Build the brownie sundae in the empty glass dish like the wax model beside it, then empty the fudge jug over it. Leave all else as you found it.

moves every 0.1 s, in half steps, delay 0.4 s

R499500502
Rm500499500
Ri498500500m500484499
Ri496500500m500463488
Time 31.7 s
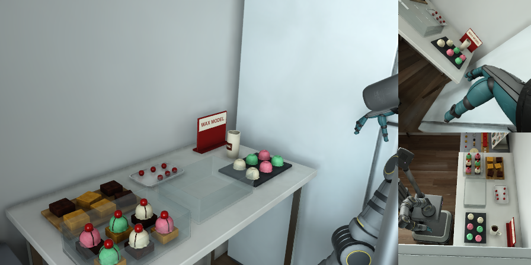C519 R653592522500600500432500573080t513490603i518589604m503590605e643594452

Ri496500500m501453468
Ri497500500m502465463
Rm501485474
hold
Rm500499495
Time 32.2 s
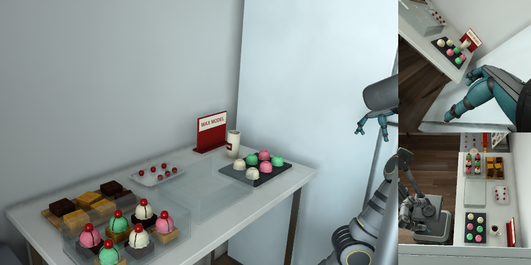C519 R653592522500600500432500573073t513490603i515589604m503561599e643594452

Rm500500496
R499494502e500494500
R499480502e500480500
R499460502e501464503
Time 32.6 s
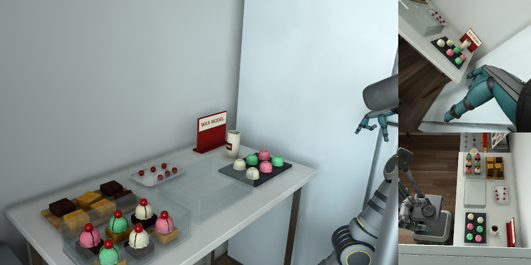C519 R653592522500600500432500573060t513490603i513589604m505537566e643594452

R499444502e501452505
R499438502e501446505
R497442501e500444500
R497458501e499450495
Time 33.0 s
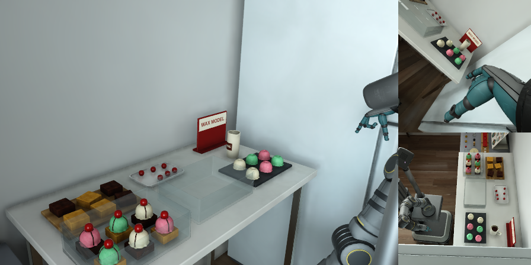C519 R653590522500600500432500573061t513489603i513589604m505537563e643593452

Re498468492
hold
hold
hold
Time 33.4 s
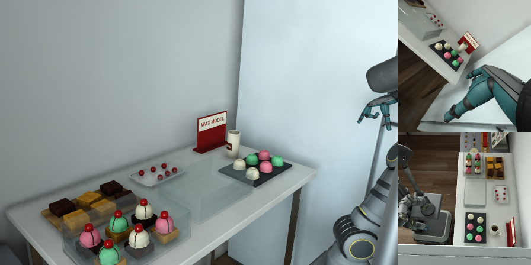C519 R653581522500600500432500573061t513489603i513589604m505537563e643585453

hold
B501504500
B503511501
B506521502
B509531503
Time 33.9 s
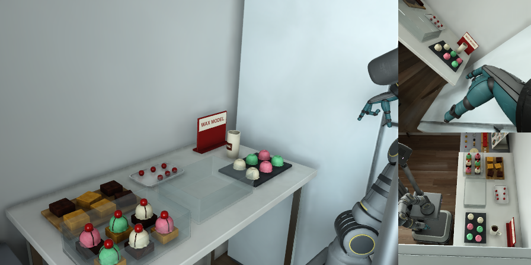C519 R653579522500600500432500573061t513489603i513589604m505537563e643581452

B511541504
R496498500 B513548505
B515555505
B516560505
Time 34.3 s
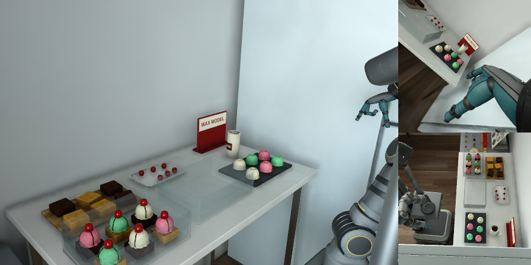C519 R649579520500600500432500573061t513489603i513589604m505537563e639581450

B517565506
B518567507
B519568506
B519568506
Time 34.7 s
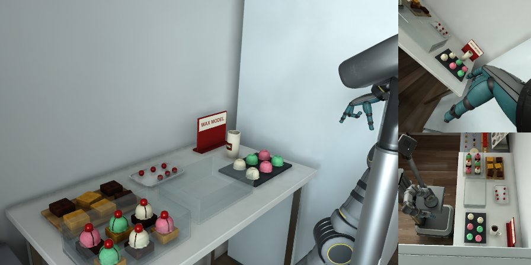C519 R630579511500600500431500572061t513489603i513589604m505537563e621581441

B518566506
B517563506
B516558505
B514552505
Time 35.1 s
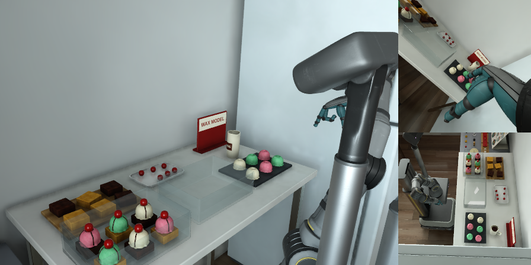C519 R603579497500600500429500571061t513489603i513589604m505537563e596581427

B512544504
B510536504
B507527503
B505518502
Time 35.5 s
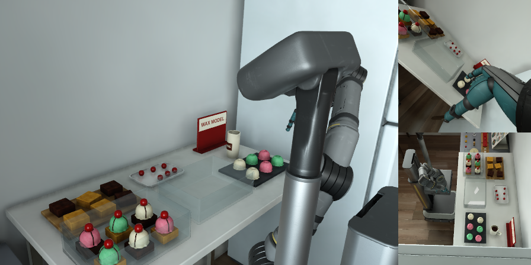C519 R578579484500600500428500570061t513489603i513589604m505537563e571581414

B502508500
hold
hold
hold
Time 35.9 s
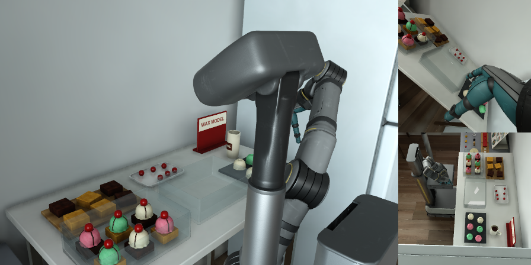C519 R562579476500600500428500569061t513489603i513589604m505537563e557581406

hold
R481502507500508500500t500502501i500498501
R461508515500516500500t500505501i500496501
R433524525500530500500e458482451
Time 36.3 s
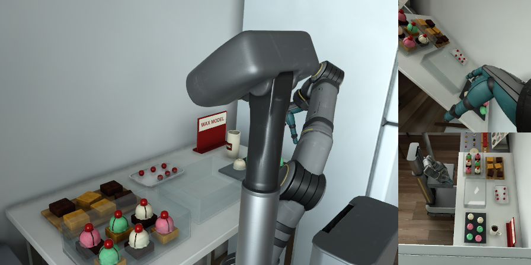C519 R561579475500600500428500569061t513489603i513589604m505537563e555581405

R411542532497540501500t500503501e488494439
R396558537498546499500t500510503i500492502m500500498e523510436
R385564539501550498500t499500500i500502499m500500499e537518448
R381568539504550498500t500504501i500498500e532516463
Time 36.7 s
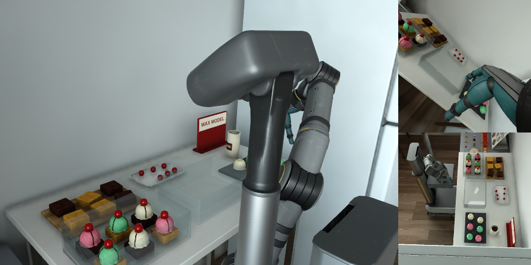C519 R558580476500600500431500572056t513492604i513585605m505537563e553580403

R378572539504552501500t500518501i500484501m500500498e512508482
R380576540502552501500t500501500i499502499m500500501e498500499
R380578540502552501500t500512501i500493500m500500499e486492514
R381578541502552501500t501523498i501481498m501500497e475486531
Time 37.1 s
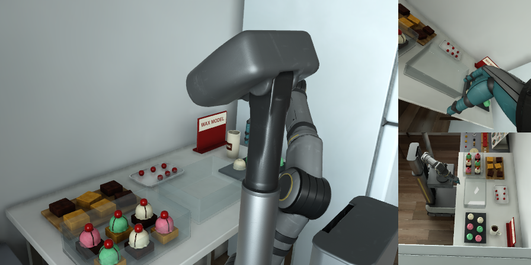C519 R542589482500600498452502588047t512497605i513579607m505537562e553580394

R381578541502552501500t500493499i500512498m500500501e461482541
R381580541502552501500t500494498i499512498e442480551
R384580541502550501500i499514497e423480555
R392574536503546499500t500493498i500509497m500500501e410482548
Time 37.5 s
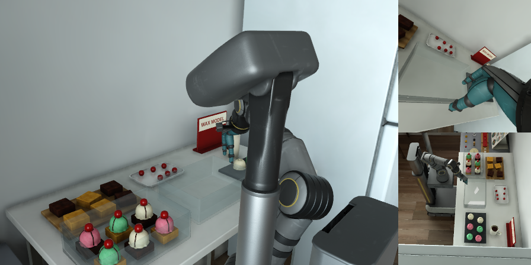C519 R523601488500600499479501598030t512509607i513566608m505537561e554581393

R409564526503540499500t500488499i500513498e412486538
R434538487502524501500e475496524
R459514446502506501500e548510515
R476498405499490502500e608528514
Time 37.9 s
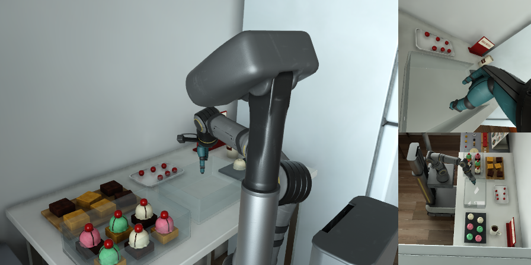C519 R504614494500600499508501600033t513508606i513570607m505537562e545577400

R484490379500482500500e630542521
R485488367500478500500e623552529
R484488362500476500500e605554534
R477488360500474500500e579554548
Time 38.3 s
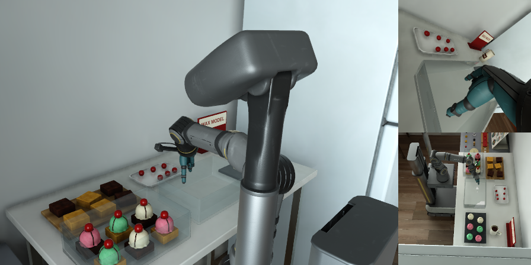C519 R493621491500600500520500598051t513496605i513583606m505537562e539576405

R473488360498474499500e555564594
R467488365498472499500e517574648
R462488376497472498500e465584690
R449490385497470498500e416564674
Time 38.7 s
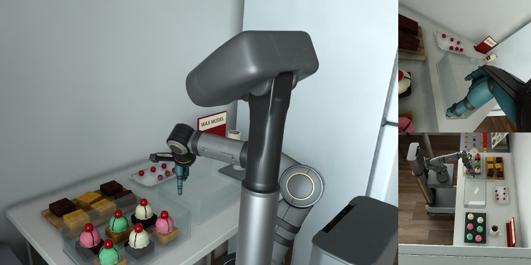C519 R490619470500600501508499600051t513496605i513582606m505537562e558583409

R431490390497466498500e395526615
R409490406498462499500e407478539
R389490429498458499500e426448482
R373494464498458499500e433444467
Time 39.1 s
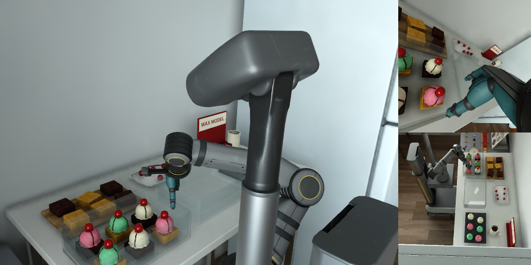C519 R484617449499600501493499600051t513496605i513582606m505537562e564594428

R364498499498460499500
R363502529499464502500
R364506549499466502500
R370510562501470503500
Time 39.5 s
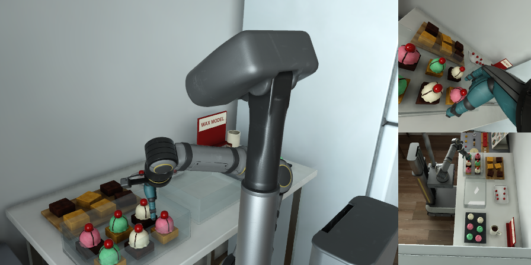C519 R470615434500600500472500596051t513496605i513582606m505537562e549595440

R373512572501472503500
R378518580501474503500e419510514
R382522585501474503500e414524525
R386532585501476503500e412536531
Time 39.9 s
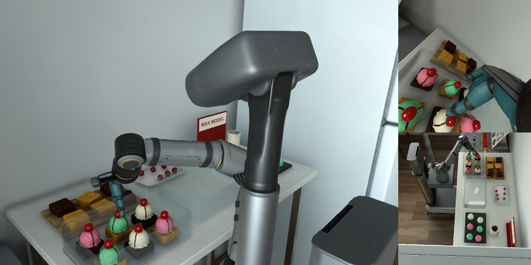C519 R448616437501600499454501589051t513496605i513582606m505537562e537588437

R391544584501478503500e414544532
R408558571502482501500e427546531
R429568556502486501500
R457570536
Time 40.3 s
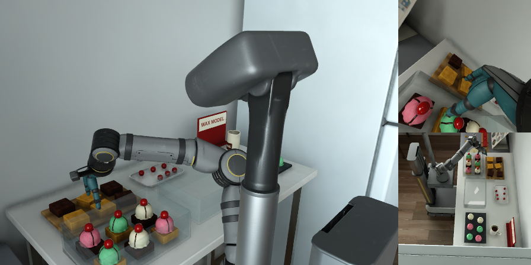C519 R428619449501600499441501581051t513496605i513582606m505537562e523589438

R480566523
R493548510
hold
R501510503
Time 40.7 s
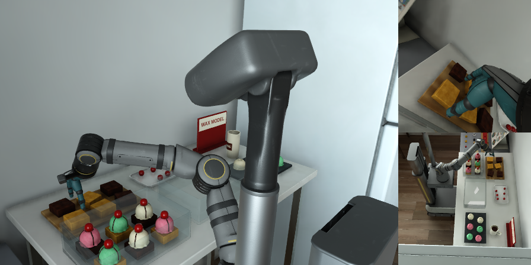C519 R413628460501600499434501575051t513496605i513582606m505537562e510595443

hold
hold
R502500501500498500500
hold
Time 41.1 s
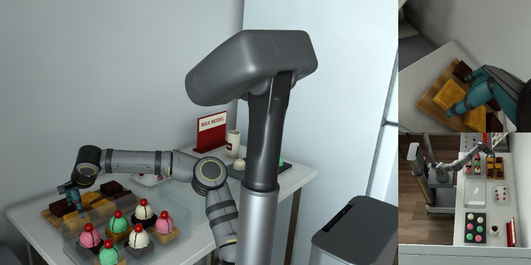C519 R412635461500600500433500574051t513496605i513582606m505537562e509598445

hold
hold
R501514498t500503500i500499500
R503528495500498500500t500504500i500498500
R503540495i500499499
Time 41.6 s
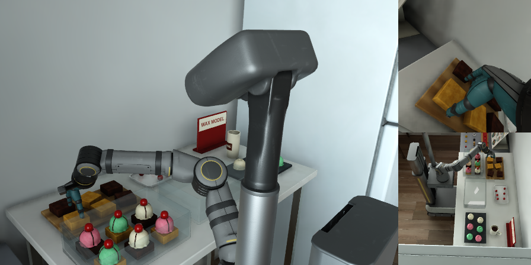C519 R412636461500600500432500574051t513496605i513582606m505537562e509598445

R501538498t500503500i500501499
R500528500t500503500i500503499e503510509
Rt500503499i500503498
Rt500503500i500508498
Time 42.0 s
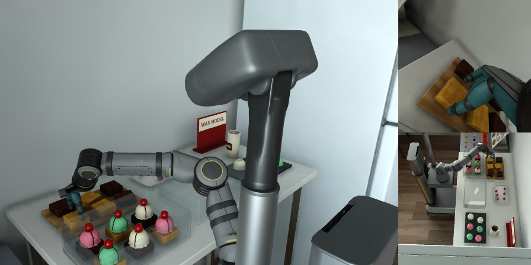C519 R412638461500600500432500573045t513499605i513578607m505537562e510598445

Rt500504500
Rt500505500
hold
Rt500503500
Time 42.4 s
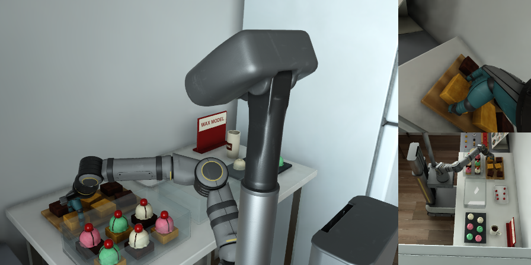C519 R412643461500600500432500573042t513503604i513577607m505537562e510599446

Rt500503500
Rt500503500
hold
R501498503t500502500
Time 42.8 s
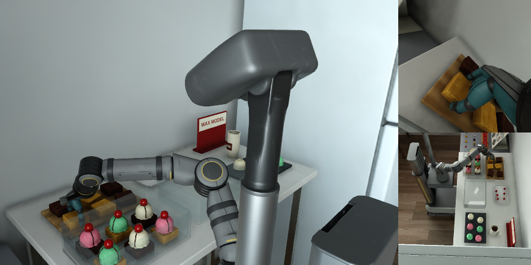C519 R412643461500600500432500573040t513507604i513583606m505537562e510600447

Rt499500500i500499500
Rt500501500i500497501m500500498
Rt500502500m500500497
Ri500501500
Ri500501500m500500497
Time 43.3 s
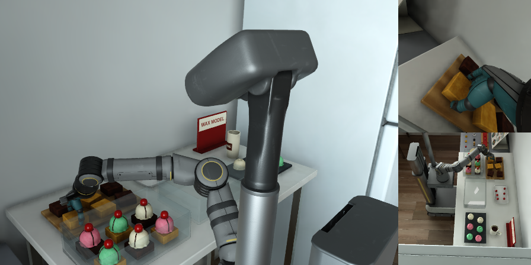C519 R412643461500600500432500573038t513509605i513584606m505537562e510600447

hold
Ri500499500
Ri500498500
hold
Rt500502500i500498500
Rt500503500
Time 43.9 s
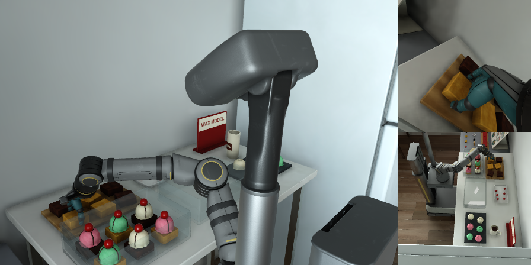C519 R412643461500600500432500573037t513510605i513582606m505537558e510600447

hold
Ri500498501
hold
R502494501i500497500
R503478502501498503500
R508458506i500498500
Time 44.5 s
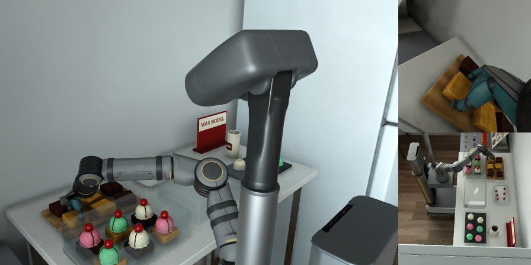C519 R412643461500600500432500573035t513511605i513580606m505537558e510600447

R524436518t501503500
R542426538
R566426560e554492505
R583434577500498500500t500503499e567498511
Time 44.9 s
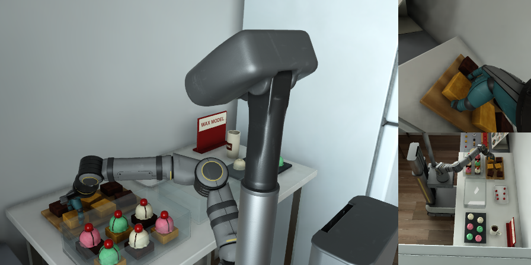C519 R412642461500600500431500573034t513511605i513579606m505537558e511599446

R598448587e577504515
R605456591t499502500e580506513
R609466589i500498500e582510511
R612472588e578514509
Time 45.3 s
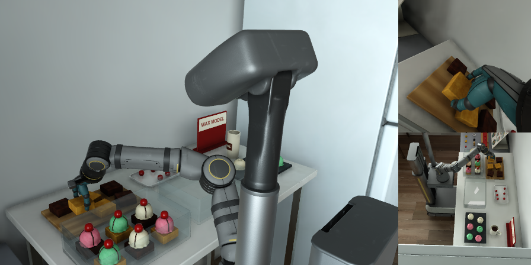C519 R417631466499600500431499572034t513511605i513580606m505537558e516597446

R614478585t500503500e578516506
R618482583e576520505
R620484580500498500500
R623488575
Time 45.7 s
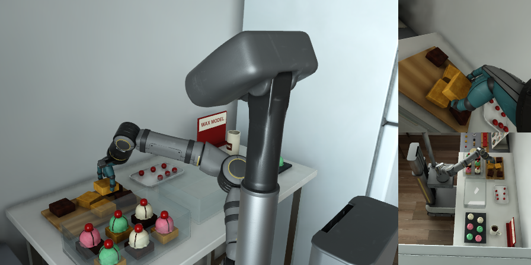C519 R434623480499600500430499572034t513511605i513579606m505537558e529598448

R627490570
R630492565i500497501e569526490
R632494558e567530489
R633496552499498497500e564530487
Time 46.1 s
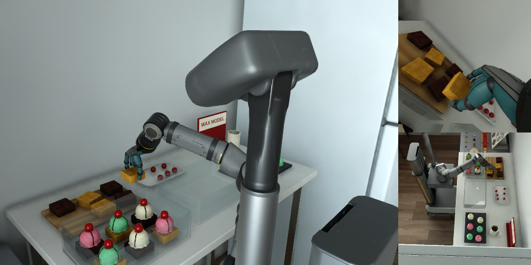C519 R452620493499600500430499571034t512512605i513579606m505537558e541601449

R635498546e562528483
R638498541i500498500e558528481
R640500535
R639500532500498500500
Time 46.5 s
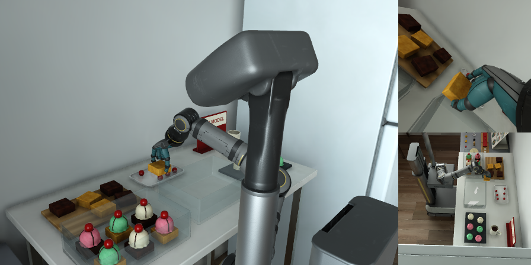C519 R473619504498600500429499571034t512512605i513579606m505537558e553605448

R640502528
R639506525
R636510523e538526479
R627512519e533526483
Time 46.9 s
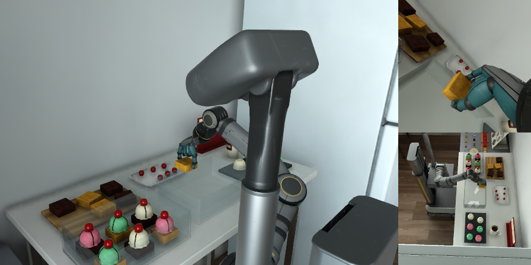C519 R496619511499600500429500570034t512511605i513579606m505537558e563610445

R603512515e524522485
R577512510e517516489
R546508507
hold
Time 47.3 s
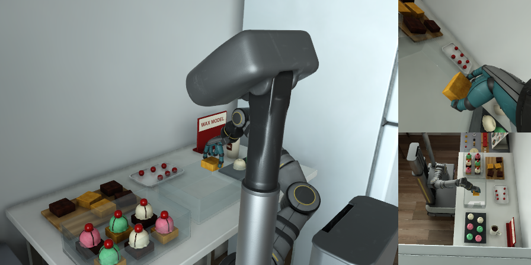C519 R519619516499600500428499570034t512512605i513579606m505537558e571614441

hold
hold
hold
hold
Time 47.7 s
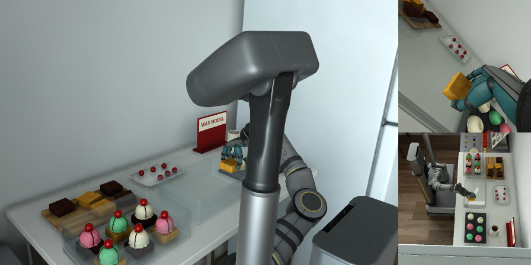C519 R533621518499600500428499570034t512512605i513579606m505537558e574617439

hold
R496500499
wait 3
R501516498
R505536496
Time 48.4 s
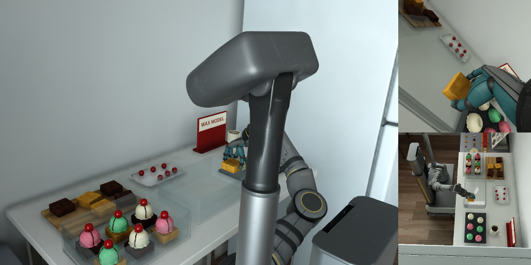C519 R534621518499600500428499570034t512512605i513579606m505537558e574617439

R506564494
R506584494499500497500
R502590497e531548482
R501586498e526548486
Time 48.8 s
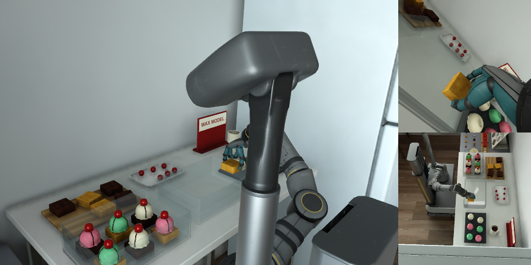C519 R534623518499600500428499570034t512512605i513579606m505537558e574617439

R500568500
R500550500
R498528499
hold
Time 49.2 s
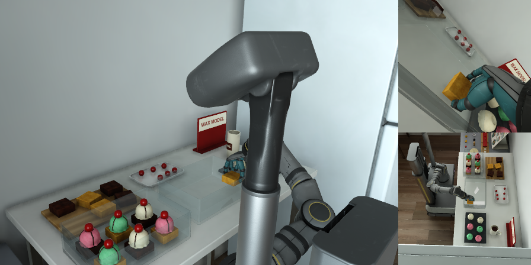C519 R535636517500600500428500570034t512512605i513579606m505537558e579623436

hold
hold
R499500502t501503499
hold
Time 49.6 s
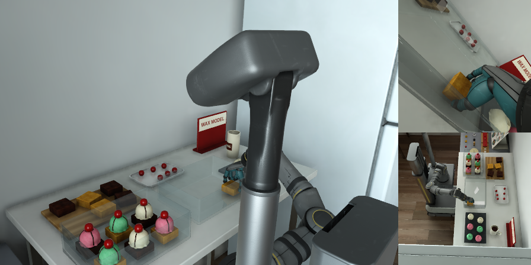C519 R535644517501600500428500570034t512512605i513579606m505537558e582628434

Rt501501500i500499500
Rt499500500i500499500
R497496501t499499500i500501500
Rt499498500i500502500
R492484502500502500500t500497500i500503500
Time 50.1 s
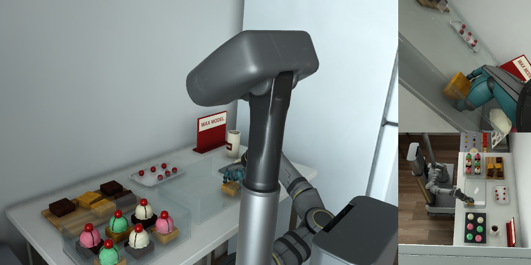C519 R535644517500600500428500570033t513512604i513579606m505537558e582628434

R482470505499504502500t500497501i500503500
R464446507t500488500i500505499m500500502
R443422510500506500500t500489500i500503499m500500503
R419408514500506500500t501491500i500501500m500500503e446442538
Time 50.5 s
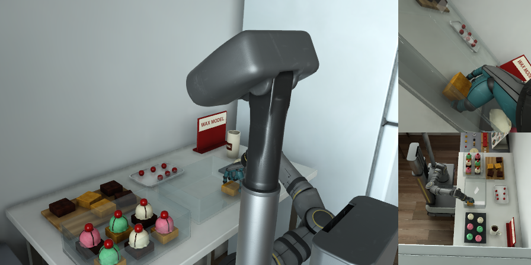C519 R535644517500600500428500570036t512510604i513581606m505537558e582628434

R402404514502506501500i500498501m500500503e435440543
R386412513502506501500i500497501e425442544
R375424511502508501500e419444542
R366440507500508500500i500499500e415448537
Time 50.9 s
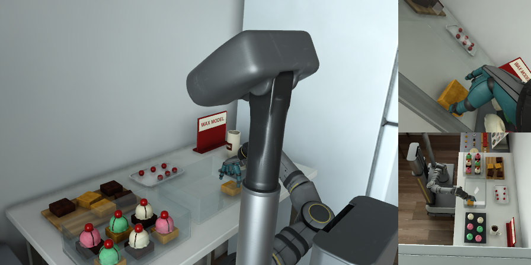C519 R531637518500600499430500571048t512501605i513586605m505537560e579624437

R359458503500510500500e416458533
R354474492500510500500e420464526
R355490480502510501500e428472522
R355502469502510501500e437476516
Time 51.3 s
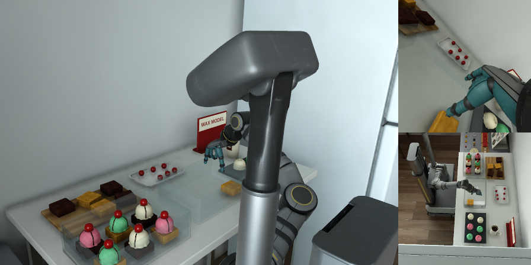C519 R514622520500600500432500574051t513496605i513583606m505537562e567614444

R359514459502510501500e442480512
R364524448500510500500e447480508
R369532440500508500500e449482505
R376540430500508500500e453484502
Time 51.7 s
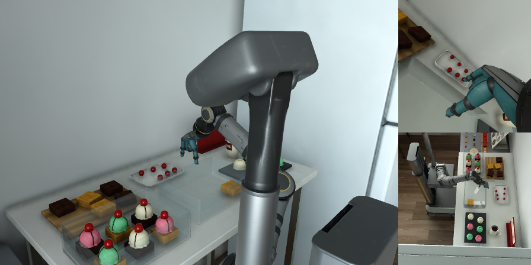C519 R491617519500600499437500577049t513496605i513579607m505537562e554607449

R381546426500508500500e451486501
R389554424500508500500e453490502
R397560427502508501500e453492502
R415560436
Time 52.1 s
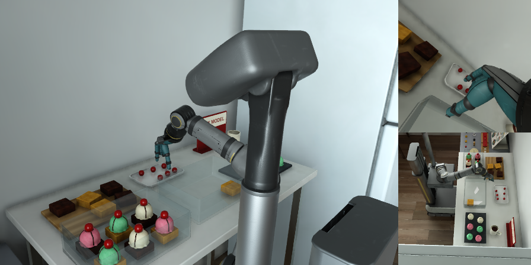C519 R468620512500600500441500581049t513496605i513579607m505537562e544604450

R438554452500504500500
R461540469
R482524483499502502500
hold
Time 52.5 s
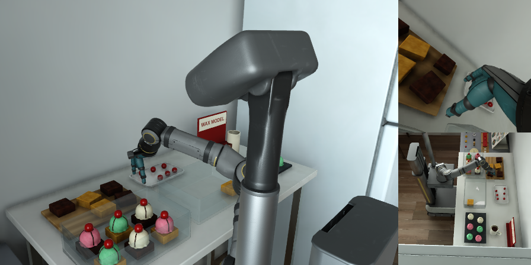C519 R450628500500600500445500583049t513496605i513579607m505537562e536602451

R498502499
R500500500500500500500
hold
hold
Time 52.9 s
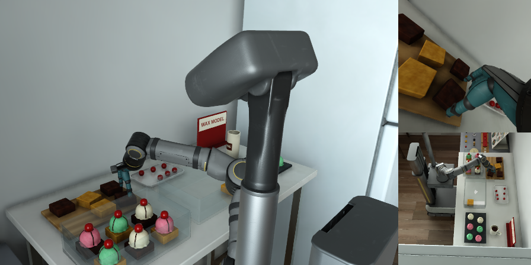C519 R441636493500600500447500585049t513496605i513579607m505537562e532602451

hold
hold
R502498501
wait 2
R502514501
R503528499
R503536499
R503536499
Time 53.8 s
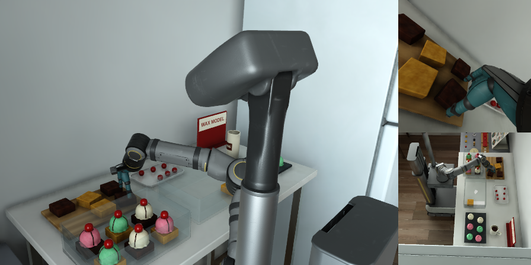C519 R441636493500600500447500585049t513496605i513579607m505537562e532602451

R500524500
R500514500
hold
hold
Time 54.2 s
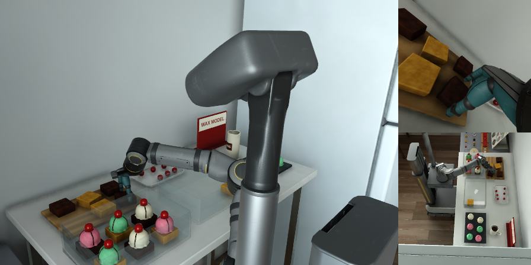C519 R442640493500600500447500585049t513496605i513579607m505537562e533602451

hold
Rt500501500
Rt500504500i500502499
Ri500502499
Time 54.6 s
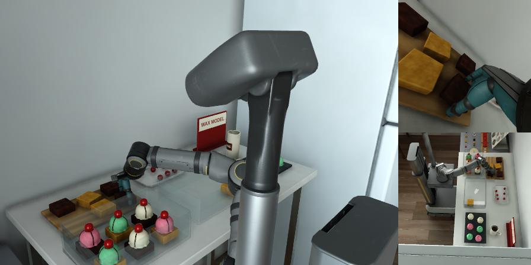C519 R442643493500600500447500585046t513499605i513578607m505537562e534602451

Rt500503500i500502499
Rt500503499i500503498
Ri500503498
Rt500503500i500508498
Rt500505500
Rt500506500
hold
Rt500504500
Rt500504500
hold
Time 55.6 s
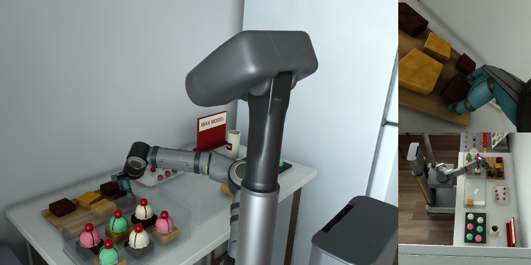C519 R442642493500600500447500585042t513505604i513582606m505537562e534602451

hold
Rt499500500i500499500
Rt500501500i500497501m500500498
Rt500502500m500500497
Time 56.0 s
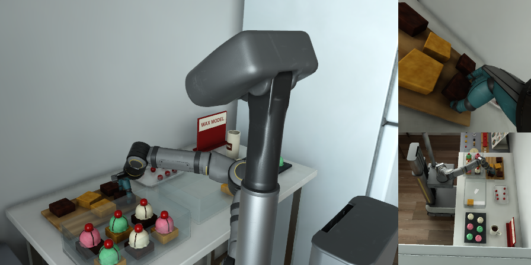C519 R442642493500600500447500585038t513509604i513584606m505537562e534602451

Rt500503500
Rm500500497
hold
hold
hold
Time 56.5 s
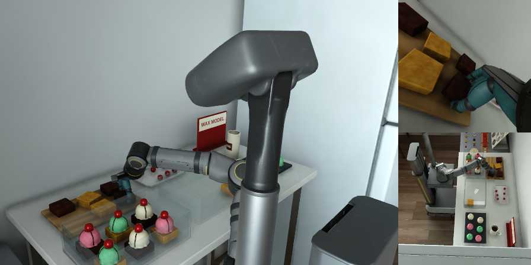C519 R442642493500600500447500585037t513509604i513581606m505537561e534602451

hold
Rt501502500
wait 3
Rt500502500
hold
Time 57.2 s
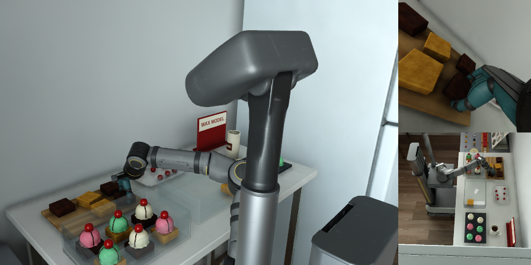C519 R442642493500600500447500585036t513511604i513582606m505537558e534602451

hold
Rt500503500i500497500m500500499
hold
Rt500504500m500500498
Rt500504499i500498500
hold
Rt500504500i500497501
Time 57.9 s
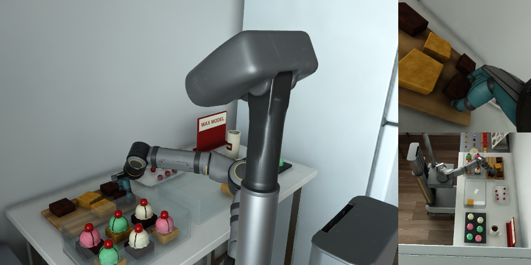C519 R442642493500600500447500585035t513511605i513581606m505537558e534602451

Rt500504500i500496500
hold
R500488500e499502502
R502466501t500505499e496498499
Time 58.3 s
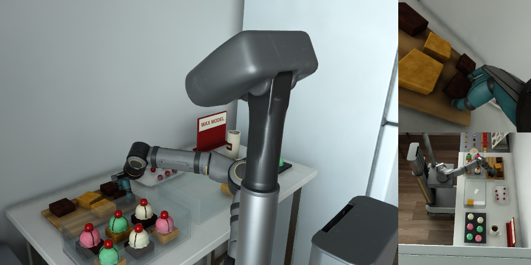C519 R442643493500600500447500585032t513513604i513580606m505537556e534602451

R511436502i499496500e500490493
R529410503500498500500e510482485
R556398506500496500500t500505500i500495501e532480481
R588402508500492500500e558486478
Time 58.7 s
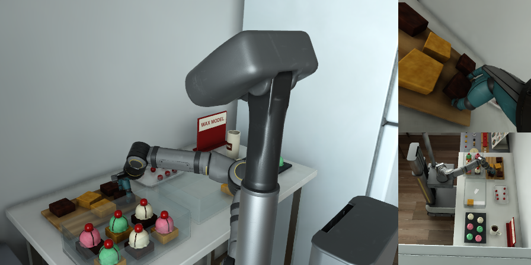C519 R442642493500600500447500585031t513514604i513578606m505537556e534603452

R613418510500490500500e579496478
R631440512500488500500e595508476
R640460514498488499500e602520476
R644478514499488497500e603530475
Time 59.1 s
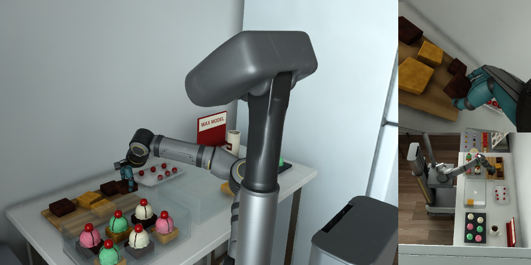C519 R445630493500600500446500584030t513515604i512578605m505537556e535601450

R647490513499486497500
R649500515501486498500
R649508515500486500500
R649514515500488500500
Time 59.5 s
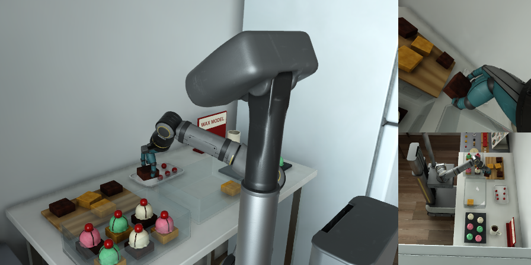C519 R465619495499600500441499581029t513515605i513578606m505537556e549601446

R644516514498488499500e573560467
R637518514498488499500
R619516512498488499500
R596510511
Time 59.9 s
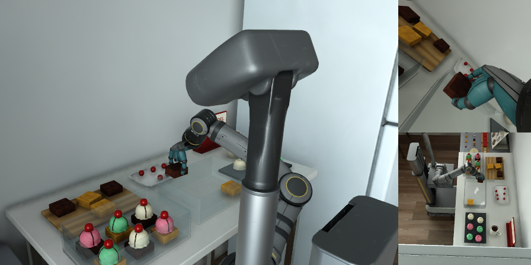C519 R489618498500600500435500576029t513515605i513577606m505537556e566608441

R565504507500494500500
hold
R513500502
R503500499499500497500
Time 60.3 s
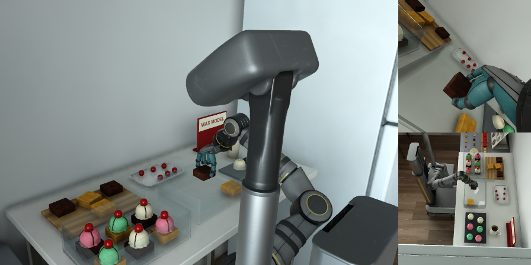C519 R511621500500600500430500571029t513516605i513577606m505537556e577617436

R500500500
hold
R497502501
R499516502
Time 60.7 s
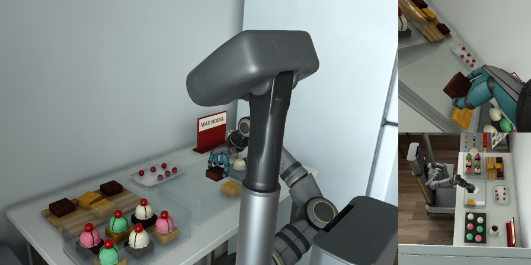C519 R520621501499600500428499570028t513516605i513577606m505537556e580620433

R499536502500498500500
R499564502
R499584502e522546488
R499590502e522552488
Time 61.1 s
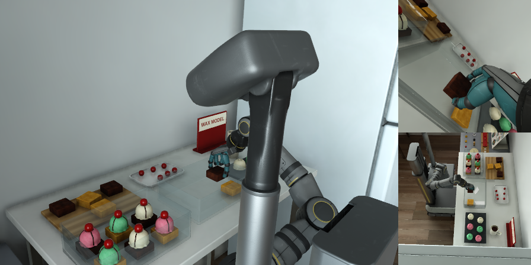C519 R520622500500600500428500570028t513516605i513577606m505537556e579619433

R499586502e519550489
R499568502
R497550501
R497528501
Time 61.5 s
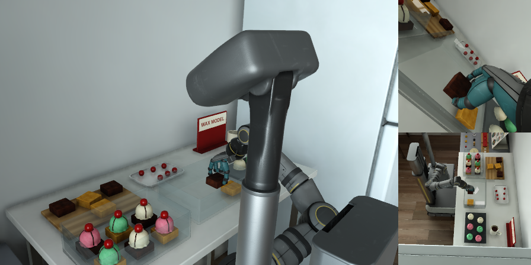C519 R520630501500600500428500569028t513516605i513577606m505537556e582624432

hold
hold
R500500500
R500500500
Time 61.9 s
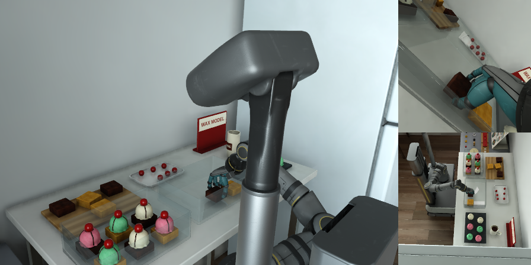C519 R520642501500600500428500569028t513516605i513577606m505537556e585630430

hold
Rt500502500i500498500
R499498502t500499500i500500501
R499496502i500501500
Rt500498500i500501500
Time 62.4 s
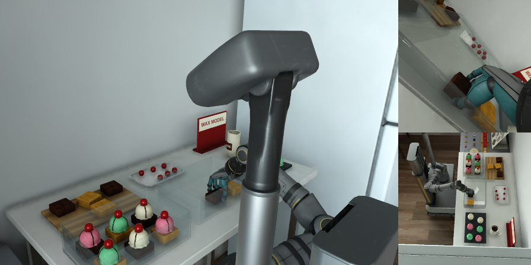C519 R520644501500600500428500569028t513516605i513577606m505537556e585631430

R493488500t500498500i500502500
R482474502t500497500i500503500
R463454502t500487500i500507498m500500503
R443434506t500484500i500507498m500500504
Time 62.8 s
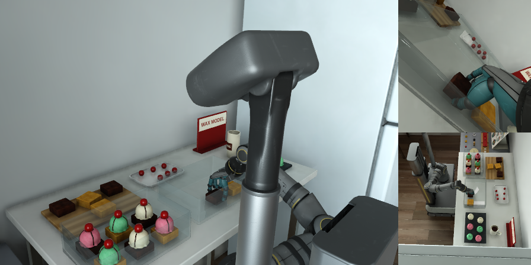C519 R520644501500600500428500569030t513514605i513578606m505537556e585631430

R423420507m500500505e450442546
R407416510i500503499e440440551
R392420510i500499500m500500502e429440553
R381430510i500497501m500500502e420440552
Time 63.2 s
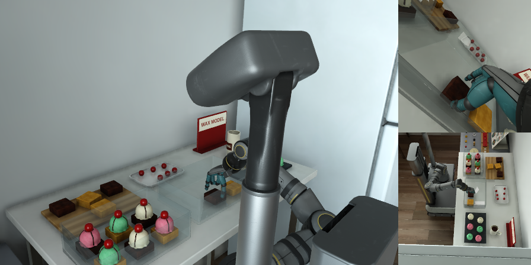C519 R517639501500600500428500569041t513506605i512583606m505536557e583629432

R372446511i500497501m500500501e412444550
R367460513502502501500e407452546
R366476514i500498500
R364488513
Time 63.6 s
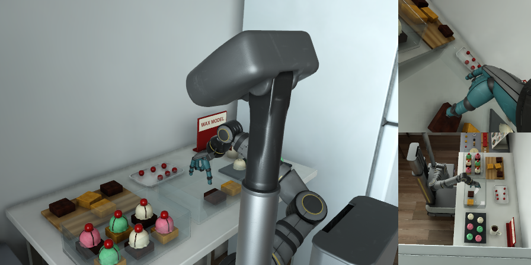C519 R502626503500600500428501569052t513496605i512586605m505536561e574619440

R362500512
R362510512
R365520511e394496530
R367528513e391504526
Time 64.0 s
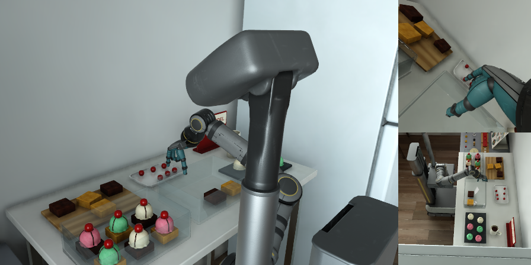C519 R481620505500600500428501570050t513496605i513582606m505536562e559610448

R367536513500502500500e387512521
R369544514e385516515
R374550513e387522507
R384556512e396528501
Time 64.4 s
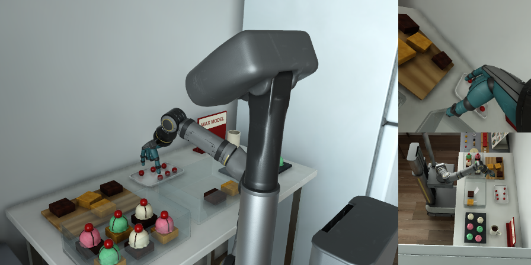C519 R459621507500600500428500570050t513496605i513583605m505536562e542607453

R404554508e412528499
R426546506e433526496
R452534504
hold
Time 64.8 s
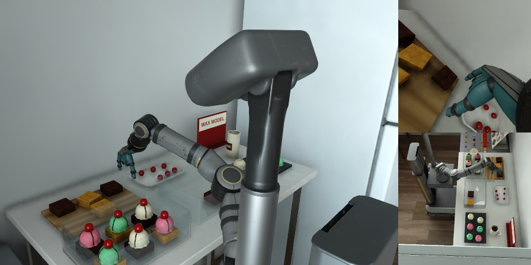C519 R438628509501600499429501570050t513496605i513583605m505536562e523609456

R489508502
hold
hold
hold
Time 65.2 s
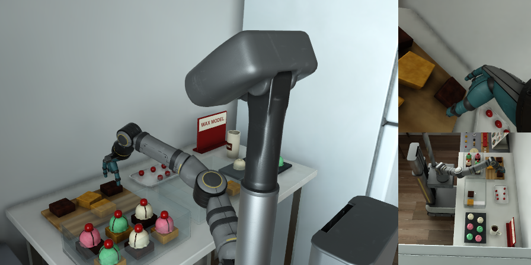C519 R426635509501600499429501570050t513496605i513583605m505536562e511613455

R502514501502500501500t500502500i500497500
R502526501t500504500i500495500
R502536501t500504500i500495500
R502536501t500504500i500495500
R500526500t500504500i500495500
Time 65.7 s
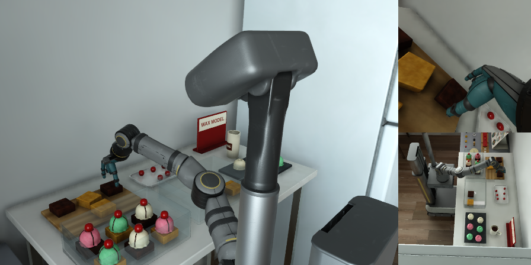C519 R425636510500600500429501570050t513496605i513583605m505536562e509614455

Ri500495500
Rt500504500i500495500
Ri500495500
Rt500499500i500499500
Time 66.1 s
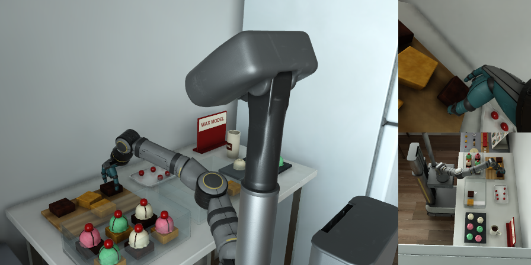C519 R425641510500600500429500570043t513501605i513576605m505536562e512615456

Rt500503500i501495500m500500499
Rt500505500m500500497
Rt500506500i500494500
R500488500t500506500m500500497
R503470499500502500500t500506500i500494500m500500497
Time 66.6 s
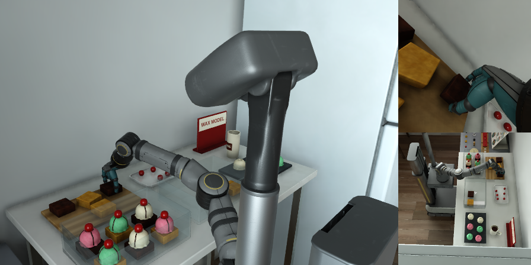C519 R425643510500600500429500570038t513503605i513571605m505536562e512615457

R513444502
R535424509m500500498
R561416516e523476494
R588420523
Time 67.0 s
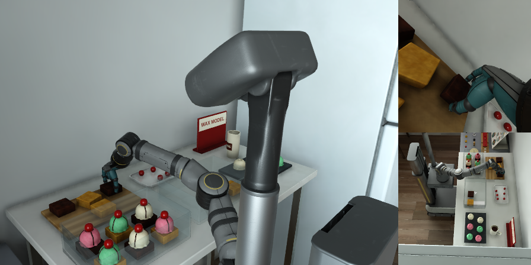C519 R425642510500600500429500570036t513505605i513570605m505536559e512615457

R608432529t500506500i500494500m500501499
R622446530
R626458531
R629468533498498499500e584498500
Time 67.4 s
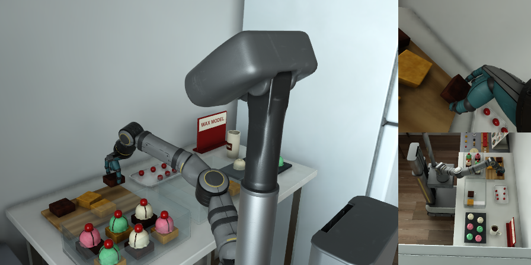C519 R429632511500600500429500571035t513506605i513569605m505537556e513611455

R631476534
R634482534
R634488534
R634490534t501506500i501494499
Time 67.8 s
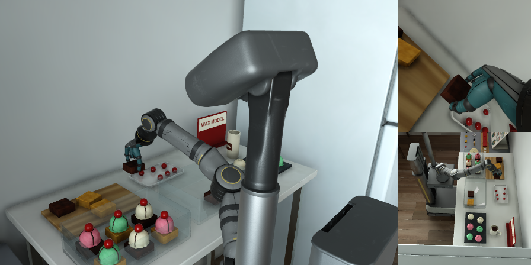C519 R448623515500600501429499571034t513506605i512568606m505537555e525608455

R634494534e566514491
R632496532e559516491
R634500534t500507500e552518491
R634502534
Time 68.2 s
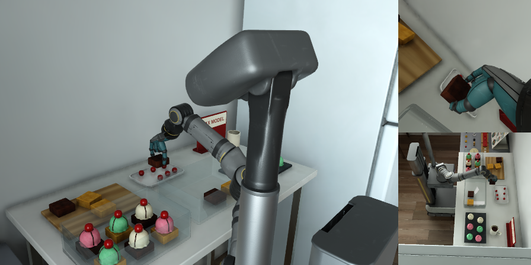C519 R469619521500600500429500570033t513506605i512568606m505537555e538608455

R629506533
R622510530500498500500
R605512526
R582514521
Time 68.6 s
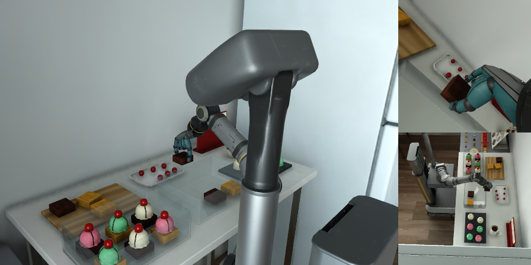C519 R491618526500600500429500570033t513507605i513567605m505537555e548611453

R555512515
hold
hold
hold
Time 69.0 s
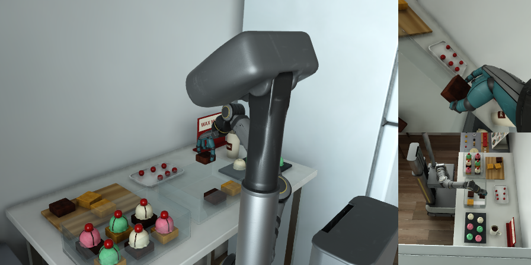C519 R511620531500600500428500570032t513507605i513567605m505537555e554613452

hold
hold
hold
hold
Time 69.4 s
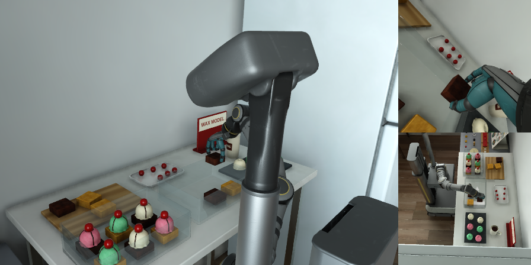C519 R518621533500600500428500570032t513508605i513567605m505537555e556613451

R498498499
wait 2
R497516501
R498536503
R499566504e534538499
R501584503e542548499
R499592502e542552499
R499586502
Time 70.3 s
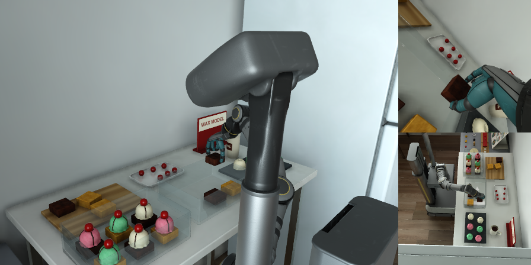C519 R518623533500600500428500570032t513508605i513567605m505537555e556614451

R498568499
R498550499
R498528499
hold
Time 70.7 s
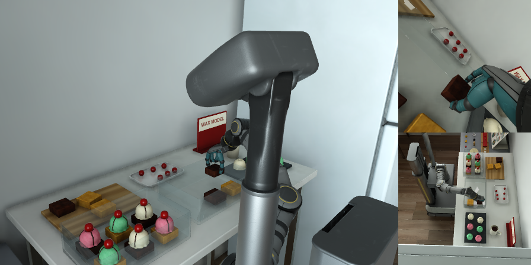C519 R518636534500600500428500570032t513508605i513567605m505537555e562620451

R500504500
hold
hold
hold
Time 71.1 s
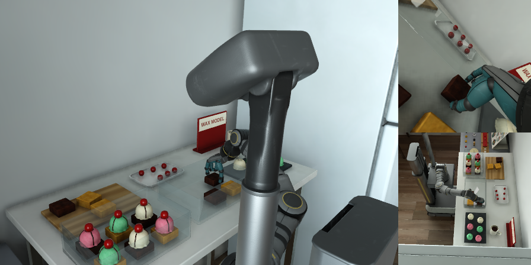C519 R518644534500600500428500570032t513508605i513567605m505537555e566625450

Rt500503500i500497500
Rt499500500i500499500
Rt500499500i500501500
Rt500498500i500502500
Rt500498500i500502500
Rt500497500i500503500
Rt500492500i500510500m500499503
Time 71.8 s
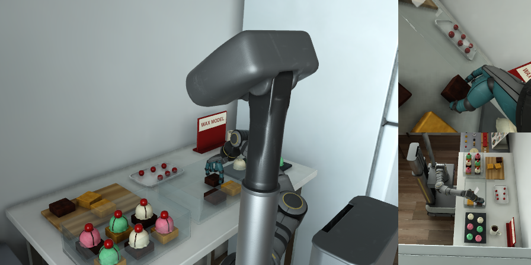C519 R518644534500600500428500570033t513507605i513567605m505537555e566625450

Rt500490500i500513500m500499504
Rt500493500m500500505
Rm500500504
hold
R500498500
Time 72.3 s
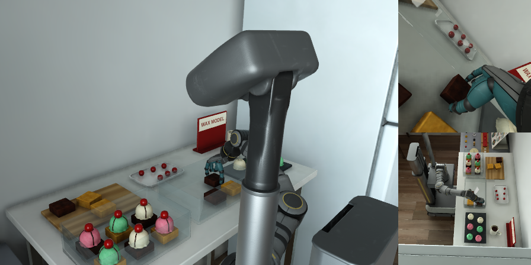C519 R518644534500600500428500570040t513502605i513573605m505537556e566625450

R500496500m500500501
R500494500
R497484501
R499466502
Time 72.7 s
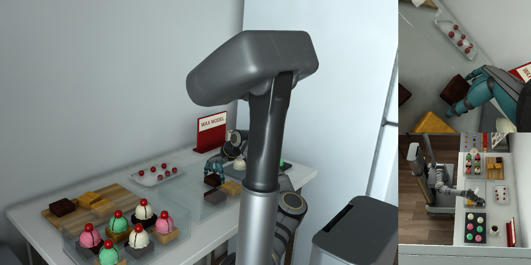C519 R518644534500600500428500570052t513495605i513583605m505537562e566625450

R498438499498500499500
R498410499
R490396486500506500500e465450503
R477396470500514500500e478450490
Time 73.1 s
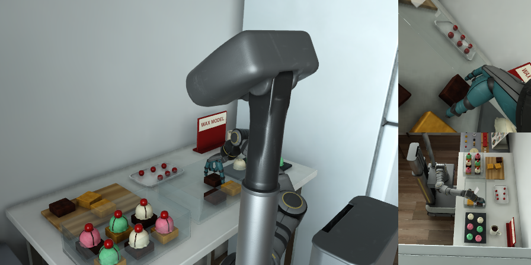C519 R518642534500600500428500570052t513495605i513583605m505537562e566625450

R460410445500524500500e502452475
R441428422500536500500e520450458
R428450406500544500500e529450449
R420470399500548500500e523448448
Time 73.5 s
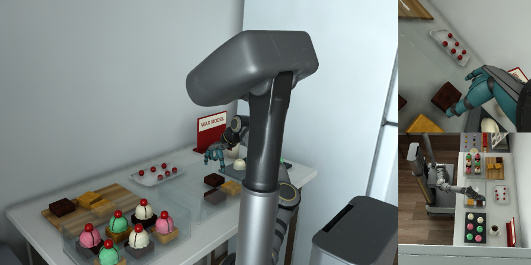C519 R517629533500600499429500571052t513495605i513583605m505537562e561618451

R416484399500548500500e509444451
R414492402500548500500e493444457
R408496408499548502500e476442465
R404500413499550502500e458440472
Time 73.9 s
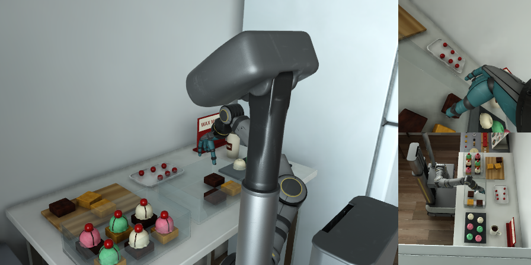C519 R508617521500600500445500583052t513495605i513583605m505537562e562610445

R403502419499550502500
R399506424499550502500
R395510430499550502500
R391514437498550499500
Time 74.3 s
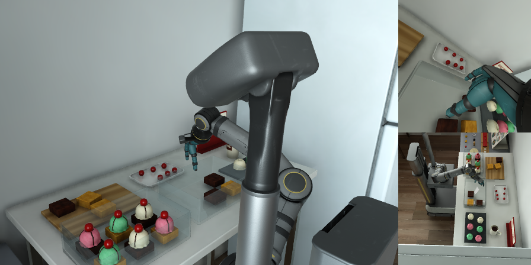C519 R494616505500600500469500595052t513495605i513583605m505537562e563601438

R388514445500548500500e380458493
R384516450500548500500e373474500
R381518455502548501500e365492511
R378522460502550501500e357512520
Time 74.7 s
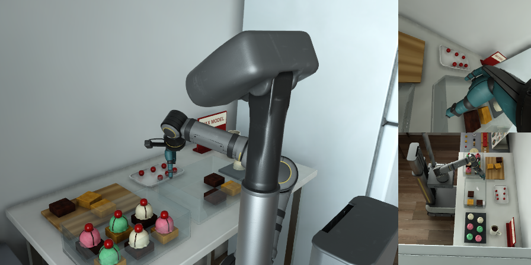C519 R478617493500600500496500600052t513495605i513583605m505537562e552591434

R373528464502550501500
R371538467500548500500e336550512
R374550469500546500500e337558493
R385560471501540498500e348562476
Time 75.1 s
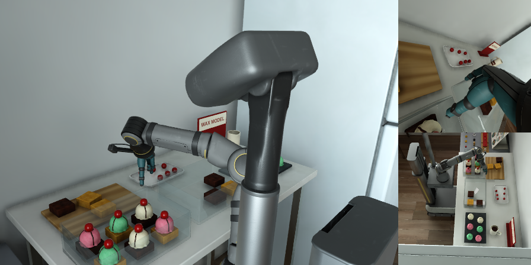C519 R459620485500600499524501597052t513495605i513583605m505537562e532586434

R406562476503532499500e374558469
R432556484503522499500e411548475
R459542490502514501500e448534485
hold
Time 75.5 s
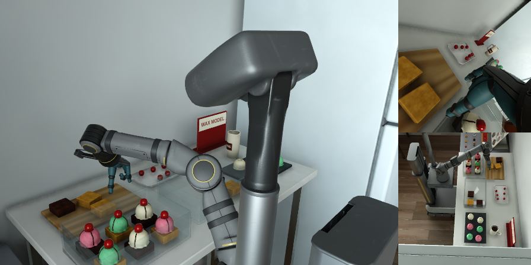C519 R439626480500600498550502587052t513495605i513583605m505537562e506592437

hold
hold
R500500500
hold
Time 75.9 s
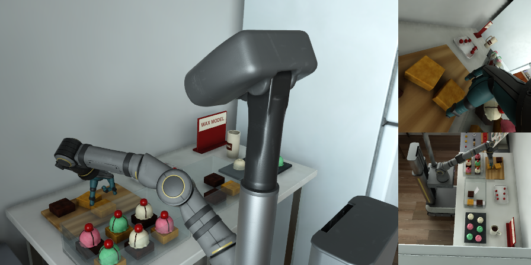C519 R428635477500600499561501579052t513495605i513583605m505537562e489601433

hold
hold
R502498501
R503498502
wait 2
R502500501
hold
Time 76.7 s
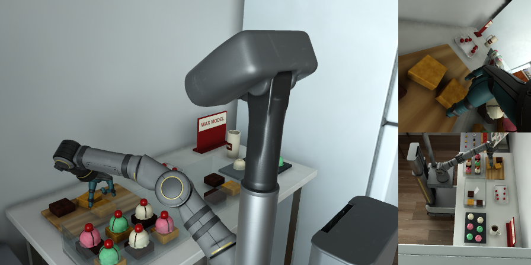C519 R427636477500600499561501579052t513495605i513583605m505537562e488601432

hold
R506514499t500504500i500494500
R509526497501502498500
R509536497i500495500
R507536497t500503500i500495500
R503526499t500503500i500495500
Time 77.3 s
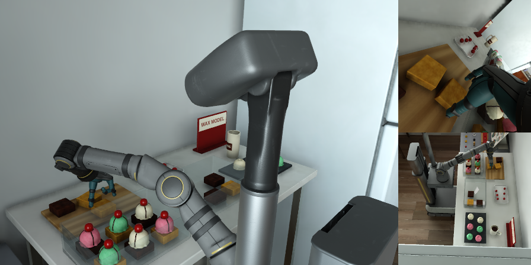C519 R428636477500600499561501579051t513496605i513582605m505537562e488601433

Rt500503500i500495500
Rt500503500i500495500
Rt500503500i500495500
R500500500t500499500i500499500
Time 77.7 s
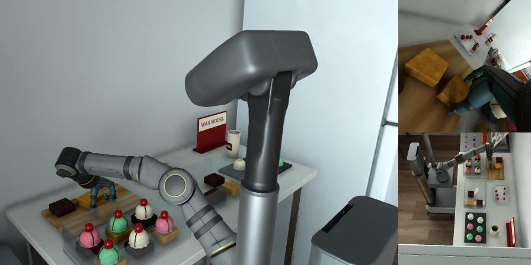C519 R429641476500600500562500579042t513500605i513574605m505537562e490600434

Rt500503500i500496500m500500499
Rm500500497
Rt500504500i500496500
R502488501t500504500i500496500m500500497
R502468501501498503500t500505500m500500497
R506440502501494503500i500495500
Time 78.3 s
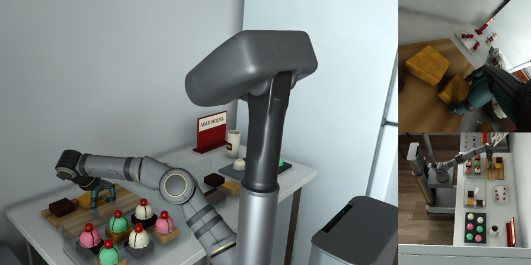C519 R429642476500600500562500579039t513502605i513570605m505537562e490600434

R515412503502490501500
R533398505500482500500
R555398508500470500500
R573412510500460500500e599428484
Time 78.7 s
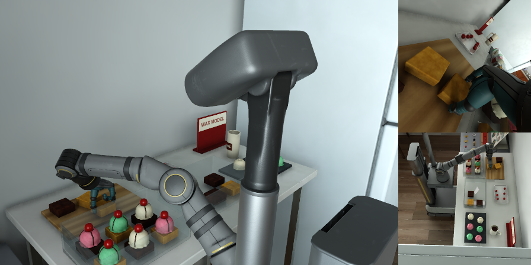C519 R429641476500600500562500579037t513503605i513569605m505537558e490600434

R584430510500454500500
R587450510500452500500
R587464510500452500500
R587476510500450500500
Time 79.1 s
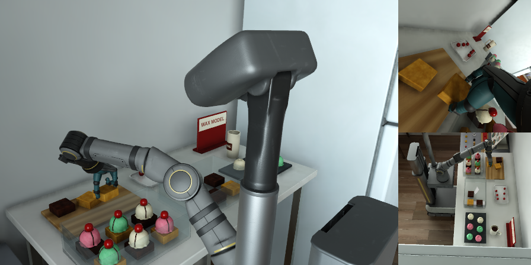C519 R433626477499600500554500584037t513503605i512569605m505537557e495594431

R587484510498450499500
R587492510499452497500
R586498511499452497500
R585500516501454498500
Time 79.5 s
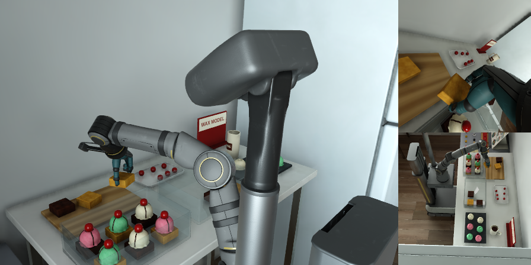C519 R446617479499600500530500595037t513503605i512569605m505537557e514582425

R585498516502452501500
R587498514503452502500
R588500513502452501500
R586506511502452501500
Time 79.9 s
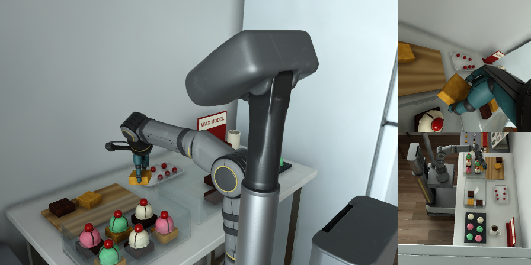C519 R460615480500600499502501600037t513503605i512569605m505537557e521575402

R585510513500450500500
R585512513500450500500
R587516514500450500500
R585518513500452500500
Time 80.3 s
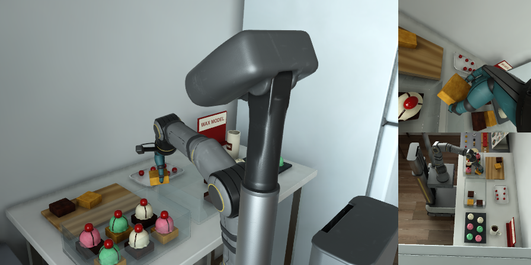C519 R474615482500600500476500597037t513503605i512569605m505537557e520576388

R580520513500454500500
R570518510499460497500
R555516508501468498500
R537512505501478498500
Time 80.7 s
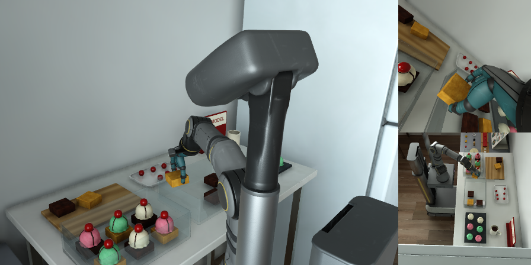C519 R488617484499600500451500587037t513503605i512569605m505537557e524576387

R519508503
hold
hold
hold
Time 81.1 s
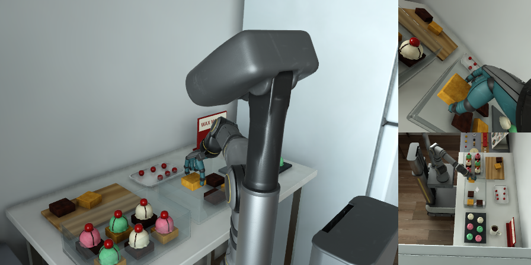C519 R500620485500600500432500573037t513503605i512569605m505537557e527575390

hold
hold
Rt499504500
R499500502
hold
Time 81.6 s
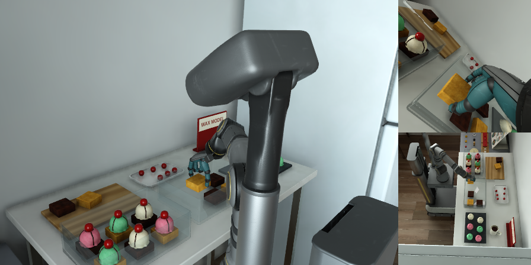C519 R503621485500600500428500570037t513503605i512569605m505537557e527575391

hold
R499518502
R499538504
R499566504
R501584506498502499500
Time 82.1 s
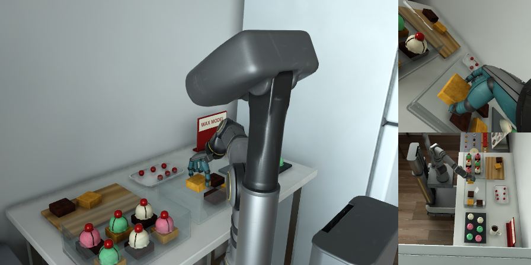C519 R503621485500600500428500570037t512503604i512569605m505537557e527575391

R501592503
R501586503
R499570502
R499550502
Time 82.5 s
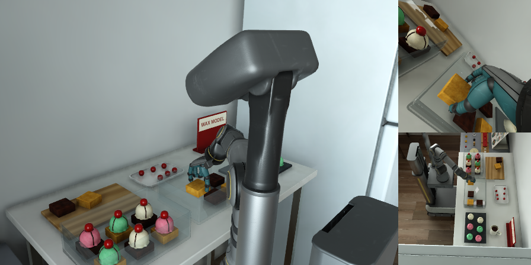C519 R503628486500600500428500570037t512503604i512569605m505537557e527575392

R500530500
hold
hold
hold
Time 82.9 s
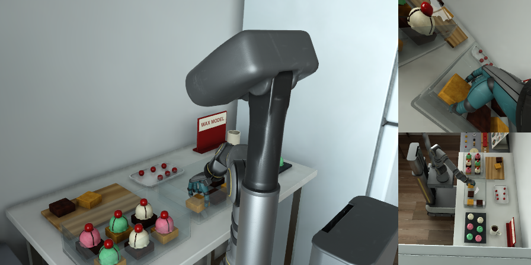C519 R503641486500600499429501570037t512503604i512569605m505537557e528575394

hold
R499498502t500502500i500498500
Rt500499500i500499500
R499496502i500501500
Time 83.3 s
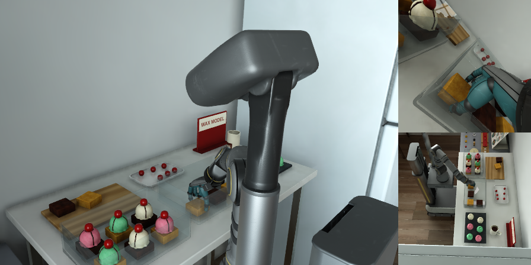C519 R503644486500600499429501570037t512503604i512569605m505537557e528575395

R499492502t500499500i500502500
R499476502t500498500i500503500
R496456502t500497500i500503500
R482430502500498500500t500492500i500511500m500500502
R463410502500496500500t501494500m500500504
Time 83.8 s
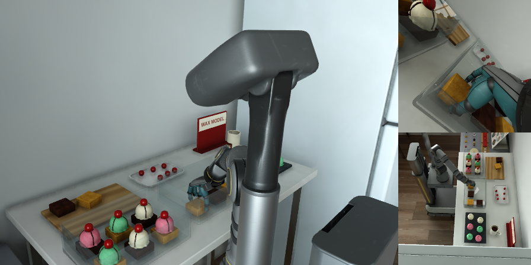C519 R503644486500600499429501570039t512501604i512570605m505537557e528575395

R434404502500492500500t501498500m500500504
R410412502499490502500t501502500m500500503
R389428505499488502500
R376446506499486502500
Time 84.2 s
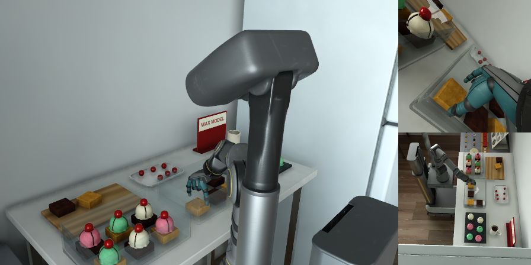C519 R501636486500600499428501570049t512495605i512578606m505537558e528575394

R367464505500486500500
R362478505502486501500
R361490504502486501500
R361498504502486501500
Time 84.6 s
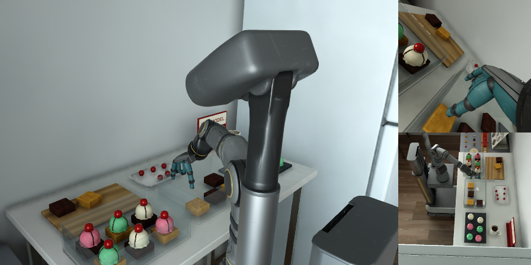C519 R487622487500600499425501566050t513496605i512582606m505536562e527575395

R362508505499484502500
R362516505499484502500
R362526505501486503500
R364534506502486501500e450538582
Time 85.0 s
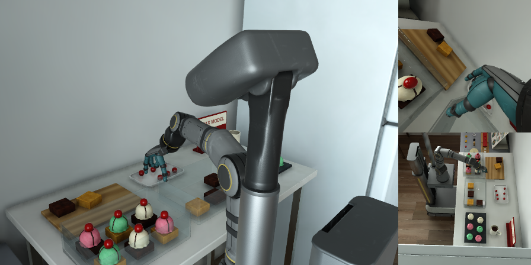C519 R465619487501600499420501560050t513496604i512582606m505536562e525575404

R367542505502486501500
R371548506502486501500
R380554504501488503500
R391556502501488503500
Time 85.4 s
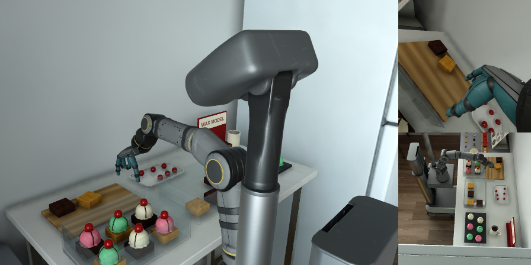C519 R443621488501600499415501553050t513496604i512582606m505536562e519578417

R415552501
R438542502500494500500
R465526503
R483512501
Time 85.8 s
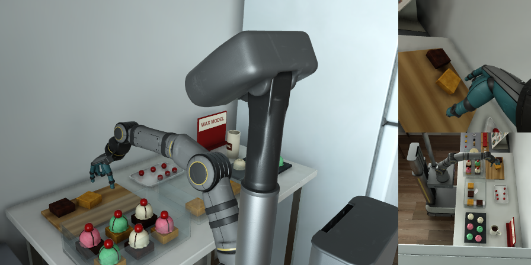C519 R422629489500600499411501546050t513496604i512582606m505536562e509586429

hold
hold
hold
hold
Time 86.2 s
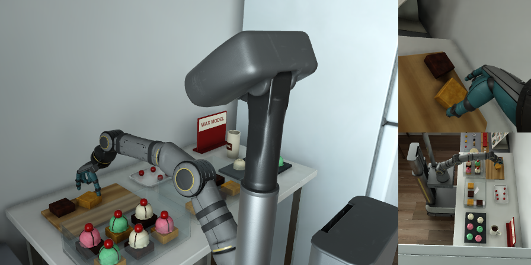C519 R412636489501600499410501543050t513496604i512582606m505536562e500594434

hold
hold
R502498501
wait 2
R504512501502498501500t500505500i501496500
R504526501
R504536501t500505500i500496500
R503536499t500505500i500496500
R502526501t500505500i500496500
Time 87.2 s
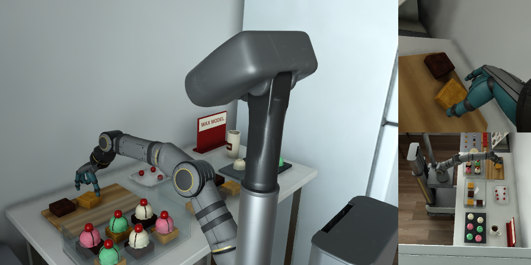C519 R412636489500600499410501543050t513496604i512582606m505536562e500594435

Rt500504500i500496500
Rt500504500i500496500
Rt500499500i500501500
Rt500503500i500497500
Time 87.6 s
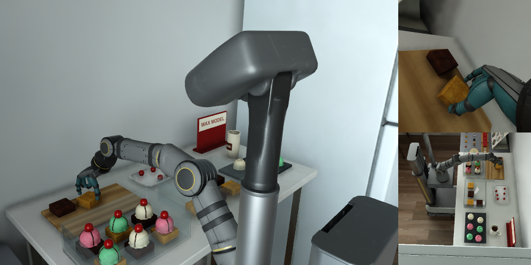C519 R412640489500600500409500542041t513502605i513577606m505536562e501593435

Rm500500498
Rt500504500i500496500m500500497
Rt500504500i500495500
R500490500m500500497
R501472498500502500500t500504500
R512446503
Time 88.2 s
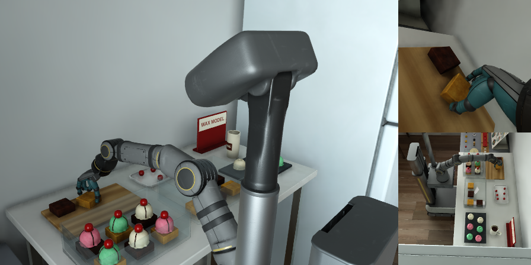C519 R412642489500600500409500542036t513506604i513573605m505537561e501594435

R532424509500504500500
R559416520500506500500
R585420528500510500500
R606432532500512500500
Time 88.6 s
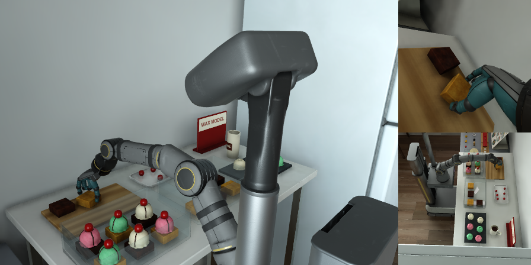C519 R412641489500600500409500542036t513506604i513573605m505537558e501593435

R618446535500512500500
R624458537500512500500
R627468541500512500500
R628476542500514500500
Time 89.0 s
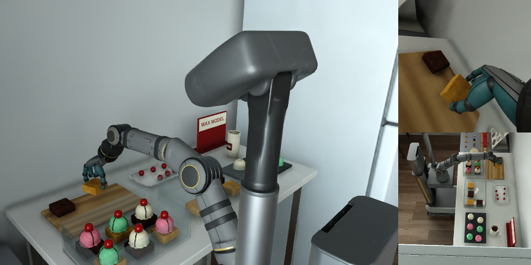C519 R420629491500600500411500545035t513506604i513573605m505537557e505590433

R629482540498514499500
R629486540499514497500
R630490539499514497500
R631492541501514498500
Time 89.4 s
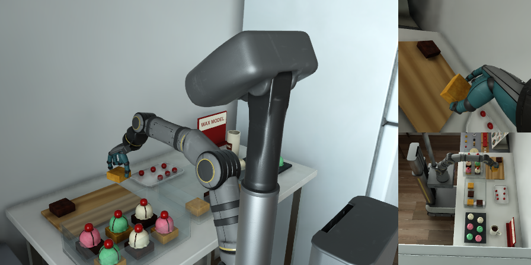C519 R439621497499600500414499551035t513506604i513573605m505537557e515584428

R631496541500514500500
R631500541500514500500
R629502540500512500500
R628506539500512500500
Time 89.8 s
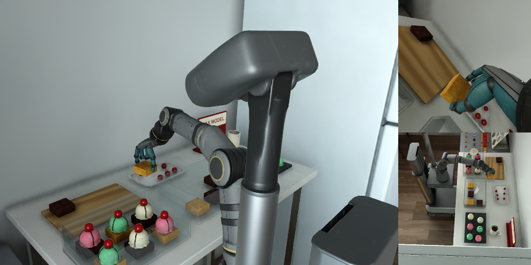C519 R460619504500600500418500558035t513506604i513573605m505537557e522580424

R622510537498512499500
R603514532498512499500
R579514526
R554512517501506498500
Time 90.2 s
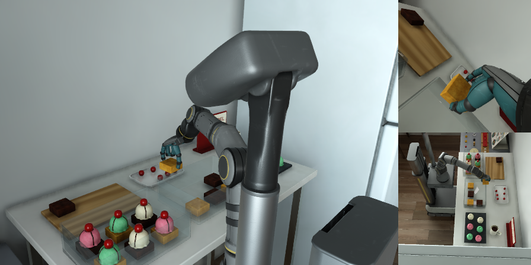C519 R481618510500600501423499564035t513506604i513573605m505537557e526579421

hold
R512504503
hold
hold
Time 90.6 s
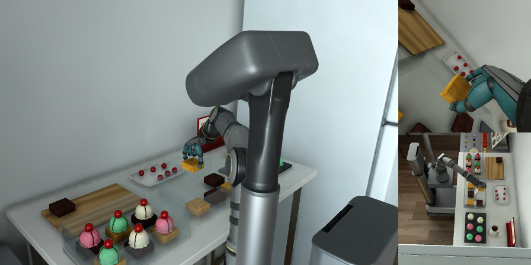C519 R499620516500600500427500569035t513506604i513573605m505537557e530580423

hold
hold
hold
hold
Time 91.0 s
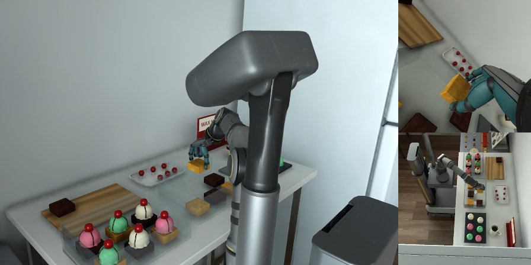C519 R503621517500600500428500570035t513506604i513573605m505537557e531580423

R497500501
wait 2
R500516500
R500536500499500502500
R500564500
R500584500
R500590500
R502584501
R502568501
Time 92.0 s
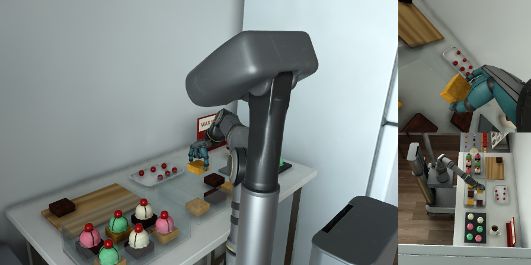C519 R502624517500600501428500570035t513506604i513573605m505537557e531580423

R500550500
R500530500
hold
hold
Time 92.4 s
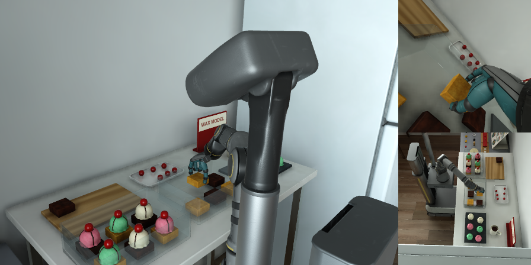C519 R502637517500600500428500569035t513506604i513573605m505537557e531580424

hold
R498498499t500503500i500497500
Rt500501500i500499500
R500496500t500499500i500501500
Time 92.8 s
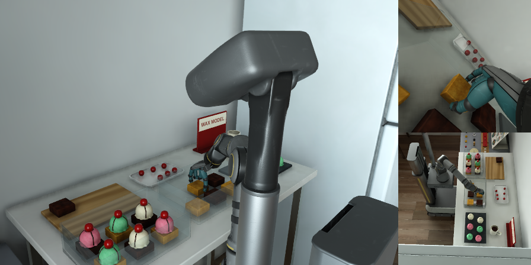C519 R503644517500600500428500570035t513506604i513573605m505537557e531581425

R500492500t500499500i500501500
R500474500t500498500i500502500
R500454500t500497500i500503500
R497424501t500494500i500506500m500500501
R493402496t500492500i500507500m500500503
R478392483498500499500m500500504
R458394465
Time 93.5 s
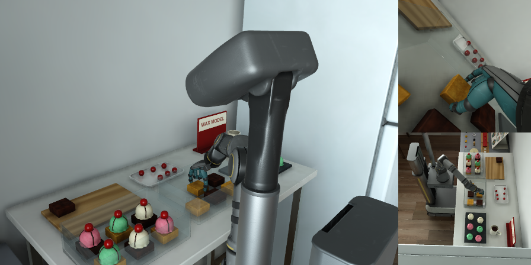C519 R503643517500600500428500569038t512505604i512574605m505537557e531581424

R434408444498498499500m500500502
R417426430
R402448420500498500500m500500501
R394464418500498500500
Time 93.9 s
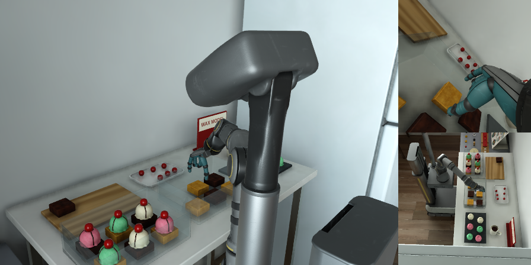C519 R502629516500600500428500570049t512497604i512582605m505536560e530580422

R388480419500496500500
R386492422
R383502427
R381510430499498502500
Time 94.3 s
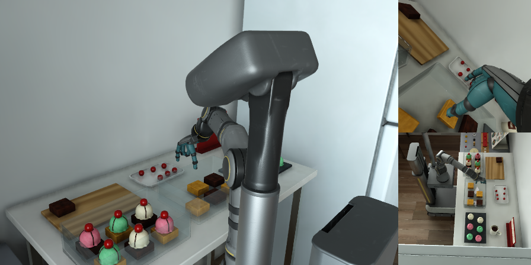C519 R490615506500600500428500569051t512496604i512582605m505536562e527577414

R376518437499496502500
R373524445
R371530453
R369534459500498500500
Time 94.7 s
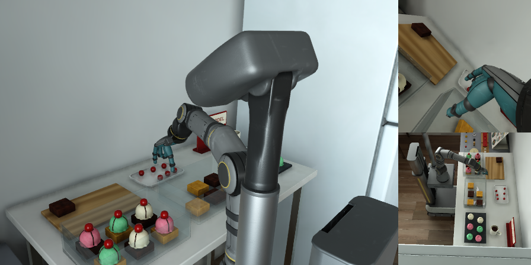C519 R471613493500600500427500568050t512496604i512582605m505536562e525576407

R369536466e468516563
R369540473500496500500
R369542480
R367544484501496503500
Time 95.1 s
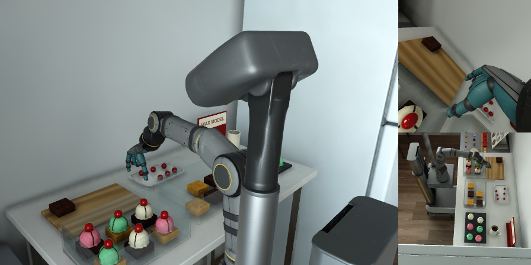C519 R451617483500600499426501567050t512496604i512582605m505536562e522576408

R366546488
R369546492
R375546496502498501500
R384544498
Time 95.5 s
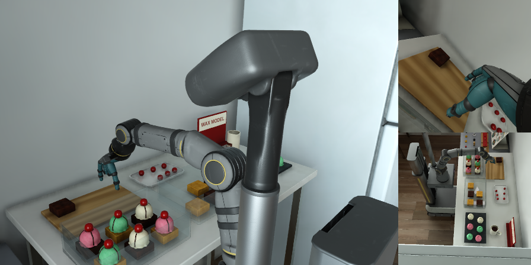C519 R430623478501600499425501566050t512496604i512582605m505536562e516580419

R405536499
R430528501
R458516501
hold
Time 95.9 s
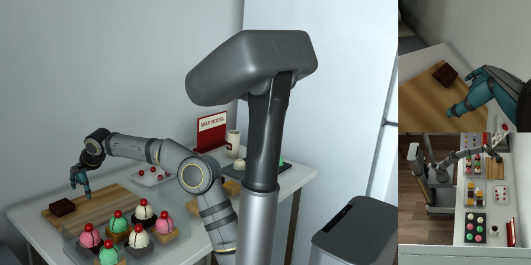C519 R408630476500600499424501565050t512496604i512582605m505536562e501589428

R494502501499498502500
hold
hold
R500500500500500500500
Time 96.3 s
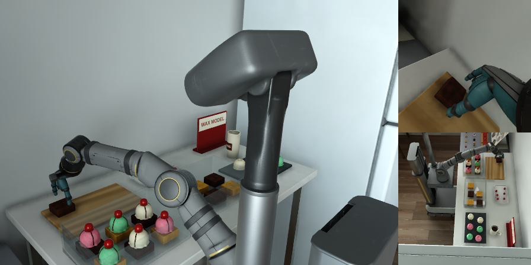C519 R395636476500600500423500564050t512496604i512582605m505536562e488600431

hold
hold
R502498501
hold
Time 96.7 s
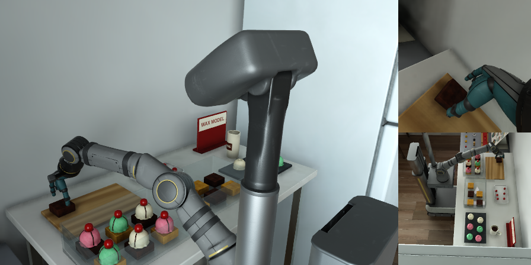C519 R394636476500600500423500564050t512496604i512582605m505536562e487601431

hold
R503496502
hold
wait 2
R502514501t500503500i500497500
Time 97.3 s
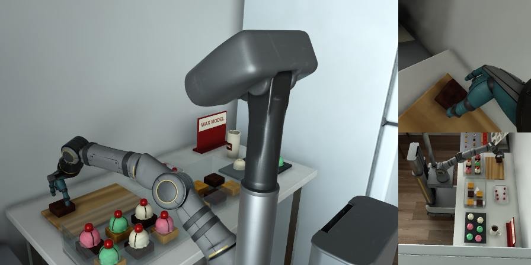C519 R394636476500600500423500564050t512496604i512582605m505536562e487601431

R503528502t500505500i500495500
R503538502t500505500
R503536502t500504500i500496500
R502526501t500504500i500496500
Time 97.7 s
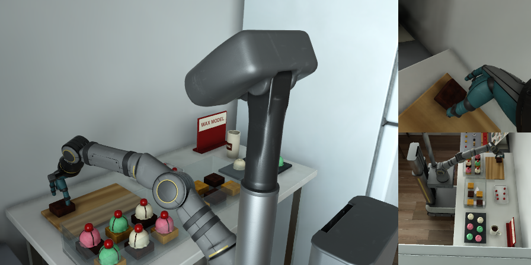C519 R394636476500600500423500564050t512496604i512582605m505536562e487601431

Rt500504500i500495500
R502504501t500504500i500496500
Rt500504500i500495500
Rt500501500i500498500
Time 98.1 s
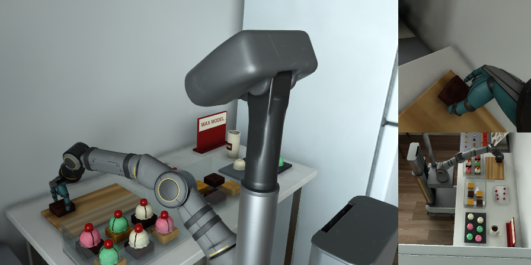C519 R395641477500600500423500564042t512502605i512576605m505536562e489600431

Rt500503500i500496500m500500498
Rm500500497
Rt501505500i501495500
Rm500500497
hold
R500500500t500504500i500495500m500500498
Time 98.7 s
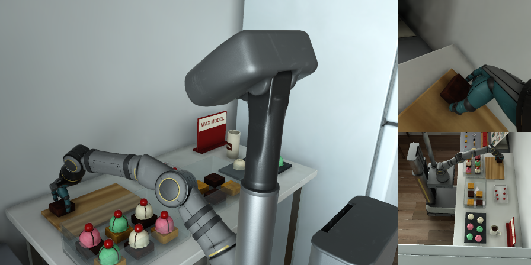C519 R395642477500600500423500564036t512505604i512572605m505536561e489600431

Rt500505500
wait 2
R503486502
R508472503500502500500
R526462508
R547462512i500495500
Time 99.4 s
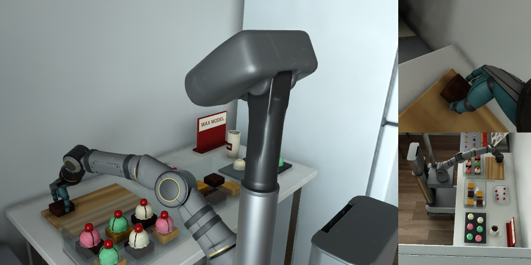C519 R395642477500600500423500564034t513507604i513571605m505537557e489600431

R577462522500502500500
R601460529
R619458531500502500500
R628458532500504500500
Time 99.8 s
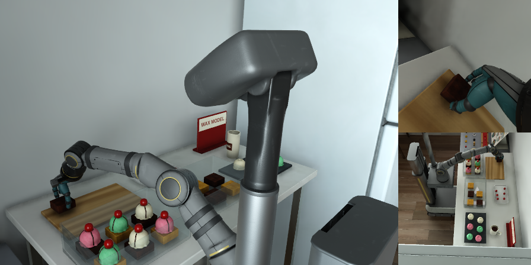C519 R397639477500600500424500564034t513507604i513570605m505536557e490599431

R629460533
R629460533
R628460535498502499500
R628460535498504499500
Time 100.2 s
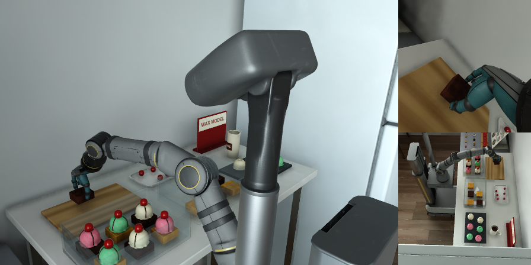C519 R412632482499600500424500565033t513507604i512569605m505536557e501589430

R628460535t499505500i500495500
R631462534
R631466534501504498500
R631470534
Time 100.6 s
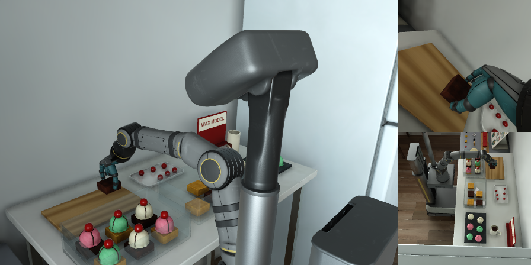C519 R433626487499600500425499566033t513507604i512569605m505536557e515581423

R633476535
R631486534498502499500
R627500534498504499500
R616512531
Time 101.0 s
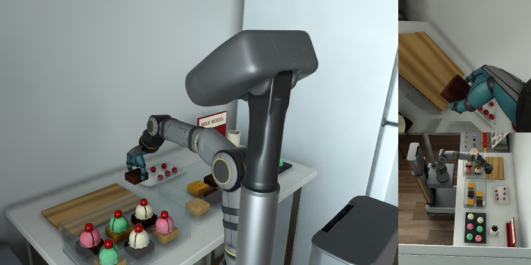C519 R454620492499600500427499568032t512507605i512569606m505536557e522577415

R593520526
R569522519
R540516512
R520508506
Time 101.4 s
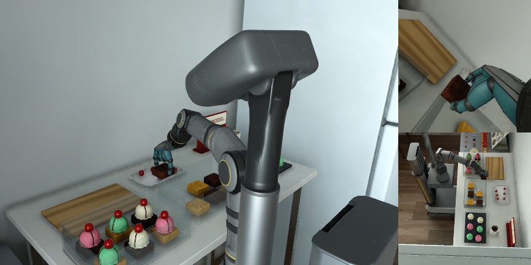C519 R475618498500600500428500569032t512508605i512569606m505536557e525576410

hold
hold
hold
R500516500500502500500
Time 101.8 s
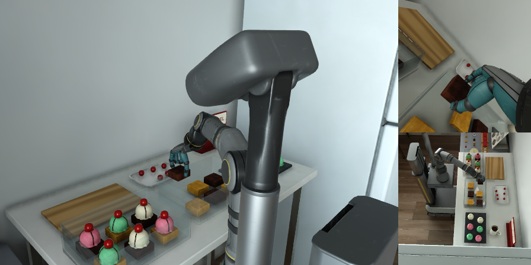C519 R486621501500600500428500569032t512508605i512568606m505536557e527576409

R500536500
R502564501500504500500
R502584501
R502592501
R500586500t501505500
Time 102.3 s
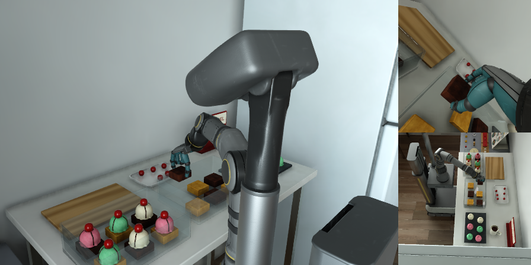C519 R487623501500600500428500570032t512508605i512568606m505536557e527576409

R500570500
R500550500
R500528500
hold
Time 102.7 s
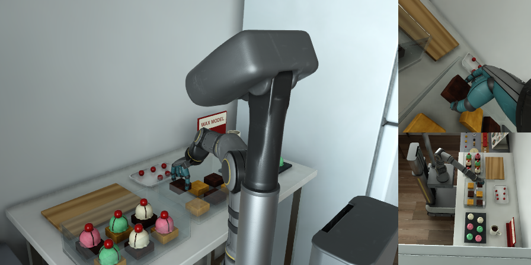C519 R487636501500600500429500571032t512508605i512568606m505536557e527576409

R500504500
hold
hold
hold
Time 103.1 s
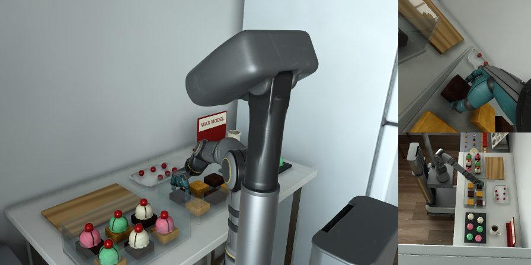C519 R487644501500600500429500571032t512508605i512568606m505536557e527576411

Rt500502500i500498500
Rt500499500i500500501
R499498502i500501500
Rt500498500i500501500
Rt500498500i500502499
Rt500497500i500503500
Rt500492500i500509500m500500502
Rm500500504
Rt501496500m500500504
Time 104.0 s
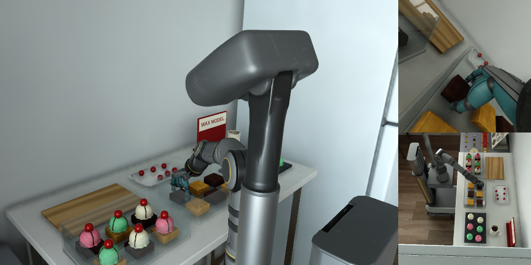C519 R487644501500600500429500571034t512507605i512570606m505536557e527576411

Rm500500503
Ri501501500
hold
R502498501
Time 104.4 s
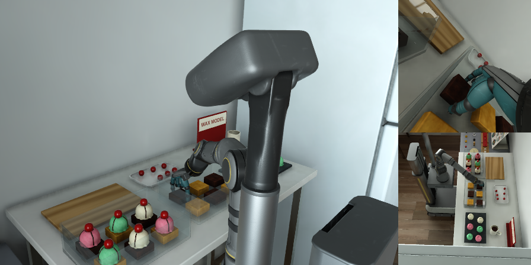C519 R487644501500600500429500571045t512500605i512578606m505536559e527576411

R502496501
R502484501
R499464502
R501434503
R503402507500504500500
R516388520500510500500
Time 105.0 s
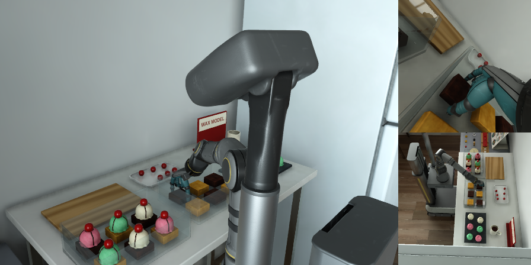C519 R487643501500600500429500571046t513499605i513580606m505536562e527576411

R531392537500522500500
R550414559500534500500
R564442574500544500500
R572468584500548500500e519514551
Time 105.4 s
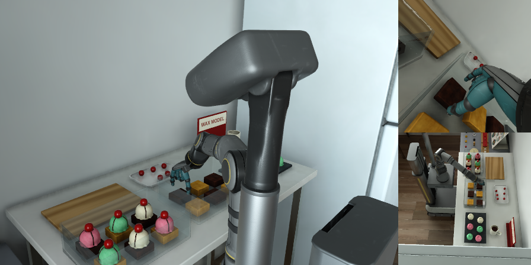C519 R487635501500600500430500571046t513499605i513580606m505536562e527576410

R574486587500550500500e520518557
R576496589500552500500e520522561
R575500590501552498500
R574504587501552498500
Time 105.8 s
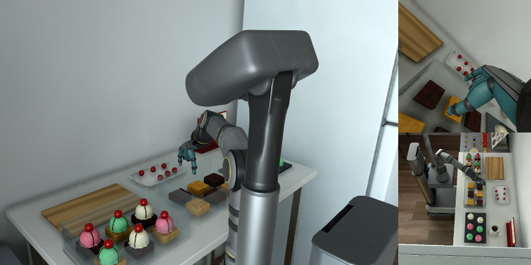C519 R494620509500600500442500581046t513499605i513580606m505536562e528577413

R569504584503550499500
R561506574503544499500
R550506559501534498500
R533506541501524498500
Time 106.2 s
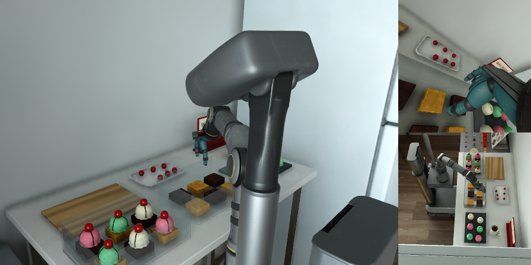C519 R506618523500600499467501594046t513499605i513580606m505536562e531580423

hold
R506502509
hold
R500500500
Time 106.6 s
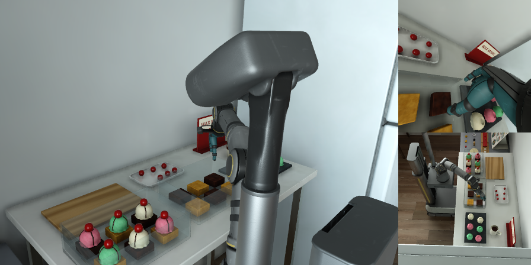C519 R517619535500600500492500600046t513499605i513580606m505536562e531585433

hold
hold
Rt499499500i500501500m500500504
Rt499496500i502505500m499501518
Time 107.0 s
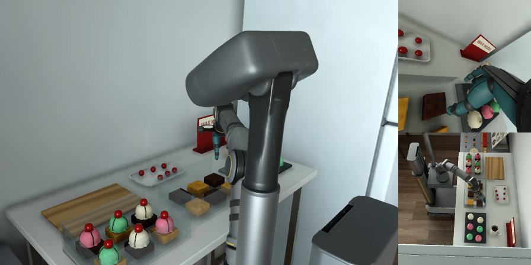C519 R519619538500600500498500600046t513499605i513580606m505536562e531587435

Rt500493499i504507499m498524537
Rt500492499i504507499m499546537
Ri503504499m499545523
Rm500529506
Rm500515500
hold
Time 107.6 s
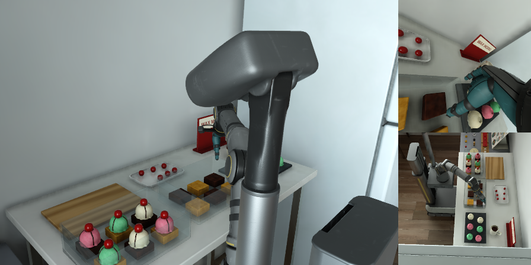C519 R519619538500600500498500600055t512495604i515585605m504539583e531586435

hold
B500495500
B499485500
B499472500
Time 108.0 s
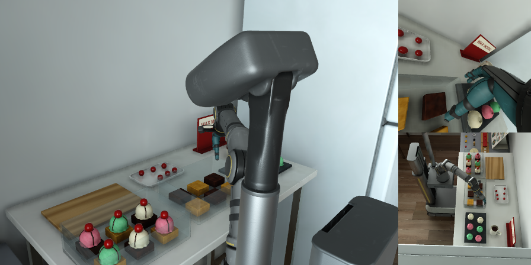C519 R519619538500600500498500600080t513490603i518589604m503585606e531586435

B499459501
B498448501
B498440501
B497436501
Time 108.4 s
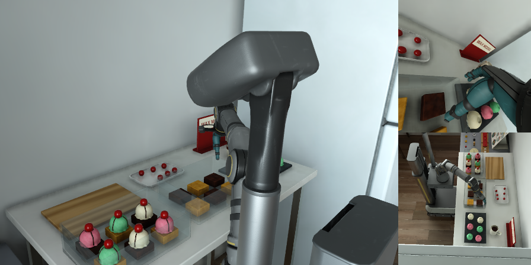C519 R520619539501600500498500600080t513490603i518589604m503589606e533586437

B498435501
B498437501
B498443500
B498451500
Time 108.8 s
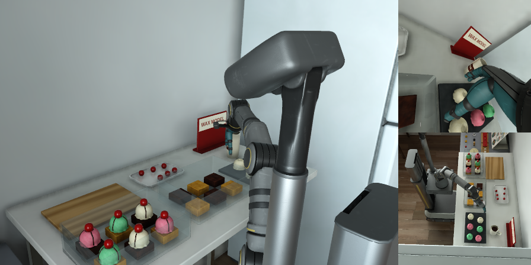C519 R535619554500600500498500600080t513490603i518589604m503589606e547586451

B498461501
B499473501
B500488500
hold
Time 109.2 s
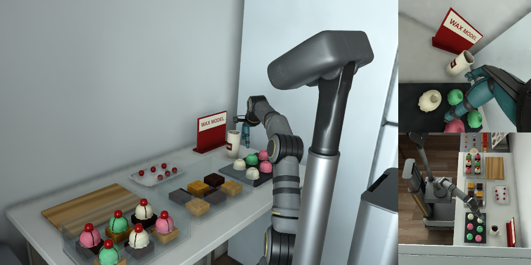C519 R554619573500600500497500600080t513490603i518589604m503589606e566586470

hold
hold
hold
hold
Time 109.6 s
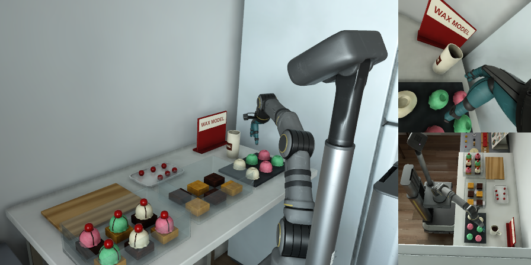C519 R562619581500600500497500600080t513490603i518589604m503589606e574586478

hold
R498516499500506500500t500509501i500496501m500496500
R498532499500510500500i500490501m500490500
R496554499500516500500t500508501i500494501m500496500
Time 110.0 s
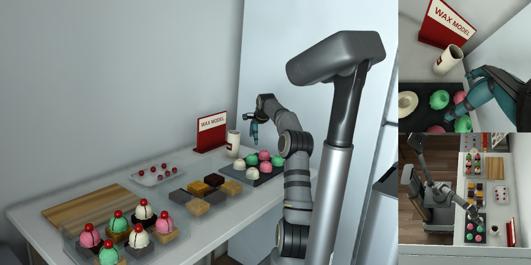C519 R562619581500600500497500600080t513490603i518589604m503589606e574586478

R496568499500518500500i500495500m500496500
R497568501500516500500t500503501i500499500m500499500
R496556499500512500500t500505501i500498501
R498534499t500499500i500501500m500501500
Rt500502500i500498500m500499500
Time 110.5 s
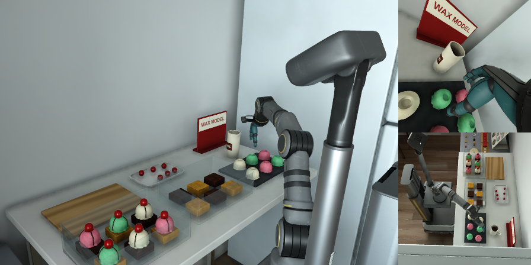C519 R561623580500600500502500600071t513498604i518581606m503582606e573586477

hold
Ri500498500
Rt500502500
Rt500498500i500501500
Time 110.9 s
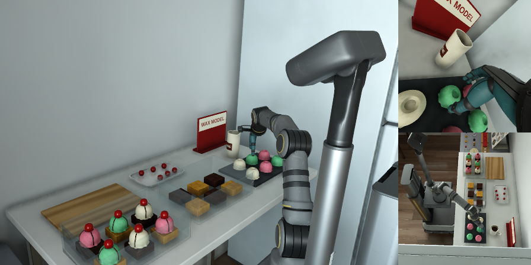C519 R561633580500600500509500600066t513502605i518580606m503582606e572585476

Rt500497500m500498500
Rt500497499
hold
R498500499
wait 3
R499512502t500504500m500498499
R499526502499500502500t500506500i500497499m500495499
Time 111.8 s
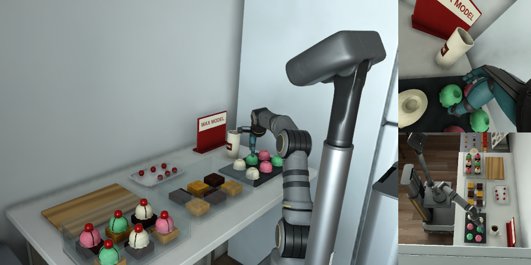C519 R561634580500600500510500600066t513500604i518579606m504579606e572585476

R499540502t500506500m500495500
R500546500t500506500i500497499m500495500
R500542500t500506500i500494500m500495500
R500536500t500505500i500493500m500495500
R500524500t500505500i500494500m500495500
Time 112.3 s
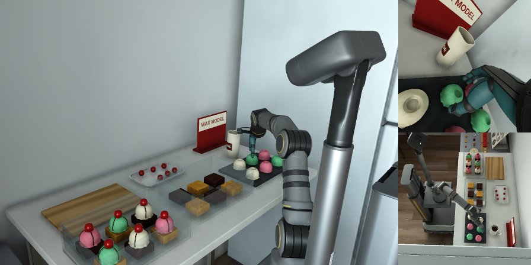C519 R561635580500600500510500600062t513503604i518578606m504577605e572585476

Rt500504500i500494500m500495500
Rt500501500i500499500m500500501
Rt500503500i500498500
Rt500504500
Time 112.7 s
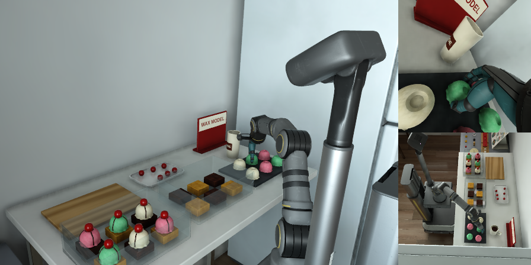C519 R561642580500600500510500600048t513510604i518571605m504570605e572586477

Ri500497500m500498499
Rt500504500
hold
hold
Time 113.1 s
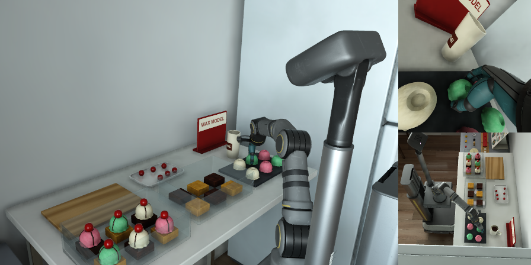C519 R561644580500600500510500600047t513510604i518569605m504569606e572586477

R500480500
R498458496501500498500
R488428482501502498500
R475408462501504498500
R460406434500508500500
R447416414500510500500
R436434397500512500500
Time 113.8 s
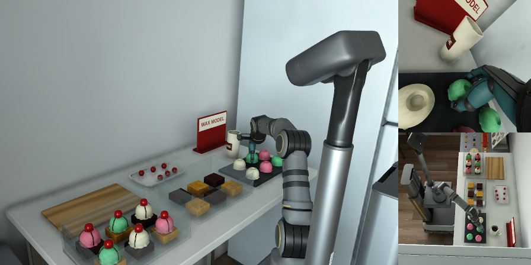C519 R561640580500600500510500600046t513510604i518569605m504569605e572586477

R432450387500512500500
R428466382500514500500
R427478379498514499500
R425486378497514501500
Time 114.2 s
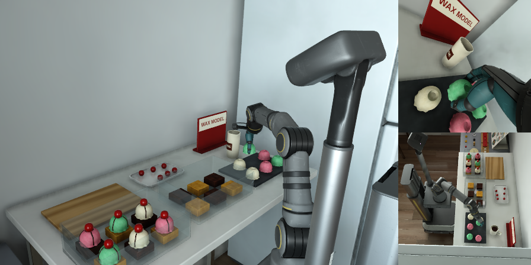C519 R554626569500600500514500599046t513510604i518569605m504569605e570581468

R425492378497514501500
R425498378499514502500
R424504379500516500500
R424508379498516499500
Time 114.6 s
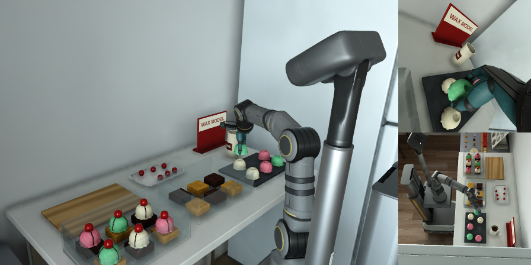C519 R542620550500600501521499598046t513510604i518569605m504569605e568576453

R426512381498514499500e500504450
R427516379498514499500
R427518379498514499500
R426520381497514501500
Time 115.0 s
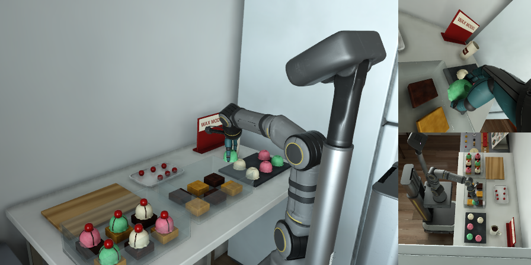C519 R530620530500600501530499596046t513510604i518569605m504569605e569575440

R428522382499514502500
R430524386499514502500
R436524394498514499500
R447522414498510499500
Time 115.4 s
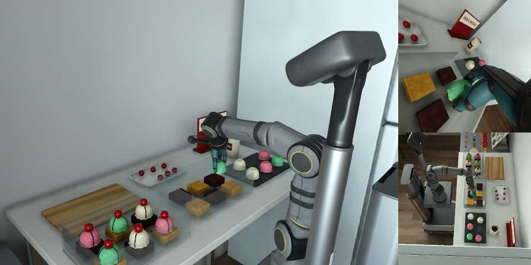C519 R518622510501600501537499593046t513510604i518569605m504569605e569576433

R461518436498508499500
R477512463
hold
hold
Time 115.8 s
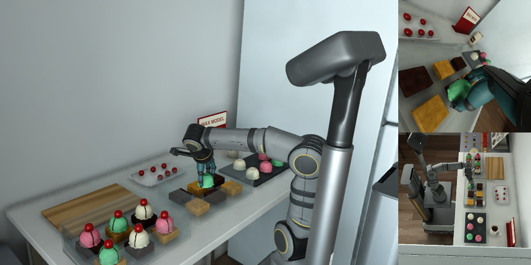C519 R507626492500600501544499590046t513510604i518569605m504569605e569576432

R499500502499500502500
hold
hold
hold
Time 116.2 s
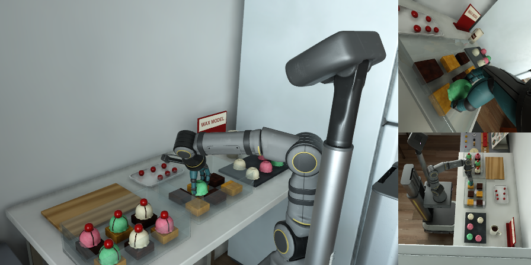C519 R503628485501600500547499588046t513510604i518569605m504569605e567576435

hold
hold
R501500503
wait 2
R502514504
R502528504
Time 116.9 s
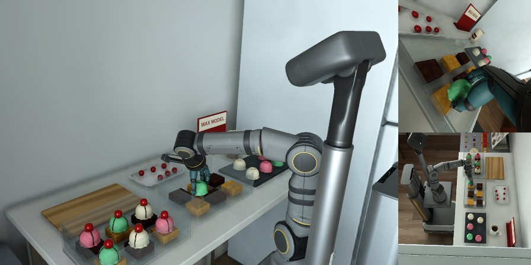C519 R503628485500600500547500588046t513510604i518569605m504569605e567576435

R504542505
R502546504
R502544504
R501534503
R499522502
hold
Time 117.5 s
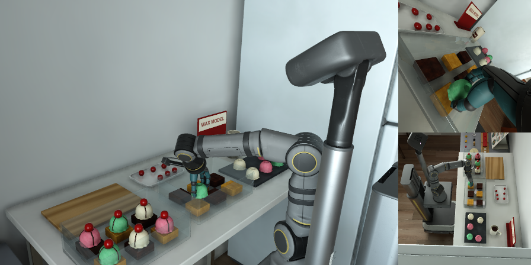C519 R503632486500600500547500588046t513510604i518569605m504569605e567576435

hold
R502500501
hold
hold
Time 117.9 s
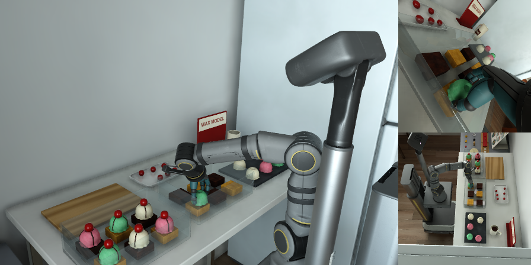C519 R504638486500600500547500588046t513510604i518569605m504569605e566576436

hold
Rt500502500i500498500m500499500
R501498503t499500500i500500501m500500501
R501496503t500499500i500501500m500501500
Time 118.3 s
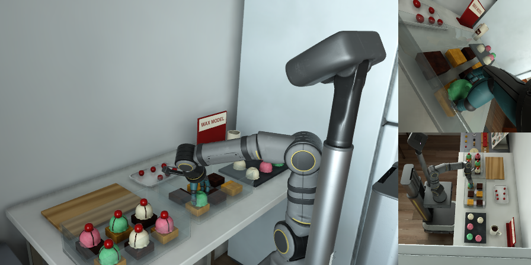C519 R504639486500600500547500588046t513510604i518569605m504569605e566576436

R499492502t500498500i500502500m500502500
R501476503t500498500i500503499m500503499
R502454504t500497500i500503500m500503500
R512428515t500492500i500508500m500508500
R523410527500502500500t500492500
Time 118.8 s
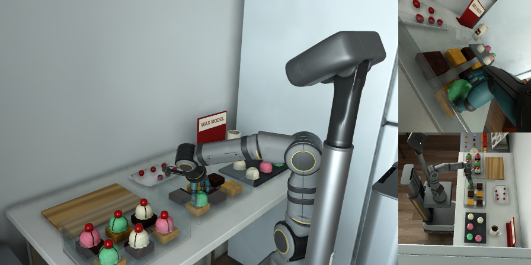C519 R504638486500600500547500588048t513509604i518570605m504570605e566576436

R545410552500504500500
R563422571
R580442590500506500500
R589460601500506500500
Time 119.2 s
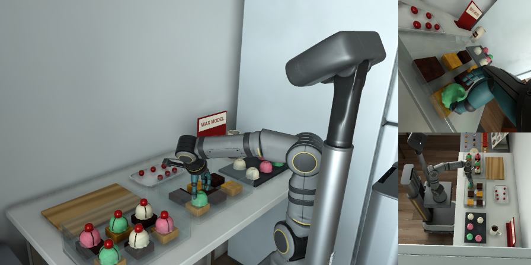C519 R504630487500600500547500588060t512504605i518576605m503576605e567576435

R593476606501506498500
R595486607501506498500
R595496607501506498500
R596504608500508500500
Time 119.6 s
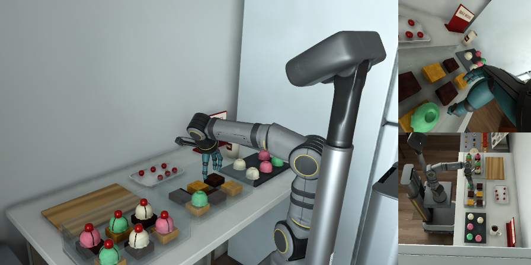C519 R514618498500600500549500587066t512500605i518579605m503579605e569576431

R596514608500508500500
R595520607501508498500
R593530606503506499500
R589540601503506499500
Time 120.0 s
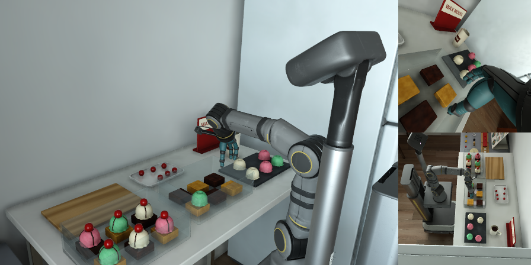C519 R530616515500600500552500585066t512500605i518579605m503579605e570576432

R581558591502506501500
R567570576
R548572554500504500500
R530560534
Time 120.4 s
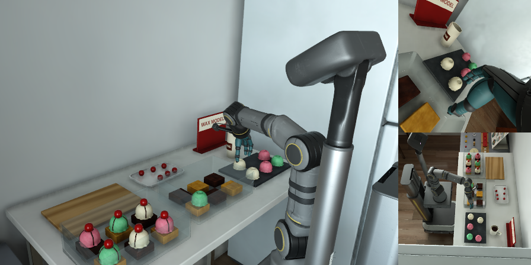C519 R545619532500600500555500583066t512500605i518579605m503579605e569575439

R515540517
hold
hold
hold
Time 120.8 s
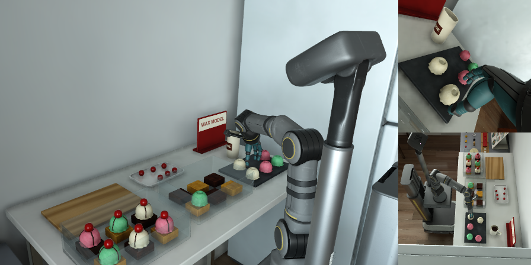C519 R555630544500600499558501582066t512500605i518579605m503579605e569576447

hold
hold
hold
hold
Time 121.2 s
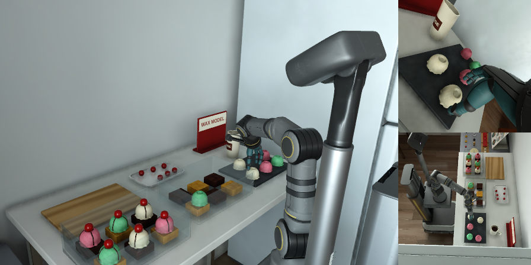C519 R557634546500600500558500581066t512500605i518579605m503579605e569576449

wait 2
R498512499t500505500i500494500m500495500
R498526499
R497538501t500505500i500495500m500495500
R497544501t500505500i500494500m500495500
R499542502t500505500m500495500
R500536500t500504500i500495500m500495500
R500524500t500504500i500495500m500495500
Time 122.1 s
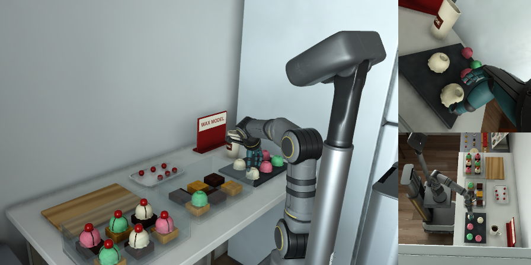C519 R557636545500600500558500582058t513504605i518574605m503575605e569576449

Rt500499500i500499500m500495500
Rm500495500
Rt500504500i500498500m500499500
Rt500506500i500497500m500501500
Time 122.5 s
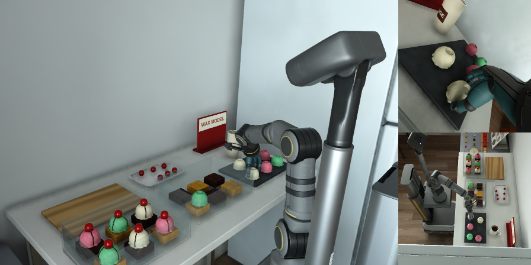C519 R556643545500600500558500581048t513508605i518569605m504569605e569576451

hold
Rm500499500
hold
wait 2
R501482503501500498500
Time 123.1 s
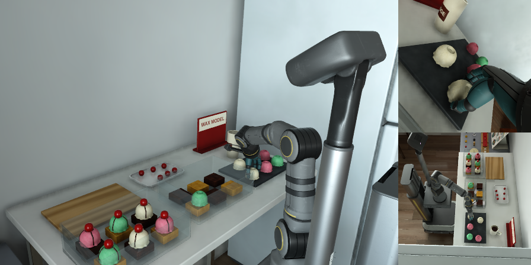C519 R556643545500600500558500582047t512508605i518568605m503567606e569576451

R499460502
R493426493
R482404481
R463396461
R447402443
R430424424
R418448411
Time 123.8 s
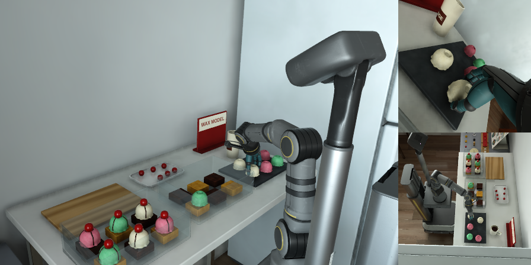C519 R556638545501600500558499581047t512508605i518568605m503567606e569576450

R410478404
R407500399
R408518400e496502466
R408528400
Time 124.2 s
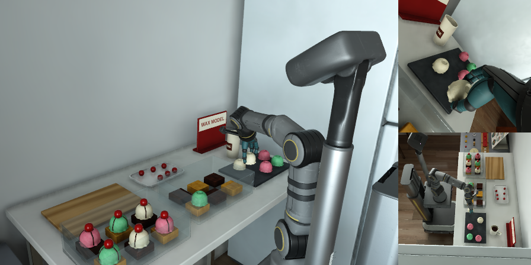C519 R549623537501600501558499582047t512508605i518568605m503567606e569575443

R414534406
R419536412
R436532430
R452526449
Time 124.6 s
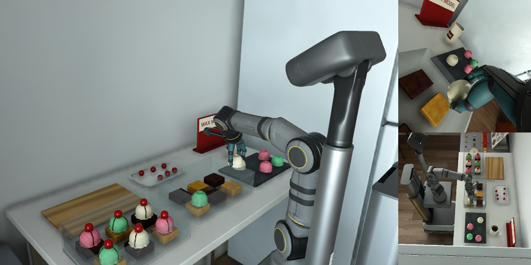C519 R534621521501600501558499582047t512508605i518568605m503567606e569576436

R471518471
hold
R495502497
hold
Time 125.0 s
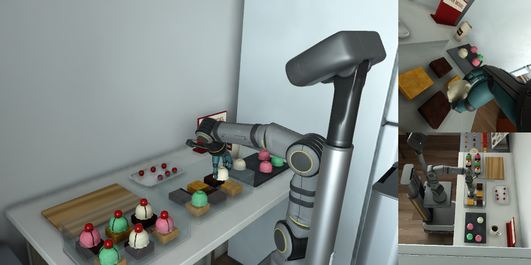C519 R521626506501600501558499581047t512508605i518568605m503567606e569576434

hold
hold
R501512503499500502500
R501528503
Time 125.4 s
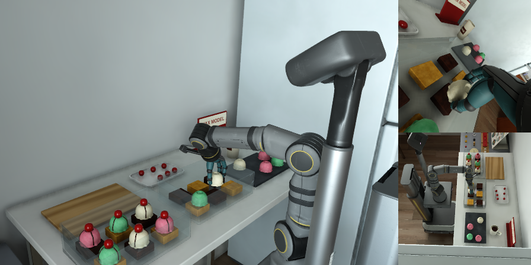C519 R517628502501600501558499581047t512508605i518568605m503567606e568576435

R502542501
R502548501
R502542501499500502500
R501534503
R500522500
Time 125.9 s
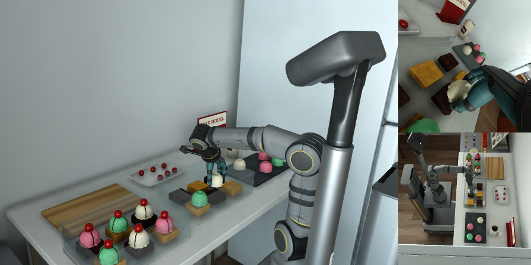C519 R517630502500600500558500582047t512508605i518568605m503567606e568576435

R499510502
hold
hold
Rt501503500i500498500
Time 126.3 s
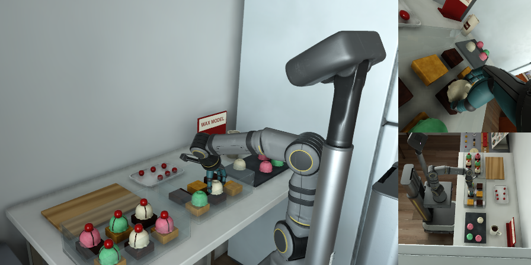C519 R517637502500600500558500581047t512508605i518568605m503567606e568576435

R502498501t500501500i500499500m500499500
R502496501t500499500i500501500m500501500
R502492501t500499500m500502500
R499476502t500498500i500502500m500503500
R501456503t500497500i500503500m500503500
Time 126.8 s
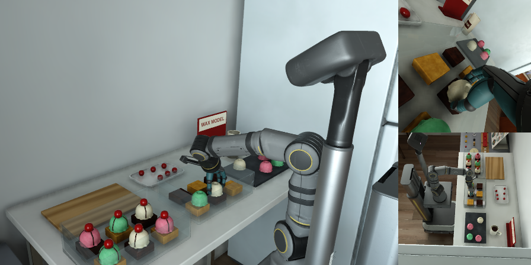C519 R517638502499600500558501581047t513508605i518568605m503567606e568576436

R508430513500496500500t500494500i500507500m500507500
R524412526500492500500t500493500i500509500m500509500
R544410549500484500500t500495500
R564422570500476500500
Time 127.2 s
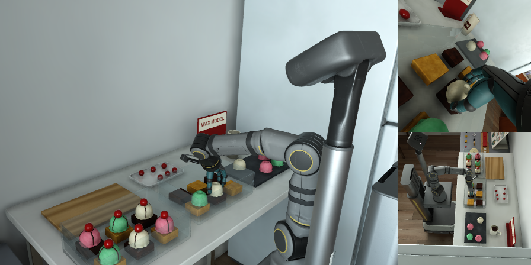C519 R517636502499600500558501581050t512507605i518570605m503570606e568576435

R579444587501468498500
R588464595501464498500
R595484600501462498500
R596500601500462500500
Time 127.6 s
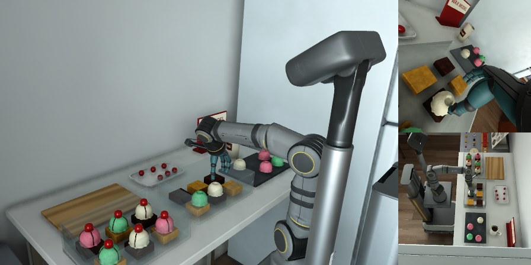C519 R521623507499600499554501584066t512500605i518579605m503578606e569576433

R595516602500462500500
R595526602501462498500
R593532601503462499500
R593538598503462499500
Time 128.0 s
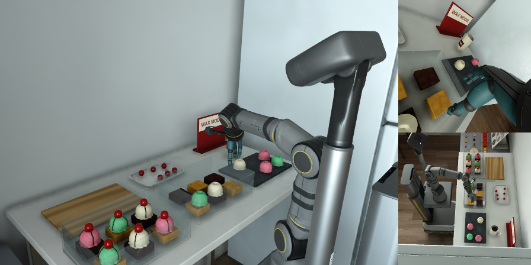C519 R535617522500600499536501593067t512499605i518579605m503579606e571576431

R593542598503462499500
R591546597501464498500
R587548592501466498500
R580546585501468498500
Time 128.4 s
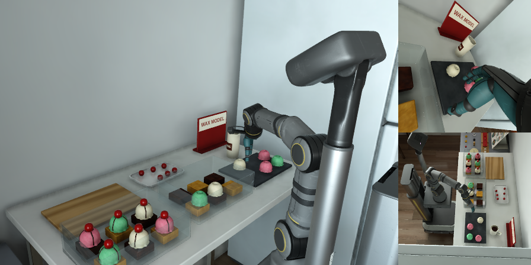C519 R551621538499600499515501599067t512499605i518579605m503579606e572575436

R564540570503474499500
R548530551503480499500
R528520531
R513510516
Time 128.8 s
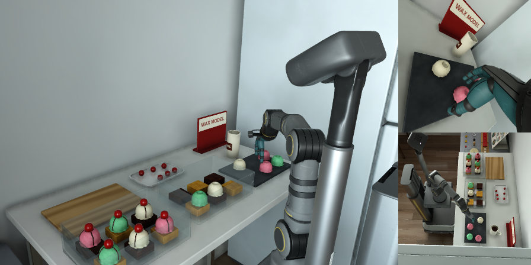C519 R565629554500600498495502600067t512499605i518579605m503579606e571576449

hold
hold
hold
R498512499500498500500t500502500i500498500m500498500
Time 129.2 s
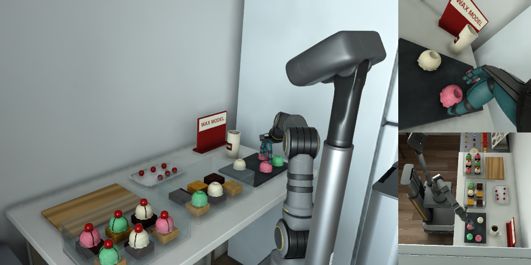C519 R573633562500600499484501599067t512499605i518579605m503579606e571578459

R498526499t500504500i500495500m500495500
R500538500t500504500
R500544500t500504500i500495500m500495500
R500542500t500504500i500495500m500495500
R497536501t500504500i500495500m500495500
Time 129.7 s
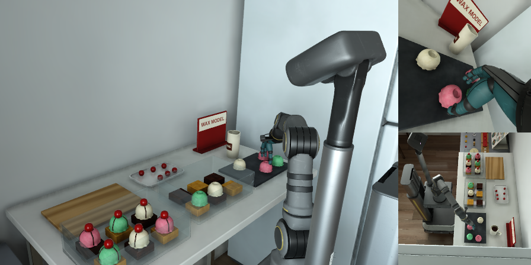C519 R573634562500600500484500599066t512500605i518579605m503579606e571578460

R499524502t500504500i500495500m500495500
Rt500504500i500495500m500495500
R500504500t500504500i500495500m500494500
Rt500499500i499500500m500494500
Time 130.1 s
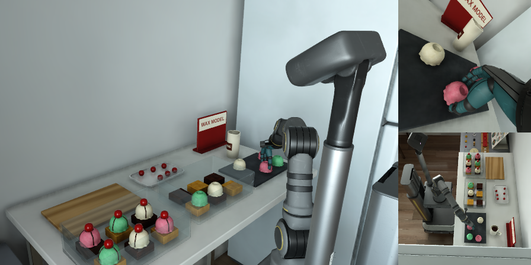C519 R573640562500600500483500599055t513504605i518572605m503572606e571578461

Rt500502500i500499500m500499499
Rt500504500i500498500
Rt500506500i500497500
Rt500505500m500499500
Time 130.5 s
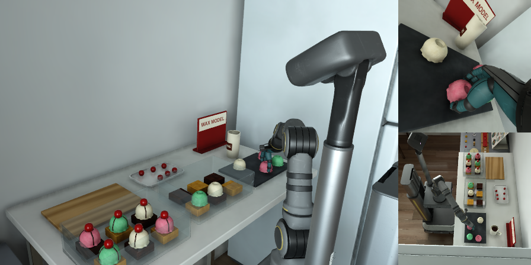C519 R573643562500600500483500599046t513508605i518567605m503566606e571578461

hold
Rm500498500
R499490502
R497470501
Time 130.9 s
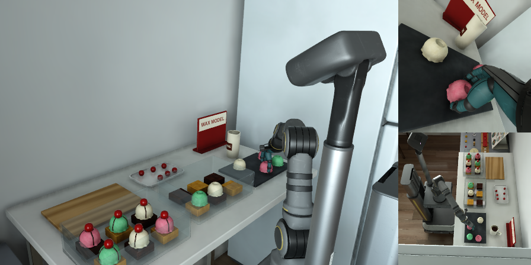C519 R573644562500600500483500599045t513508605i518567606m503566605e571578461

R488448489503494499500
R470430470503484499500
R449424447500472500500
R430426424500460500500
R419434412500454500500
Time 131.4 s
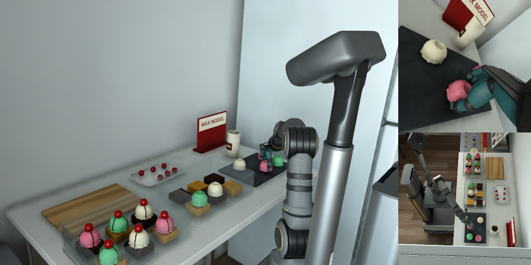C519 R573641562500600500483500599045t513508605i518567606m503566605e571578461

R413442403500450500500
R410450401498450499500
R408456400497448501500
R407466399497448501500
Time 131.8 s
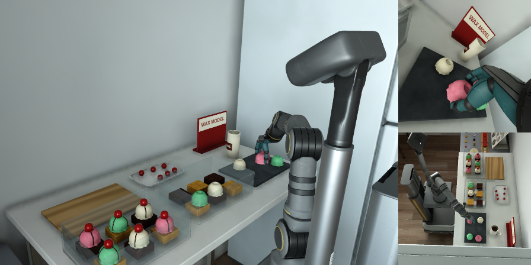C519 R565629553500600501468499595045t513508605i518567606m503566605e572576453

R408476400499448502500e506504441
R414496406499452502500
R424524415500456500500
R440544435498466499500
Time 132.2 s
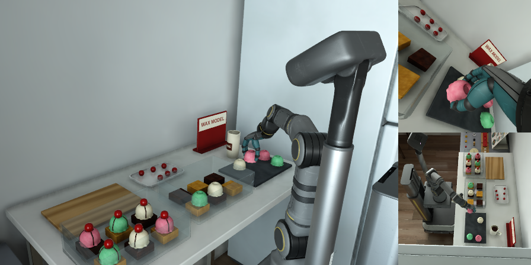C519 R550621537500600501443500582045t513508605i518566606m503566605e573575441

R460554456498476499500
R477546477
R489528491499494502500
R497512498
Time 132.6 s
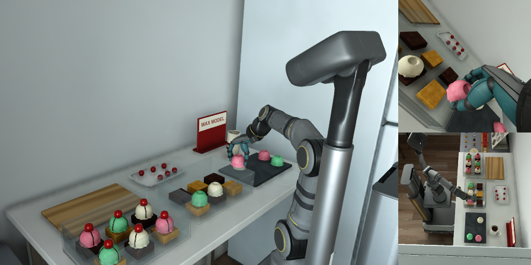C519 R537621522500600501423499564045t513508605i518566606m503566605e574576432

hold
hold
hold
R499514502
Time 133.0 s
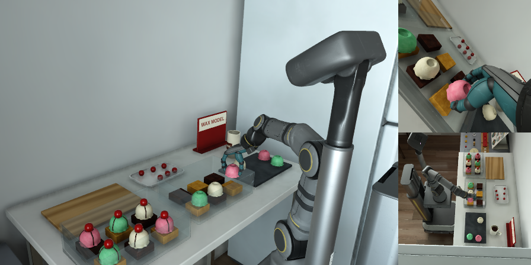C519 R533628518500600501419500558045t513508605i518566606m503566605e575576429

R496528502498500499500
R496542502
R498548503
R499544502
R500536500
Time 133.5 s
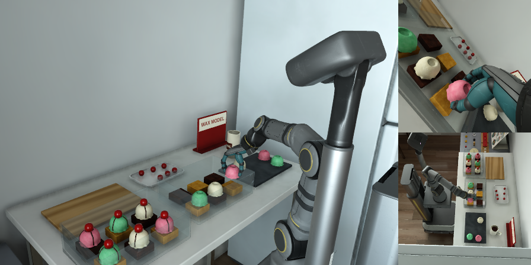C519 R533629518500600500419499558045t513508605i518566606m503566605e575576429

R499522502
hold
hold
hold
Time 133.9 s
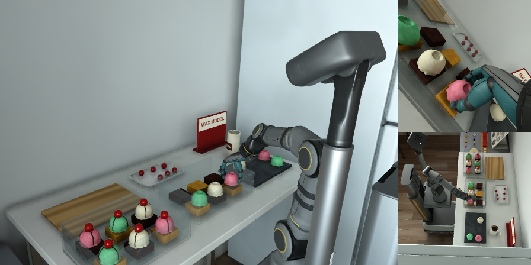C519 R532636518500600500419500558045t513508605i518566606m503566605e575576431

Rt500503500m500499500
R500498500t500501500i500499500m500499500
Rt500499500i500501500m500501500
R501492503t500498500i500502500
R503476507t500498500i500502500m500502500
R506454513500504500500t500497500i500503500m500503500
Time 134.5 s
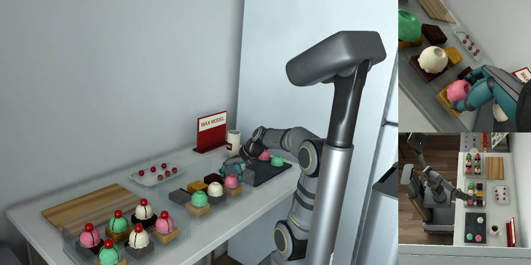C519 R532638518500600500419500558045t513508605i518566606m503566605e575576431

R514426526500508500500t500494500i500507500m500508500
R524408543500512500500t500492500i500510500m500511500
R539410567500520500500t500495500
R552424591500526500500
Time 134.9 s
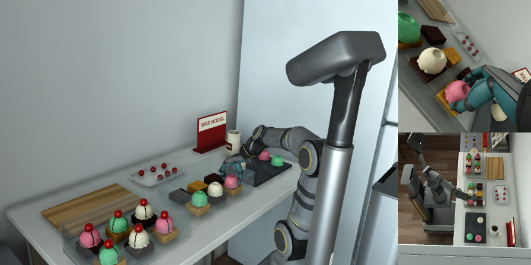C519 R533636518500600500419500558049t512507605i518568606m503567605e575576431

R563450607500532500500
R568474618500534500500
R572494623500536500500
R572508626500538500500
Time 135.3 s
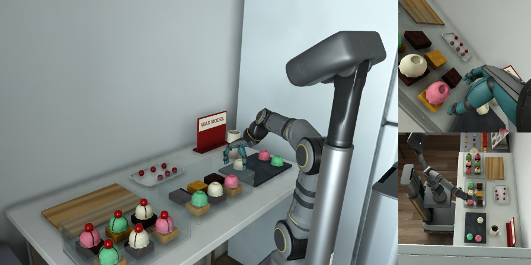C519 R537623526500600500423500564066t512499605i518578606m503578606e574576434

R573518624501538498500
R572524623501538498500
R572530623503536499500
R570534622503536499500
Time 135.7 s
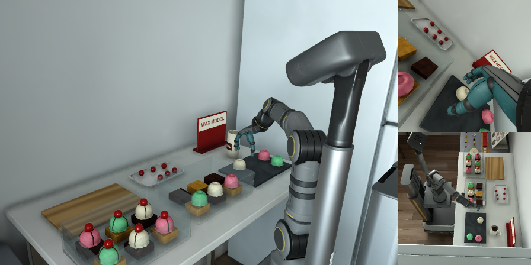C519 R548618544500600499437501578067t512499605i518579606m503579605e572575447

R570538622503536499500
R570542619501536498500
R566544614500534500500
R560544605502532501500
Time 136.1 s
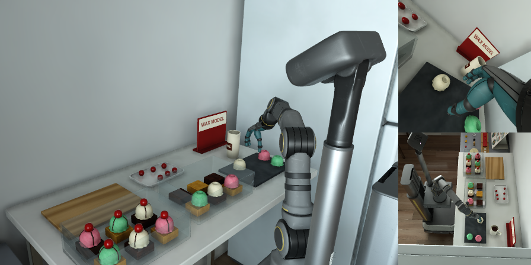C519 R560622564500600499454501589067t512499605i518579606m503579605e570579463

R547542584503526499500
R535534562503518499500
R519522537
R509512518
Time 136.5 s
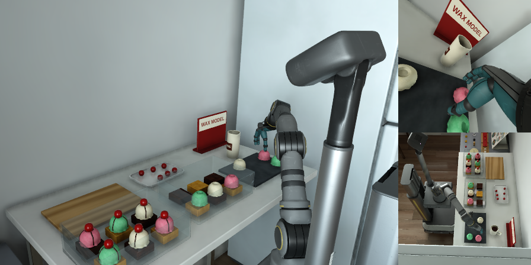C519 R571628583500600499473501596067t512499605i518579606m503579605e571588480

R503504507500502500500
hold
hold
hold
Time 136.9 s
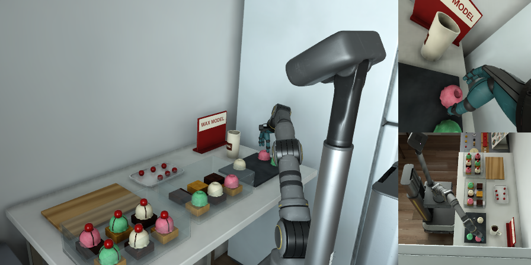C519 R577634593500600499482501598067t512499605i518579606m503579605e573599491

R498512499t500504500i500496500m500495500
R498526499503502499500
R498538499m500495500
R498542499t500504500i500496500m500495500
R500542500500500500500t500504500m500495500
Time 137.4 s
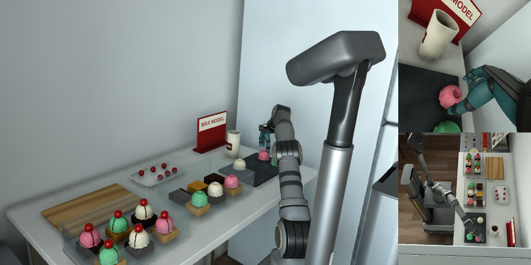C519 R577634594500600499483501599067t512499605i518579606m503579605e573600492

R500536500t500504500i500497500m500495500
R500524500t500504500i500496500m500495500
Rt500504500i500496500m500495500
Rt500504500i500496500m500498500
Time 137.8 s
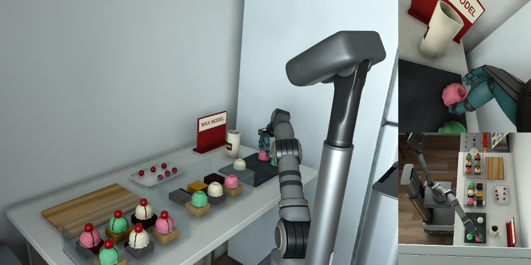C519 R577639593500600500484500599057t512504605i518574606m503573605e572598491

Rt500499500i500496500m500500499
Ri500495500
Rt500503500i500499500m500498500
Rt501506500
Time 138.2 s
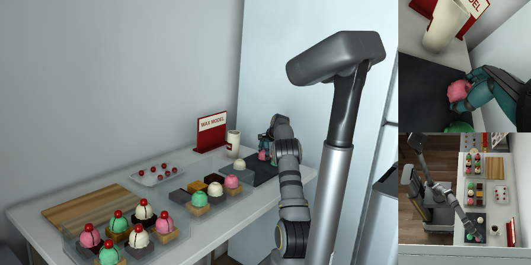C519 R577644593500600500484500599048t512507605i518569606m503567606e572598491

Rm500498500
Rt500505500i500499500
Ri500498500
R498488499
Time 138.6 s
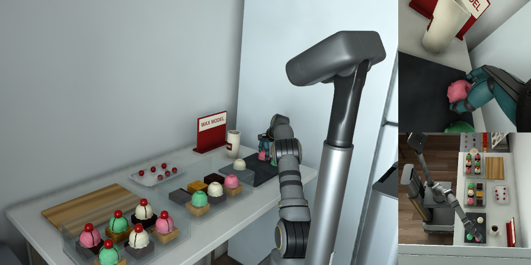C519 R577644593500600500484500599048t512507605i518567606m503567605e572598491

R498468496m500498500
R486444486500498500500
R467426466
R446420444
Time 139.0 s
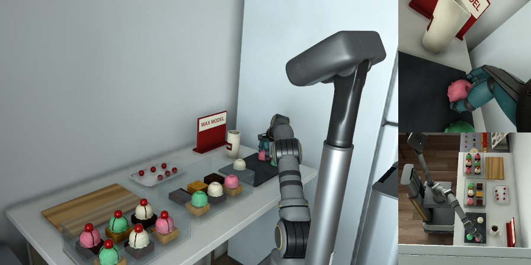C519 R577644593500600500484500599046t513508605i518567606m503567605e572598491

R426426424500496500500
R413438410
R405450400498496499500
R400462397498496499500
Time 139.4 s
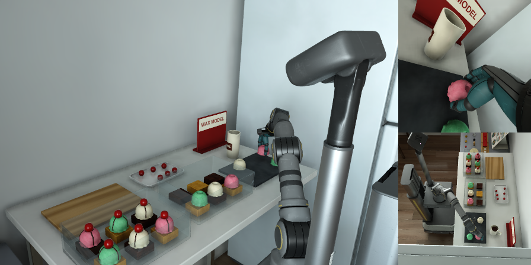C519 R574635590500600500483500599046t513508605i518567606m503567605e571596489

R400470394498496499500
R399478396500494500500
R400482394
R399486396499496502500
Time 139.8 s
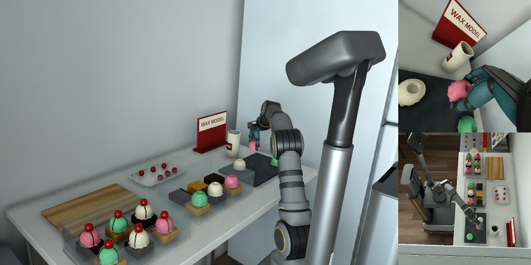C519 R560625576500600501481499598046t513509605i518567606m503567605e566585475

R397490395497496501500
R397494395498494499500
R397496395
R398498393500496500500
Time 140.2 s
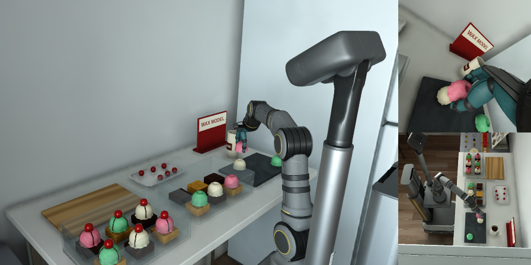C519 R544622559500600501479499598046t513509605i518567606m503567605e566578458

R398502393499496502500
R397504395499496502500
R397508395497494501500
R399512396
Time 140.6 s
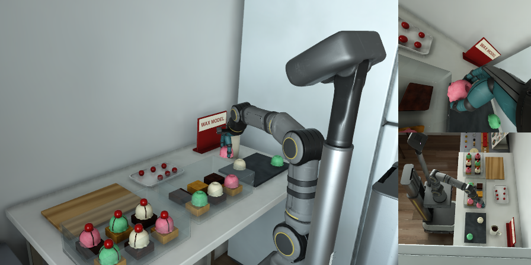C519 R527621542501600501476499597046t513509605i518567606m503567605e569576447

R399516396500496500500
R402522398500496500500
R406528403500496500500
R419530417
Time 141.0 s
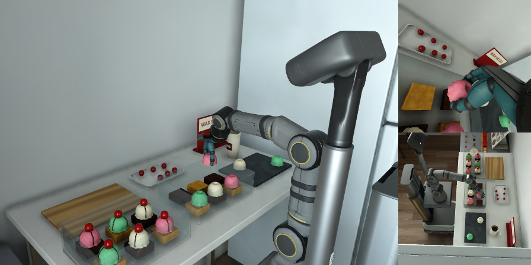C519 R510621524500600500474500597046t513509605i518567606m503567605e572575441

R435526435499496502500
R455520455
hold
hold
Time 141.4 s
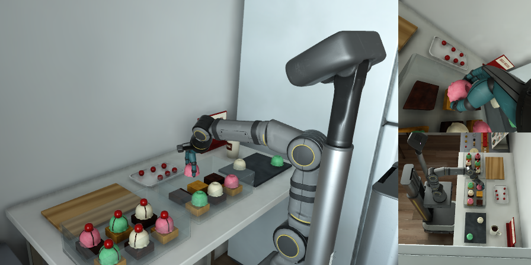C519 R495625508500600501472499596046t513509605i518567606m503567605e571575440

R498500499
hold
hold
R501514503
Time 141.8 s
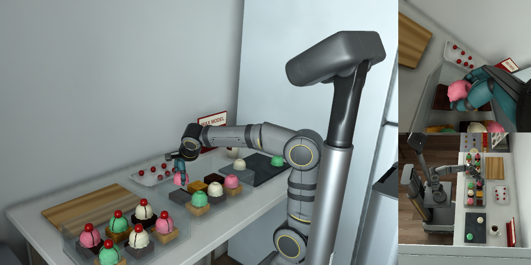C519 R487628501500600501471499596046t513509605i518567606m503567605e568575441

R499528504498500499500
R499544504
R499548504
R498544503
R499536502
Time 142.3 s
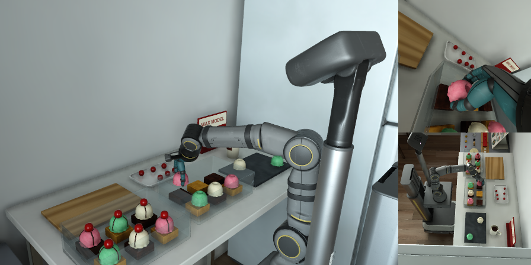C519 R487629500500600500470500596046t513509605i518567606m503567605e568575441

hold
R502512501
hold
hold
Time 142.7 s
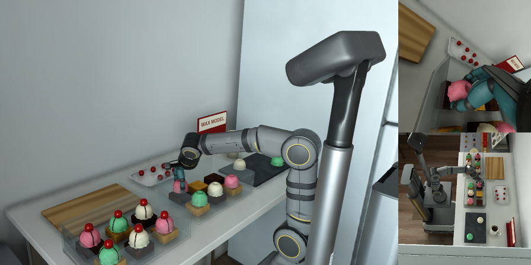C519 R487636501500600500470500596046t513509605i518567606m503567605e567575443

hold
hold
R499498502t499503500
Rt500501500i500499500m500499500
R499496502t500499500i500501500m500501500
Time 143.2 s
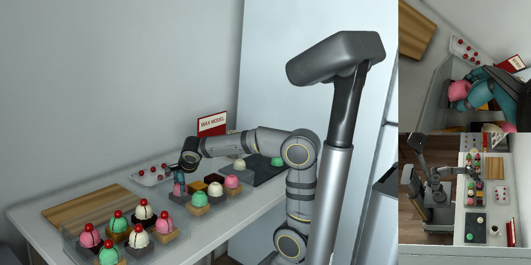C519 R487639501500600500470500596046t513509605i518567606m503567605e566575443

R501492503t500499500i500502500m500502500
R502476501t500498500i500503500m500502500
R503454502t500497500i500503500m500503500
R511428509t500494500i500507500m500507500
R524408521t500492500i500509500m500510500
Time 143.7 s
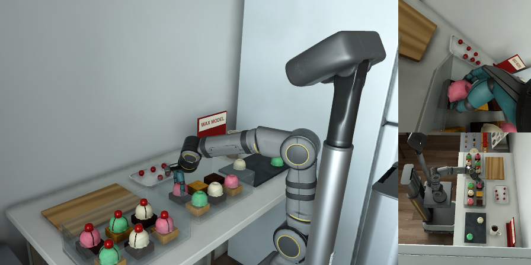C519 R487638501500600500470500596047t512507605i518568606m503567606e566575443

R548408540t500495500
R571420555
R590442570
R602462578
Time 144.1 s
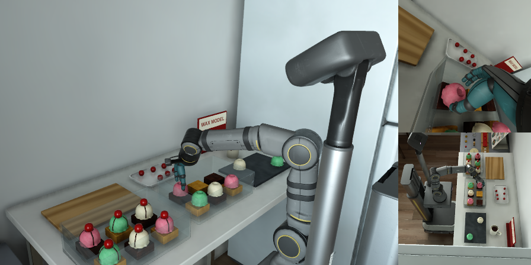C519 R488631502500600500470500596057t512503605i518574606m503573606e567575442

R607480584
R612492585
R612500585
R612506585
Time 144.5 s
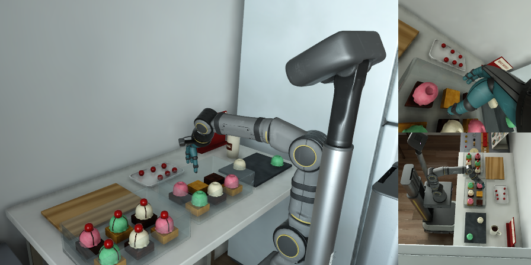C519 R499618510500600500470500596067t512499605i518579606m503579606e572575440

R611512586
R611516586
R611518586
R611520586
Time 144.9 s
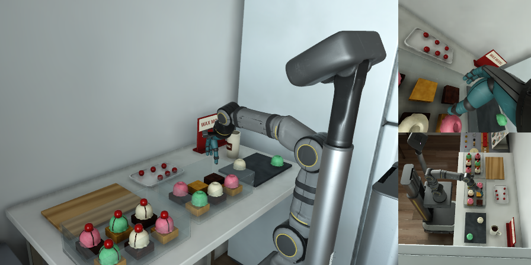C519 R517617524500600499470501595067t512499605i518579606m503579606e575575438

R612524585
R609526585
R610528584
R610528584
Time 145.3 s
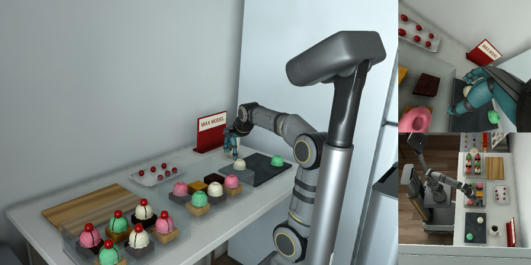C519 R535619537500600499470501595067t512499605i518579606m503579606e575575440

R610528584
R609528585
R607530584
R607532584
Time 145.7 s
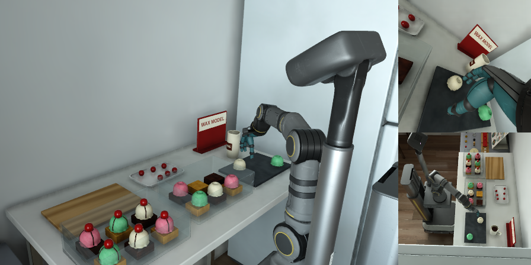C519 R553623551500600499470501596067t512499605i518579606m503579606e571576448

R604532579
R598530573
R578524560
R559518545
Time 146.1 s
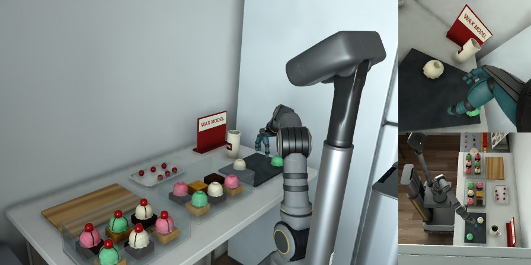C519 R570628565500600499470501596067t512499605i518579606m503579606e567579462

R533512527
hold
hold
hold
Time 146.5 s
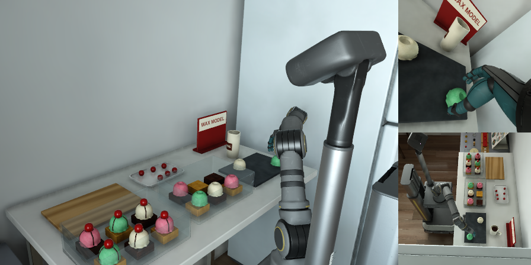C519 R585633576500600499470501596067t512499605i518579606m503579606e570586477

hold
R502512501501502498500t500503500i500497500m500495500
R503524502503502499500
R503538502t500503500m500495500
R502544501t500503500i500497500m500495500
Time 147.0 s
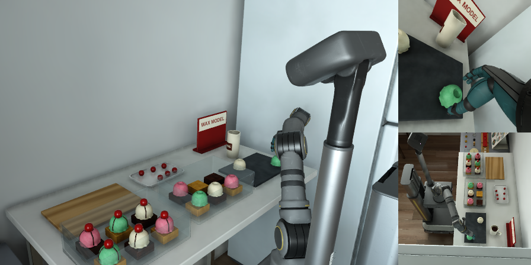C519 R588634578500600499470501596067t512499605i518579606m503579606e572589481

R500542500t500503500m500495500
R500536500t500503500i500497500m500495500
R500524500t500503500i500497500m500495500
Rt500503500m500495500
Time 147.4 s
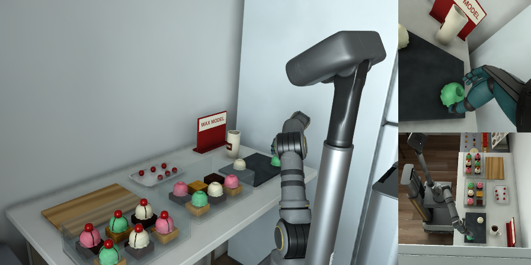C519 R589638579500600501471500596060t512503605i518576606m503574606e572589481

Rt500503500i500497500m500494500
Rt500503500i500497500m500494500
Rt500499500i500497500m500499500
Ri500496500
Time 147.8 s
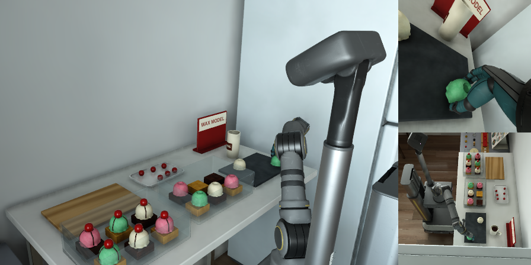C519 R589643579500600501471499596051t512506605i518572606m503567606e572589481

Ri500496500
Rt500499500i500495500
Ri500494500
Ri500497500
Rt500504500i500498499m500498499
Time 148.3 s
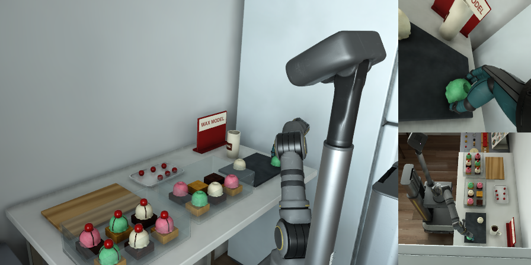C519 R589644579500600501471499596048t513506605i518568606m503565606e572589481

Rt500505500
Rm500497500
Ri500498500m500498500
Ri500497500
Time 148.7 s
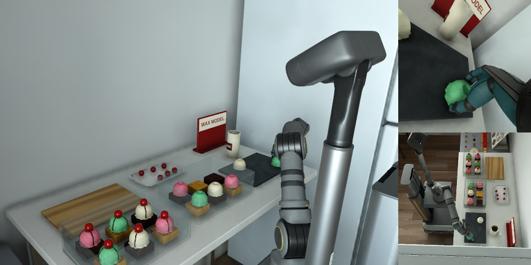C519 R589644579500600501471499596047t512505605i518563606m503564606e572589481

hold
Rt501504500
hold
R497496501
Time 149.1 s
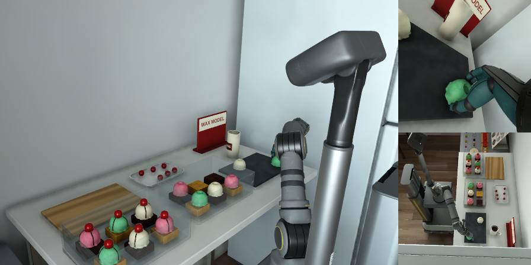C519 R589644579500600501471499596044t512506605i518564605m503562605e572589481

R496484499
R491468496497498501500
R475456483
R455450470
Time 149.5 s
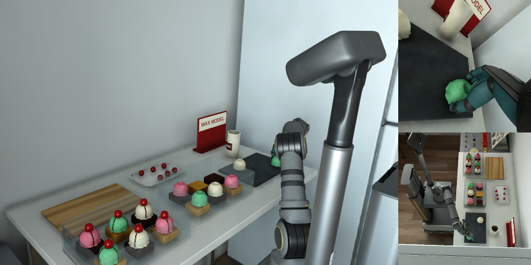C519 R589644579500600501471499596045t513506605i518564605m503562605e572589481

R431450452500496500500
R411452438
R401454429500494500500
R394458424
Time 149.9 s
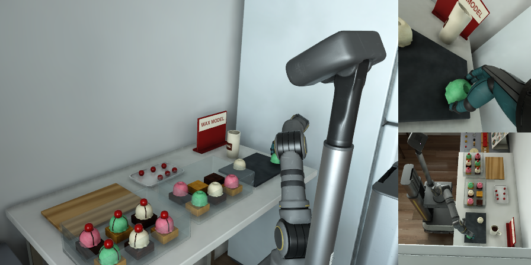C519 R587639577500600500471500596045t513506605i518565605m503562605e571588481

R394462421500494500500
R394464421
R393464423499494502500
R391466422
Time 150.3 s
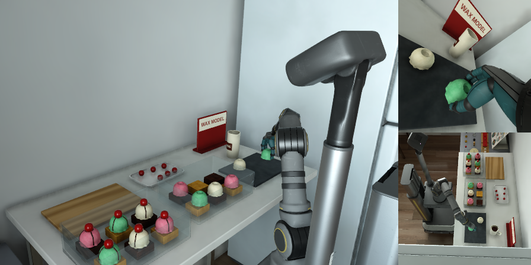C519 R573631568500600500469500595045t513506605i518565605m503562605e568582469

R391468422497494501500
R389472421
R389476421500494500500
R389480421
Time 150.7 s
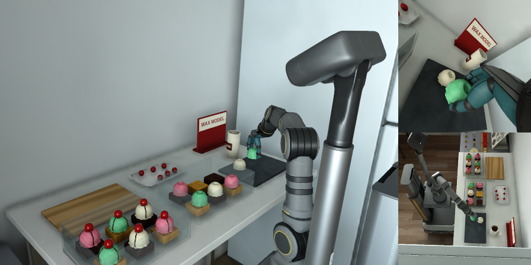C519 R556625555500600500466500594045t513506605i518565605m503562605e569577454

R389486421500494500500
R389492421
R389504421497494501500t499504500
R391516422
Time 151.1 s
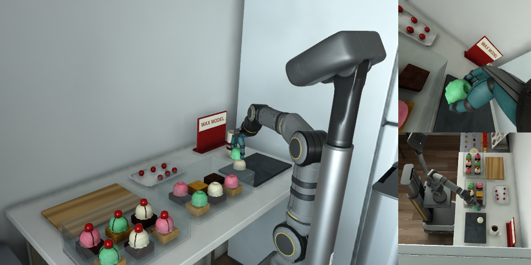C519 R538621542500600500463500593045t513506605i518565605m503562605e573575445

R398530426500496500500
R409538434500496500500
R426540448
R448534463
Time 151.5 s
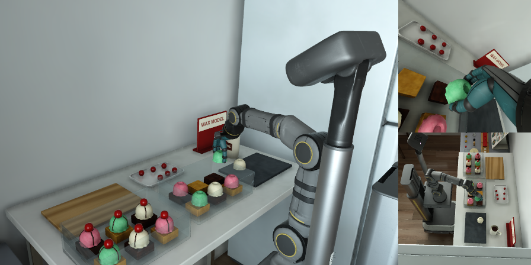C519 R520620529500600500461500592045t513506605i518565605m503562605e575575440

R468524479499498502500
hold
hold
hold
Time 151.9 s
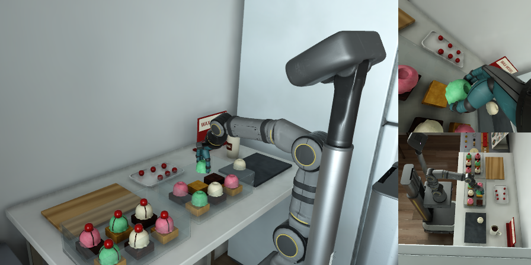C519 R506626518501600500459500591045t512506605i518564605m503562605e574575439

hold
R498512503
R494526506
R493542507
R494550506
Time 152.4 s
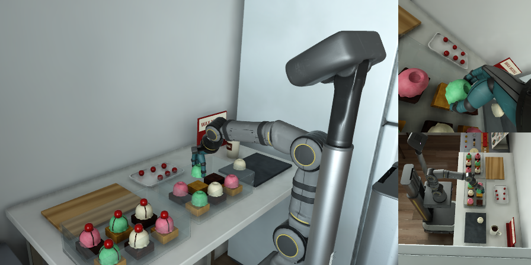C519 R503628516500600500459500591045t512506605i518564605m503562605e573575440

R495546504t501504500
R499538502
R499522502
hold
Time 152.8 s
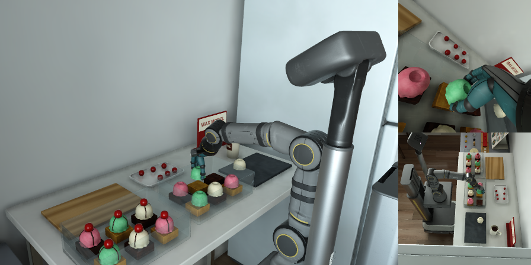C519 R502632517500600500459500591045t512506605i518564605m503562605e572575440

hold
hold
hold
R502500501501500498500t500502500i500498500m500499500
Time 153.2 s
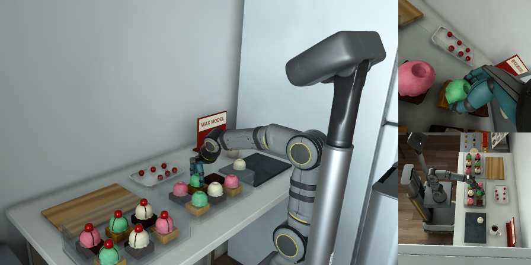C519 R502638517500600500459500591045t513505605i518564605m503562605e571575442

R502498501t499500500i500499500m500499500
R500496500t500499500i500501500m500501500
R499492502t500498500i500502500m500502500
R499478502t500498500i500503500m500503500
R502458504t500497500i500503500m500504500
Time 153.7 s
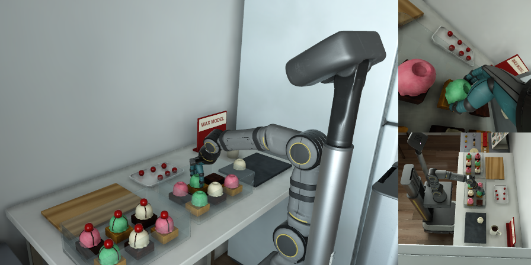C519 R502639517500600500459500591046t513505605i518565606m503562605e571575442

R509430511t500492500i500512500m500513500
R519410522i500512500m500514500
R537404542500502500500t500497500
R555414561500504500500t500502500
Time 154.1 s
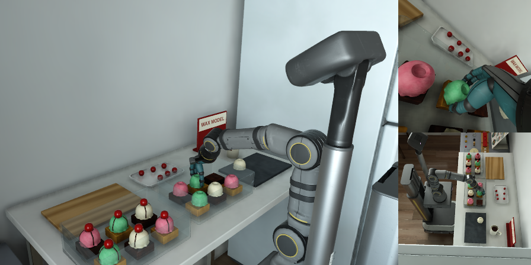C519 R502637517501600500459500591050t512503605i518567606m503565605e571575442

R572438580500506500500t500503500
R583464592500508500500
R588492598500508500500t500501500
R589512601500508500500
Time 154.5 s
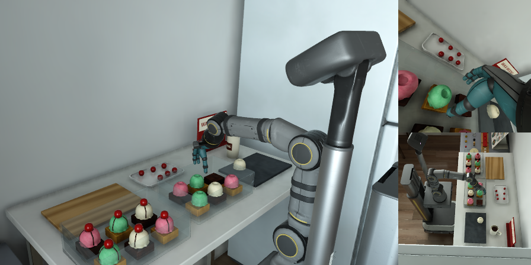C519 R505623521500600500459500591069t512496605i518579606m503579606e572575441

R587528600500508500500
R587538597500508500500
R586548594500508500500
R585554593501508498500
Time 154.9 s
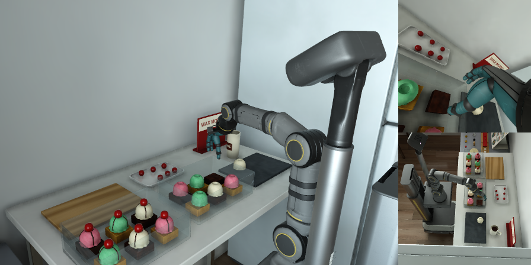C519 R518617536500600500463500593067t513499605i518579606m503579605e571575444

R579556587
R572556580501506498500
R558546565
R543534548502504501500
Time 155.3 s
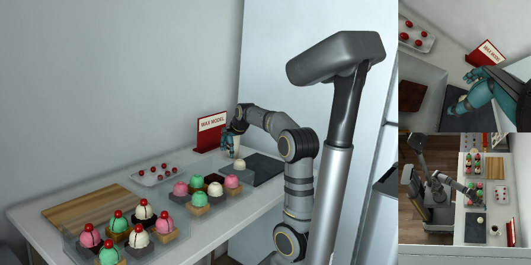C519 R532624551500600499467501594067t513499605i518579606m503579605e567576452

R524520528
hold
R504502505
hold
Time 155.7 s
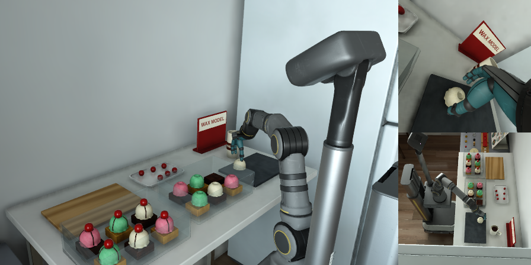C519 R544632564501600500469501595067t513499605i518579606m503579605e564579461

hold
hold
R500512500t500504500i500496500m500495500
R500526500498502499500
R499540502t500504500i500496500m500495500
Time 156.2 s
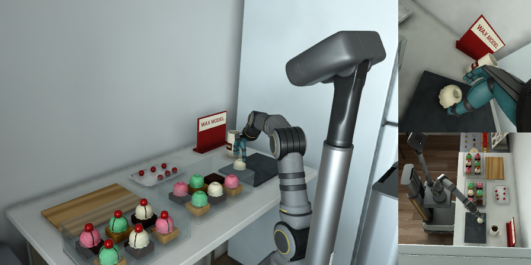C519 R546634566500600500470500595067t513499605i518579606m503579605e564580464

R497546501t500504500i500496500m500495500
R497544501t500504500i500496500m500495500
R500536500t500504500i500496500m500495500
R500524500t500504500i500496500m500495500
Rt500504500i500496500m500495500
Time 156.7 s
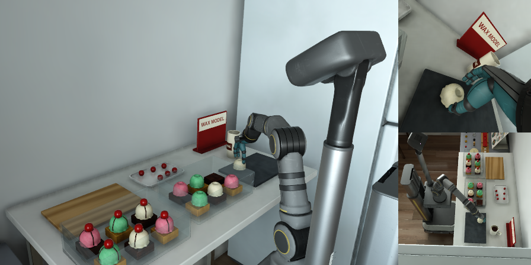C519 R546637566501600500471500596059t513503605i518575606m503575605e564580465

Rt500504500i500495500m500495500
Rt500499500i500495500m500500499
Rt500501500i500499500m500499500
Rt500504500i500499500m500498500
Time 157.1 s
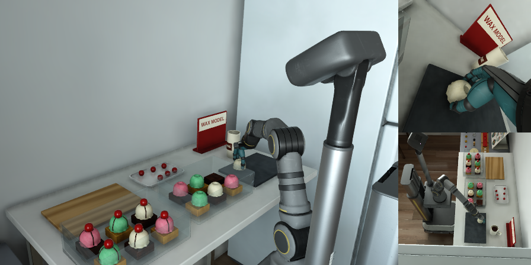C519 R546643566501600500471501596050t513507605i518570606m503569606e563581466

Rt500505500
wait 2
R500480500502500501500
R497458498
R487428484
R472412467
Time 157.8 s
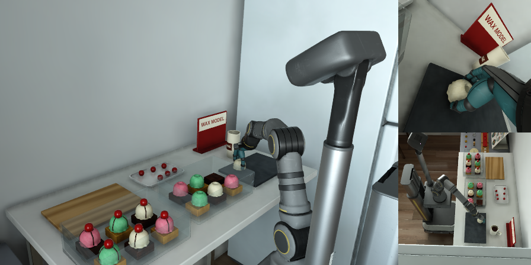C519 R546644566501600500471501596047t513508605i518568606m503567606e563581466

R455406446499498502500
R441412429
R430426414
R421440406
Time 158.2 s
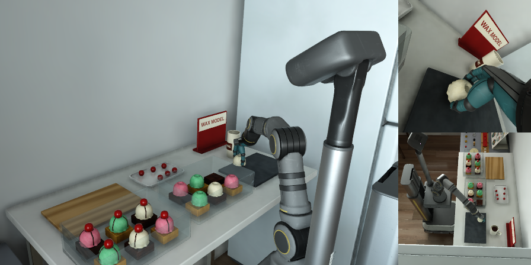C519 R545637565500600500471500596047t513508605i518568606m503567606e564580464

R417460401
R417480401
R426510412
R440534428
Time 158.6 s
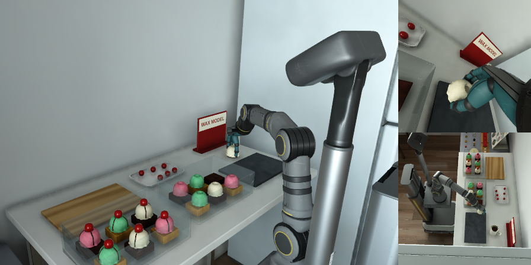C519 R535623553499600500470500595047t513508605i518568606m503567606e566577455

R461550454500500500500
R478550476
R491536492
hold
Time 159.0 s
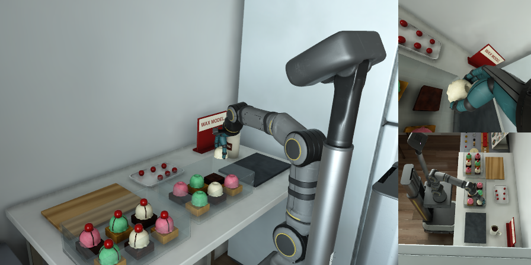C519 R522620538500600500470500596047t513508605i518568606m503567606e570575446

R500508500
hold
hold
hold
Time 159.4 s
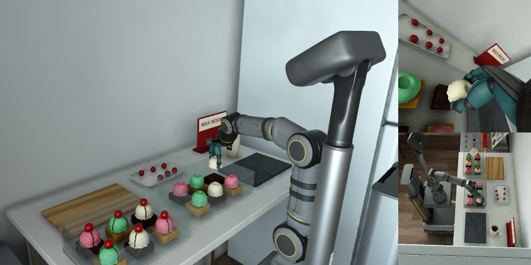C519 R519628533500600500470499596047t513508605i518568606m503567606e572575443

R499512502
R496528502
R494542501498502499500
R496550502
R497546501
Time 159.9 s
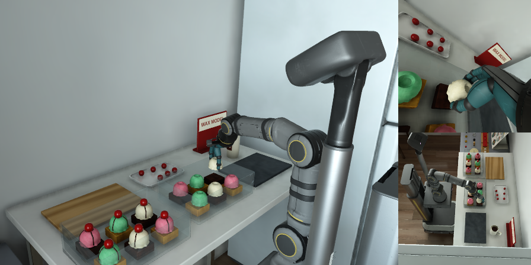C519 R519628533500600500470500596047t513508605i518568606m503567606e572575443

R499536502
R499522502
hold
hold
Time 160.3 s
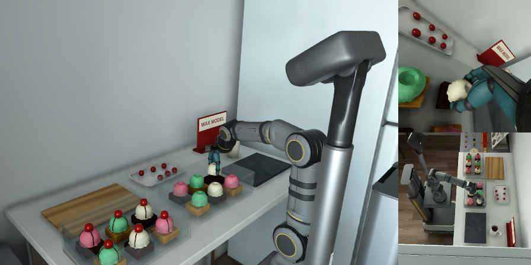C519 R518635533500600500471500596047t513508605i518568606m503567606e571575444

hold
R500500500
hold
Rt500502500m500499500
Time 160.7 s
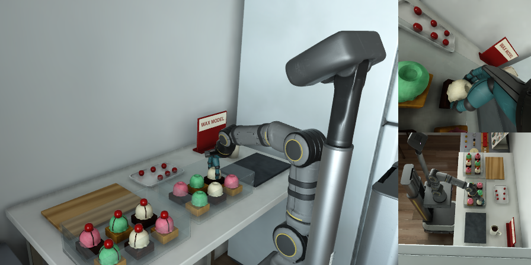C519 R518639533500600500471500596047t513508605i518568606m503567606e570575445

Rt500499500i500499500m500499500
R499498502i500501500m500501500
R499496502t500498500i500502500m500502500
R499484502t500498500i500503500m500503500
R502466501t500497500i500504500m500503500
R500442500t500495500i500507500m500508500
R499420502t500497500
R487416508t500499500
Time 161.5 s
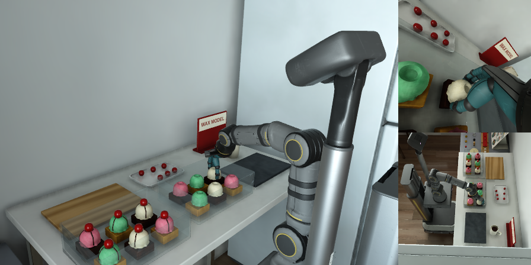C519 R518638533500600500471500596050t513506605i518569606m503568606e570575445

R471422522
R447442536
R427464552
R420484555
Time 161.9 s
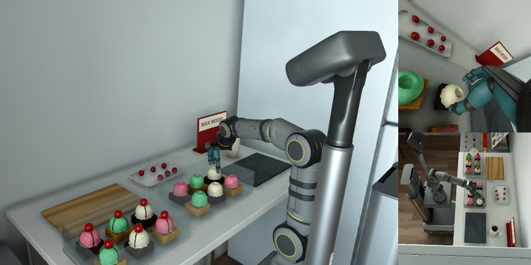C519 R518629533500600500471500596061t512502605i518576606m503576606e571575444

R429494549
R451500534
R473500518
hold
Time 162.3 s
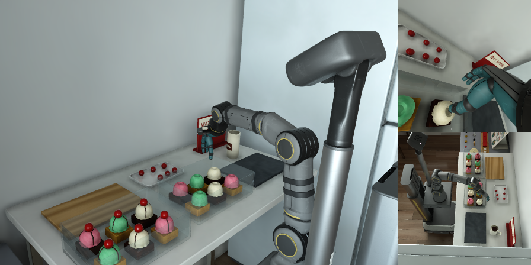C519 R509620539500600499471501596061t512503605i518576606m503577606e566576449

hold
hold
hold
R487504513498500506500t500504500i500496500m501495500
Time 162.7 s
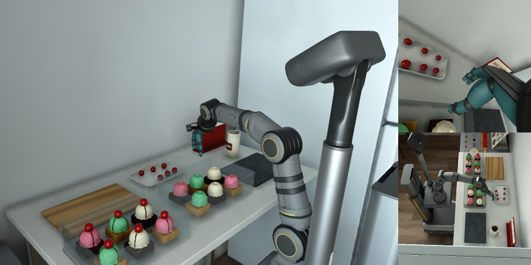C519 R501619544500600499471501596061t512503605i518576606m503577606e558579457

R469510525497500515500t500510500i500491500m501489500
R445526543492500526500t500511500i500490500m500489500
R427540555490498537500t500501500i500501500m500500499
R415556566487498544500t500503499i500499499m500499499
R409564571487500549500t500502500i500496500m500497500
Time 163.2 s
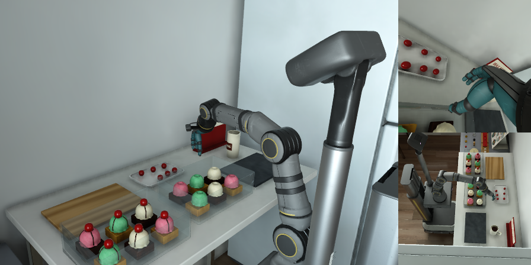C519 R500620545498600499471500596057t512505605i518574606m503574606e558579458

R409568571487500549500t500504500i500496500
R414566567487500544500m500499500
R427554555490500537500t500504499i500498499m500499499
R445540543493500529500t500501500i500498500m500499500
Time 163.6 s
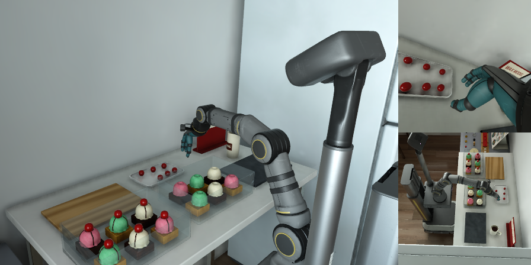C519 R488626553479598493470500595044t512511604i518569605m504568605e553583466

R468524527
R484512513498500511500
hold
hold
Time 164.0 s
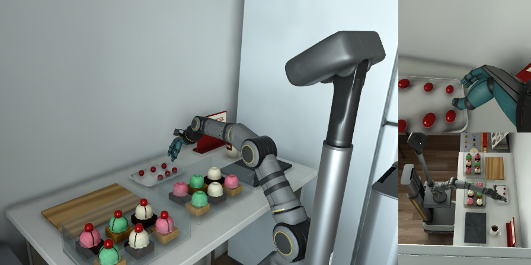C519 R474636563458590486470501595036t513516604i518565605m504565605e547593479

hold
R491512496500502500500t500503500i500496500m500497500
R481522492t500505500i500494500m500494500
R477534492t500505500i500494500
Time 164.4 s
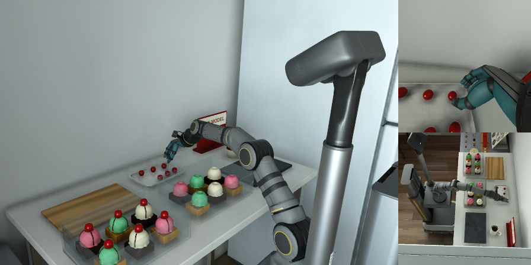C519 R470638566452587485470500595036t512515605i518564606m504564606e546597483

R477534494t500505500i500494500m500494500
R484526494t500505500i500494500m500494500
Rt500505500i500494500m500494500
R498504499t500505500i500494500m500494500
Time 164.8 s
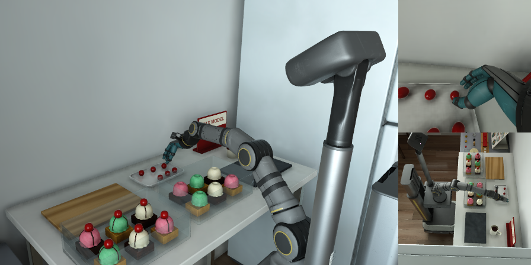C519 R469640565452587485471500596029t513518605i518559606m504560606e546597483

Rt500500499i500494500m500499500
Ri500493499
Rt500505499i500497499m500497499
Rt500507499
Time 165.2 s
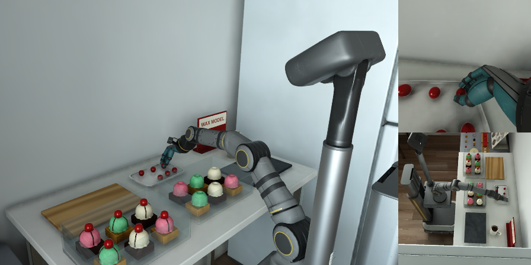C519 R466644564452587486471500596017t513523605i518552606m504554606e544598483

Rm500497499
R502490501t500505499
R502472501i499499499
R509446494501498498500
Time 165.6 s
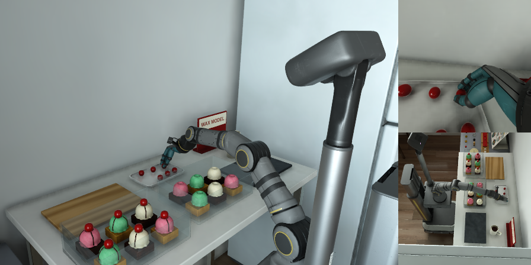C519 R466644564452587486471500596015t513523604i518548606m503552606e544599483

R523422484503494495500
R543412469506490492500
R566412455508484488500
R583424440510480485500
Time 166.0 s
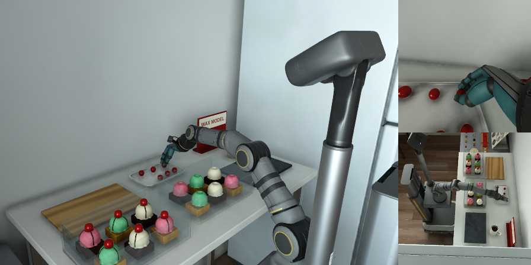C519 R466642564452587486471500596014t513524604i518549605m503552606e544598483

R594438431511478481500
R602454427512478479500
R603466425512476479500
R604476423513476477500
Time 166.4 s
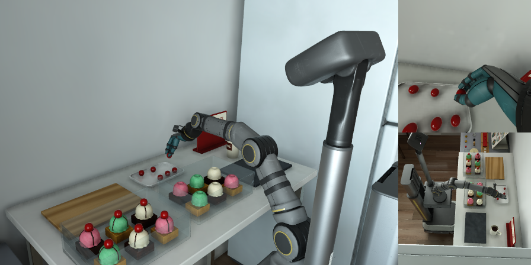C519 R474629559457589486465498594014t513524604i518549605m503552606e548592478

R607482423513476477500
R608488421513476477500
R610492422513476477500
R608498421511474476500
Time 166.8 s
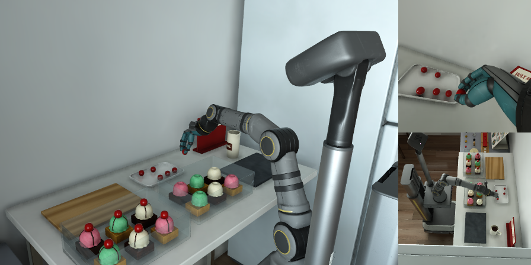C519 R490621548469594488454496589014t513524604i518549605m503552606e558582466

R608502421511474476500
R604506423510476478500
R601512428511478481500
R586516437509480482500
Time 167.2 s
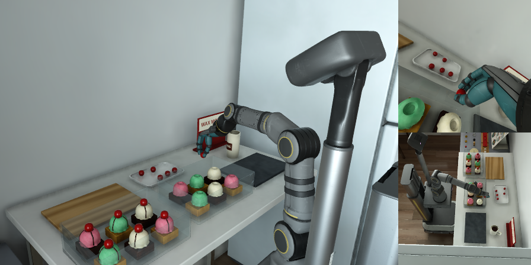C519 R508619535482598492442495581014t513524604i518549605m503552606e567576450

R567518451507484486500
R544514470505490489500
R524508485502494494500
hold
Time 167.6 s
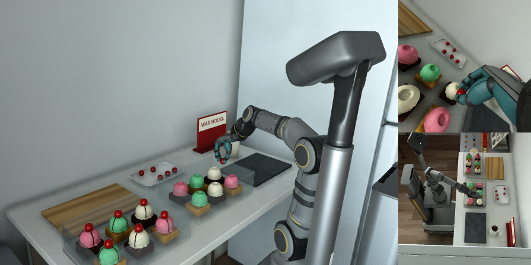C519 R525620523494600498431497573014t513524604i518549605m503552606e574576435

hold
hold
hold
R496514499498500499500
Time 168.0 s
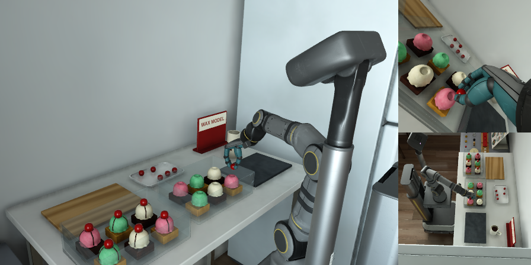C519 R533622517499600501427499568014t513524604i518549605m503552606e577577427

R495528497
R495536497
R498534499
R500524500
hold
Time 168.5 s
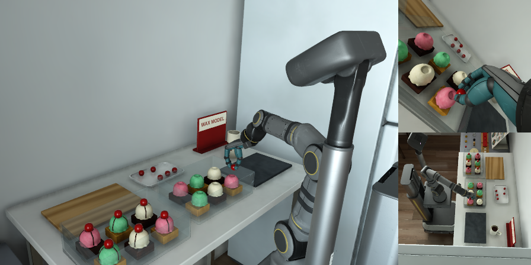C519 R533623517500600500427500568014t513524604i518549605m503552606e577577427

Rt499504499i500499500
hold
R499500502
hold
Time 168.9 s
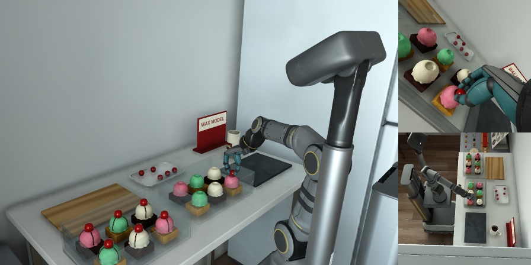C519 R532628517500600500427500568014t513524604i518549605m503552606e577577427

Rt500502500i500499500m500498499
R499498502t501500500i500501500m500499500
R499496502t500499500m500501500
Rt500498500i500502500m500502500
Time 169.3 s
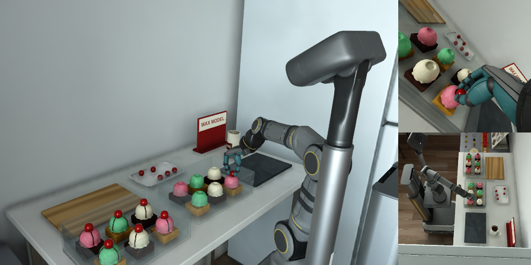C519 R532629517500600500427500568014t512524604i518549605m503552606e577577427

R499488502t500498500i500503500m500503500
R498474503t500497500i500503500m500503500
R488462511500506500500t500492500i500511500m500509500
R470458523500512500500i500512500m500509499
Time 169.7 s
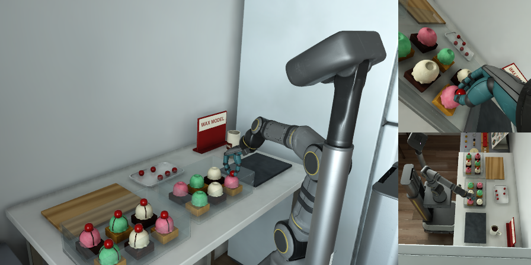C519 R532628517500600500427500568017t513522605i518550605m503553606e577577427

R446460538500522500500t500496500i500509500
R423464554500532500500
R405472566500538500500
R395480574500542500500
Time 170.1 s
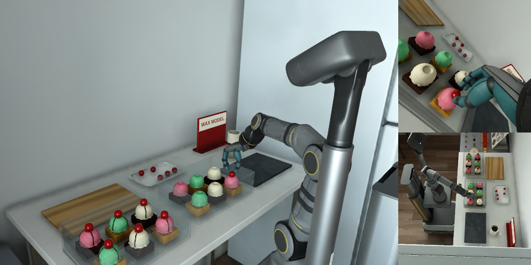C519 R531624517500600500428500569029t513517605i518558605m503560606e577577427

R391492576500544500500
R388502577502546501500
R389514575502546501500
R389526575502544501500
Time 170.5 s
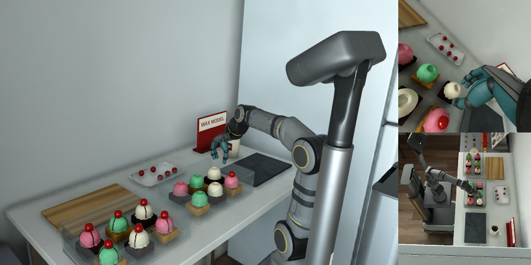C519 R519619526501600499441501581037t512515605i518564605m503564605e572576435

R395540574502544501500
R400554570502542501500
R409566564502538501500
R419574556503534499500
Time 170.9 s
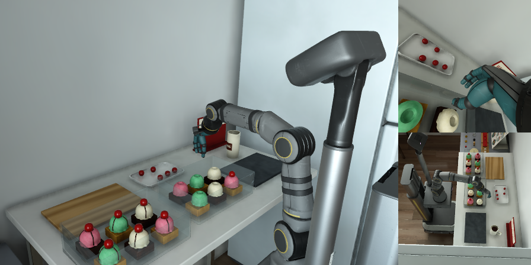C519 R502619538501600498463502593037t512515605i518564605m503564605e565577453

R434572545503526499500
R451560534503520499500
R469542520502512501500
R483522510
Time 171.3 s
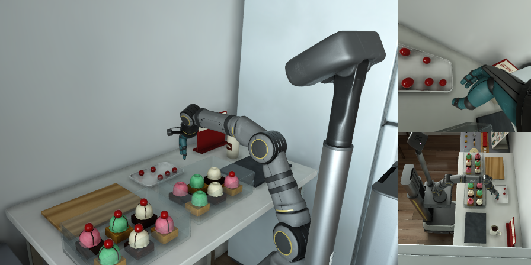C519 R486627549500600498485502599037t512515605i518564605m503564605e551585469

hold
R499502502
hold
hold
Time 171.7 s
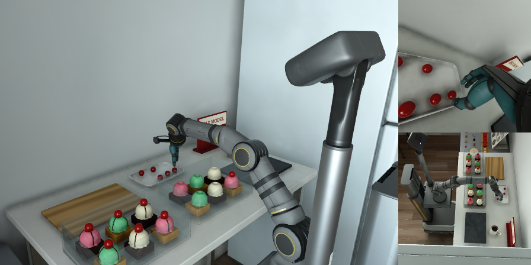C519 R478637554500600499496501600037t512515605i518564605m503564605e541595477

hold
hold
R502498501
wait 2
R503514499t500506500i500495500m500495500
R504530498503500499500e510492499
R504540498t500506500i500495500m500495500
R504540498t500505500i500495500m500495500
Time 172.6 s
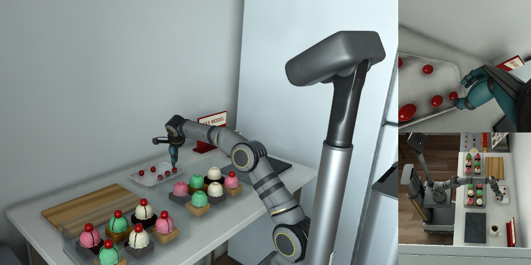C519 R478638555500600499496501600037t512515605i518564605m503564605e540596477

R503528499t500505500i500495500m500495500
Rt500504500i500494500m500495500
Rt500504500i500494500m500495500
Rt500500499i500499500m500495500
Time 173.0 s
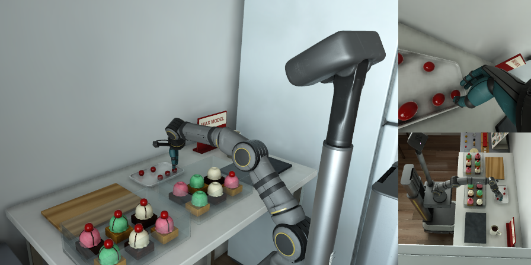C519 R478641554500600500496500600026t513520605i518559605m503560605e541595477

R500502500t500503499i500497499m501500500
Rt500505499i500497499
Rm500501499
Rm500499499
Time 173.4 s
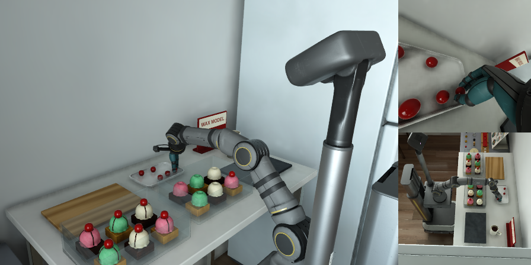C519 R478644554500600501496499600017t513524605i518554606m503554605e541595477

R500490500t501504499
R500472500499502502500
R504444491
R511416473
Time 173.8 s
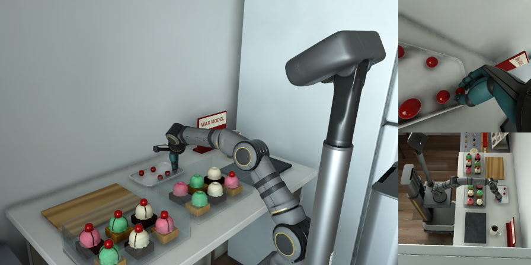C519 R478645554500600500496500600017t512524605i518553606m504554605e541595477

R520404446
R529406421
R538420400
R544434388
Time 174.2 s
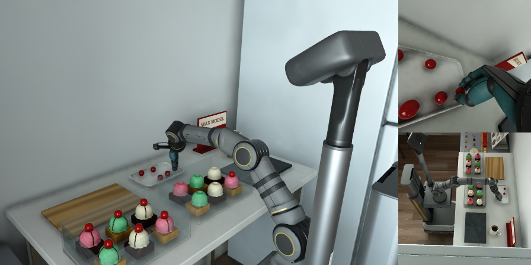C519 R478641554500600500497500600016t513524605i518553606m504554605e541594477

R548448378498500499500
R549460374
R551470370
R549480369
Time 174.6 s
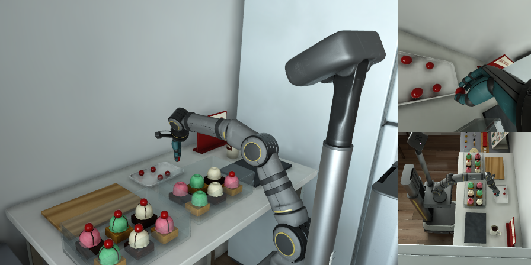C519 R482627543499600500497500600016t513525604i518553606m504554605e547586468

R550488368
R550498368
R550508372
R547520380
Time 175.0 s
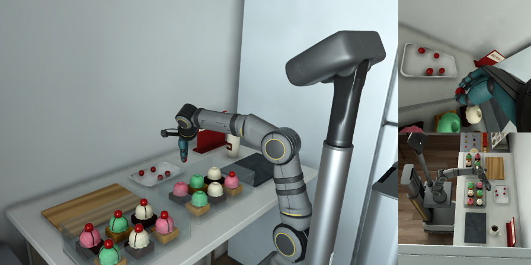C519 R490619523499600500497500600016t513525604i518553606m504554605e559578453

R539528399
R530532424
R519528450
hold
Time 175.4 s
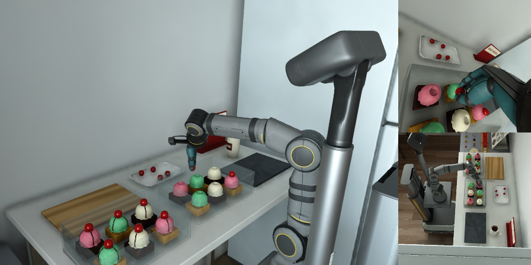C519 R498618501499600500497500600016t513525604i518553606m504554605e571575438

hold
R501502498
hold
hold
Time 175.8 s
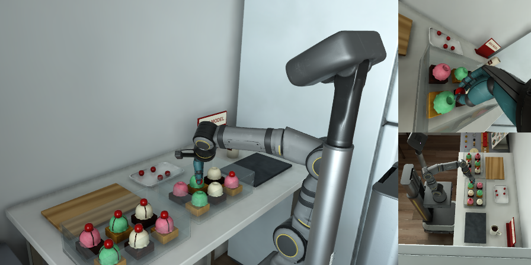C519 R503622487499600500497500600016t513525604i518553606m504554605e579577429

R500512500
R498526499
R498532499500498500500
R499530502
R501520503
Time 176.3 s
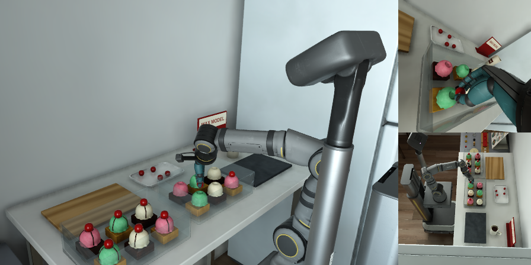C519 R504623485500600500497500600016t513525604i518553606m504554605e580577429

hold
hold
hold
hold
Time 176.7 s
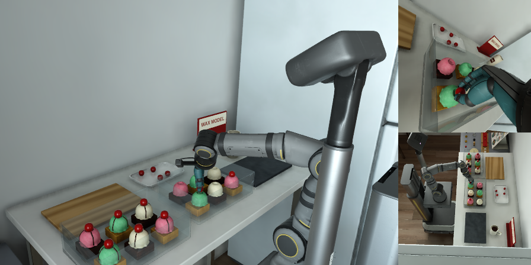C519 R503628485500600500496500600016t513525604i518553606m504554605e580577429

hold
hold
R499500502
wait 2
Rt501502500i500498500m500499500
R501498503t499500500i500499500m500499500
Rt500499500i500501500m500501500
R501494503t500498500i500502500m500502500
R499478502t500498500i500503500m500503500
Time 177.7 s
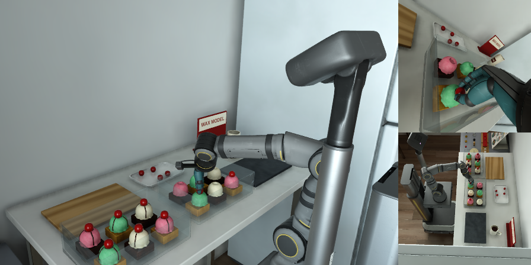C519 R503629485500600500496500600016t513525604i518553606m504554605e579577429

R498464503t500497500i500505500m500504500
R494458513500502500500t500492500i500510500m500509500
R486462524501504503500i500508500m500507500
R471470550501508510500
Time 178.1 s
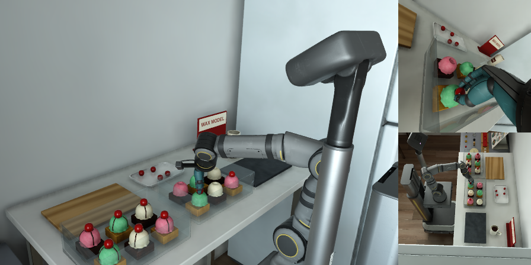C519 R503629485500600500496500600019t513523605i518554606m504555605e579577429

R455478574502512516500
R443484596503516521500
R434490610505518525500
R430496619507518526500
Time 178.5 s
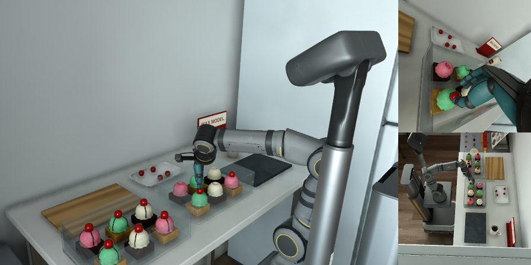C519 R503623487499600500497500600033t512517605i518563606m504563605e579577430

R428502622505518528500
R426510621505520528500
R426518621505520528500
R427526620505520528500
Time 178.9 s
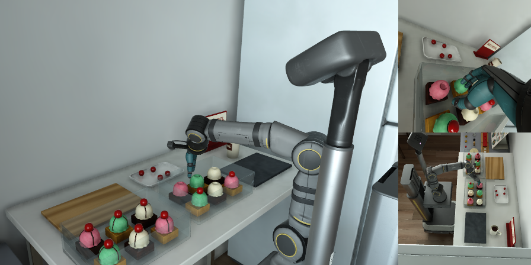C519 R494620500490599501505499600037t512515605i518564606m504564605e570575438

R428534618505518528500
R429542616507518526500
R431552613505518525500
R437560605505518525500
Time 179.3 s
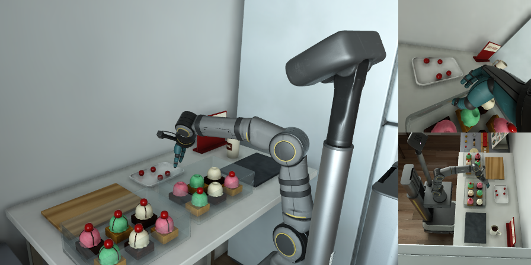C519 R482621519476597506516498599037t512515605i518564606m504564605e560577451

R442562594504516522500e444562566
R453556574505512518500
R465546556503508514500
R479528532
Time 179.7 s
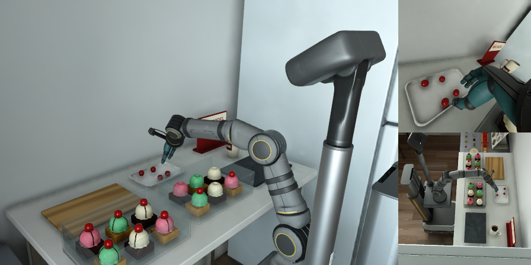C519 R470627538463592511526499596037t512515605i518564606m504564605e548584464

R490514515502502504500
hold
hold
hold
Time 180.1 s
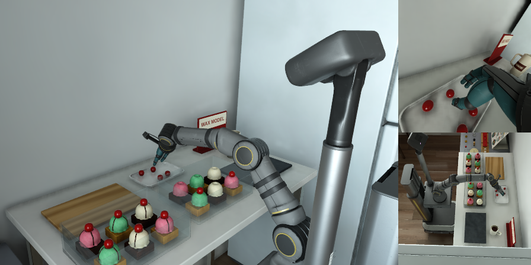C519 R461636552455588516534500594037t512515605i518564606m504564605e540593473

hold
hold
hold
R503498499
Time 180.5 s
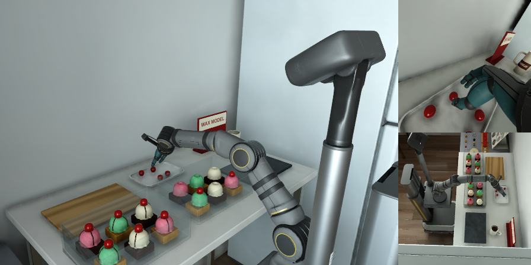C519 R460638554454587517535500594037t512515605i518564606m504564605e539595475

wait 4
R494514501499500502500t500507500i500493499m500495500
R489530502
R482542505t500507500i500494500m500495500
R481542507t500505500i500495500m500495500
R487528506t500505500i500495500m500495500
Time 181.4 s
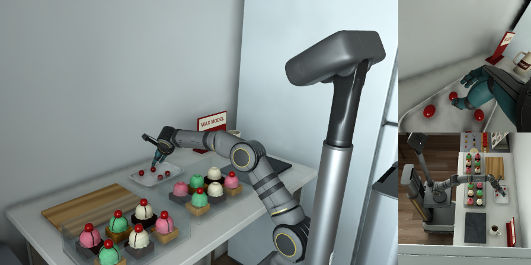C519 R460637554454587517535500594037t512515605i518564606m504564605e539595474

R493514503502500501500t500504500i500495500m500495500
Rt500505500i500495500m500495500
Rt500500499i499500500m500497500
Rt500505498i499498499m500500499
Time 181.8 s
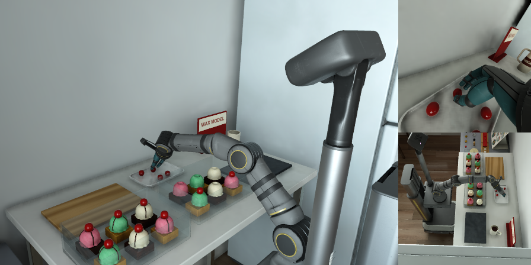C519 R458643554453587517535501594022t513522605i518557605m504558605e537597475

hold
Rt500505499
Rm500499500
R502490501
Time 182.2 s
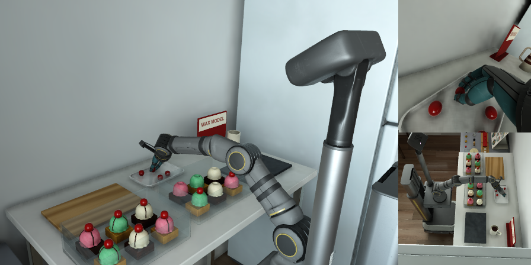C519 R457644554453586518535500594016t513524605i518553606m504554606e536598476

R503468502498500499500
R512440493498500496500
R529414478498498492500
R551404457497494486500
R571410437495490482500
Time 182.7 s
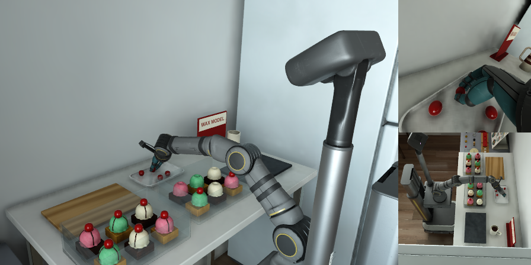C519 R457644554453586517535500594016t513525604i518554605m504555605e536598476

R588426422494488477500
R598442414493488474500
R605456409493488474500
R608470407493488474500
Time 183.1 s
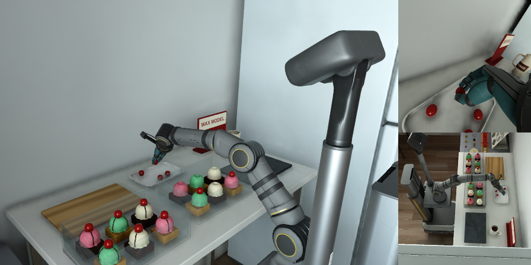C519 R460633552456588516534500594016t513525604i518554605m504555605e539594473

R610480405492486473500
R610488405493486471500
R608494404493486471500
R608498404493486471500
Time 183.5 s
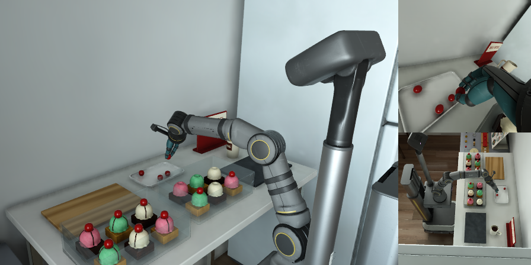C519 R476623538466594511527498596016t513525604i518554605m504555605e551582462

R607504405493488471500
R603510410492488473500
R591516421492490476500e553510417
R570518439493492481500
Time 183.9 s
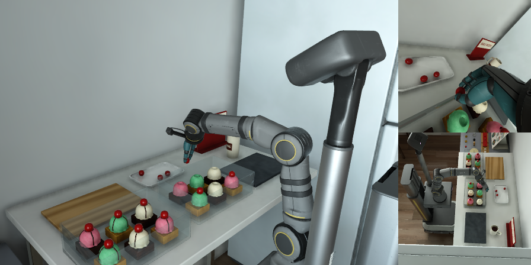C519 R493620523480598506519498598016t513525604i518554605m504555605e564576447

R547516459494494487500
R526510479
hold
hold
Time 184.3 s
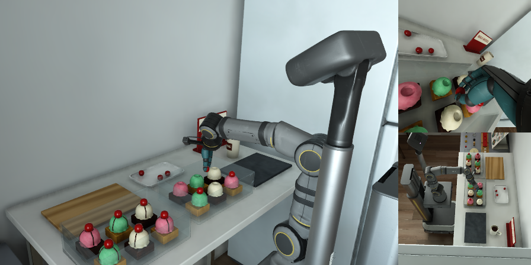C519 R511621508494600502512499599016t513525604i518554605m504555605e575576432

hold
hold
hold
hold
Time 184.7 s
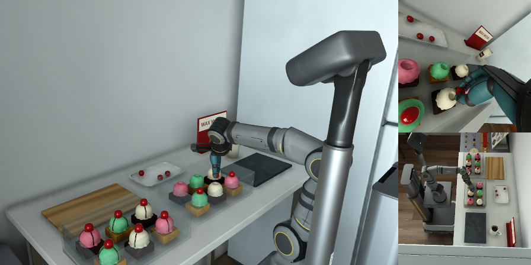C519 R517623502500600500510500600016t513525604i518554605m504555605e578577426

R498500503
hold
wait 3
R499514502
R497528501501500498500
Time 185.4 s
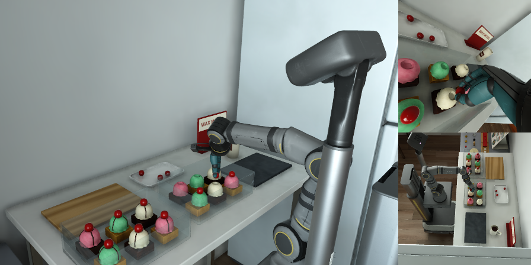C519 R517623502500600500510500600016t513525604i518554605m504555605e578577427

R497536501
R498534499
R500522500
hold
hold
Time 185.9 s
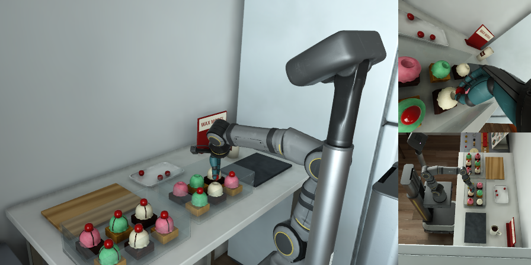C519 R517626502500600500510500600016t513525604i518554605m504555605e578577427

hold
Rt500502499
R501498503t500501500i500499500
Rt500499500i500501500m500501500
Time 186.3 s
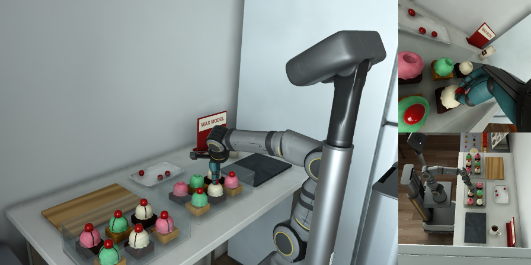C519 R516629502501600500510500600016t513525604i518554605m504555605e578577427

R498494503t500499500i500502500m500502500
R494480508501500503500t500498500i500502500m500503500
R487462515t500497500i500503500m500503500
R471448533501502506500t500493500i500507500m500507500
R451444551502504508500t500492500i500508500m500507500
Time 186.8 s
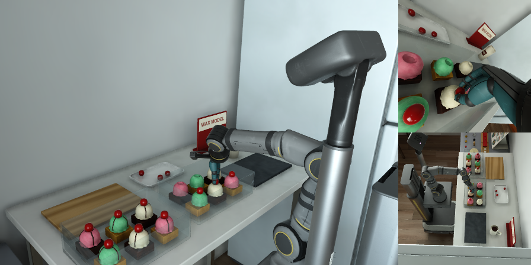C519 R517629502501600500510500600018t512524604i518555606m504555605e578577427

R432456572502506511500
R419472588503508514500
R412492595503508517500
R410506598502508518500
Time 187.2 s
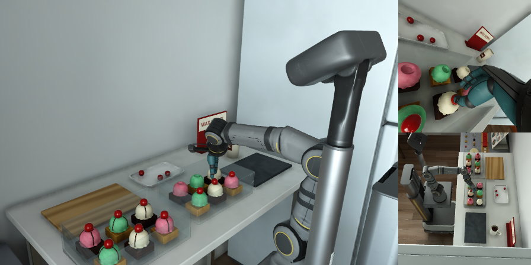C519 R514623505499600501510499599028t512519604i518560606m504561605e577577429

R409520596502508518500
R409532596503508517500
R412548592503508517500
R417560589504508515500
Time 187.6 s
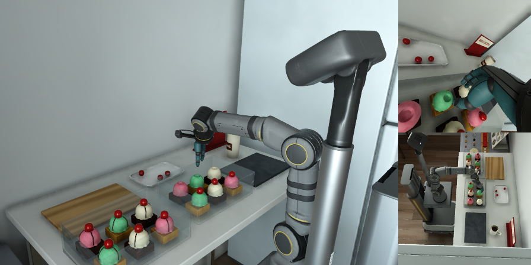C519 R501618518491600502515499599036t512515604i518564606m504564605e567575442

R426570578504506515500
R435574567504506512500
R451566551503504509500
R465554534502502508500
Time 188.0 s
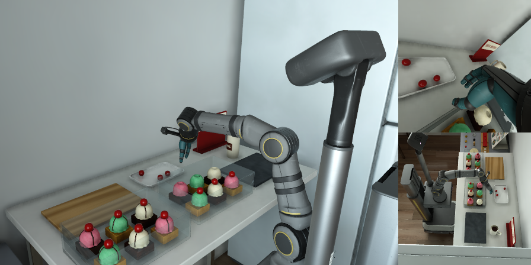C519 R486624534483598503519500598037t512515604i518564606m504564605e557579458

R479532520
R492516509
hold
hold
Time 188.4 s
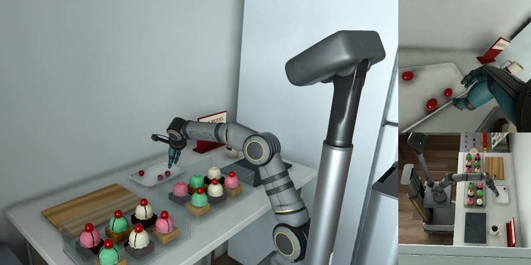C519 R476635544477597505522500597037t512515604i518564606m504564605e547586469

hold
hold
hold
hold
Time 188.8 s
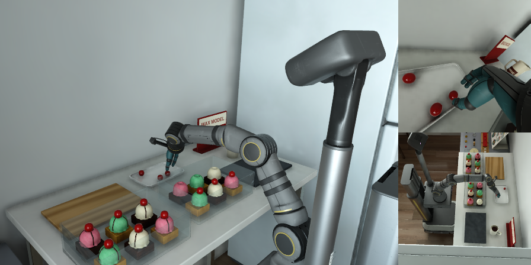C519 R474638546475597506522500597037t512515604i518564606m504564605e545588471

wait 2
R498514499t501506500i500495500m500495500
R494530498
R490540501i500494500m500495500
R491540503t500504500i500494500m500495500
R493528503t500504500i500494500m500495500
Rt500504500i500494500m500495500
Rt500504500i500494500m500495500
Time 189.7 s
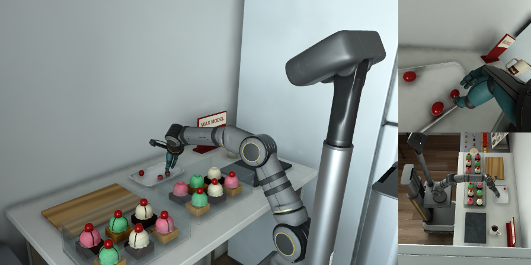C519 R473640546475597506522500597028t513520604i518560606m504560605e545588471

Rt500499500i500499500m500495500
Rm500494500
Rt500505499i500495499m500499500
Rt500507499i500495499m500501499
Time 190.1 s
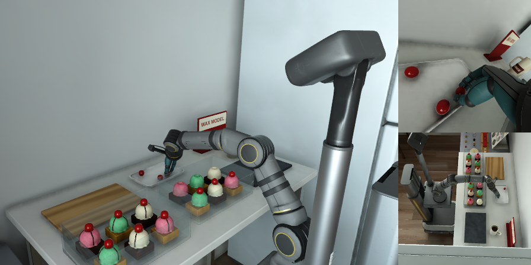C519 R472645546475597506522500597018t513523605i518554606m504554605e544590472

Ri500495499
R502490501t500505499m500500499
R502470501t501505499
R509444501
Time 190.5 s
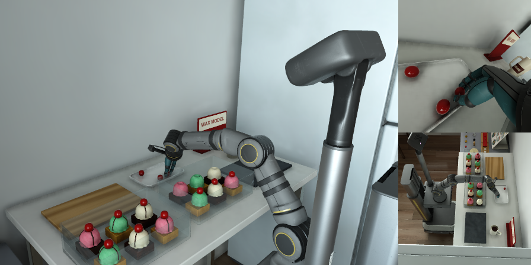C519 R472645546475597506522500597017t513522605i518552606m504551606e544590472

R519416496499498497500
R543402490500494493500
R567400482499490490500
R592414475498486484500
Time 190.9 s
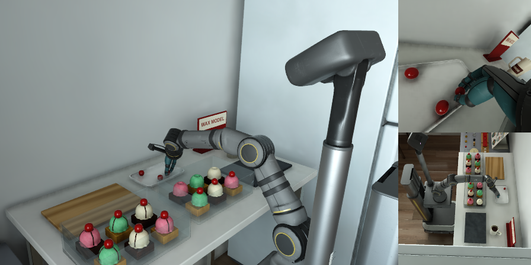C519 R472643546475597506522500597016t512523605i518552606m504552605e544590471

R609434470498482482500
R620456465497480479500
R625474464497478479500
R625488464497480479500
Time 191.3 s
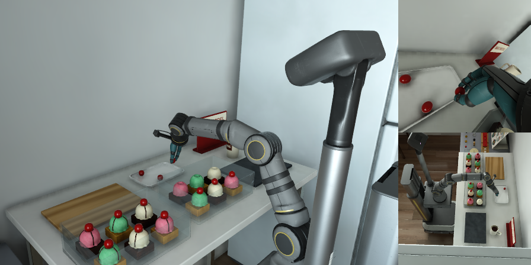C519 R479628544478597505519499598016t512523605i518552606m504552605e548586468

R620502465497480479500
R604512471498484482500
R579518479497488486500
R552518487498492489500
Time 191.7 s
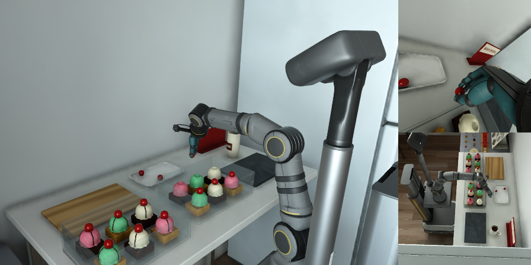C519 R499621538489599502507499600016t512523605i518552606m504552605e560578458

hold
R511506498
hold
hold
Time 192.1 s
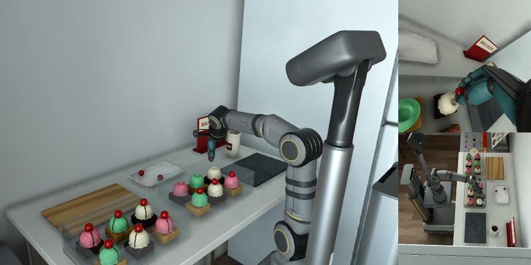C519 R515622534498600501498499600016t512523605i518552606m504552605e567575446

hold
R499514502
R501528503499498502500
R502536501
R502532501
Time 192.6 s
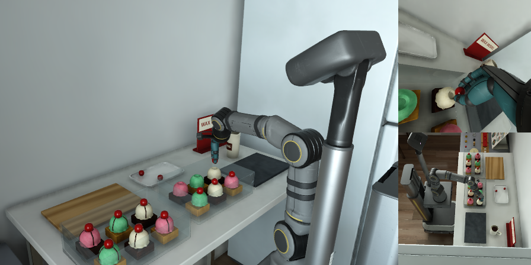C519 R518623533500600500497500600016t512523605i518552606m504552605e568575444

R500522500
hold
hold
hold
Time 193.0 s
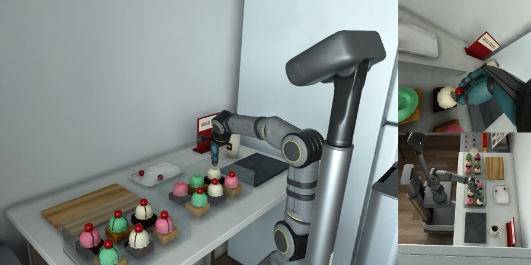C519 R518627533500600500496500600016t512523605i518552606m504552605e568575444

hold
R501498503t501502499i500498499
Rt500499500i500499500
R501496503i500501500m500501500
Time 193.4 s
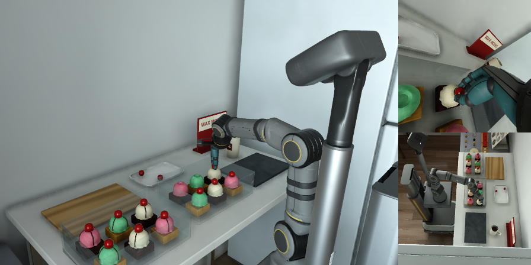C519 R518630533500600500496500600016t512523605i518552606m504552605e568575444

R499492502t500499500i500502500m500502500
R493478500500502500500t500498500i500503500m500503500
R483462501501506503500t500497500i500503500m500504500
R460452502501512506500t500493500i500510500m500509501
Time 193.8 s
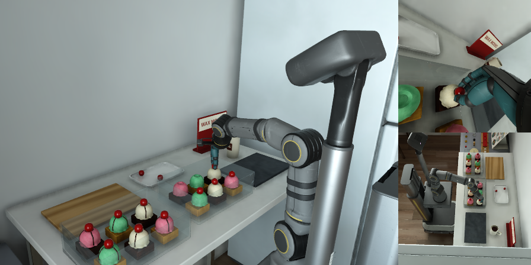C519 R518629533500600500496500600017t512522605i518553606m504552605e568575444

R436450505503520509500i500509499m500509500
R407466505503526514500
R387486506503534517500m500503500
R375508507504538519500
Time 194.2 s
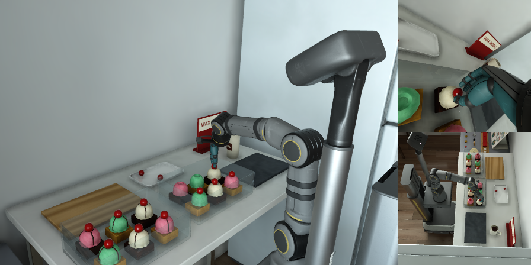C519 R517627533499600500497500600022t512520605i518556606m504555605e568575444

R370526507504538519500
R373542506505538521500i499500500
R376554506507536519500e417552567
R388564505505534518500
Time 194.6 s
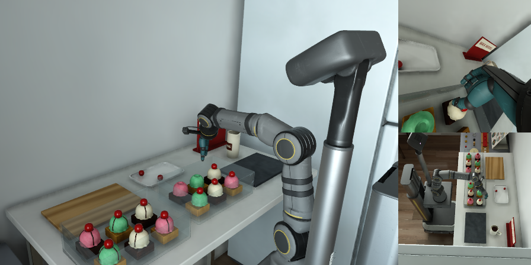C519 R504620534493600502510499599037t512515605i518564605m503563605e563576451

R403568505504530515500
R426562503504522512500
R447550503503516509500
R472532503
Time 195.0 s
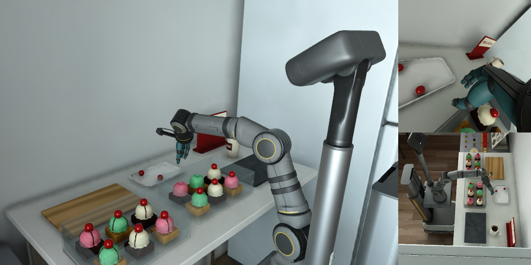C519 R483626535483598507532499595037t512514605i518564605m503564605e551583463

hold
hold
hold
hold
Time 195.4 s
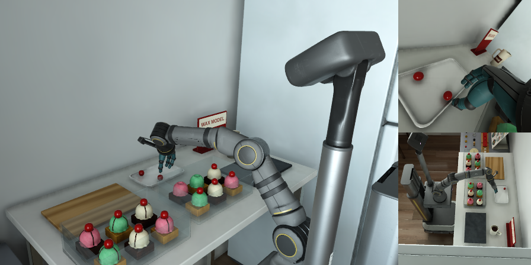C519 R469636536478597512545500589037t512514605i517564605m503564605e540591469

R496514502t500506500i500496500m500495500
R491530503498502499500
R487540506t500506500i500495500m500495500
R488540507t500505500i500496500m500495500
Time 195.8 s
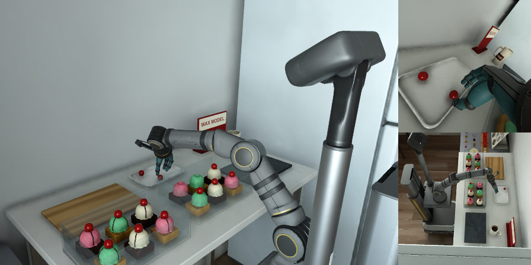C519 R467638536477596512547500589037t512514605i517564605m503564605e538592470

R492528504t500505500i500496500m500495500
Rt500505500i500496500m500495500
Rt500505500i500496500m500495500
Rt500501500i500496500m500499500
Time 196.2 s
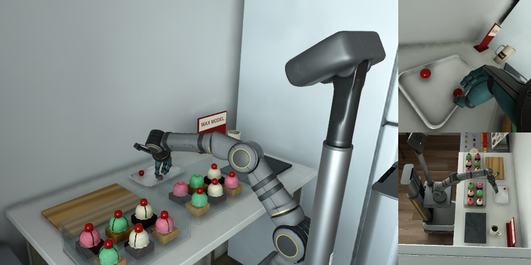C519 R466642536477597512547500588026t512520605i517560605m503559605e537594471

Ri500496500
Rt500500499i500495500m500500499
Rt500504499i500499500m500498499
Rt501507498
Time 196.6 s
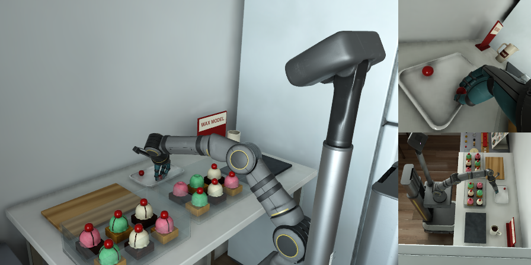C519 R465645537477597512547500588018t513524605i517555605m503554606e536595471

R502490501
R502472501500498500500t500505499i500499499
R506444494500496500500i500497499m500497499
R510418485499492497500
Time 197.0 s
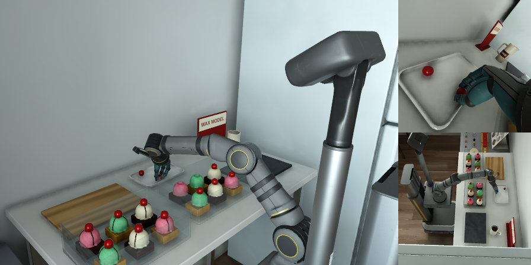C519 R465645537477597512547500588017t513524605i517553606m503554605e536595471

R521400468499486494500
R533400447498476489500
R546412427496470485500
R553434413496464481500
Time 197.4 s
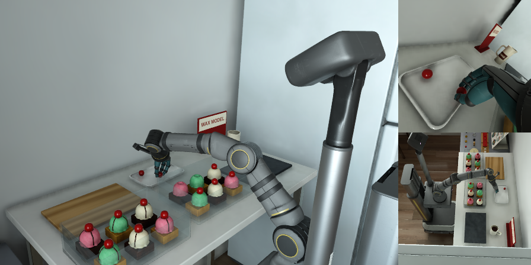C519 R465640536477597512546500589016t513525604i517553605m503554605e536594471

R559456405495460479500
R560474400496458478500
R560488403495458479500
R557502408495462479500
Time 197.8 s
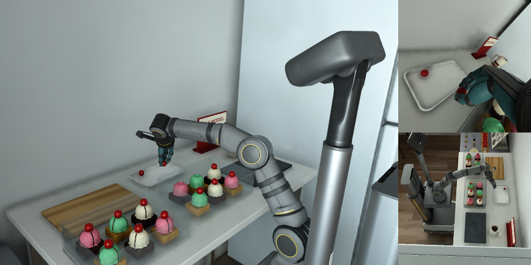C519 R471625527482598508534499594016t513525604i518553605m503554605e542588466

R548512421495468482500
R536518440496474485500
R524518461497482491500
R513512480
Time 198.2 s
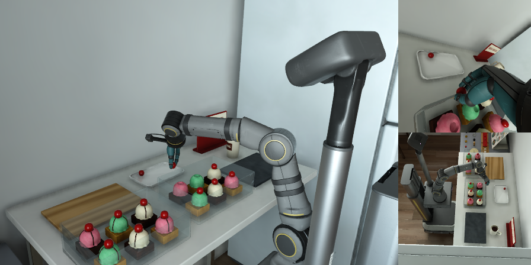C519 R481620511492600503511498599016t513525604i518553605m503554605e555579454

hold
hold
hold
R501512498
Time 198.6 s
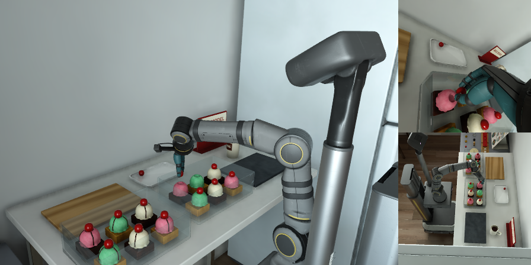C519 R487623501499600500497499600016t513525604i518553605m503554605e563576445

R501526496
R501534496
R499532497
R500522500
hold
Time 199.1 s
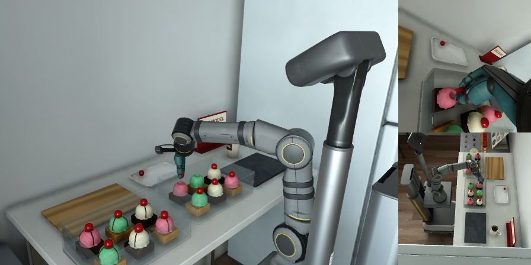C519 R487624500500600500496500600016t513525604i518553605m503554605e564576444

hold
hold
hold
R502498501t500502500i500499500m500499500
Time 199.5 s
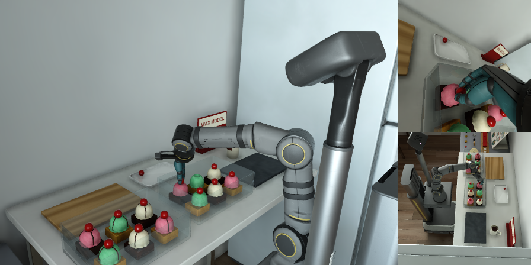C519 R487629500500600500496500600016t513525604i518553605m503554605e564576444

Rt500499500i500499500m500499500
R500496500i500501500m500501500
R499492502500502500500t500498500i500502500m500502500
R498478503t500498500i500503500m500503500
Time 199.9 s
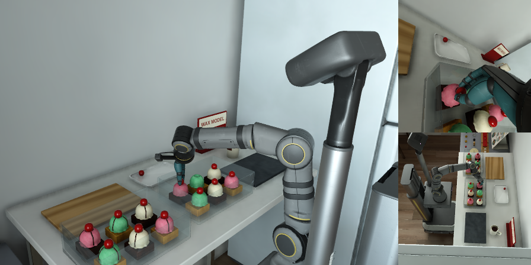C519 R487629500500600500496500600016t513525604i518553605m503554605e564576444

R494464508501502503500t500497500i500503500m500503500
R483458525502506511500t500492500i500508500m500508500
R471460543503510521500i500508500
R455470564505516532500
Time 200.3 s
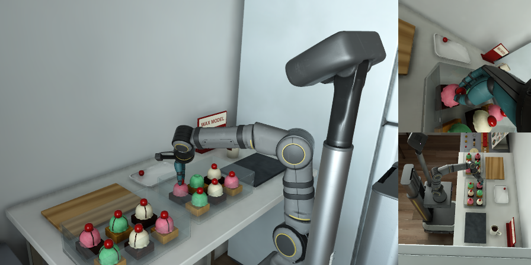C519 R487629500500600500496500600019t513523605i518554605m503555605e564576444

R445484579507518541500
R438498586507520543500
R435512589508522546500
R435524589508522546500
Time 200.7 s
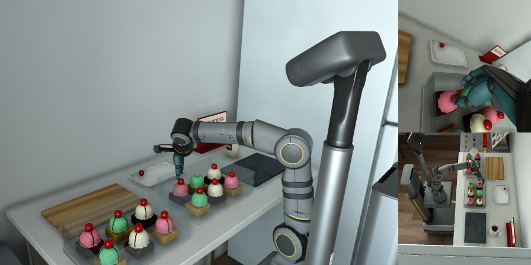C519 R485623502495600501499499600032t513517605i518561605m503562606e562576446

R435534589509522547500
R434544588509522547500e462524554
R434554588509522547500
R434562584508520546500
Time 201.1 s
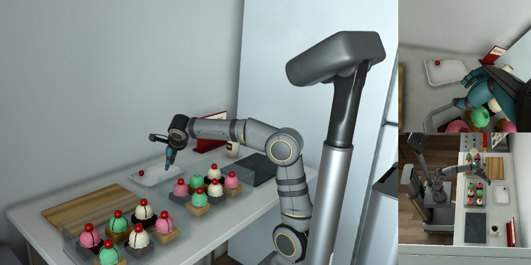C519 R474621515473596506511497599036t513515605i518564605m503564606e558578452

R439566580507518543500
R449558565505514535500
R462548549505512528500
R477530528
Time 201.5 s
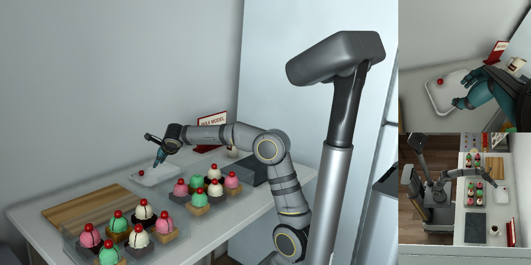C519 R463627530451586515524497597036t513515605i518564605m503564606e551582461

hold
R497504505
hold
hold
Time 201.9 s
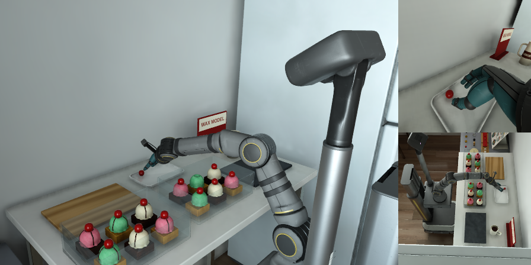C519 R454637542436574523533500594036t513515605i518564605m503564606e543588467

hold
R489512505499500502500t500506500i500495500m500494500
R476526510
R467536514t500506500i500495500m500494500
R467536514t500505500i500495500m500494500
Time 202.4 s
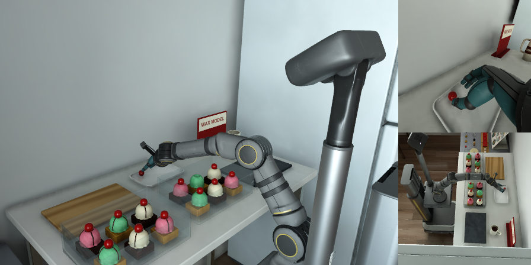C519 R452638543434571525535500594036t513515605i518564605m503564606e542589468

R479524510t500505500i500495500m500494500
R489512505t500505500i500495500m500494500
Rt500505500i500494500m500494500
Rt499500500i500494500m500499500
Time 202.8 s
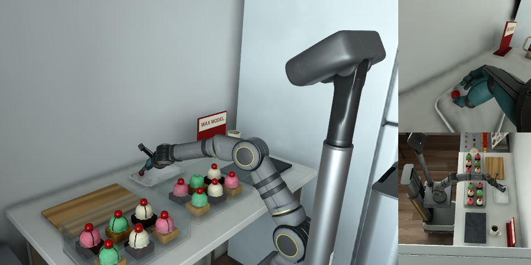C519 R449642544434571524535500594026t513520605i518559605m503558606e539591470

Ri500496500m500500499
Rt500507498i500498499m500497498
Ri500499499
hold
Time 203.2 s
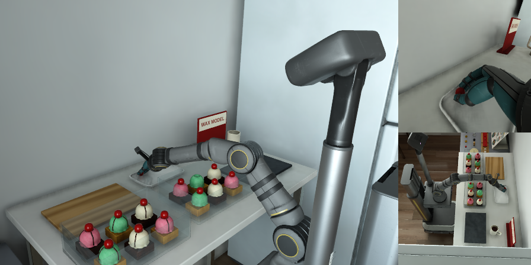C519 R446644546434571524535500594016t513524605i518553606m503553606e536594471

R500490500t500505499
R500474500
R507446497501500496500
R521420490499496490500
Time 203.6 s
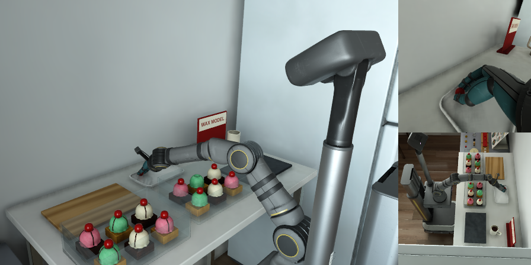C519 R446645546433571524535500594015t513524605i518552606m503552605e536594471

R541406479498492482500
R566404467496488473500
R582418456493484467500
R593434451492482461500
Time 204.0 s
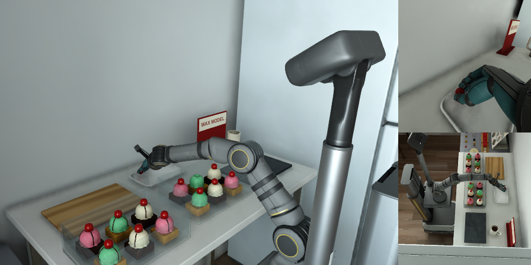C519 R446641545434571524535500594015t513524605i518552606m503552605e537594471

R596452446492480458500
R599466446493480457500
R599478446493480457500
R599486446493480457500
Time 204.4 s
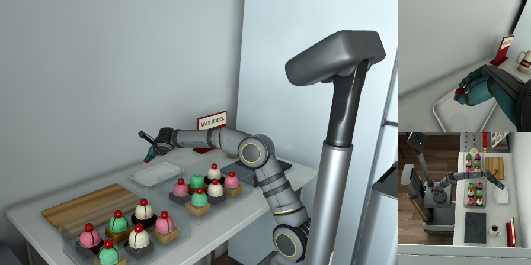C519 R455627541442579520530497595015t513524605i518552606m503552605e545587467

R601492447493480457500
R601496447491480456500
R595502448492480458500
R591508450491482460500
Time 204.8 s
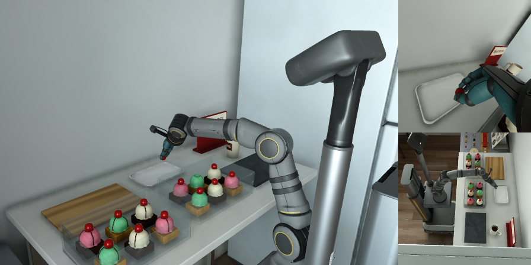C519 R471621532460591512518495598015t513524605i518552606m503552605e555580459

R578514459492484466500
R563518467495488472500
R541516479496492481500
R522510488
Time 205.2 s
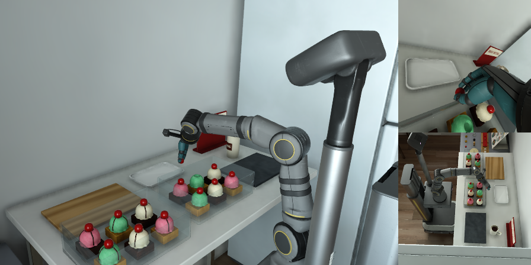C519 R488620523482598505506496600015t513524605i518552606m503552605e562576450

hold
hold
hold
hold
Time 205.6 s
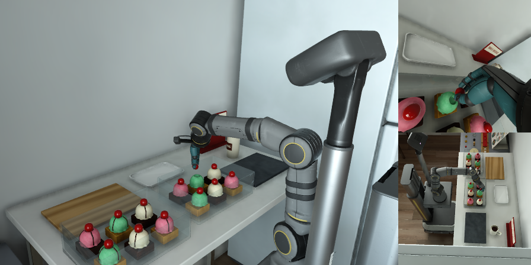C519 R500622517498600501498499600015t513524605i518552606m503552605e567575443

hold
R499514502
R499526502500498500500
R499534502
R499532502
R499522502
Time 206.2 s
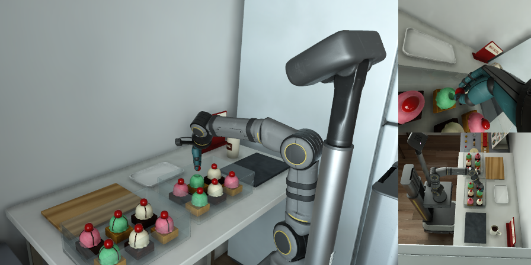C519 R501623516500600500497500600015t513524605i518552606m503552605e567575442

hold
hold
R502500501
hold
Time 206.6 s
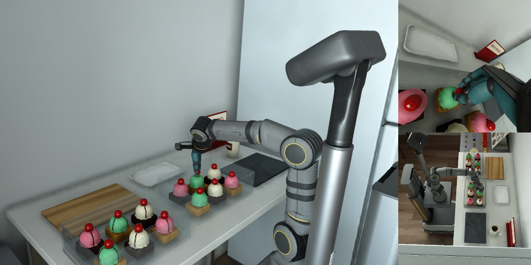C519 R501627516500600500496500600015t513524605i518552606m503552605e567575442

hold
Rt499503500m500499500
R499498502t501500500i500499500m500499500
R499496502t500499500i500501500m500501500
R499494502t500498500i500502500m500502500
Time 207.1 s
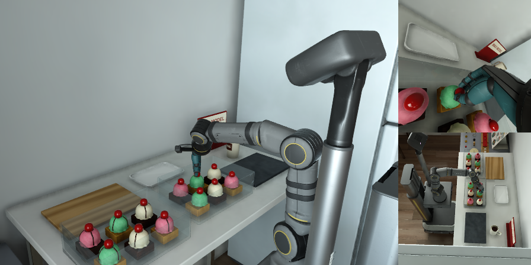C519 R501629516500600500496500600015t513524605i518552606m503552605e567575442

R502484501t500498500i500503500m500503500
R502472501t500497500i500504500m500504500
R502452501t500493500i500509500m500508500
R504442505499500502500t499489500i500513500m500513500
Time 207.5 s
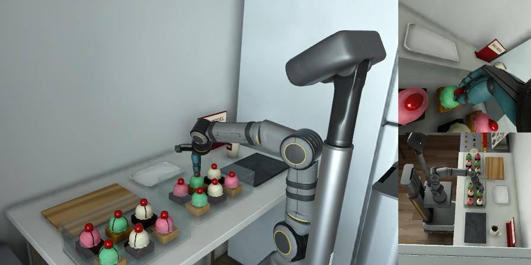C519 R501628516500600500496500600017t514523605i518553606m503553606e567575442

R515448524502504511500t499485499i500516499m501516499
R533462548504508522500t500483499i500517499m501517499
R551474575508512534500t500482500i500517500m500517500
R562478590509514540500t500483498i500514500m500517500
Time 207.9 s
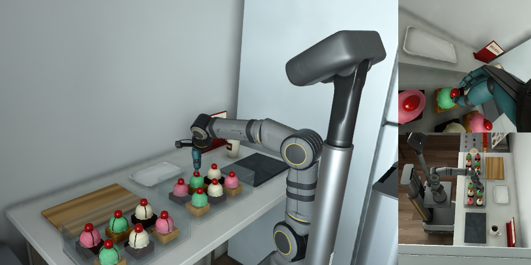C519 R501623516500600500496500600029t513518605i518560606m503560606e567575442

R567478598510514546500
R570478600512516547500i500505499
R570480600511516548500
R570480600512516547500t500499500
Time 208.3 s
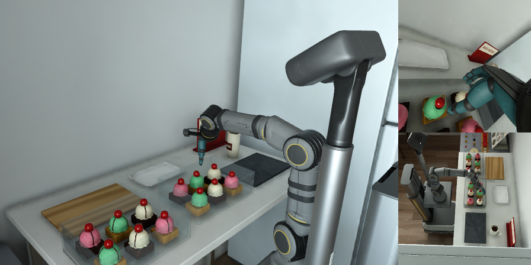C519 R506617524488599503500497600072t513497605i518582606m503581606e569575441

R572482601512516547500
R570482600512516547500
R570482600512516547500
R569484602512518547500
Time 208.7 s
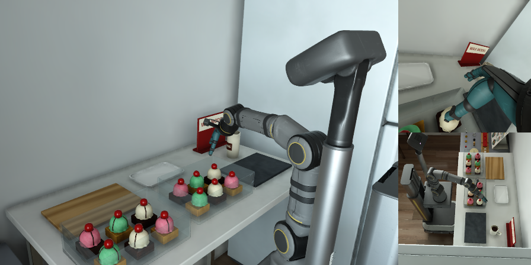C519 R516614540463592510510493599080t513490603i518588605m503589605e571575440

R569488602512518547500
R569492602511518548500
R567496601511516548500
R567500601512516547500
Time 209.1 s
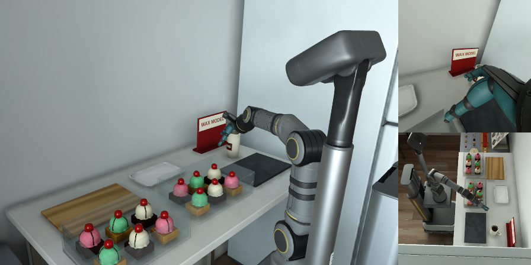C519 R526610556442579519520491597080t513489603i518588605m503590605e571575445

R566510599512516547500e510524579
R564524598512516547500
R564548596512516547500
R560570591512516544500
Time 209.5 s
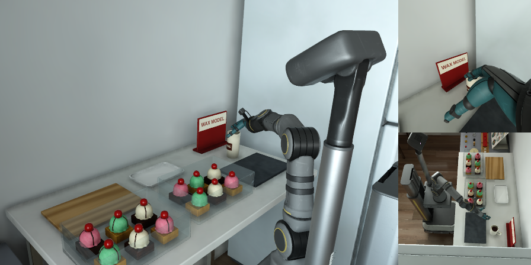C519 R537609573425560529532493595080t513489603i518588605m503590605e569576454

R551592575509514537500
R539602557507510529500
R526594537507508519500
R514576522
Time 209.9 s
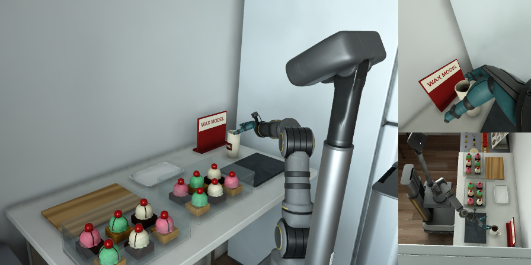C519 R547613589416537539541497591080t513489603i518588605m503590605e571581468

R507546512501504506500
R502522504501502503500
hold
R500502500
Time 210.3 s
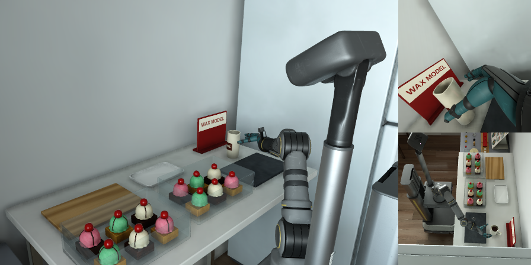C519 R553628598413522545546500589080t513489603i518588605m503590605e574589481

hold
hold
R487500501500506500500t500505501i500495501m500495500
R473504504500512500500i500495501
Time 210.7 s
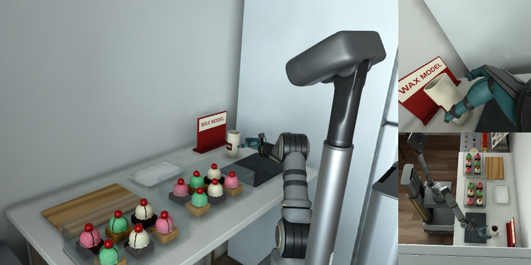C519 R553632599414521546547500588080t513489603i518588605m503590605e574591484

R456508512500514500500t500505501i500496500m500495500
R445512521498512499500t500507500i500501499m500495500
R444514525498508499500t500506500m500495500
R451512527t500505500m500495500
R468508519t500505500i500508498m500495500
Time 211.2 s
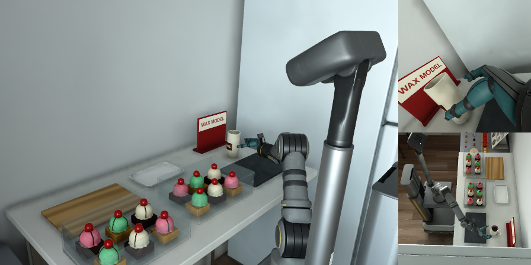C519 R552632599415520548549500587078t513493604i518582606m503586605e573591484

Rt500506500m500495500
Rm500495500
Rt500505500m500495500
Rt500505500m500495500
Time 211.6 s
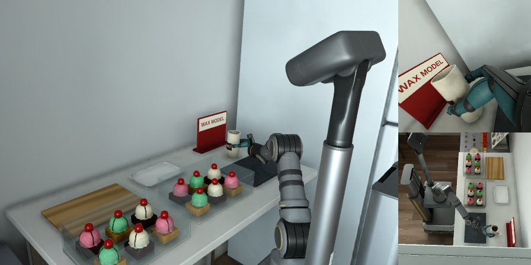C519 R544634603418521553554500584067t513500604i518579607m503580605e569593486

Rt500501500m500495500
Rt500507500i500495501m500498500
Rt501522497i499485503m500493499
Rt502536492i499477503m500489498
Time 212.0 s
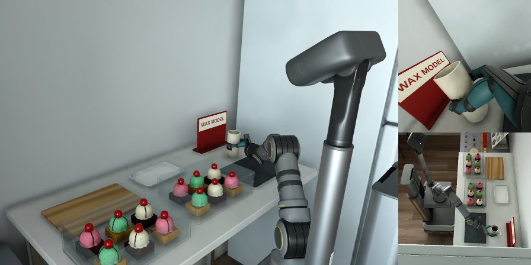C519 R542635604418521553554500584062t513506604i518587605m504574605e568594487

Rt503536490i499478501m500486497
Rt503536489i500480499m500480496
hold
R500490500
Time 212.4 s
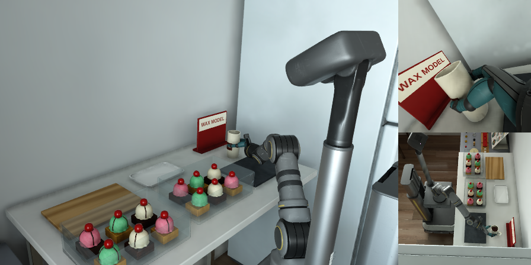C519 R542635604418521553554500584052t513511604i517578607m503574605e568594487

R500474500i500485500
R496462495503496499500
R493456486507488497500
R487460472511478495500
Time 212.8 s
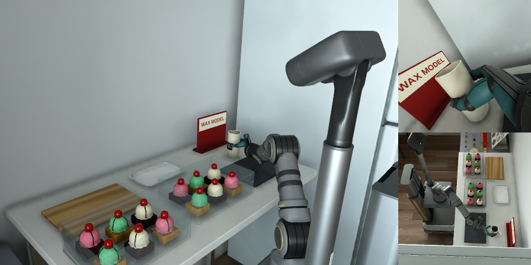C519 R542635604418521553554500584049t513511605i517573607m503573605e568594487

R484466463514470493500
R478468454518462491500
R476472450519458489500
R475472447519456489500
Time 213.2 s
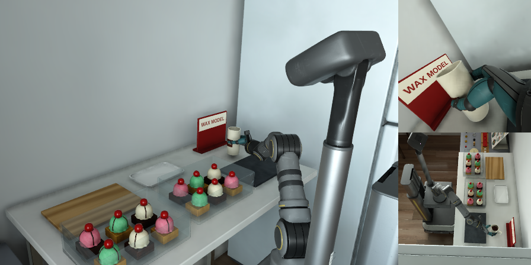C519 R541630603416521550551498586049t513512604i517574607m503574605e569592485

R474472446519456489500
R474474446519456489500t502536489i500483500
R472474448519456489500
R472474448519456489500
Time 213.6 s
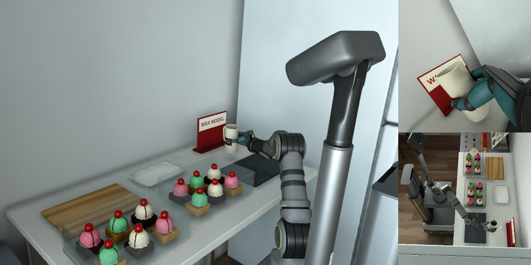C519 R537625596409521535533487594049t513512604i517574607m503574605e571590483

R472474448521456487500
R472474448521456487500
R472472448521456487500
R472472448519456489500
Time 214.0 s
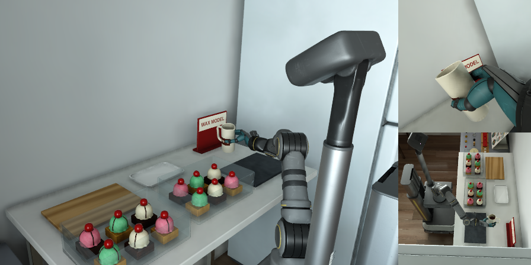C519 R533621586404525514508476597049t512512604i517574607m503574605e573590482

R472472448519454489500
R471472447519454489500
R471470447519456489500
R471470447519456489500
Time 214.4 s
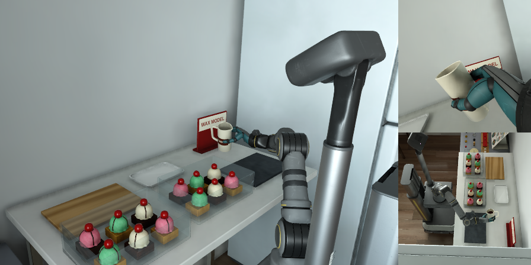C519 R528617577405531494483466592049t512512604i517574607m502574605e573590483

R471470447519456489500
R471470447519456489500
R471468447519456489500
R469468446519456489500
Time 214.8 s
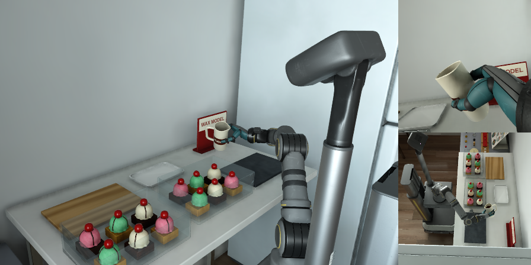C519 R524613568411539474458458581049t512512604i517574607m502573605e573591484

R469468446519456489500
R471470447519458489500
R471472449518460491500
R476476457516464491500
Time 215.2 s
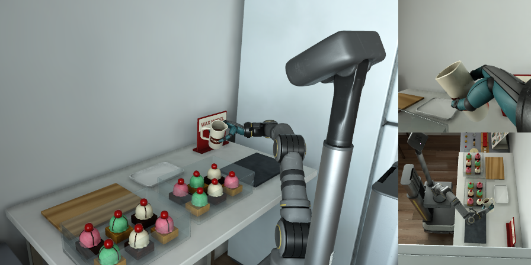C519 R520609559423548458438454563049t512512604i517574607m502573605e572593486

R480482465513472492500
R487488477509482494500
R493494486506490499500
hold
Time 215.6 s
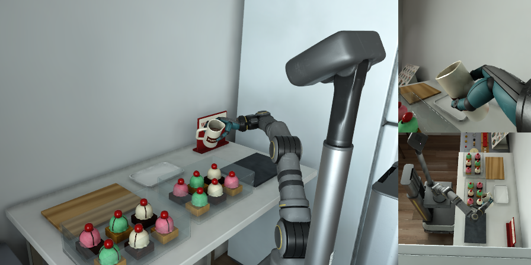C519 R515605550437557447422452541049t512512604i517574607m502573605e570595488

hold
hold
R500498500508500503500
R501502498517500504500
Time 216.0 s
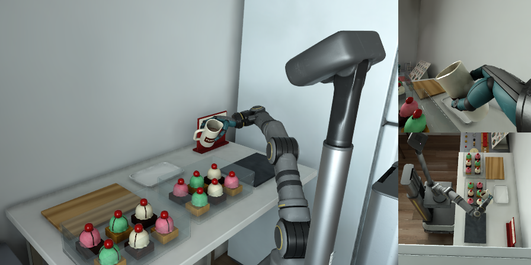C519 R513603546445562444417453530049t512512604i517574607m502573605e568596489

R501504498529500507500
R502508497537500510500
R503510495544500513500
R502510494548500515500
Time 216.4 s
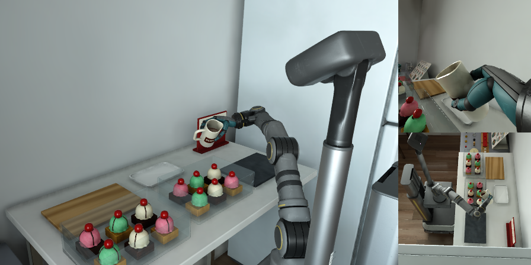C519 R513604546444562445417452529049t512512604i517574607m502573605e568596489

R502512494548500515500
R502512494549500513500
R503512492549500513500
R503512492550500515500
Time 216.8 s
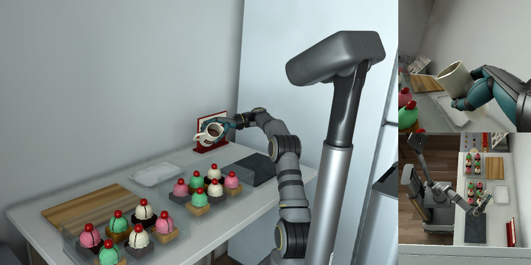C519 R513606545440569458421442518049t512512605i517574607m502573605e569593486

R504512493550500515500
R503514495549500513500
R503514495546500514500t501536488m502481496
R502512494544498513500
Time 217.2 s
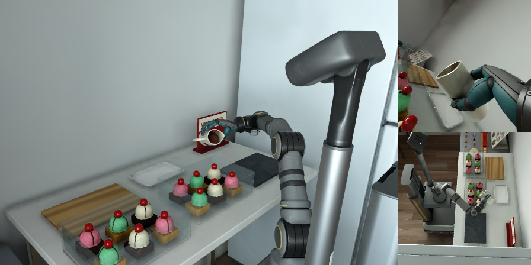C519 R513608545435572478426433501049t513512605i517574607m503573605e570589481

R502508494538498511500
R503500492532500510500t504539486i500480497m500480496
R503494492526500508500
R508490488522500507500
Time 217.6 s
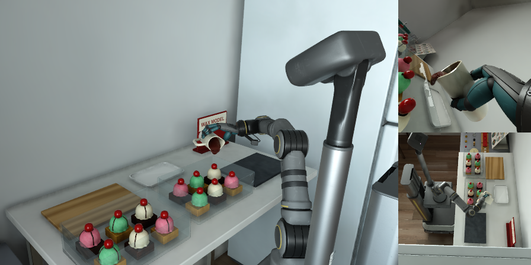C519 R513611545429570497431429482049t513511605i517574607m504573605e570586477

R521492476518500505500
R539492463514500504500t502540486i499479498m500479496
R555494450
R562494443506500502500
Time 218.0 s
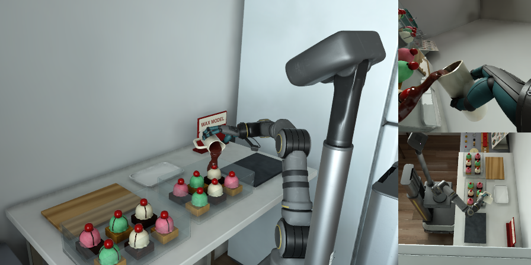C519 R514611544425565509435430469049t514512604i518573606m504573605e571584474

R561496437506500502500
R553496435506500502500
R525496430506498502500
R495496429506498502500
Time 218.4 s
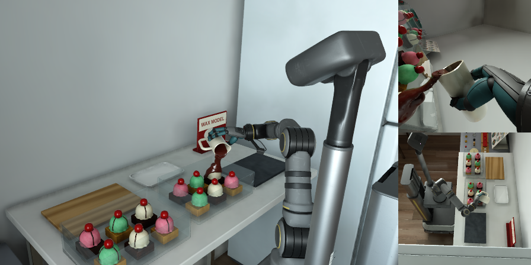C519 R520610538423563514437431464048t515512604i517573606m503573606e572581469

R466496429509498501500
R450496431
R444496433508500503500
R441496434508500503500
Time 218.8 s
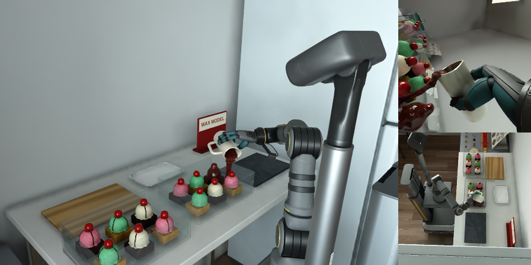C519 R527609527423561517438432462048t515512604i517573606m503573606e573578459

R441496434508500503500
R441494434509500501500
R441494434511498502500
R441494434511498502500
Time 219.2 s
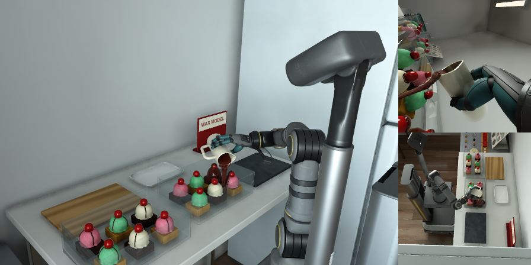C519 R519609516422559519439433458048t515512604i517573606m503573606e572576448

R440496435511498505500
R439496444511500505500
R434494470514500504500
R430494501514500504500
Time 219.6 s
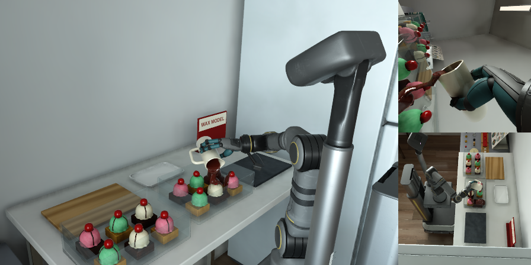C519 R510608506421557522439434455048t515512604i517573606m503573606e571575437

R429494530514500504500
R433494549514500504500
R447494561516500506500
R464494568517500507500
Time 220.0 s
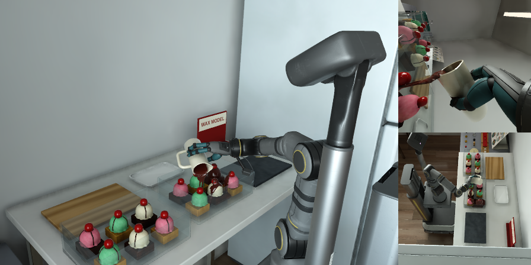C519 R499608498420554526441436450048t515512604i517573606m503573606e571576429

R498494568517500507500
R530496566518500505500
R555496561518502505500
R566496556516502506500
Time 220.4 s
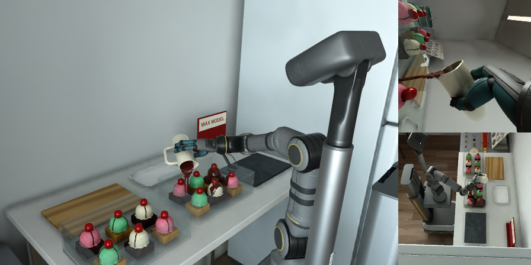C519 R489607505418550530443439445048t515512604i517573606m503573606e570575437

R561496548514500504500
R551498542512500503500
R533498527
R517498514
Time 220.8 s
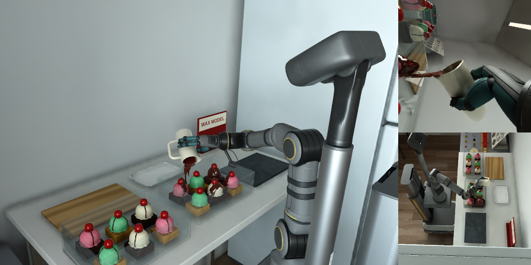C519 R493606515417544535445443439048t515512604i517573606m503573606e569575446

hold
hold
hold
hold
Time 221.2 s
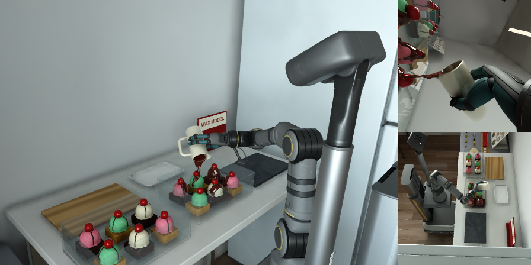C519 R501606522416540537446446436048t515512604i517573606m503573606e570576450

hold
hold
hold
hold
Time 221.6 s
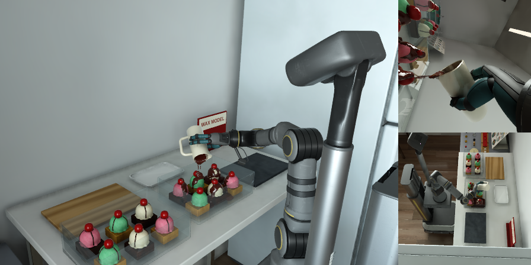C519 R501606522416540538446446436048t515512604i517573606m503573606e570576450

hold
hold
hold
hold
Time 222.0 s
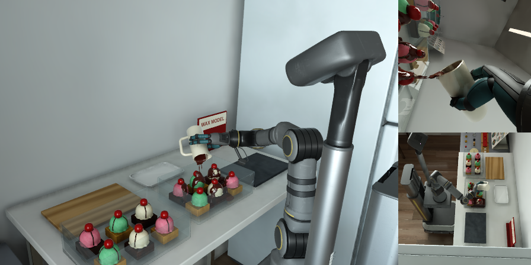C519 R501606522416540538446446436048t515512604i517573606m503573606e570576450

hold
hold
hold
hold
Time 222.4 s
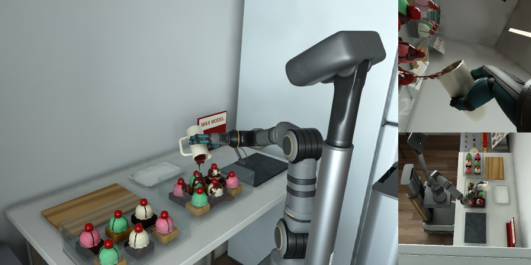C519 R501606522416540538446446436048t515512604i517573606m503573606e570576450

hold
hold
hold
hold
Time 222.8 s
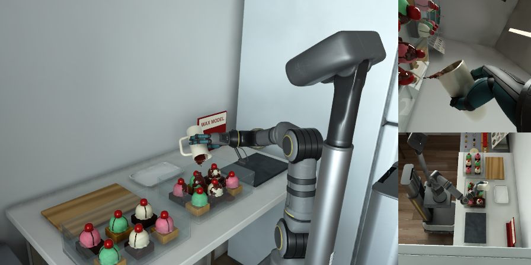C519 R501606522416540538446446436048t515512604i517573606m503573606e570576450

hold
hold
hold
hold
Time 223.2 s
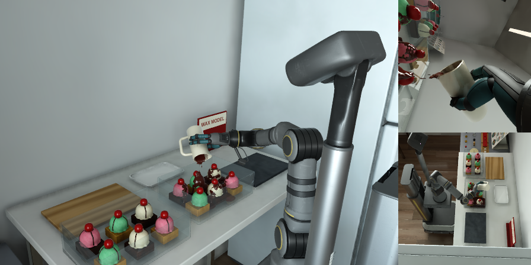C519 R501606522416540538446446436048t515512604i517573606m503573606e570576450

hold
hold
hold
hold
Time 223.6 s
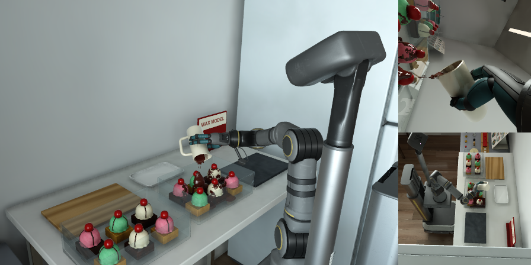C519 R501606522416540538446446436048t515512604i517573606m503573606e570576450

hold
hold
hold
hold
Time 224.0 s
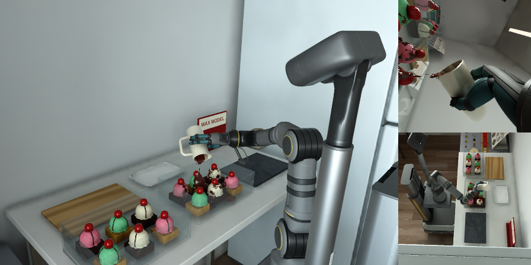C519 R501606522416540538446446436048t515512604i517573606m503573606e570576450

hold
hold
hold
hold
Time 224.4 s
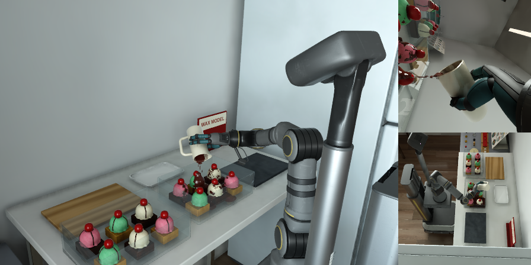C519 R501606522416540538446446436048t515512604i517573606m503573606e570576450

hold
hold
hold
hold
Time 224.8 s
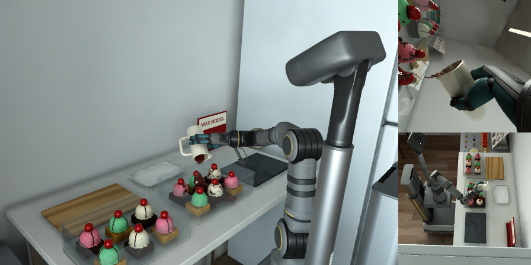C519 R501606522416540538446446436048t515512604i517573606m503573606e570576450

hold
hold
hold
hold
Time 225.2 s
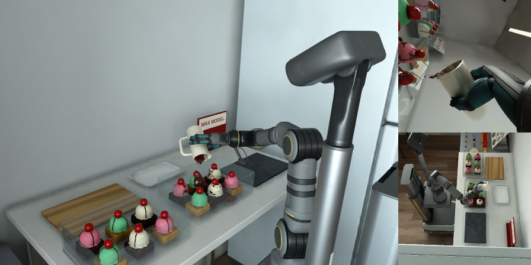C519 R501606522416540538446446436048t515512604i517573606m503573606e570576450

hold
hold
hold
hold
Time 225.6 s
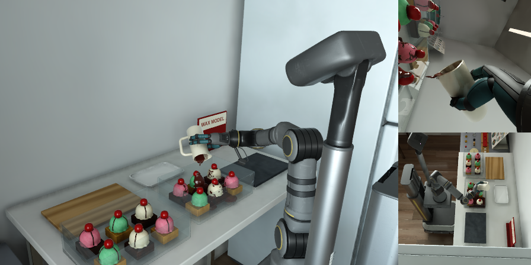C519 R501606522416540538446446436048t515512604i517573606m503573606e570576450

hold
hold
hold
hold
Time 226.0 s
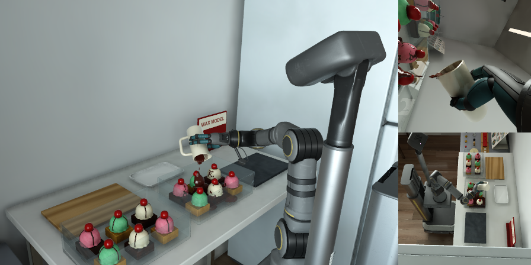C519 R501606522416540538446446436048t515512604i517573606m503573606e570576450

hold
hold
hold
hold
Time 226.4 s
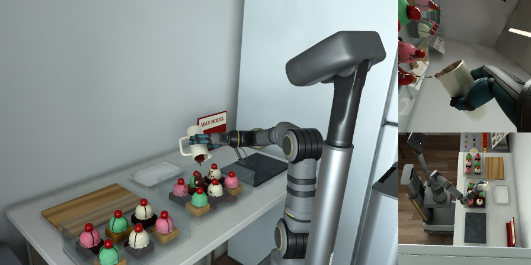C519 R501606522416540538446446436048t515512604i517573606m503573606e570576450

hold
R498500506493500500500
R498502511485500497500
R496504517473500494500
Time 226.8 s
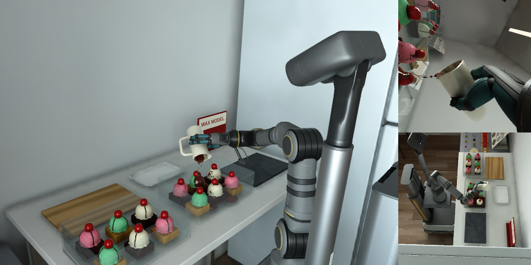C519 R501606522416540538446446436048t515512604i517573606m503573606e570576450

R494508520466500489500
R494510523460500488500
R493512524456500487500
R494512523454500486500
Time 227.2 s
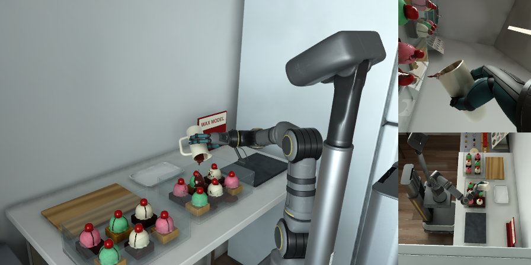C519 R501606523417542536445444438048t515512604i517573606m503573606e570576451

R494514523452502485500
R494516520452502485500
R494516520454502486500
R495514518454500486500
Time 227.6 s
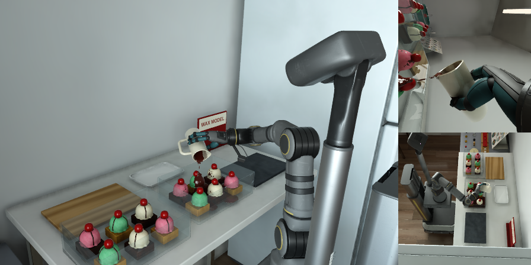C519 R500608526420555525441435452048t515512604i517573606m503573606e569577456

R495508518453500488500
R494496516453500488500
R496484514454500486500
R497478512454500486500e504510527
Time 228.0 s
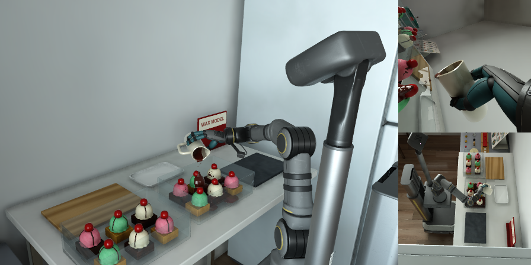C519 R499611528425566509435430470048t515512604i517573606m503573606e569578461

R498476511454500486500
R499476509454500486500
R499476509454500486500
R498478506452500485500
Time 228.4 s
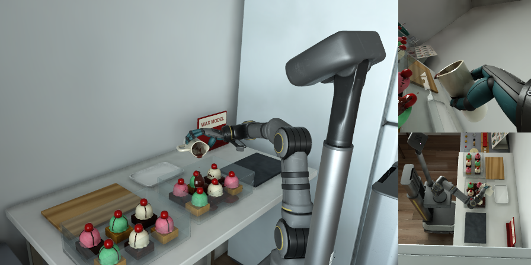C519 R498611530430571491430430489048t515512604i517573606m503573606e568580466

R499480504451500487500
R499484502453502488500
R500486500456500487500
R500490500470500492500
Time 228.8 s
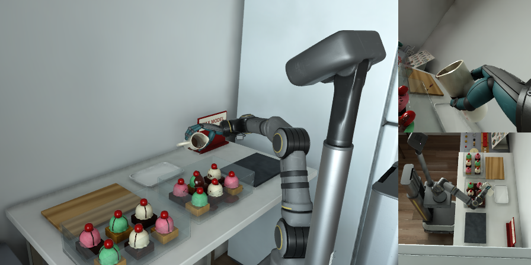C519 R498607531436572472424435506048t515512604i517573606m503573606e568582470

hold
R500496500494500498500
hold
hold
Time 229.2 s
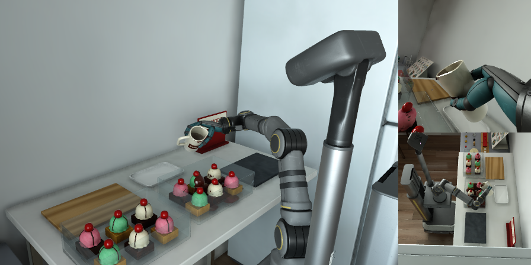C519 R498605531442567454419445522048t515512604i517573606m503573606e567584474

hold
R515504520492514504500
R528512541486526507500
R542520559481536511500
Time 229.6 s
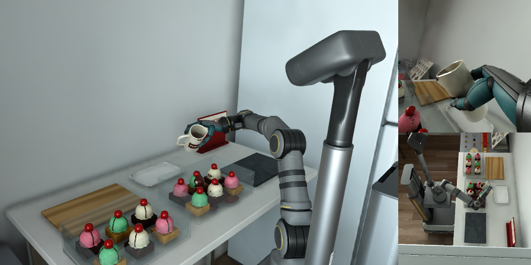C519 R498604531443565450419447525048t515512604i517573606m503573606e567585475

R545524566479540513500
R546526567479542513500
R546526567479542513500
R545526569477544513500
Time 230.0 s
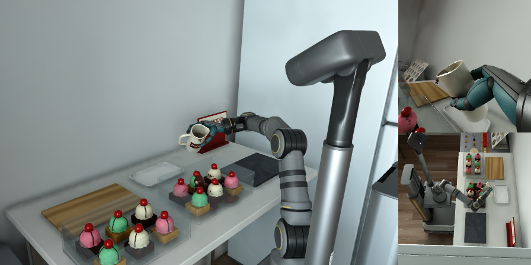C519 R501605534437562452422447534048t515512604i517573606m503573606e568584475

R544526568477544513500
R544526568477544513500
R545526566479542513500
R545526566479542513500
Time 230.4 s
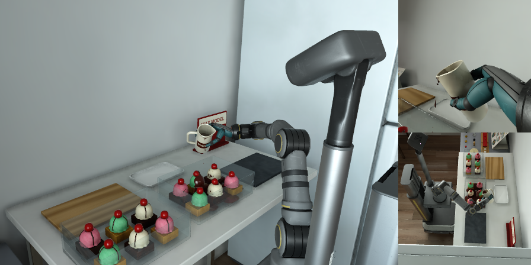C519 R508609545423551462437447556048t515512604i517573606m503573606e571585475

R544526568479542513500
R542526567478542512500
R542524567478544512500
R543522565477544513500
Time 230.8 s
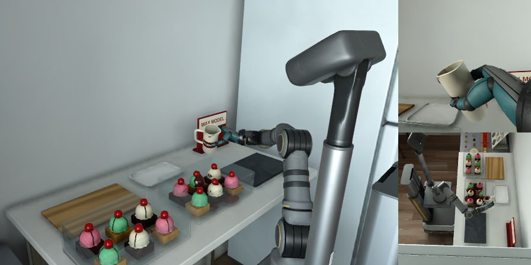C519 R514613557412541476457452576048t515512604i517573606m503573606e572585476

R543522565478544514500
R542522567478542514500
R540522566479542513500
R540522566478542512500
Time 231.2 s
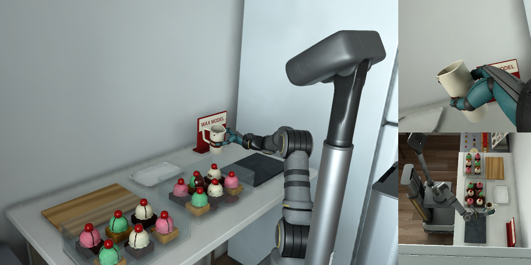C519 R521617568406533493480460589048t515512604i517573606m503573606e574586477

R539520564478542512500
R539522564478544512500
R539522564479544513500
R539520564478544514500
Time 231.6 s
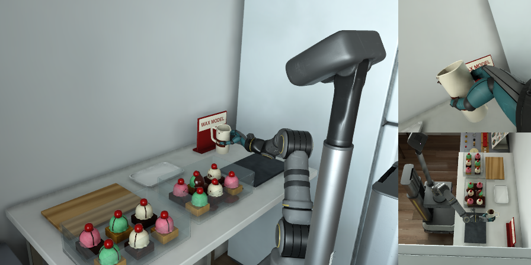C519 R528621580404526512505471596048t515512604i517573606m503573606e574587478

R539520564478542514500
R535522562479540513500
R531524554482536509500
R523528542487526506500
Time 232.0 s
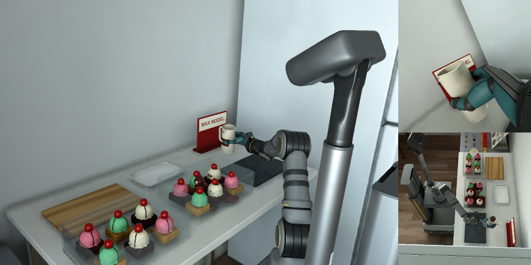C519 R535624591408522532529484594048t515512604i517573606m503573606e574588480

R514532526492516504500
R507532514496508502500
R501524506
R499516502500502500500
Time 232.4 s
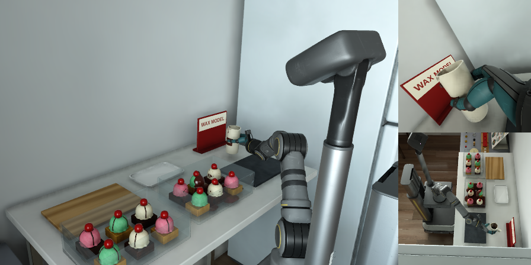C519 R541628601415520549550497587048t515512604i517573606m503573606e572591483

R500510500
hold
R500502500
hold
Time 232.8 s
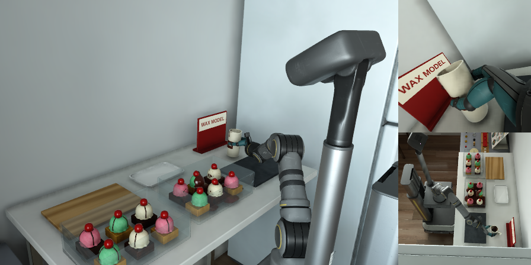C519 R542633604418521553554500584048t515512604i517573606m503573606e571593486

hold
hold
Rt502537489i500481498m501483497
Rt500518497i500491500m500491499
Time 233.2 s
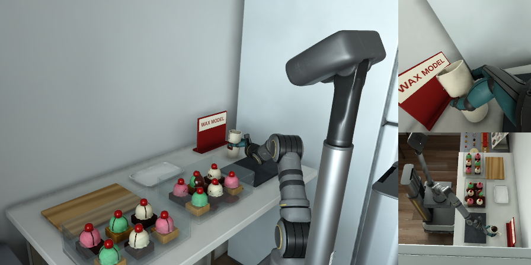C519 R542634604418520553554500584048t515512604i517573606m503573606e570593486

Rt500499500i500501500m500500501
Rm500501500
Rt500499500i500502500m500502500
Rt500499500m500502500
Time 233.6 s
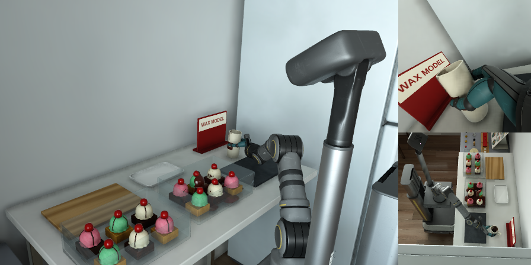C519 R542634604418521553554500584049t515512604i517573606m503573606e570593487

Rt501498500i500504501m500503500
R500500500t500488499i500511499m500508499
Rt499481498i501511498m501513499
Rt499486499i501508498m501510499
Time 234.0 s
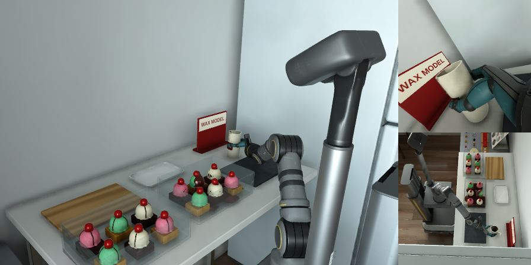C519 R542634604418520553554500584054t514508605i517575606m503575606e570593487

Rt499494500m501504500
Rt499501501m500498500
Rm500498500
R510496492i500498501
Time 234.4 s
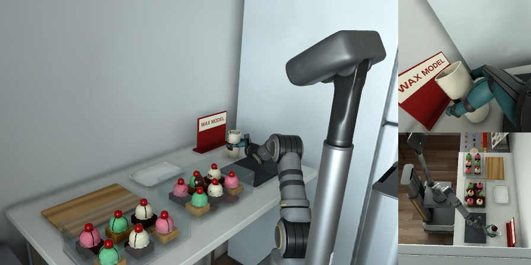C519 R542634604418520553554500584079t514494604i517586605m503586605e570593487

R527490482i500497501
R548476467
R568464456
R577448450
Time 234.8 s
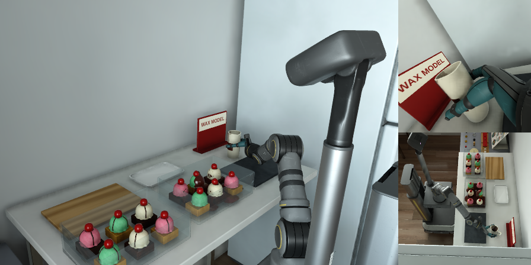C519 R542634604418520553554500584080t513493604i518589604m503586605e570593487

R577436450498500499500
R564436459
R548446467
R531466480
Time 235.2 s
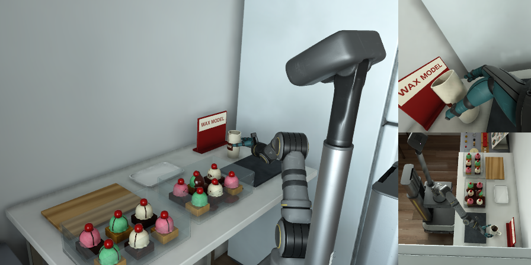C519 R550631599418520553555500584080t513493604i517586605m503586605e573590483

hold
hold
R500498500
hold
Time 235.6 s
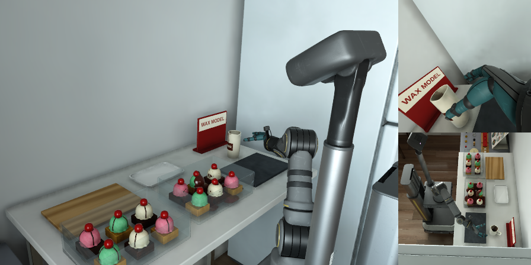C519 R560621592418521553555500584080t513493604i517586605m503586605e576584474

hold
hold
hold
hold
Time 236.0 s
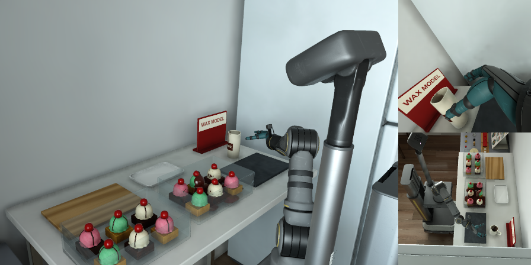C519 R562620591418521553555500584080t513493604i517586605m503586605e576583472

R497500501
hold
hold
hold
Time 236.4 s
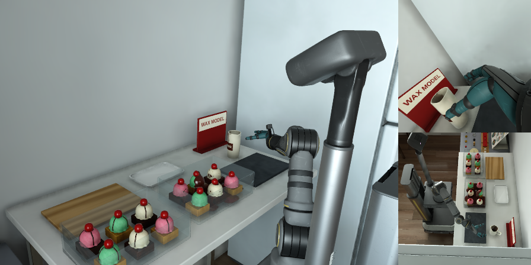C519 R561620591418521553555500584080t513493604i517586605m503586605e576583472

hold
hold
hold
hold
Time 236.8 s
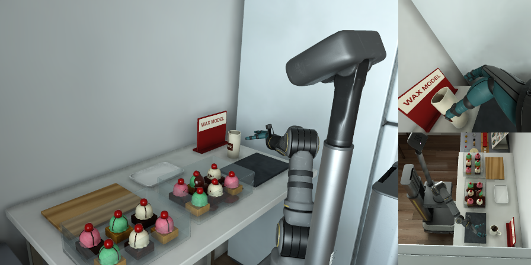C519 R561620591418521553555500584080t513493604i517586605m503586605e576583472

hold
hold
hold
hold
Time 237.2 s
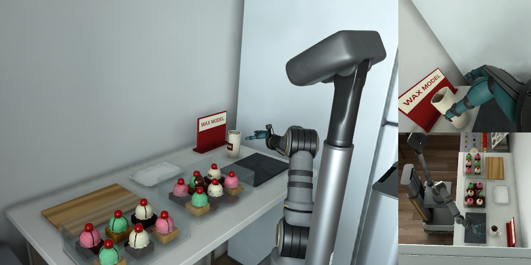C519 R561620591418521553555500584080t513493604i517586605m503586605e576583472

hold
hold
hold
hold
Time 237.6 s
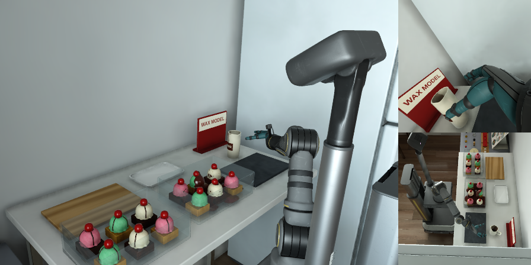C519 R561620591418521553555500584080t513493604i517586605m503586605e576583472

hold
hold
hold
hold
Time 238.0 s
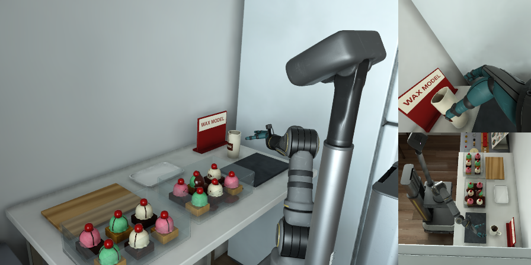C519 R561620591418521553555500584080t513493604i517586605m503586605e576583472

done
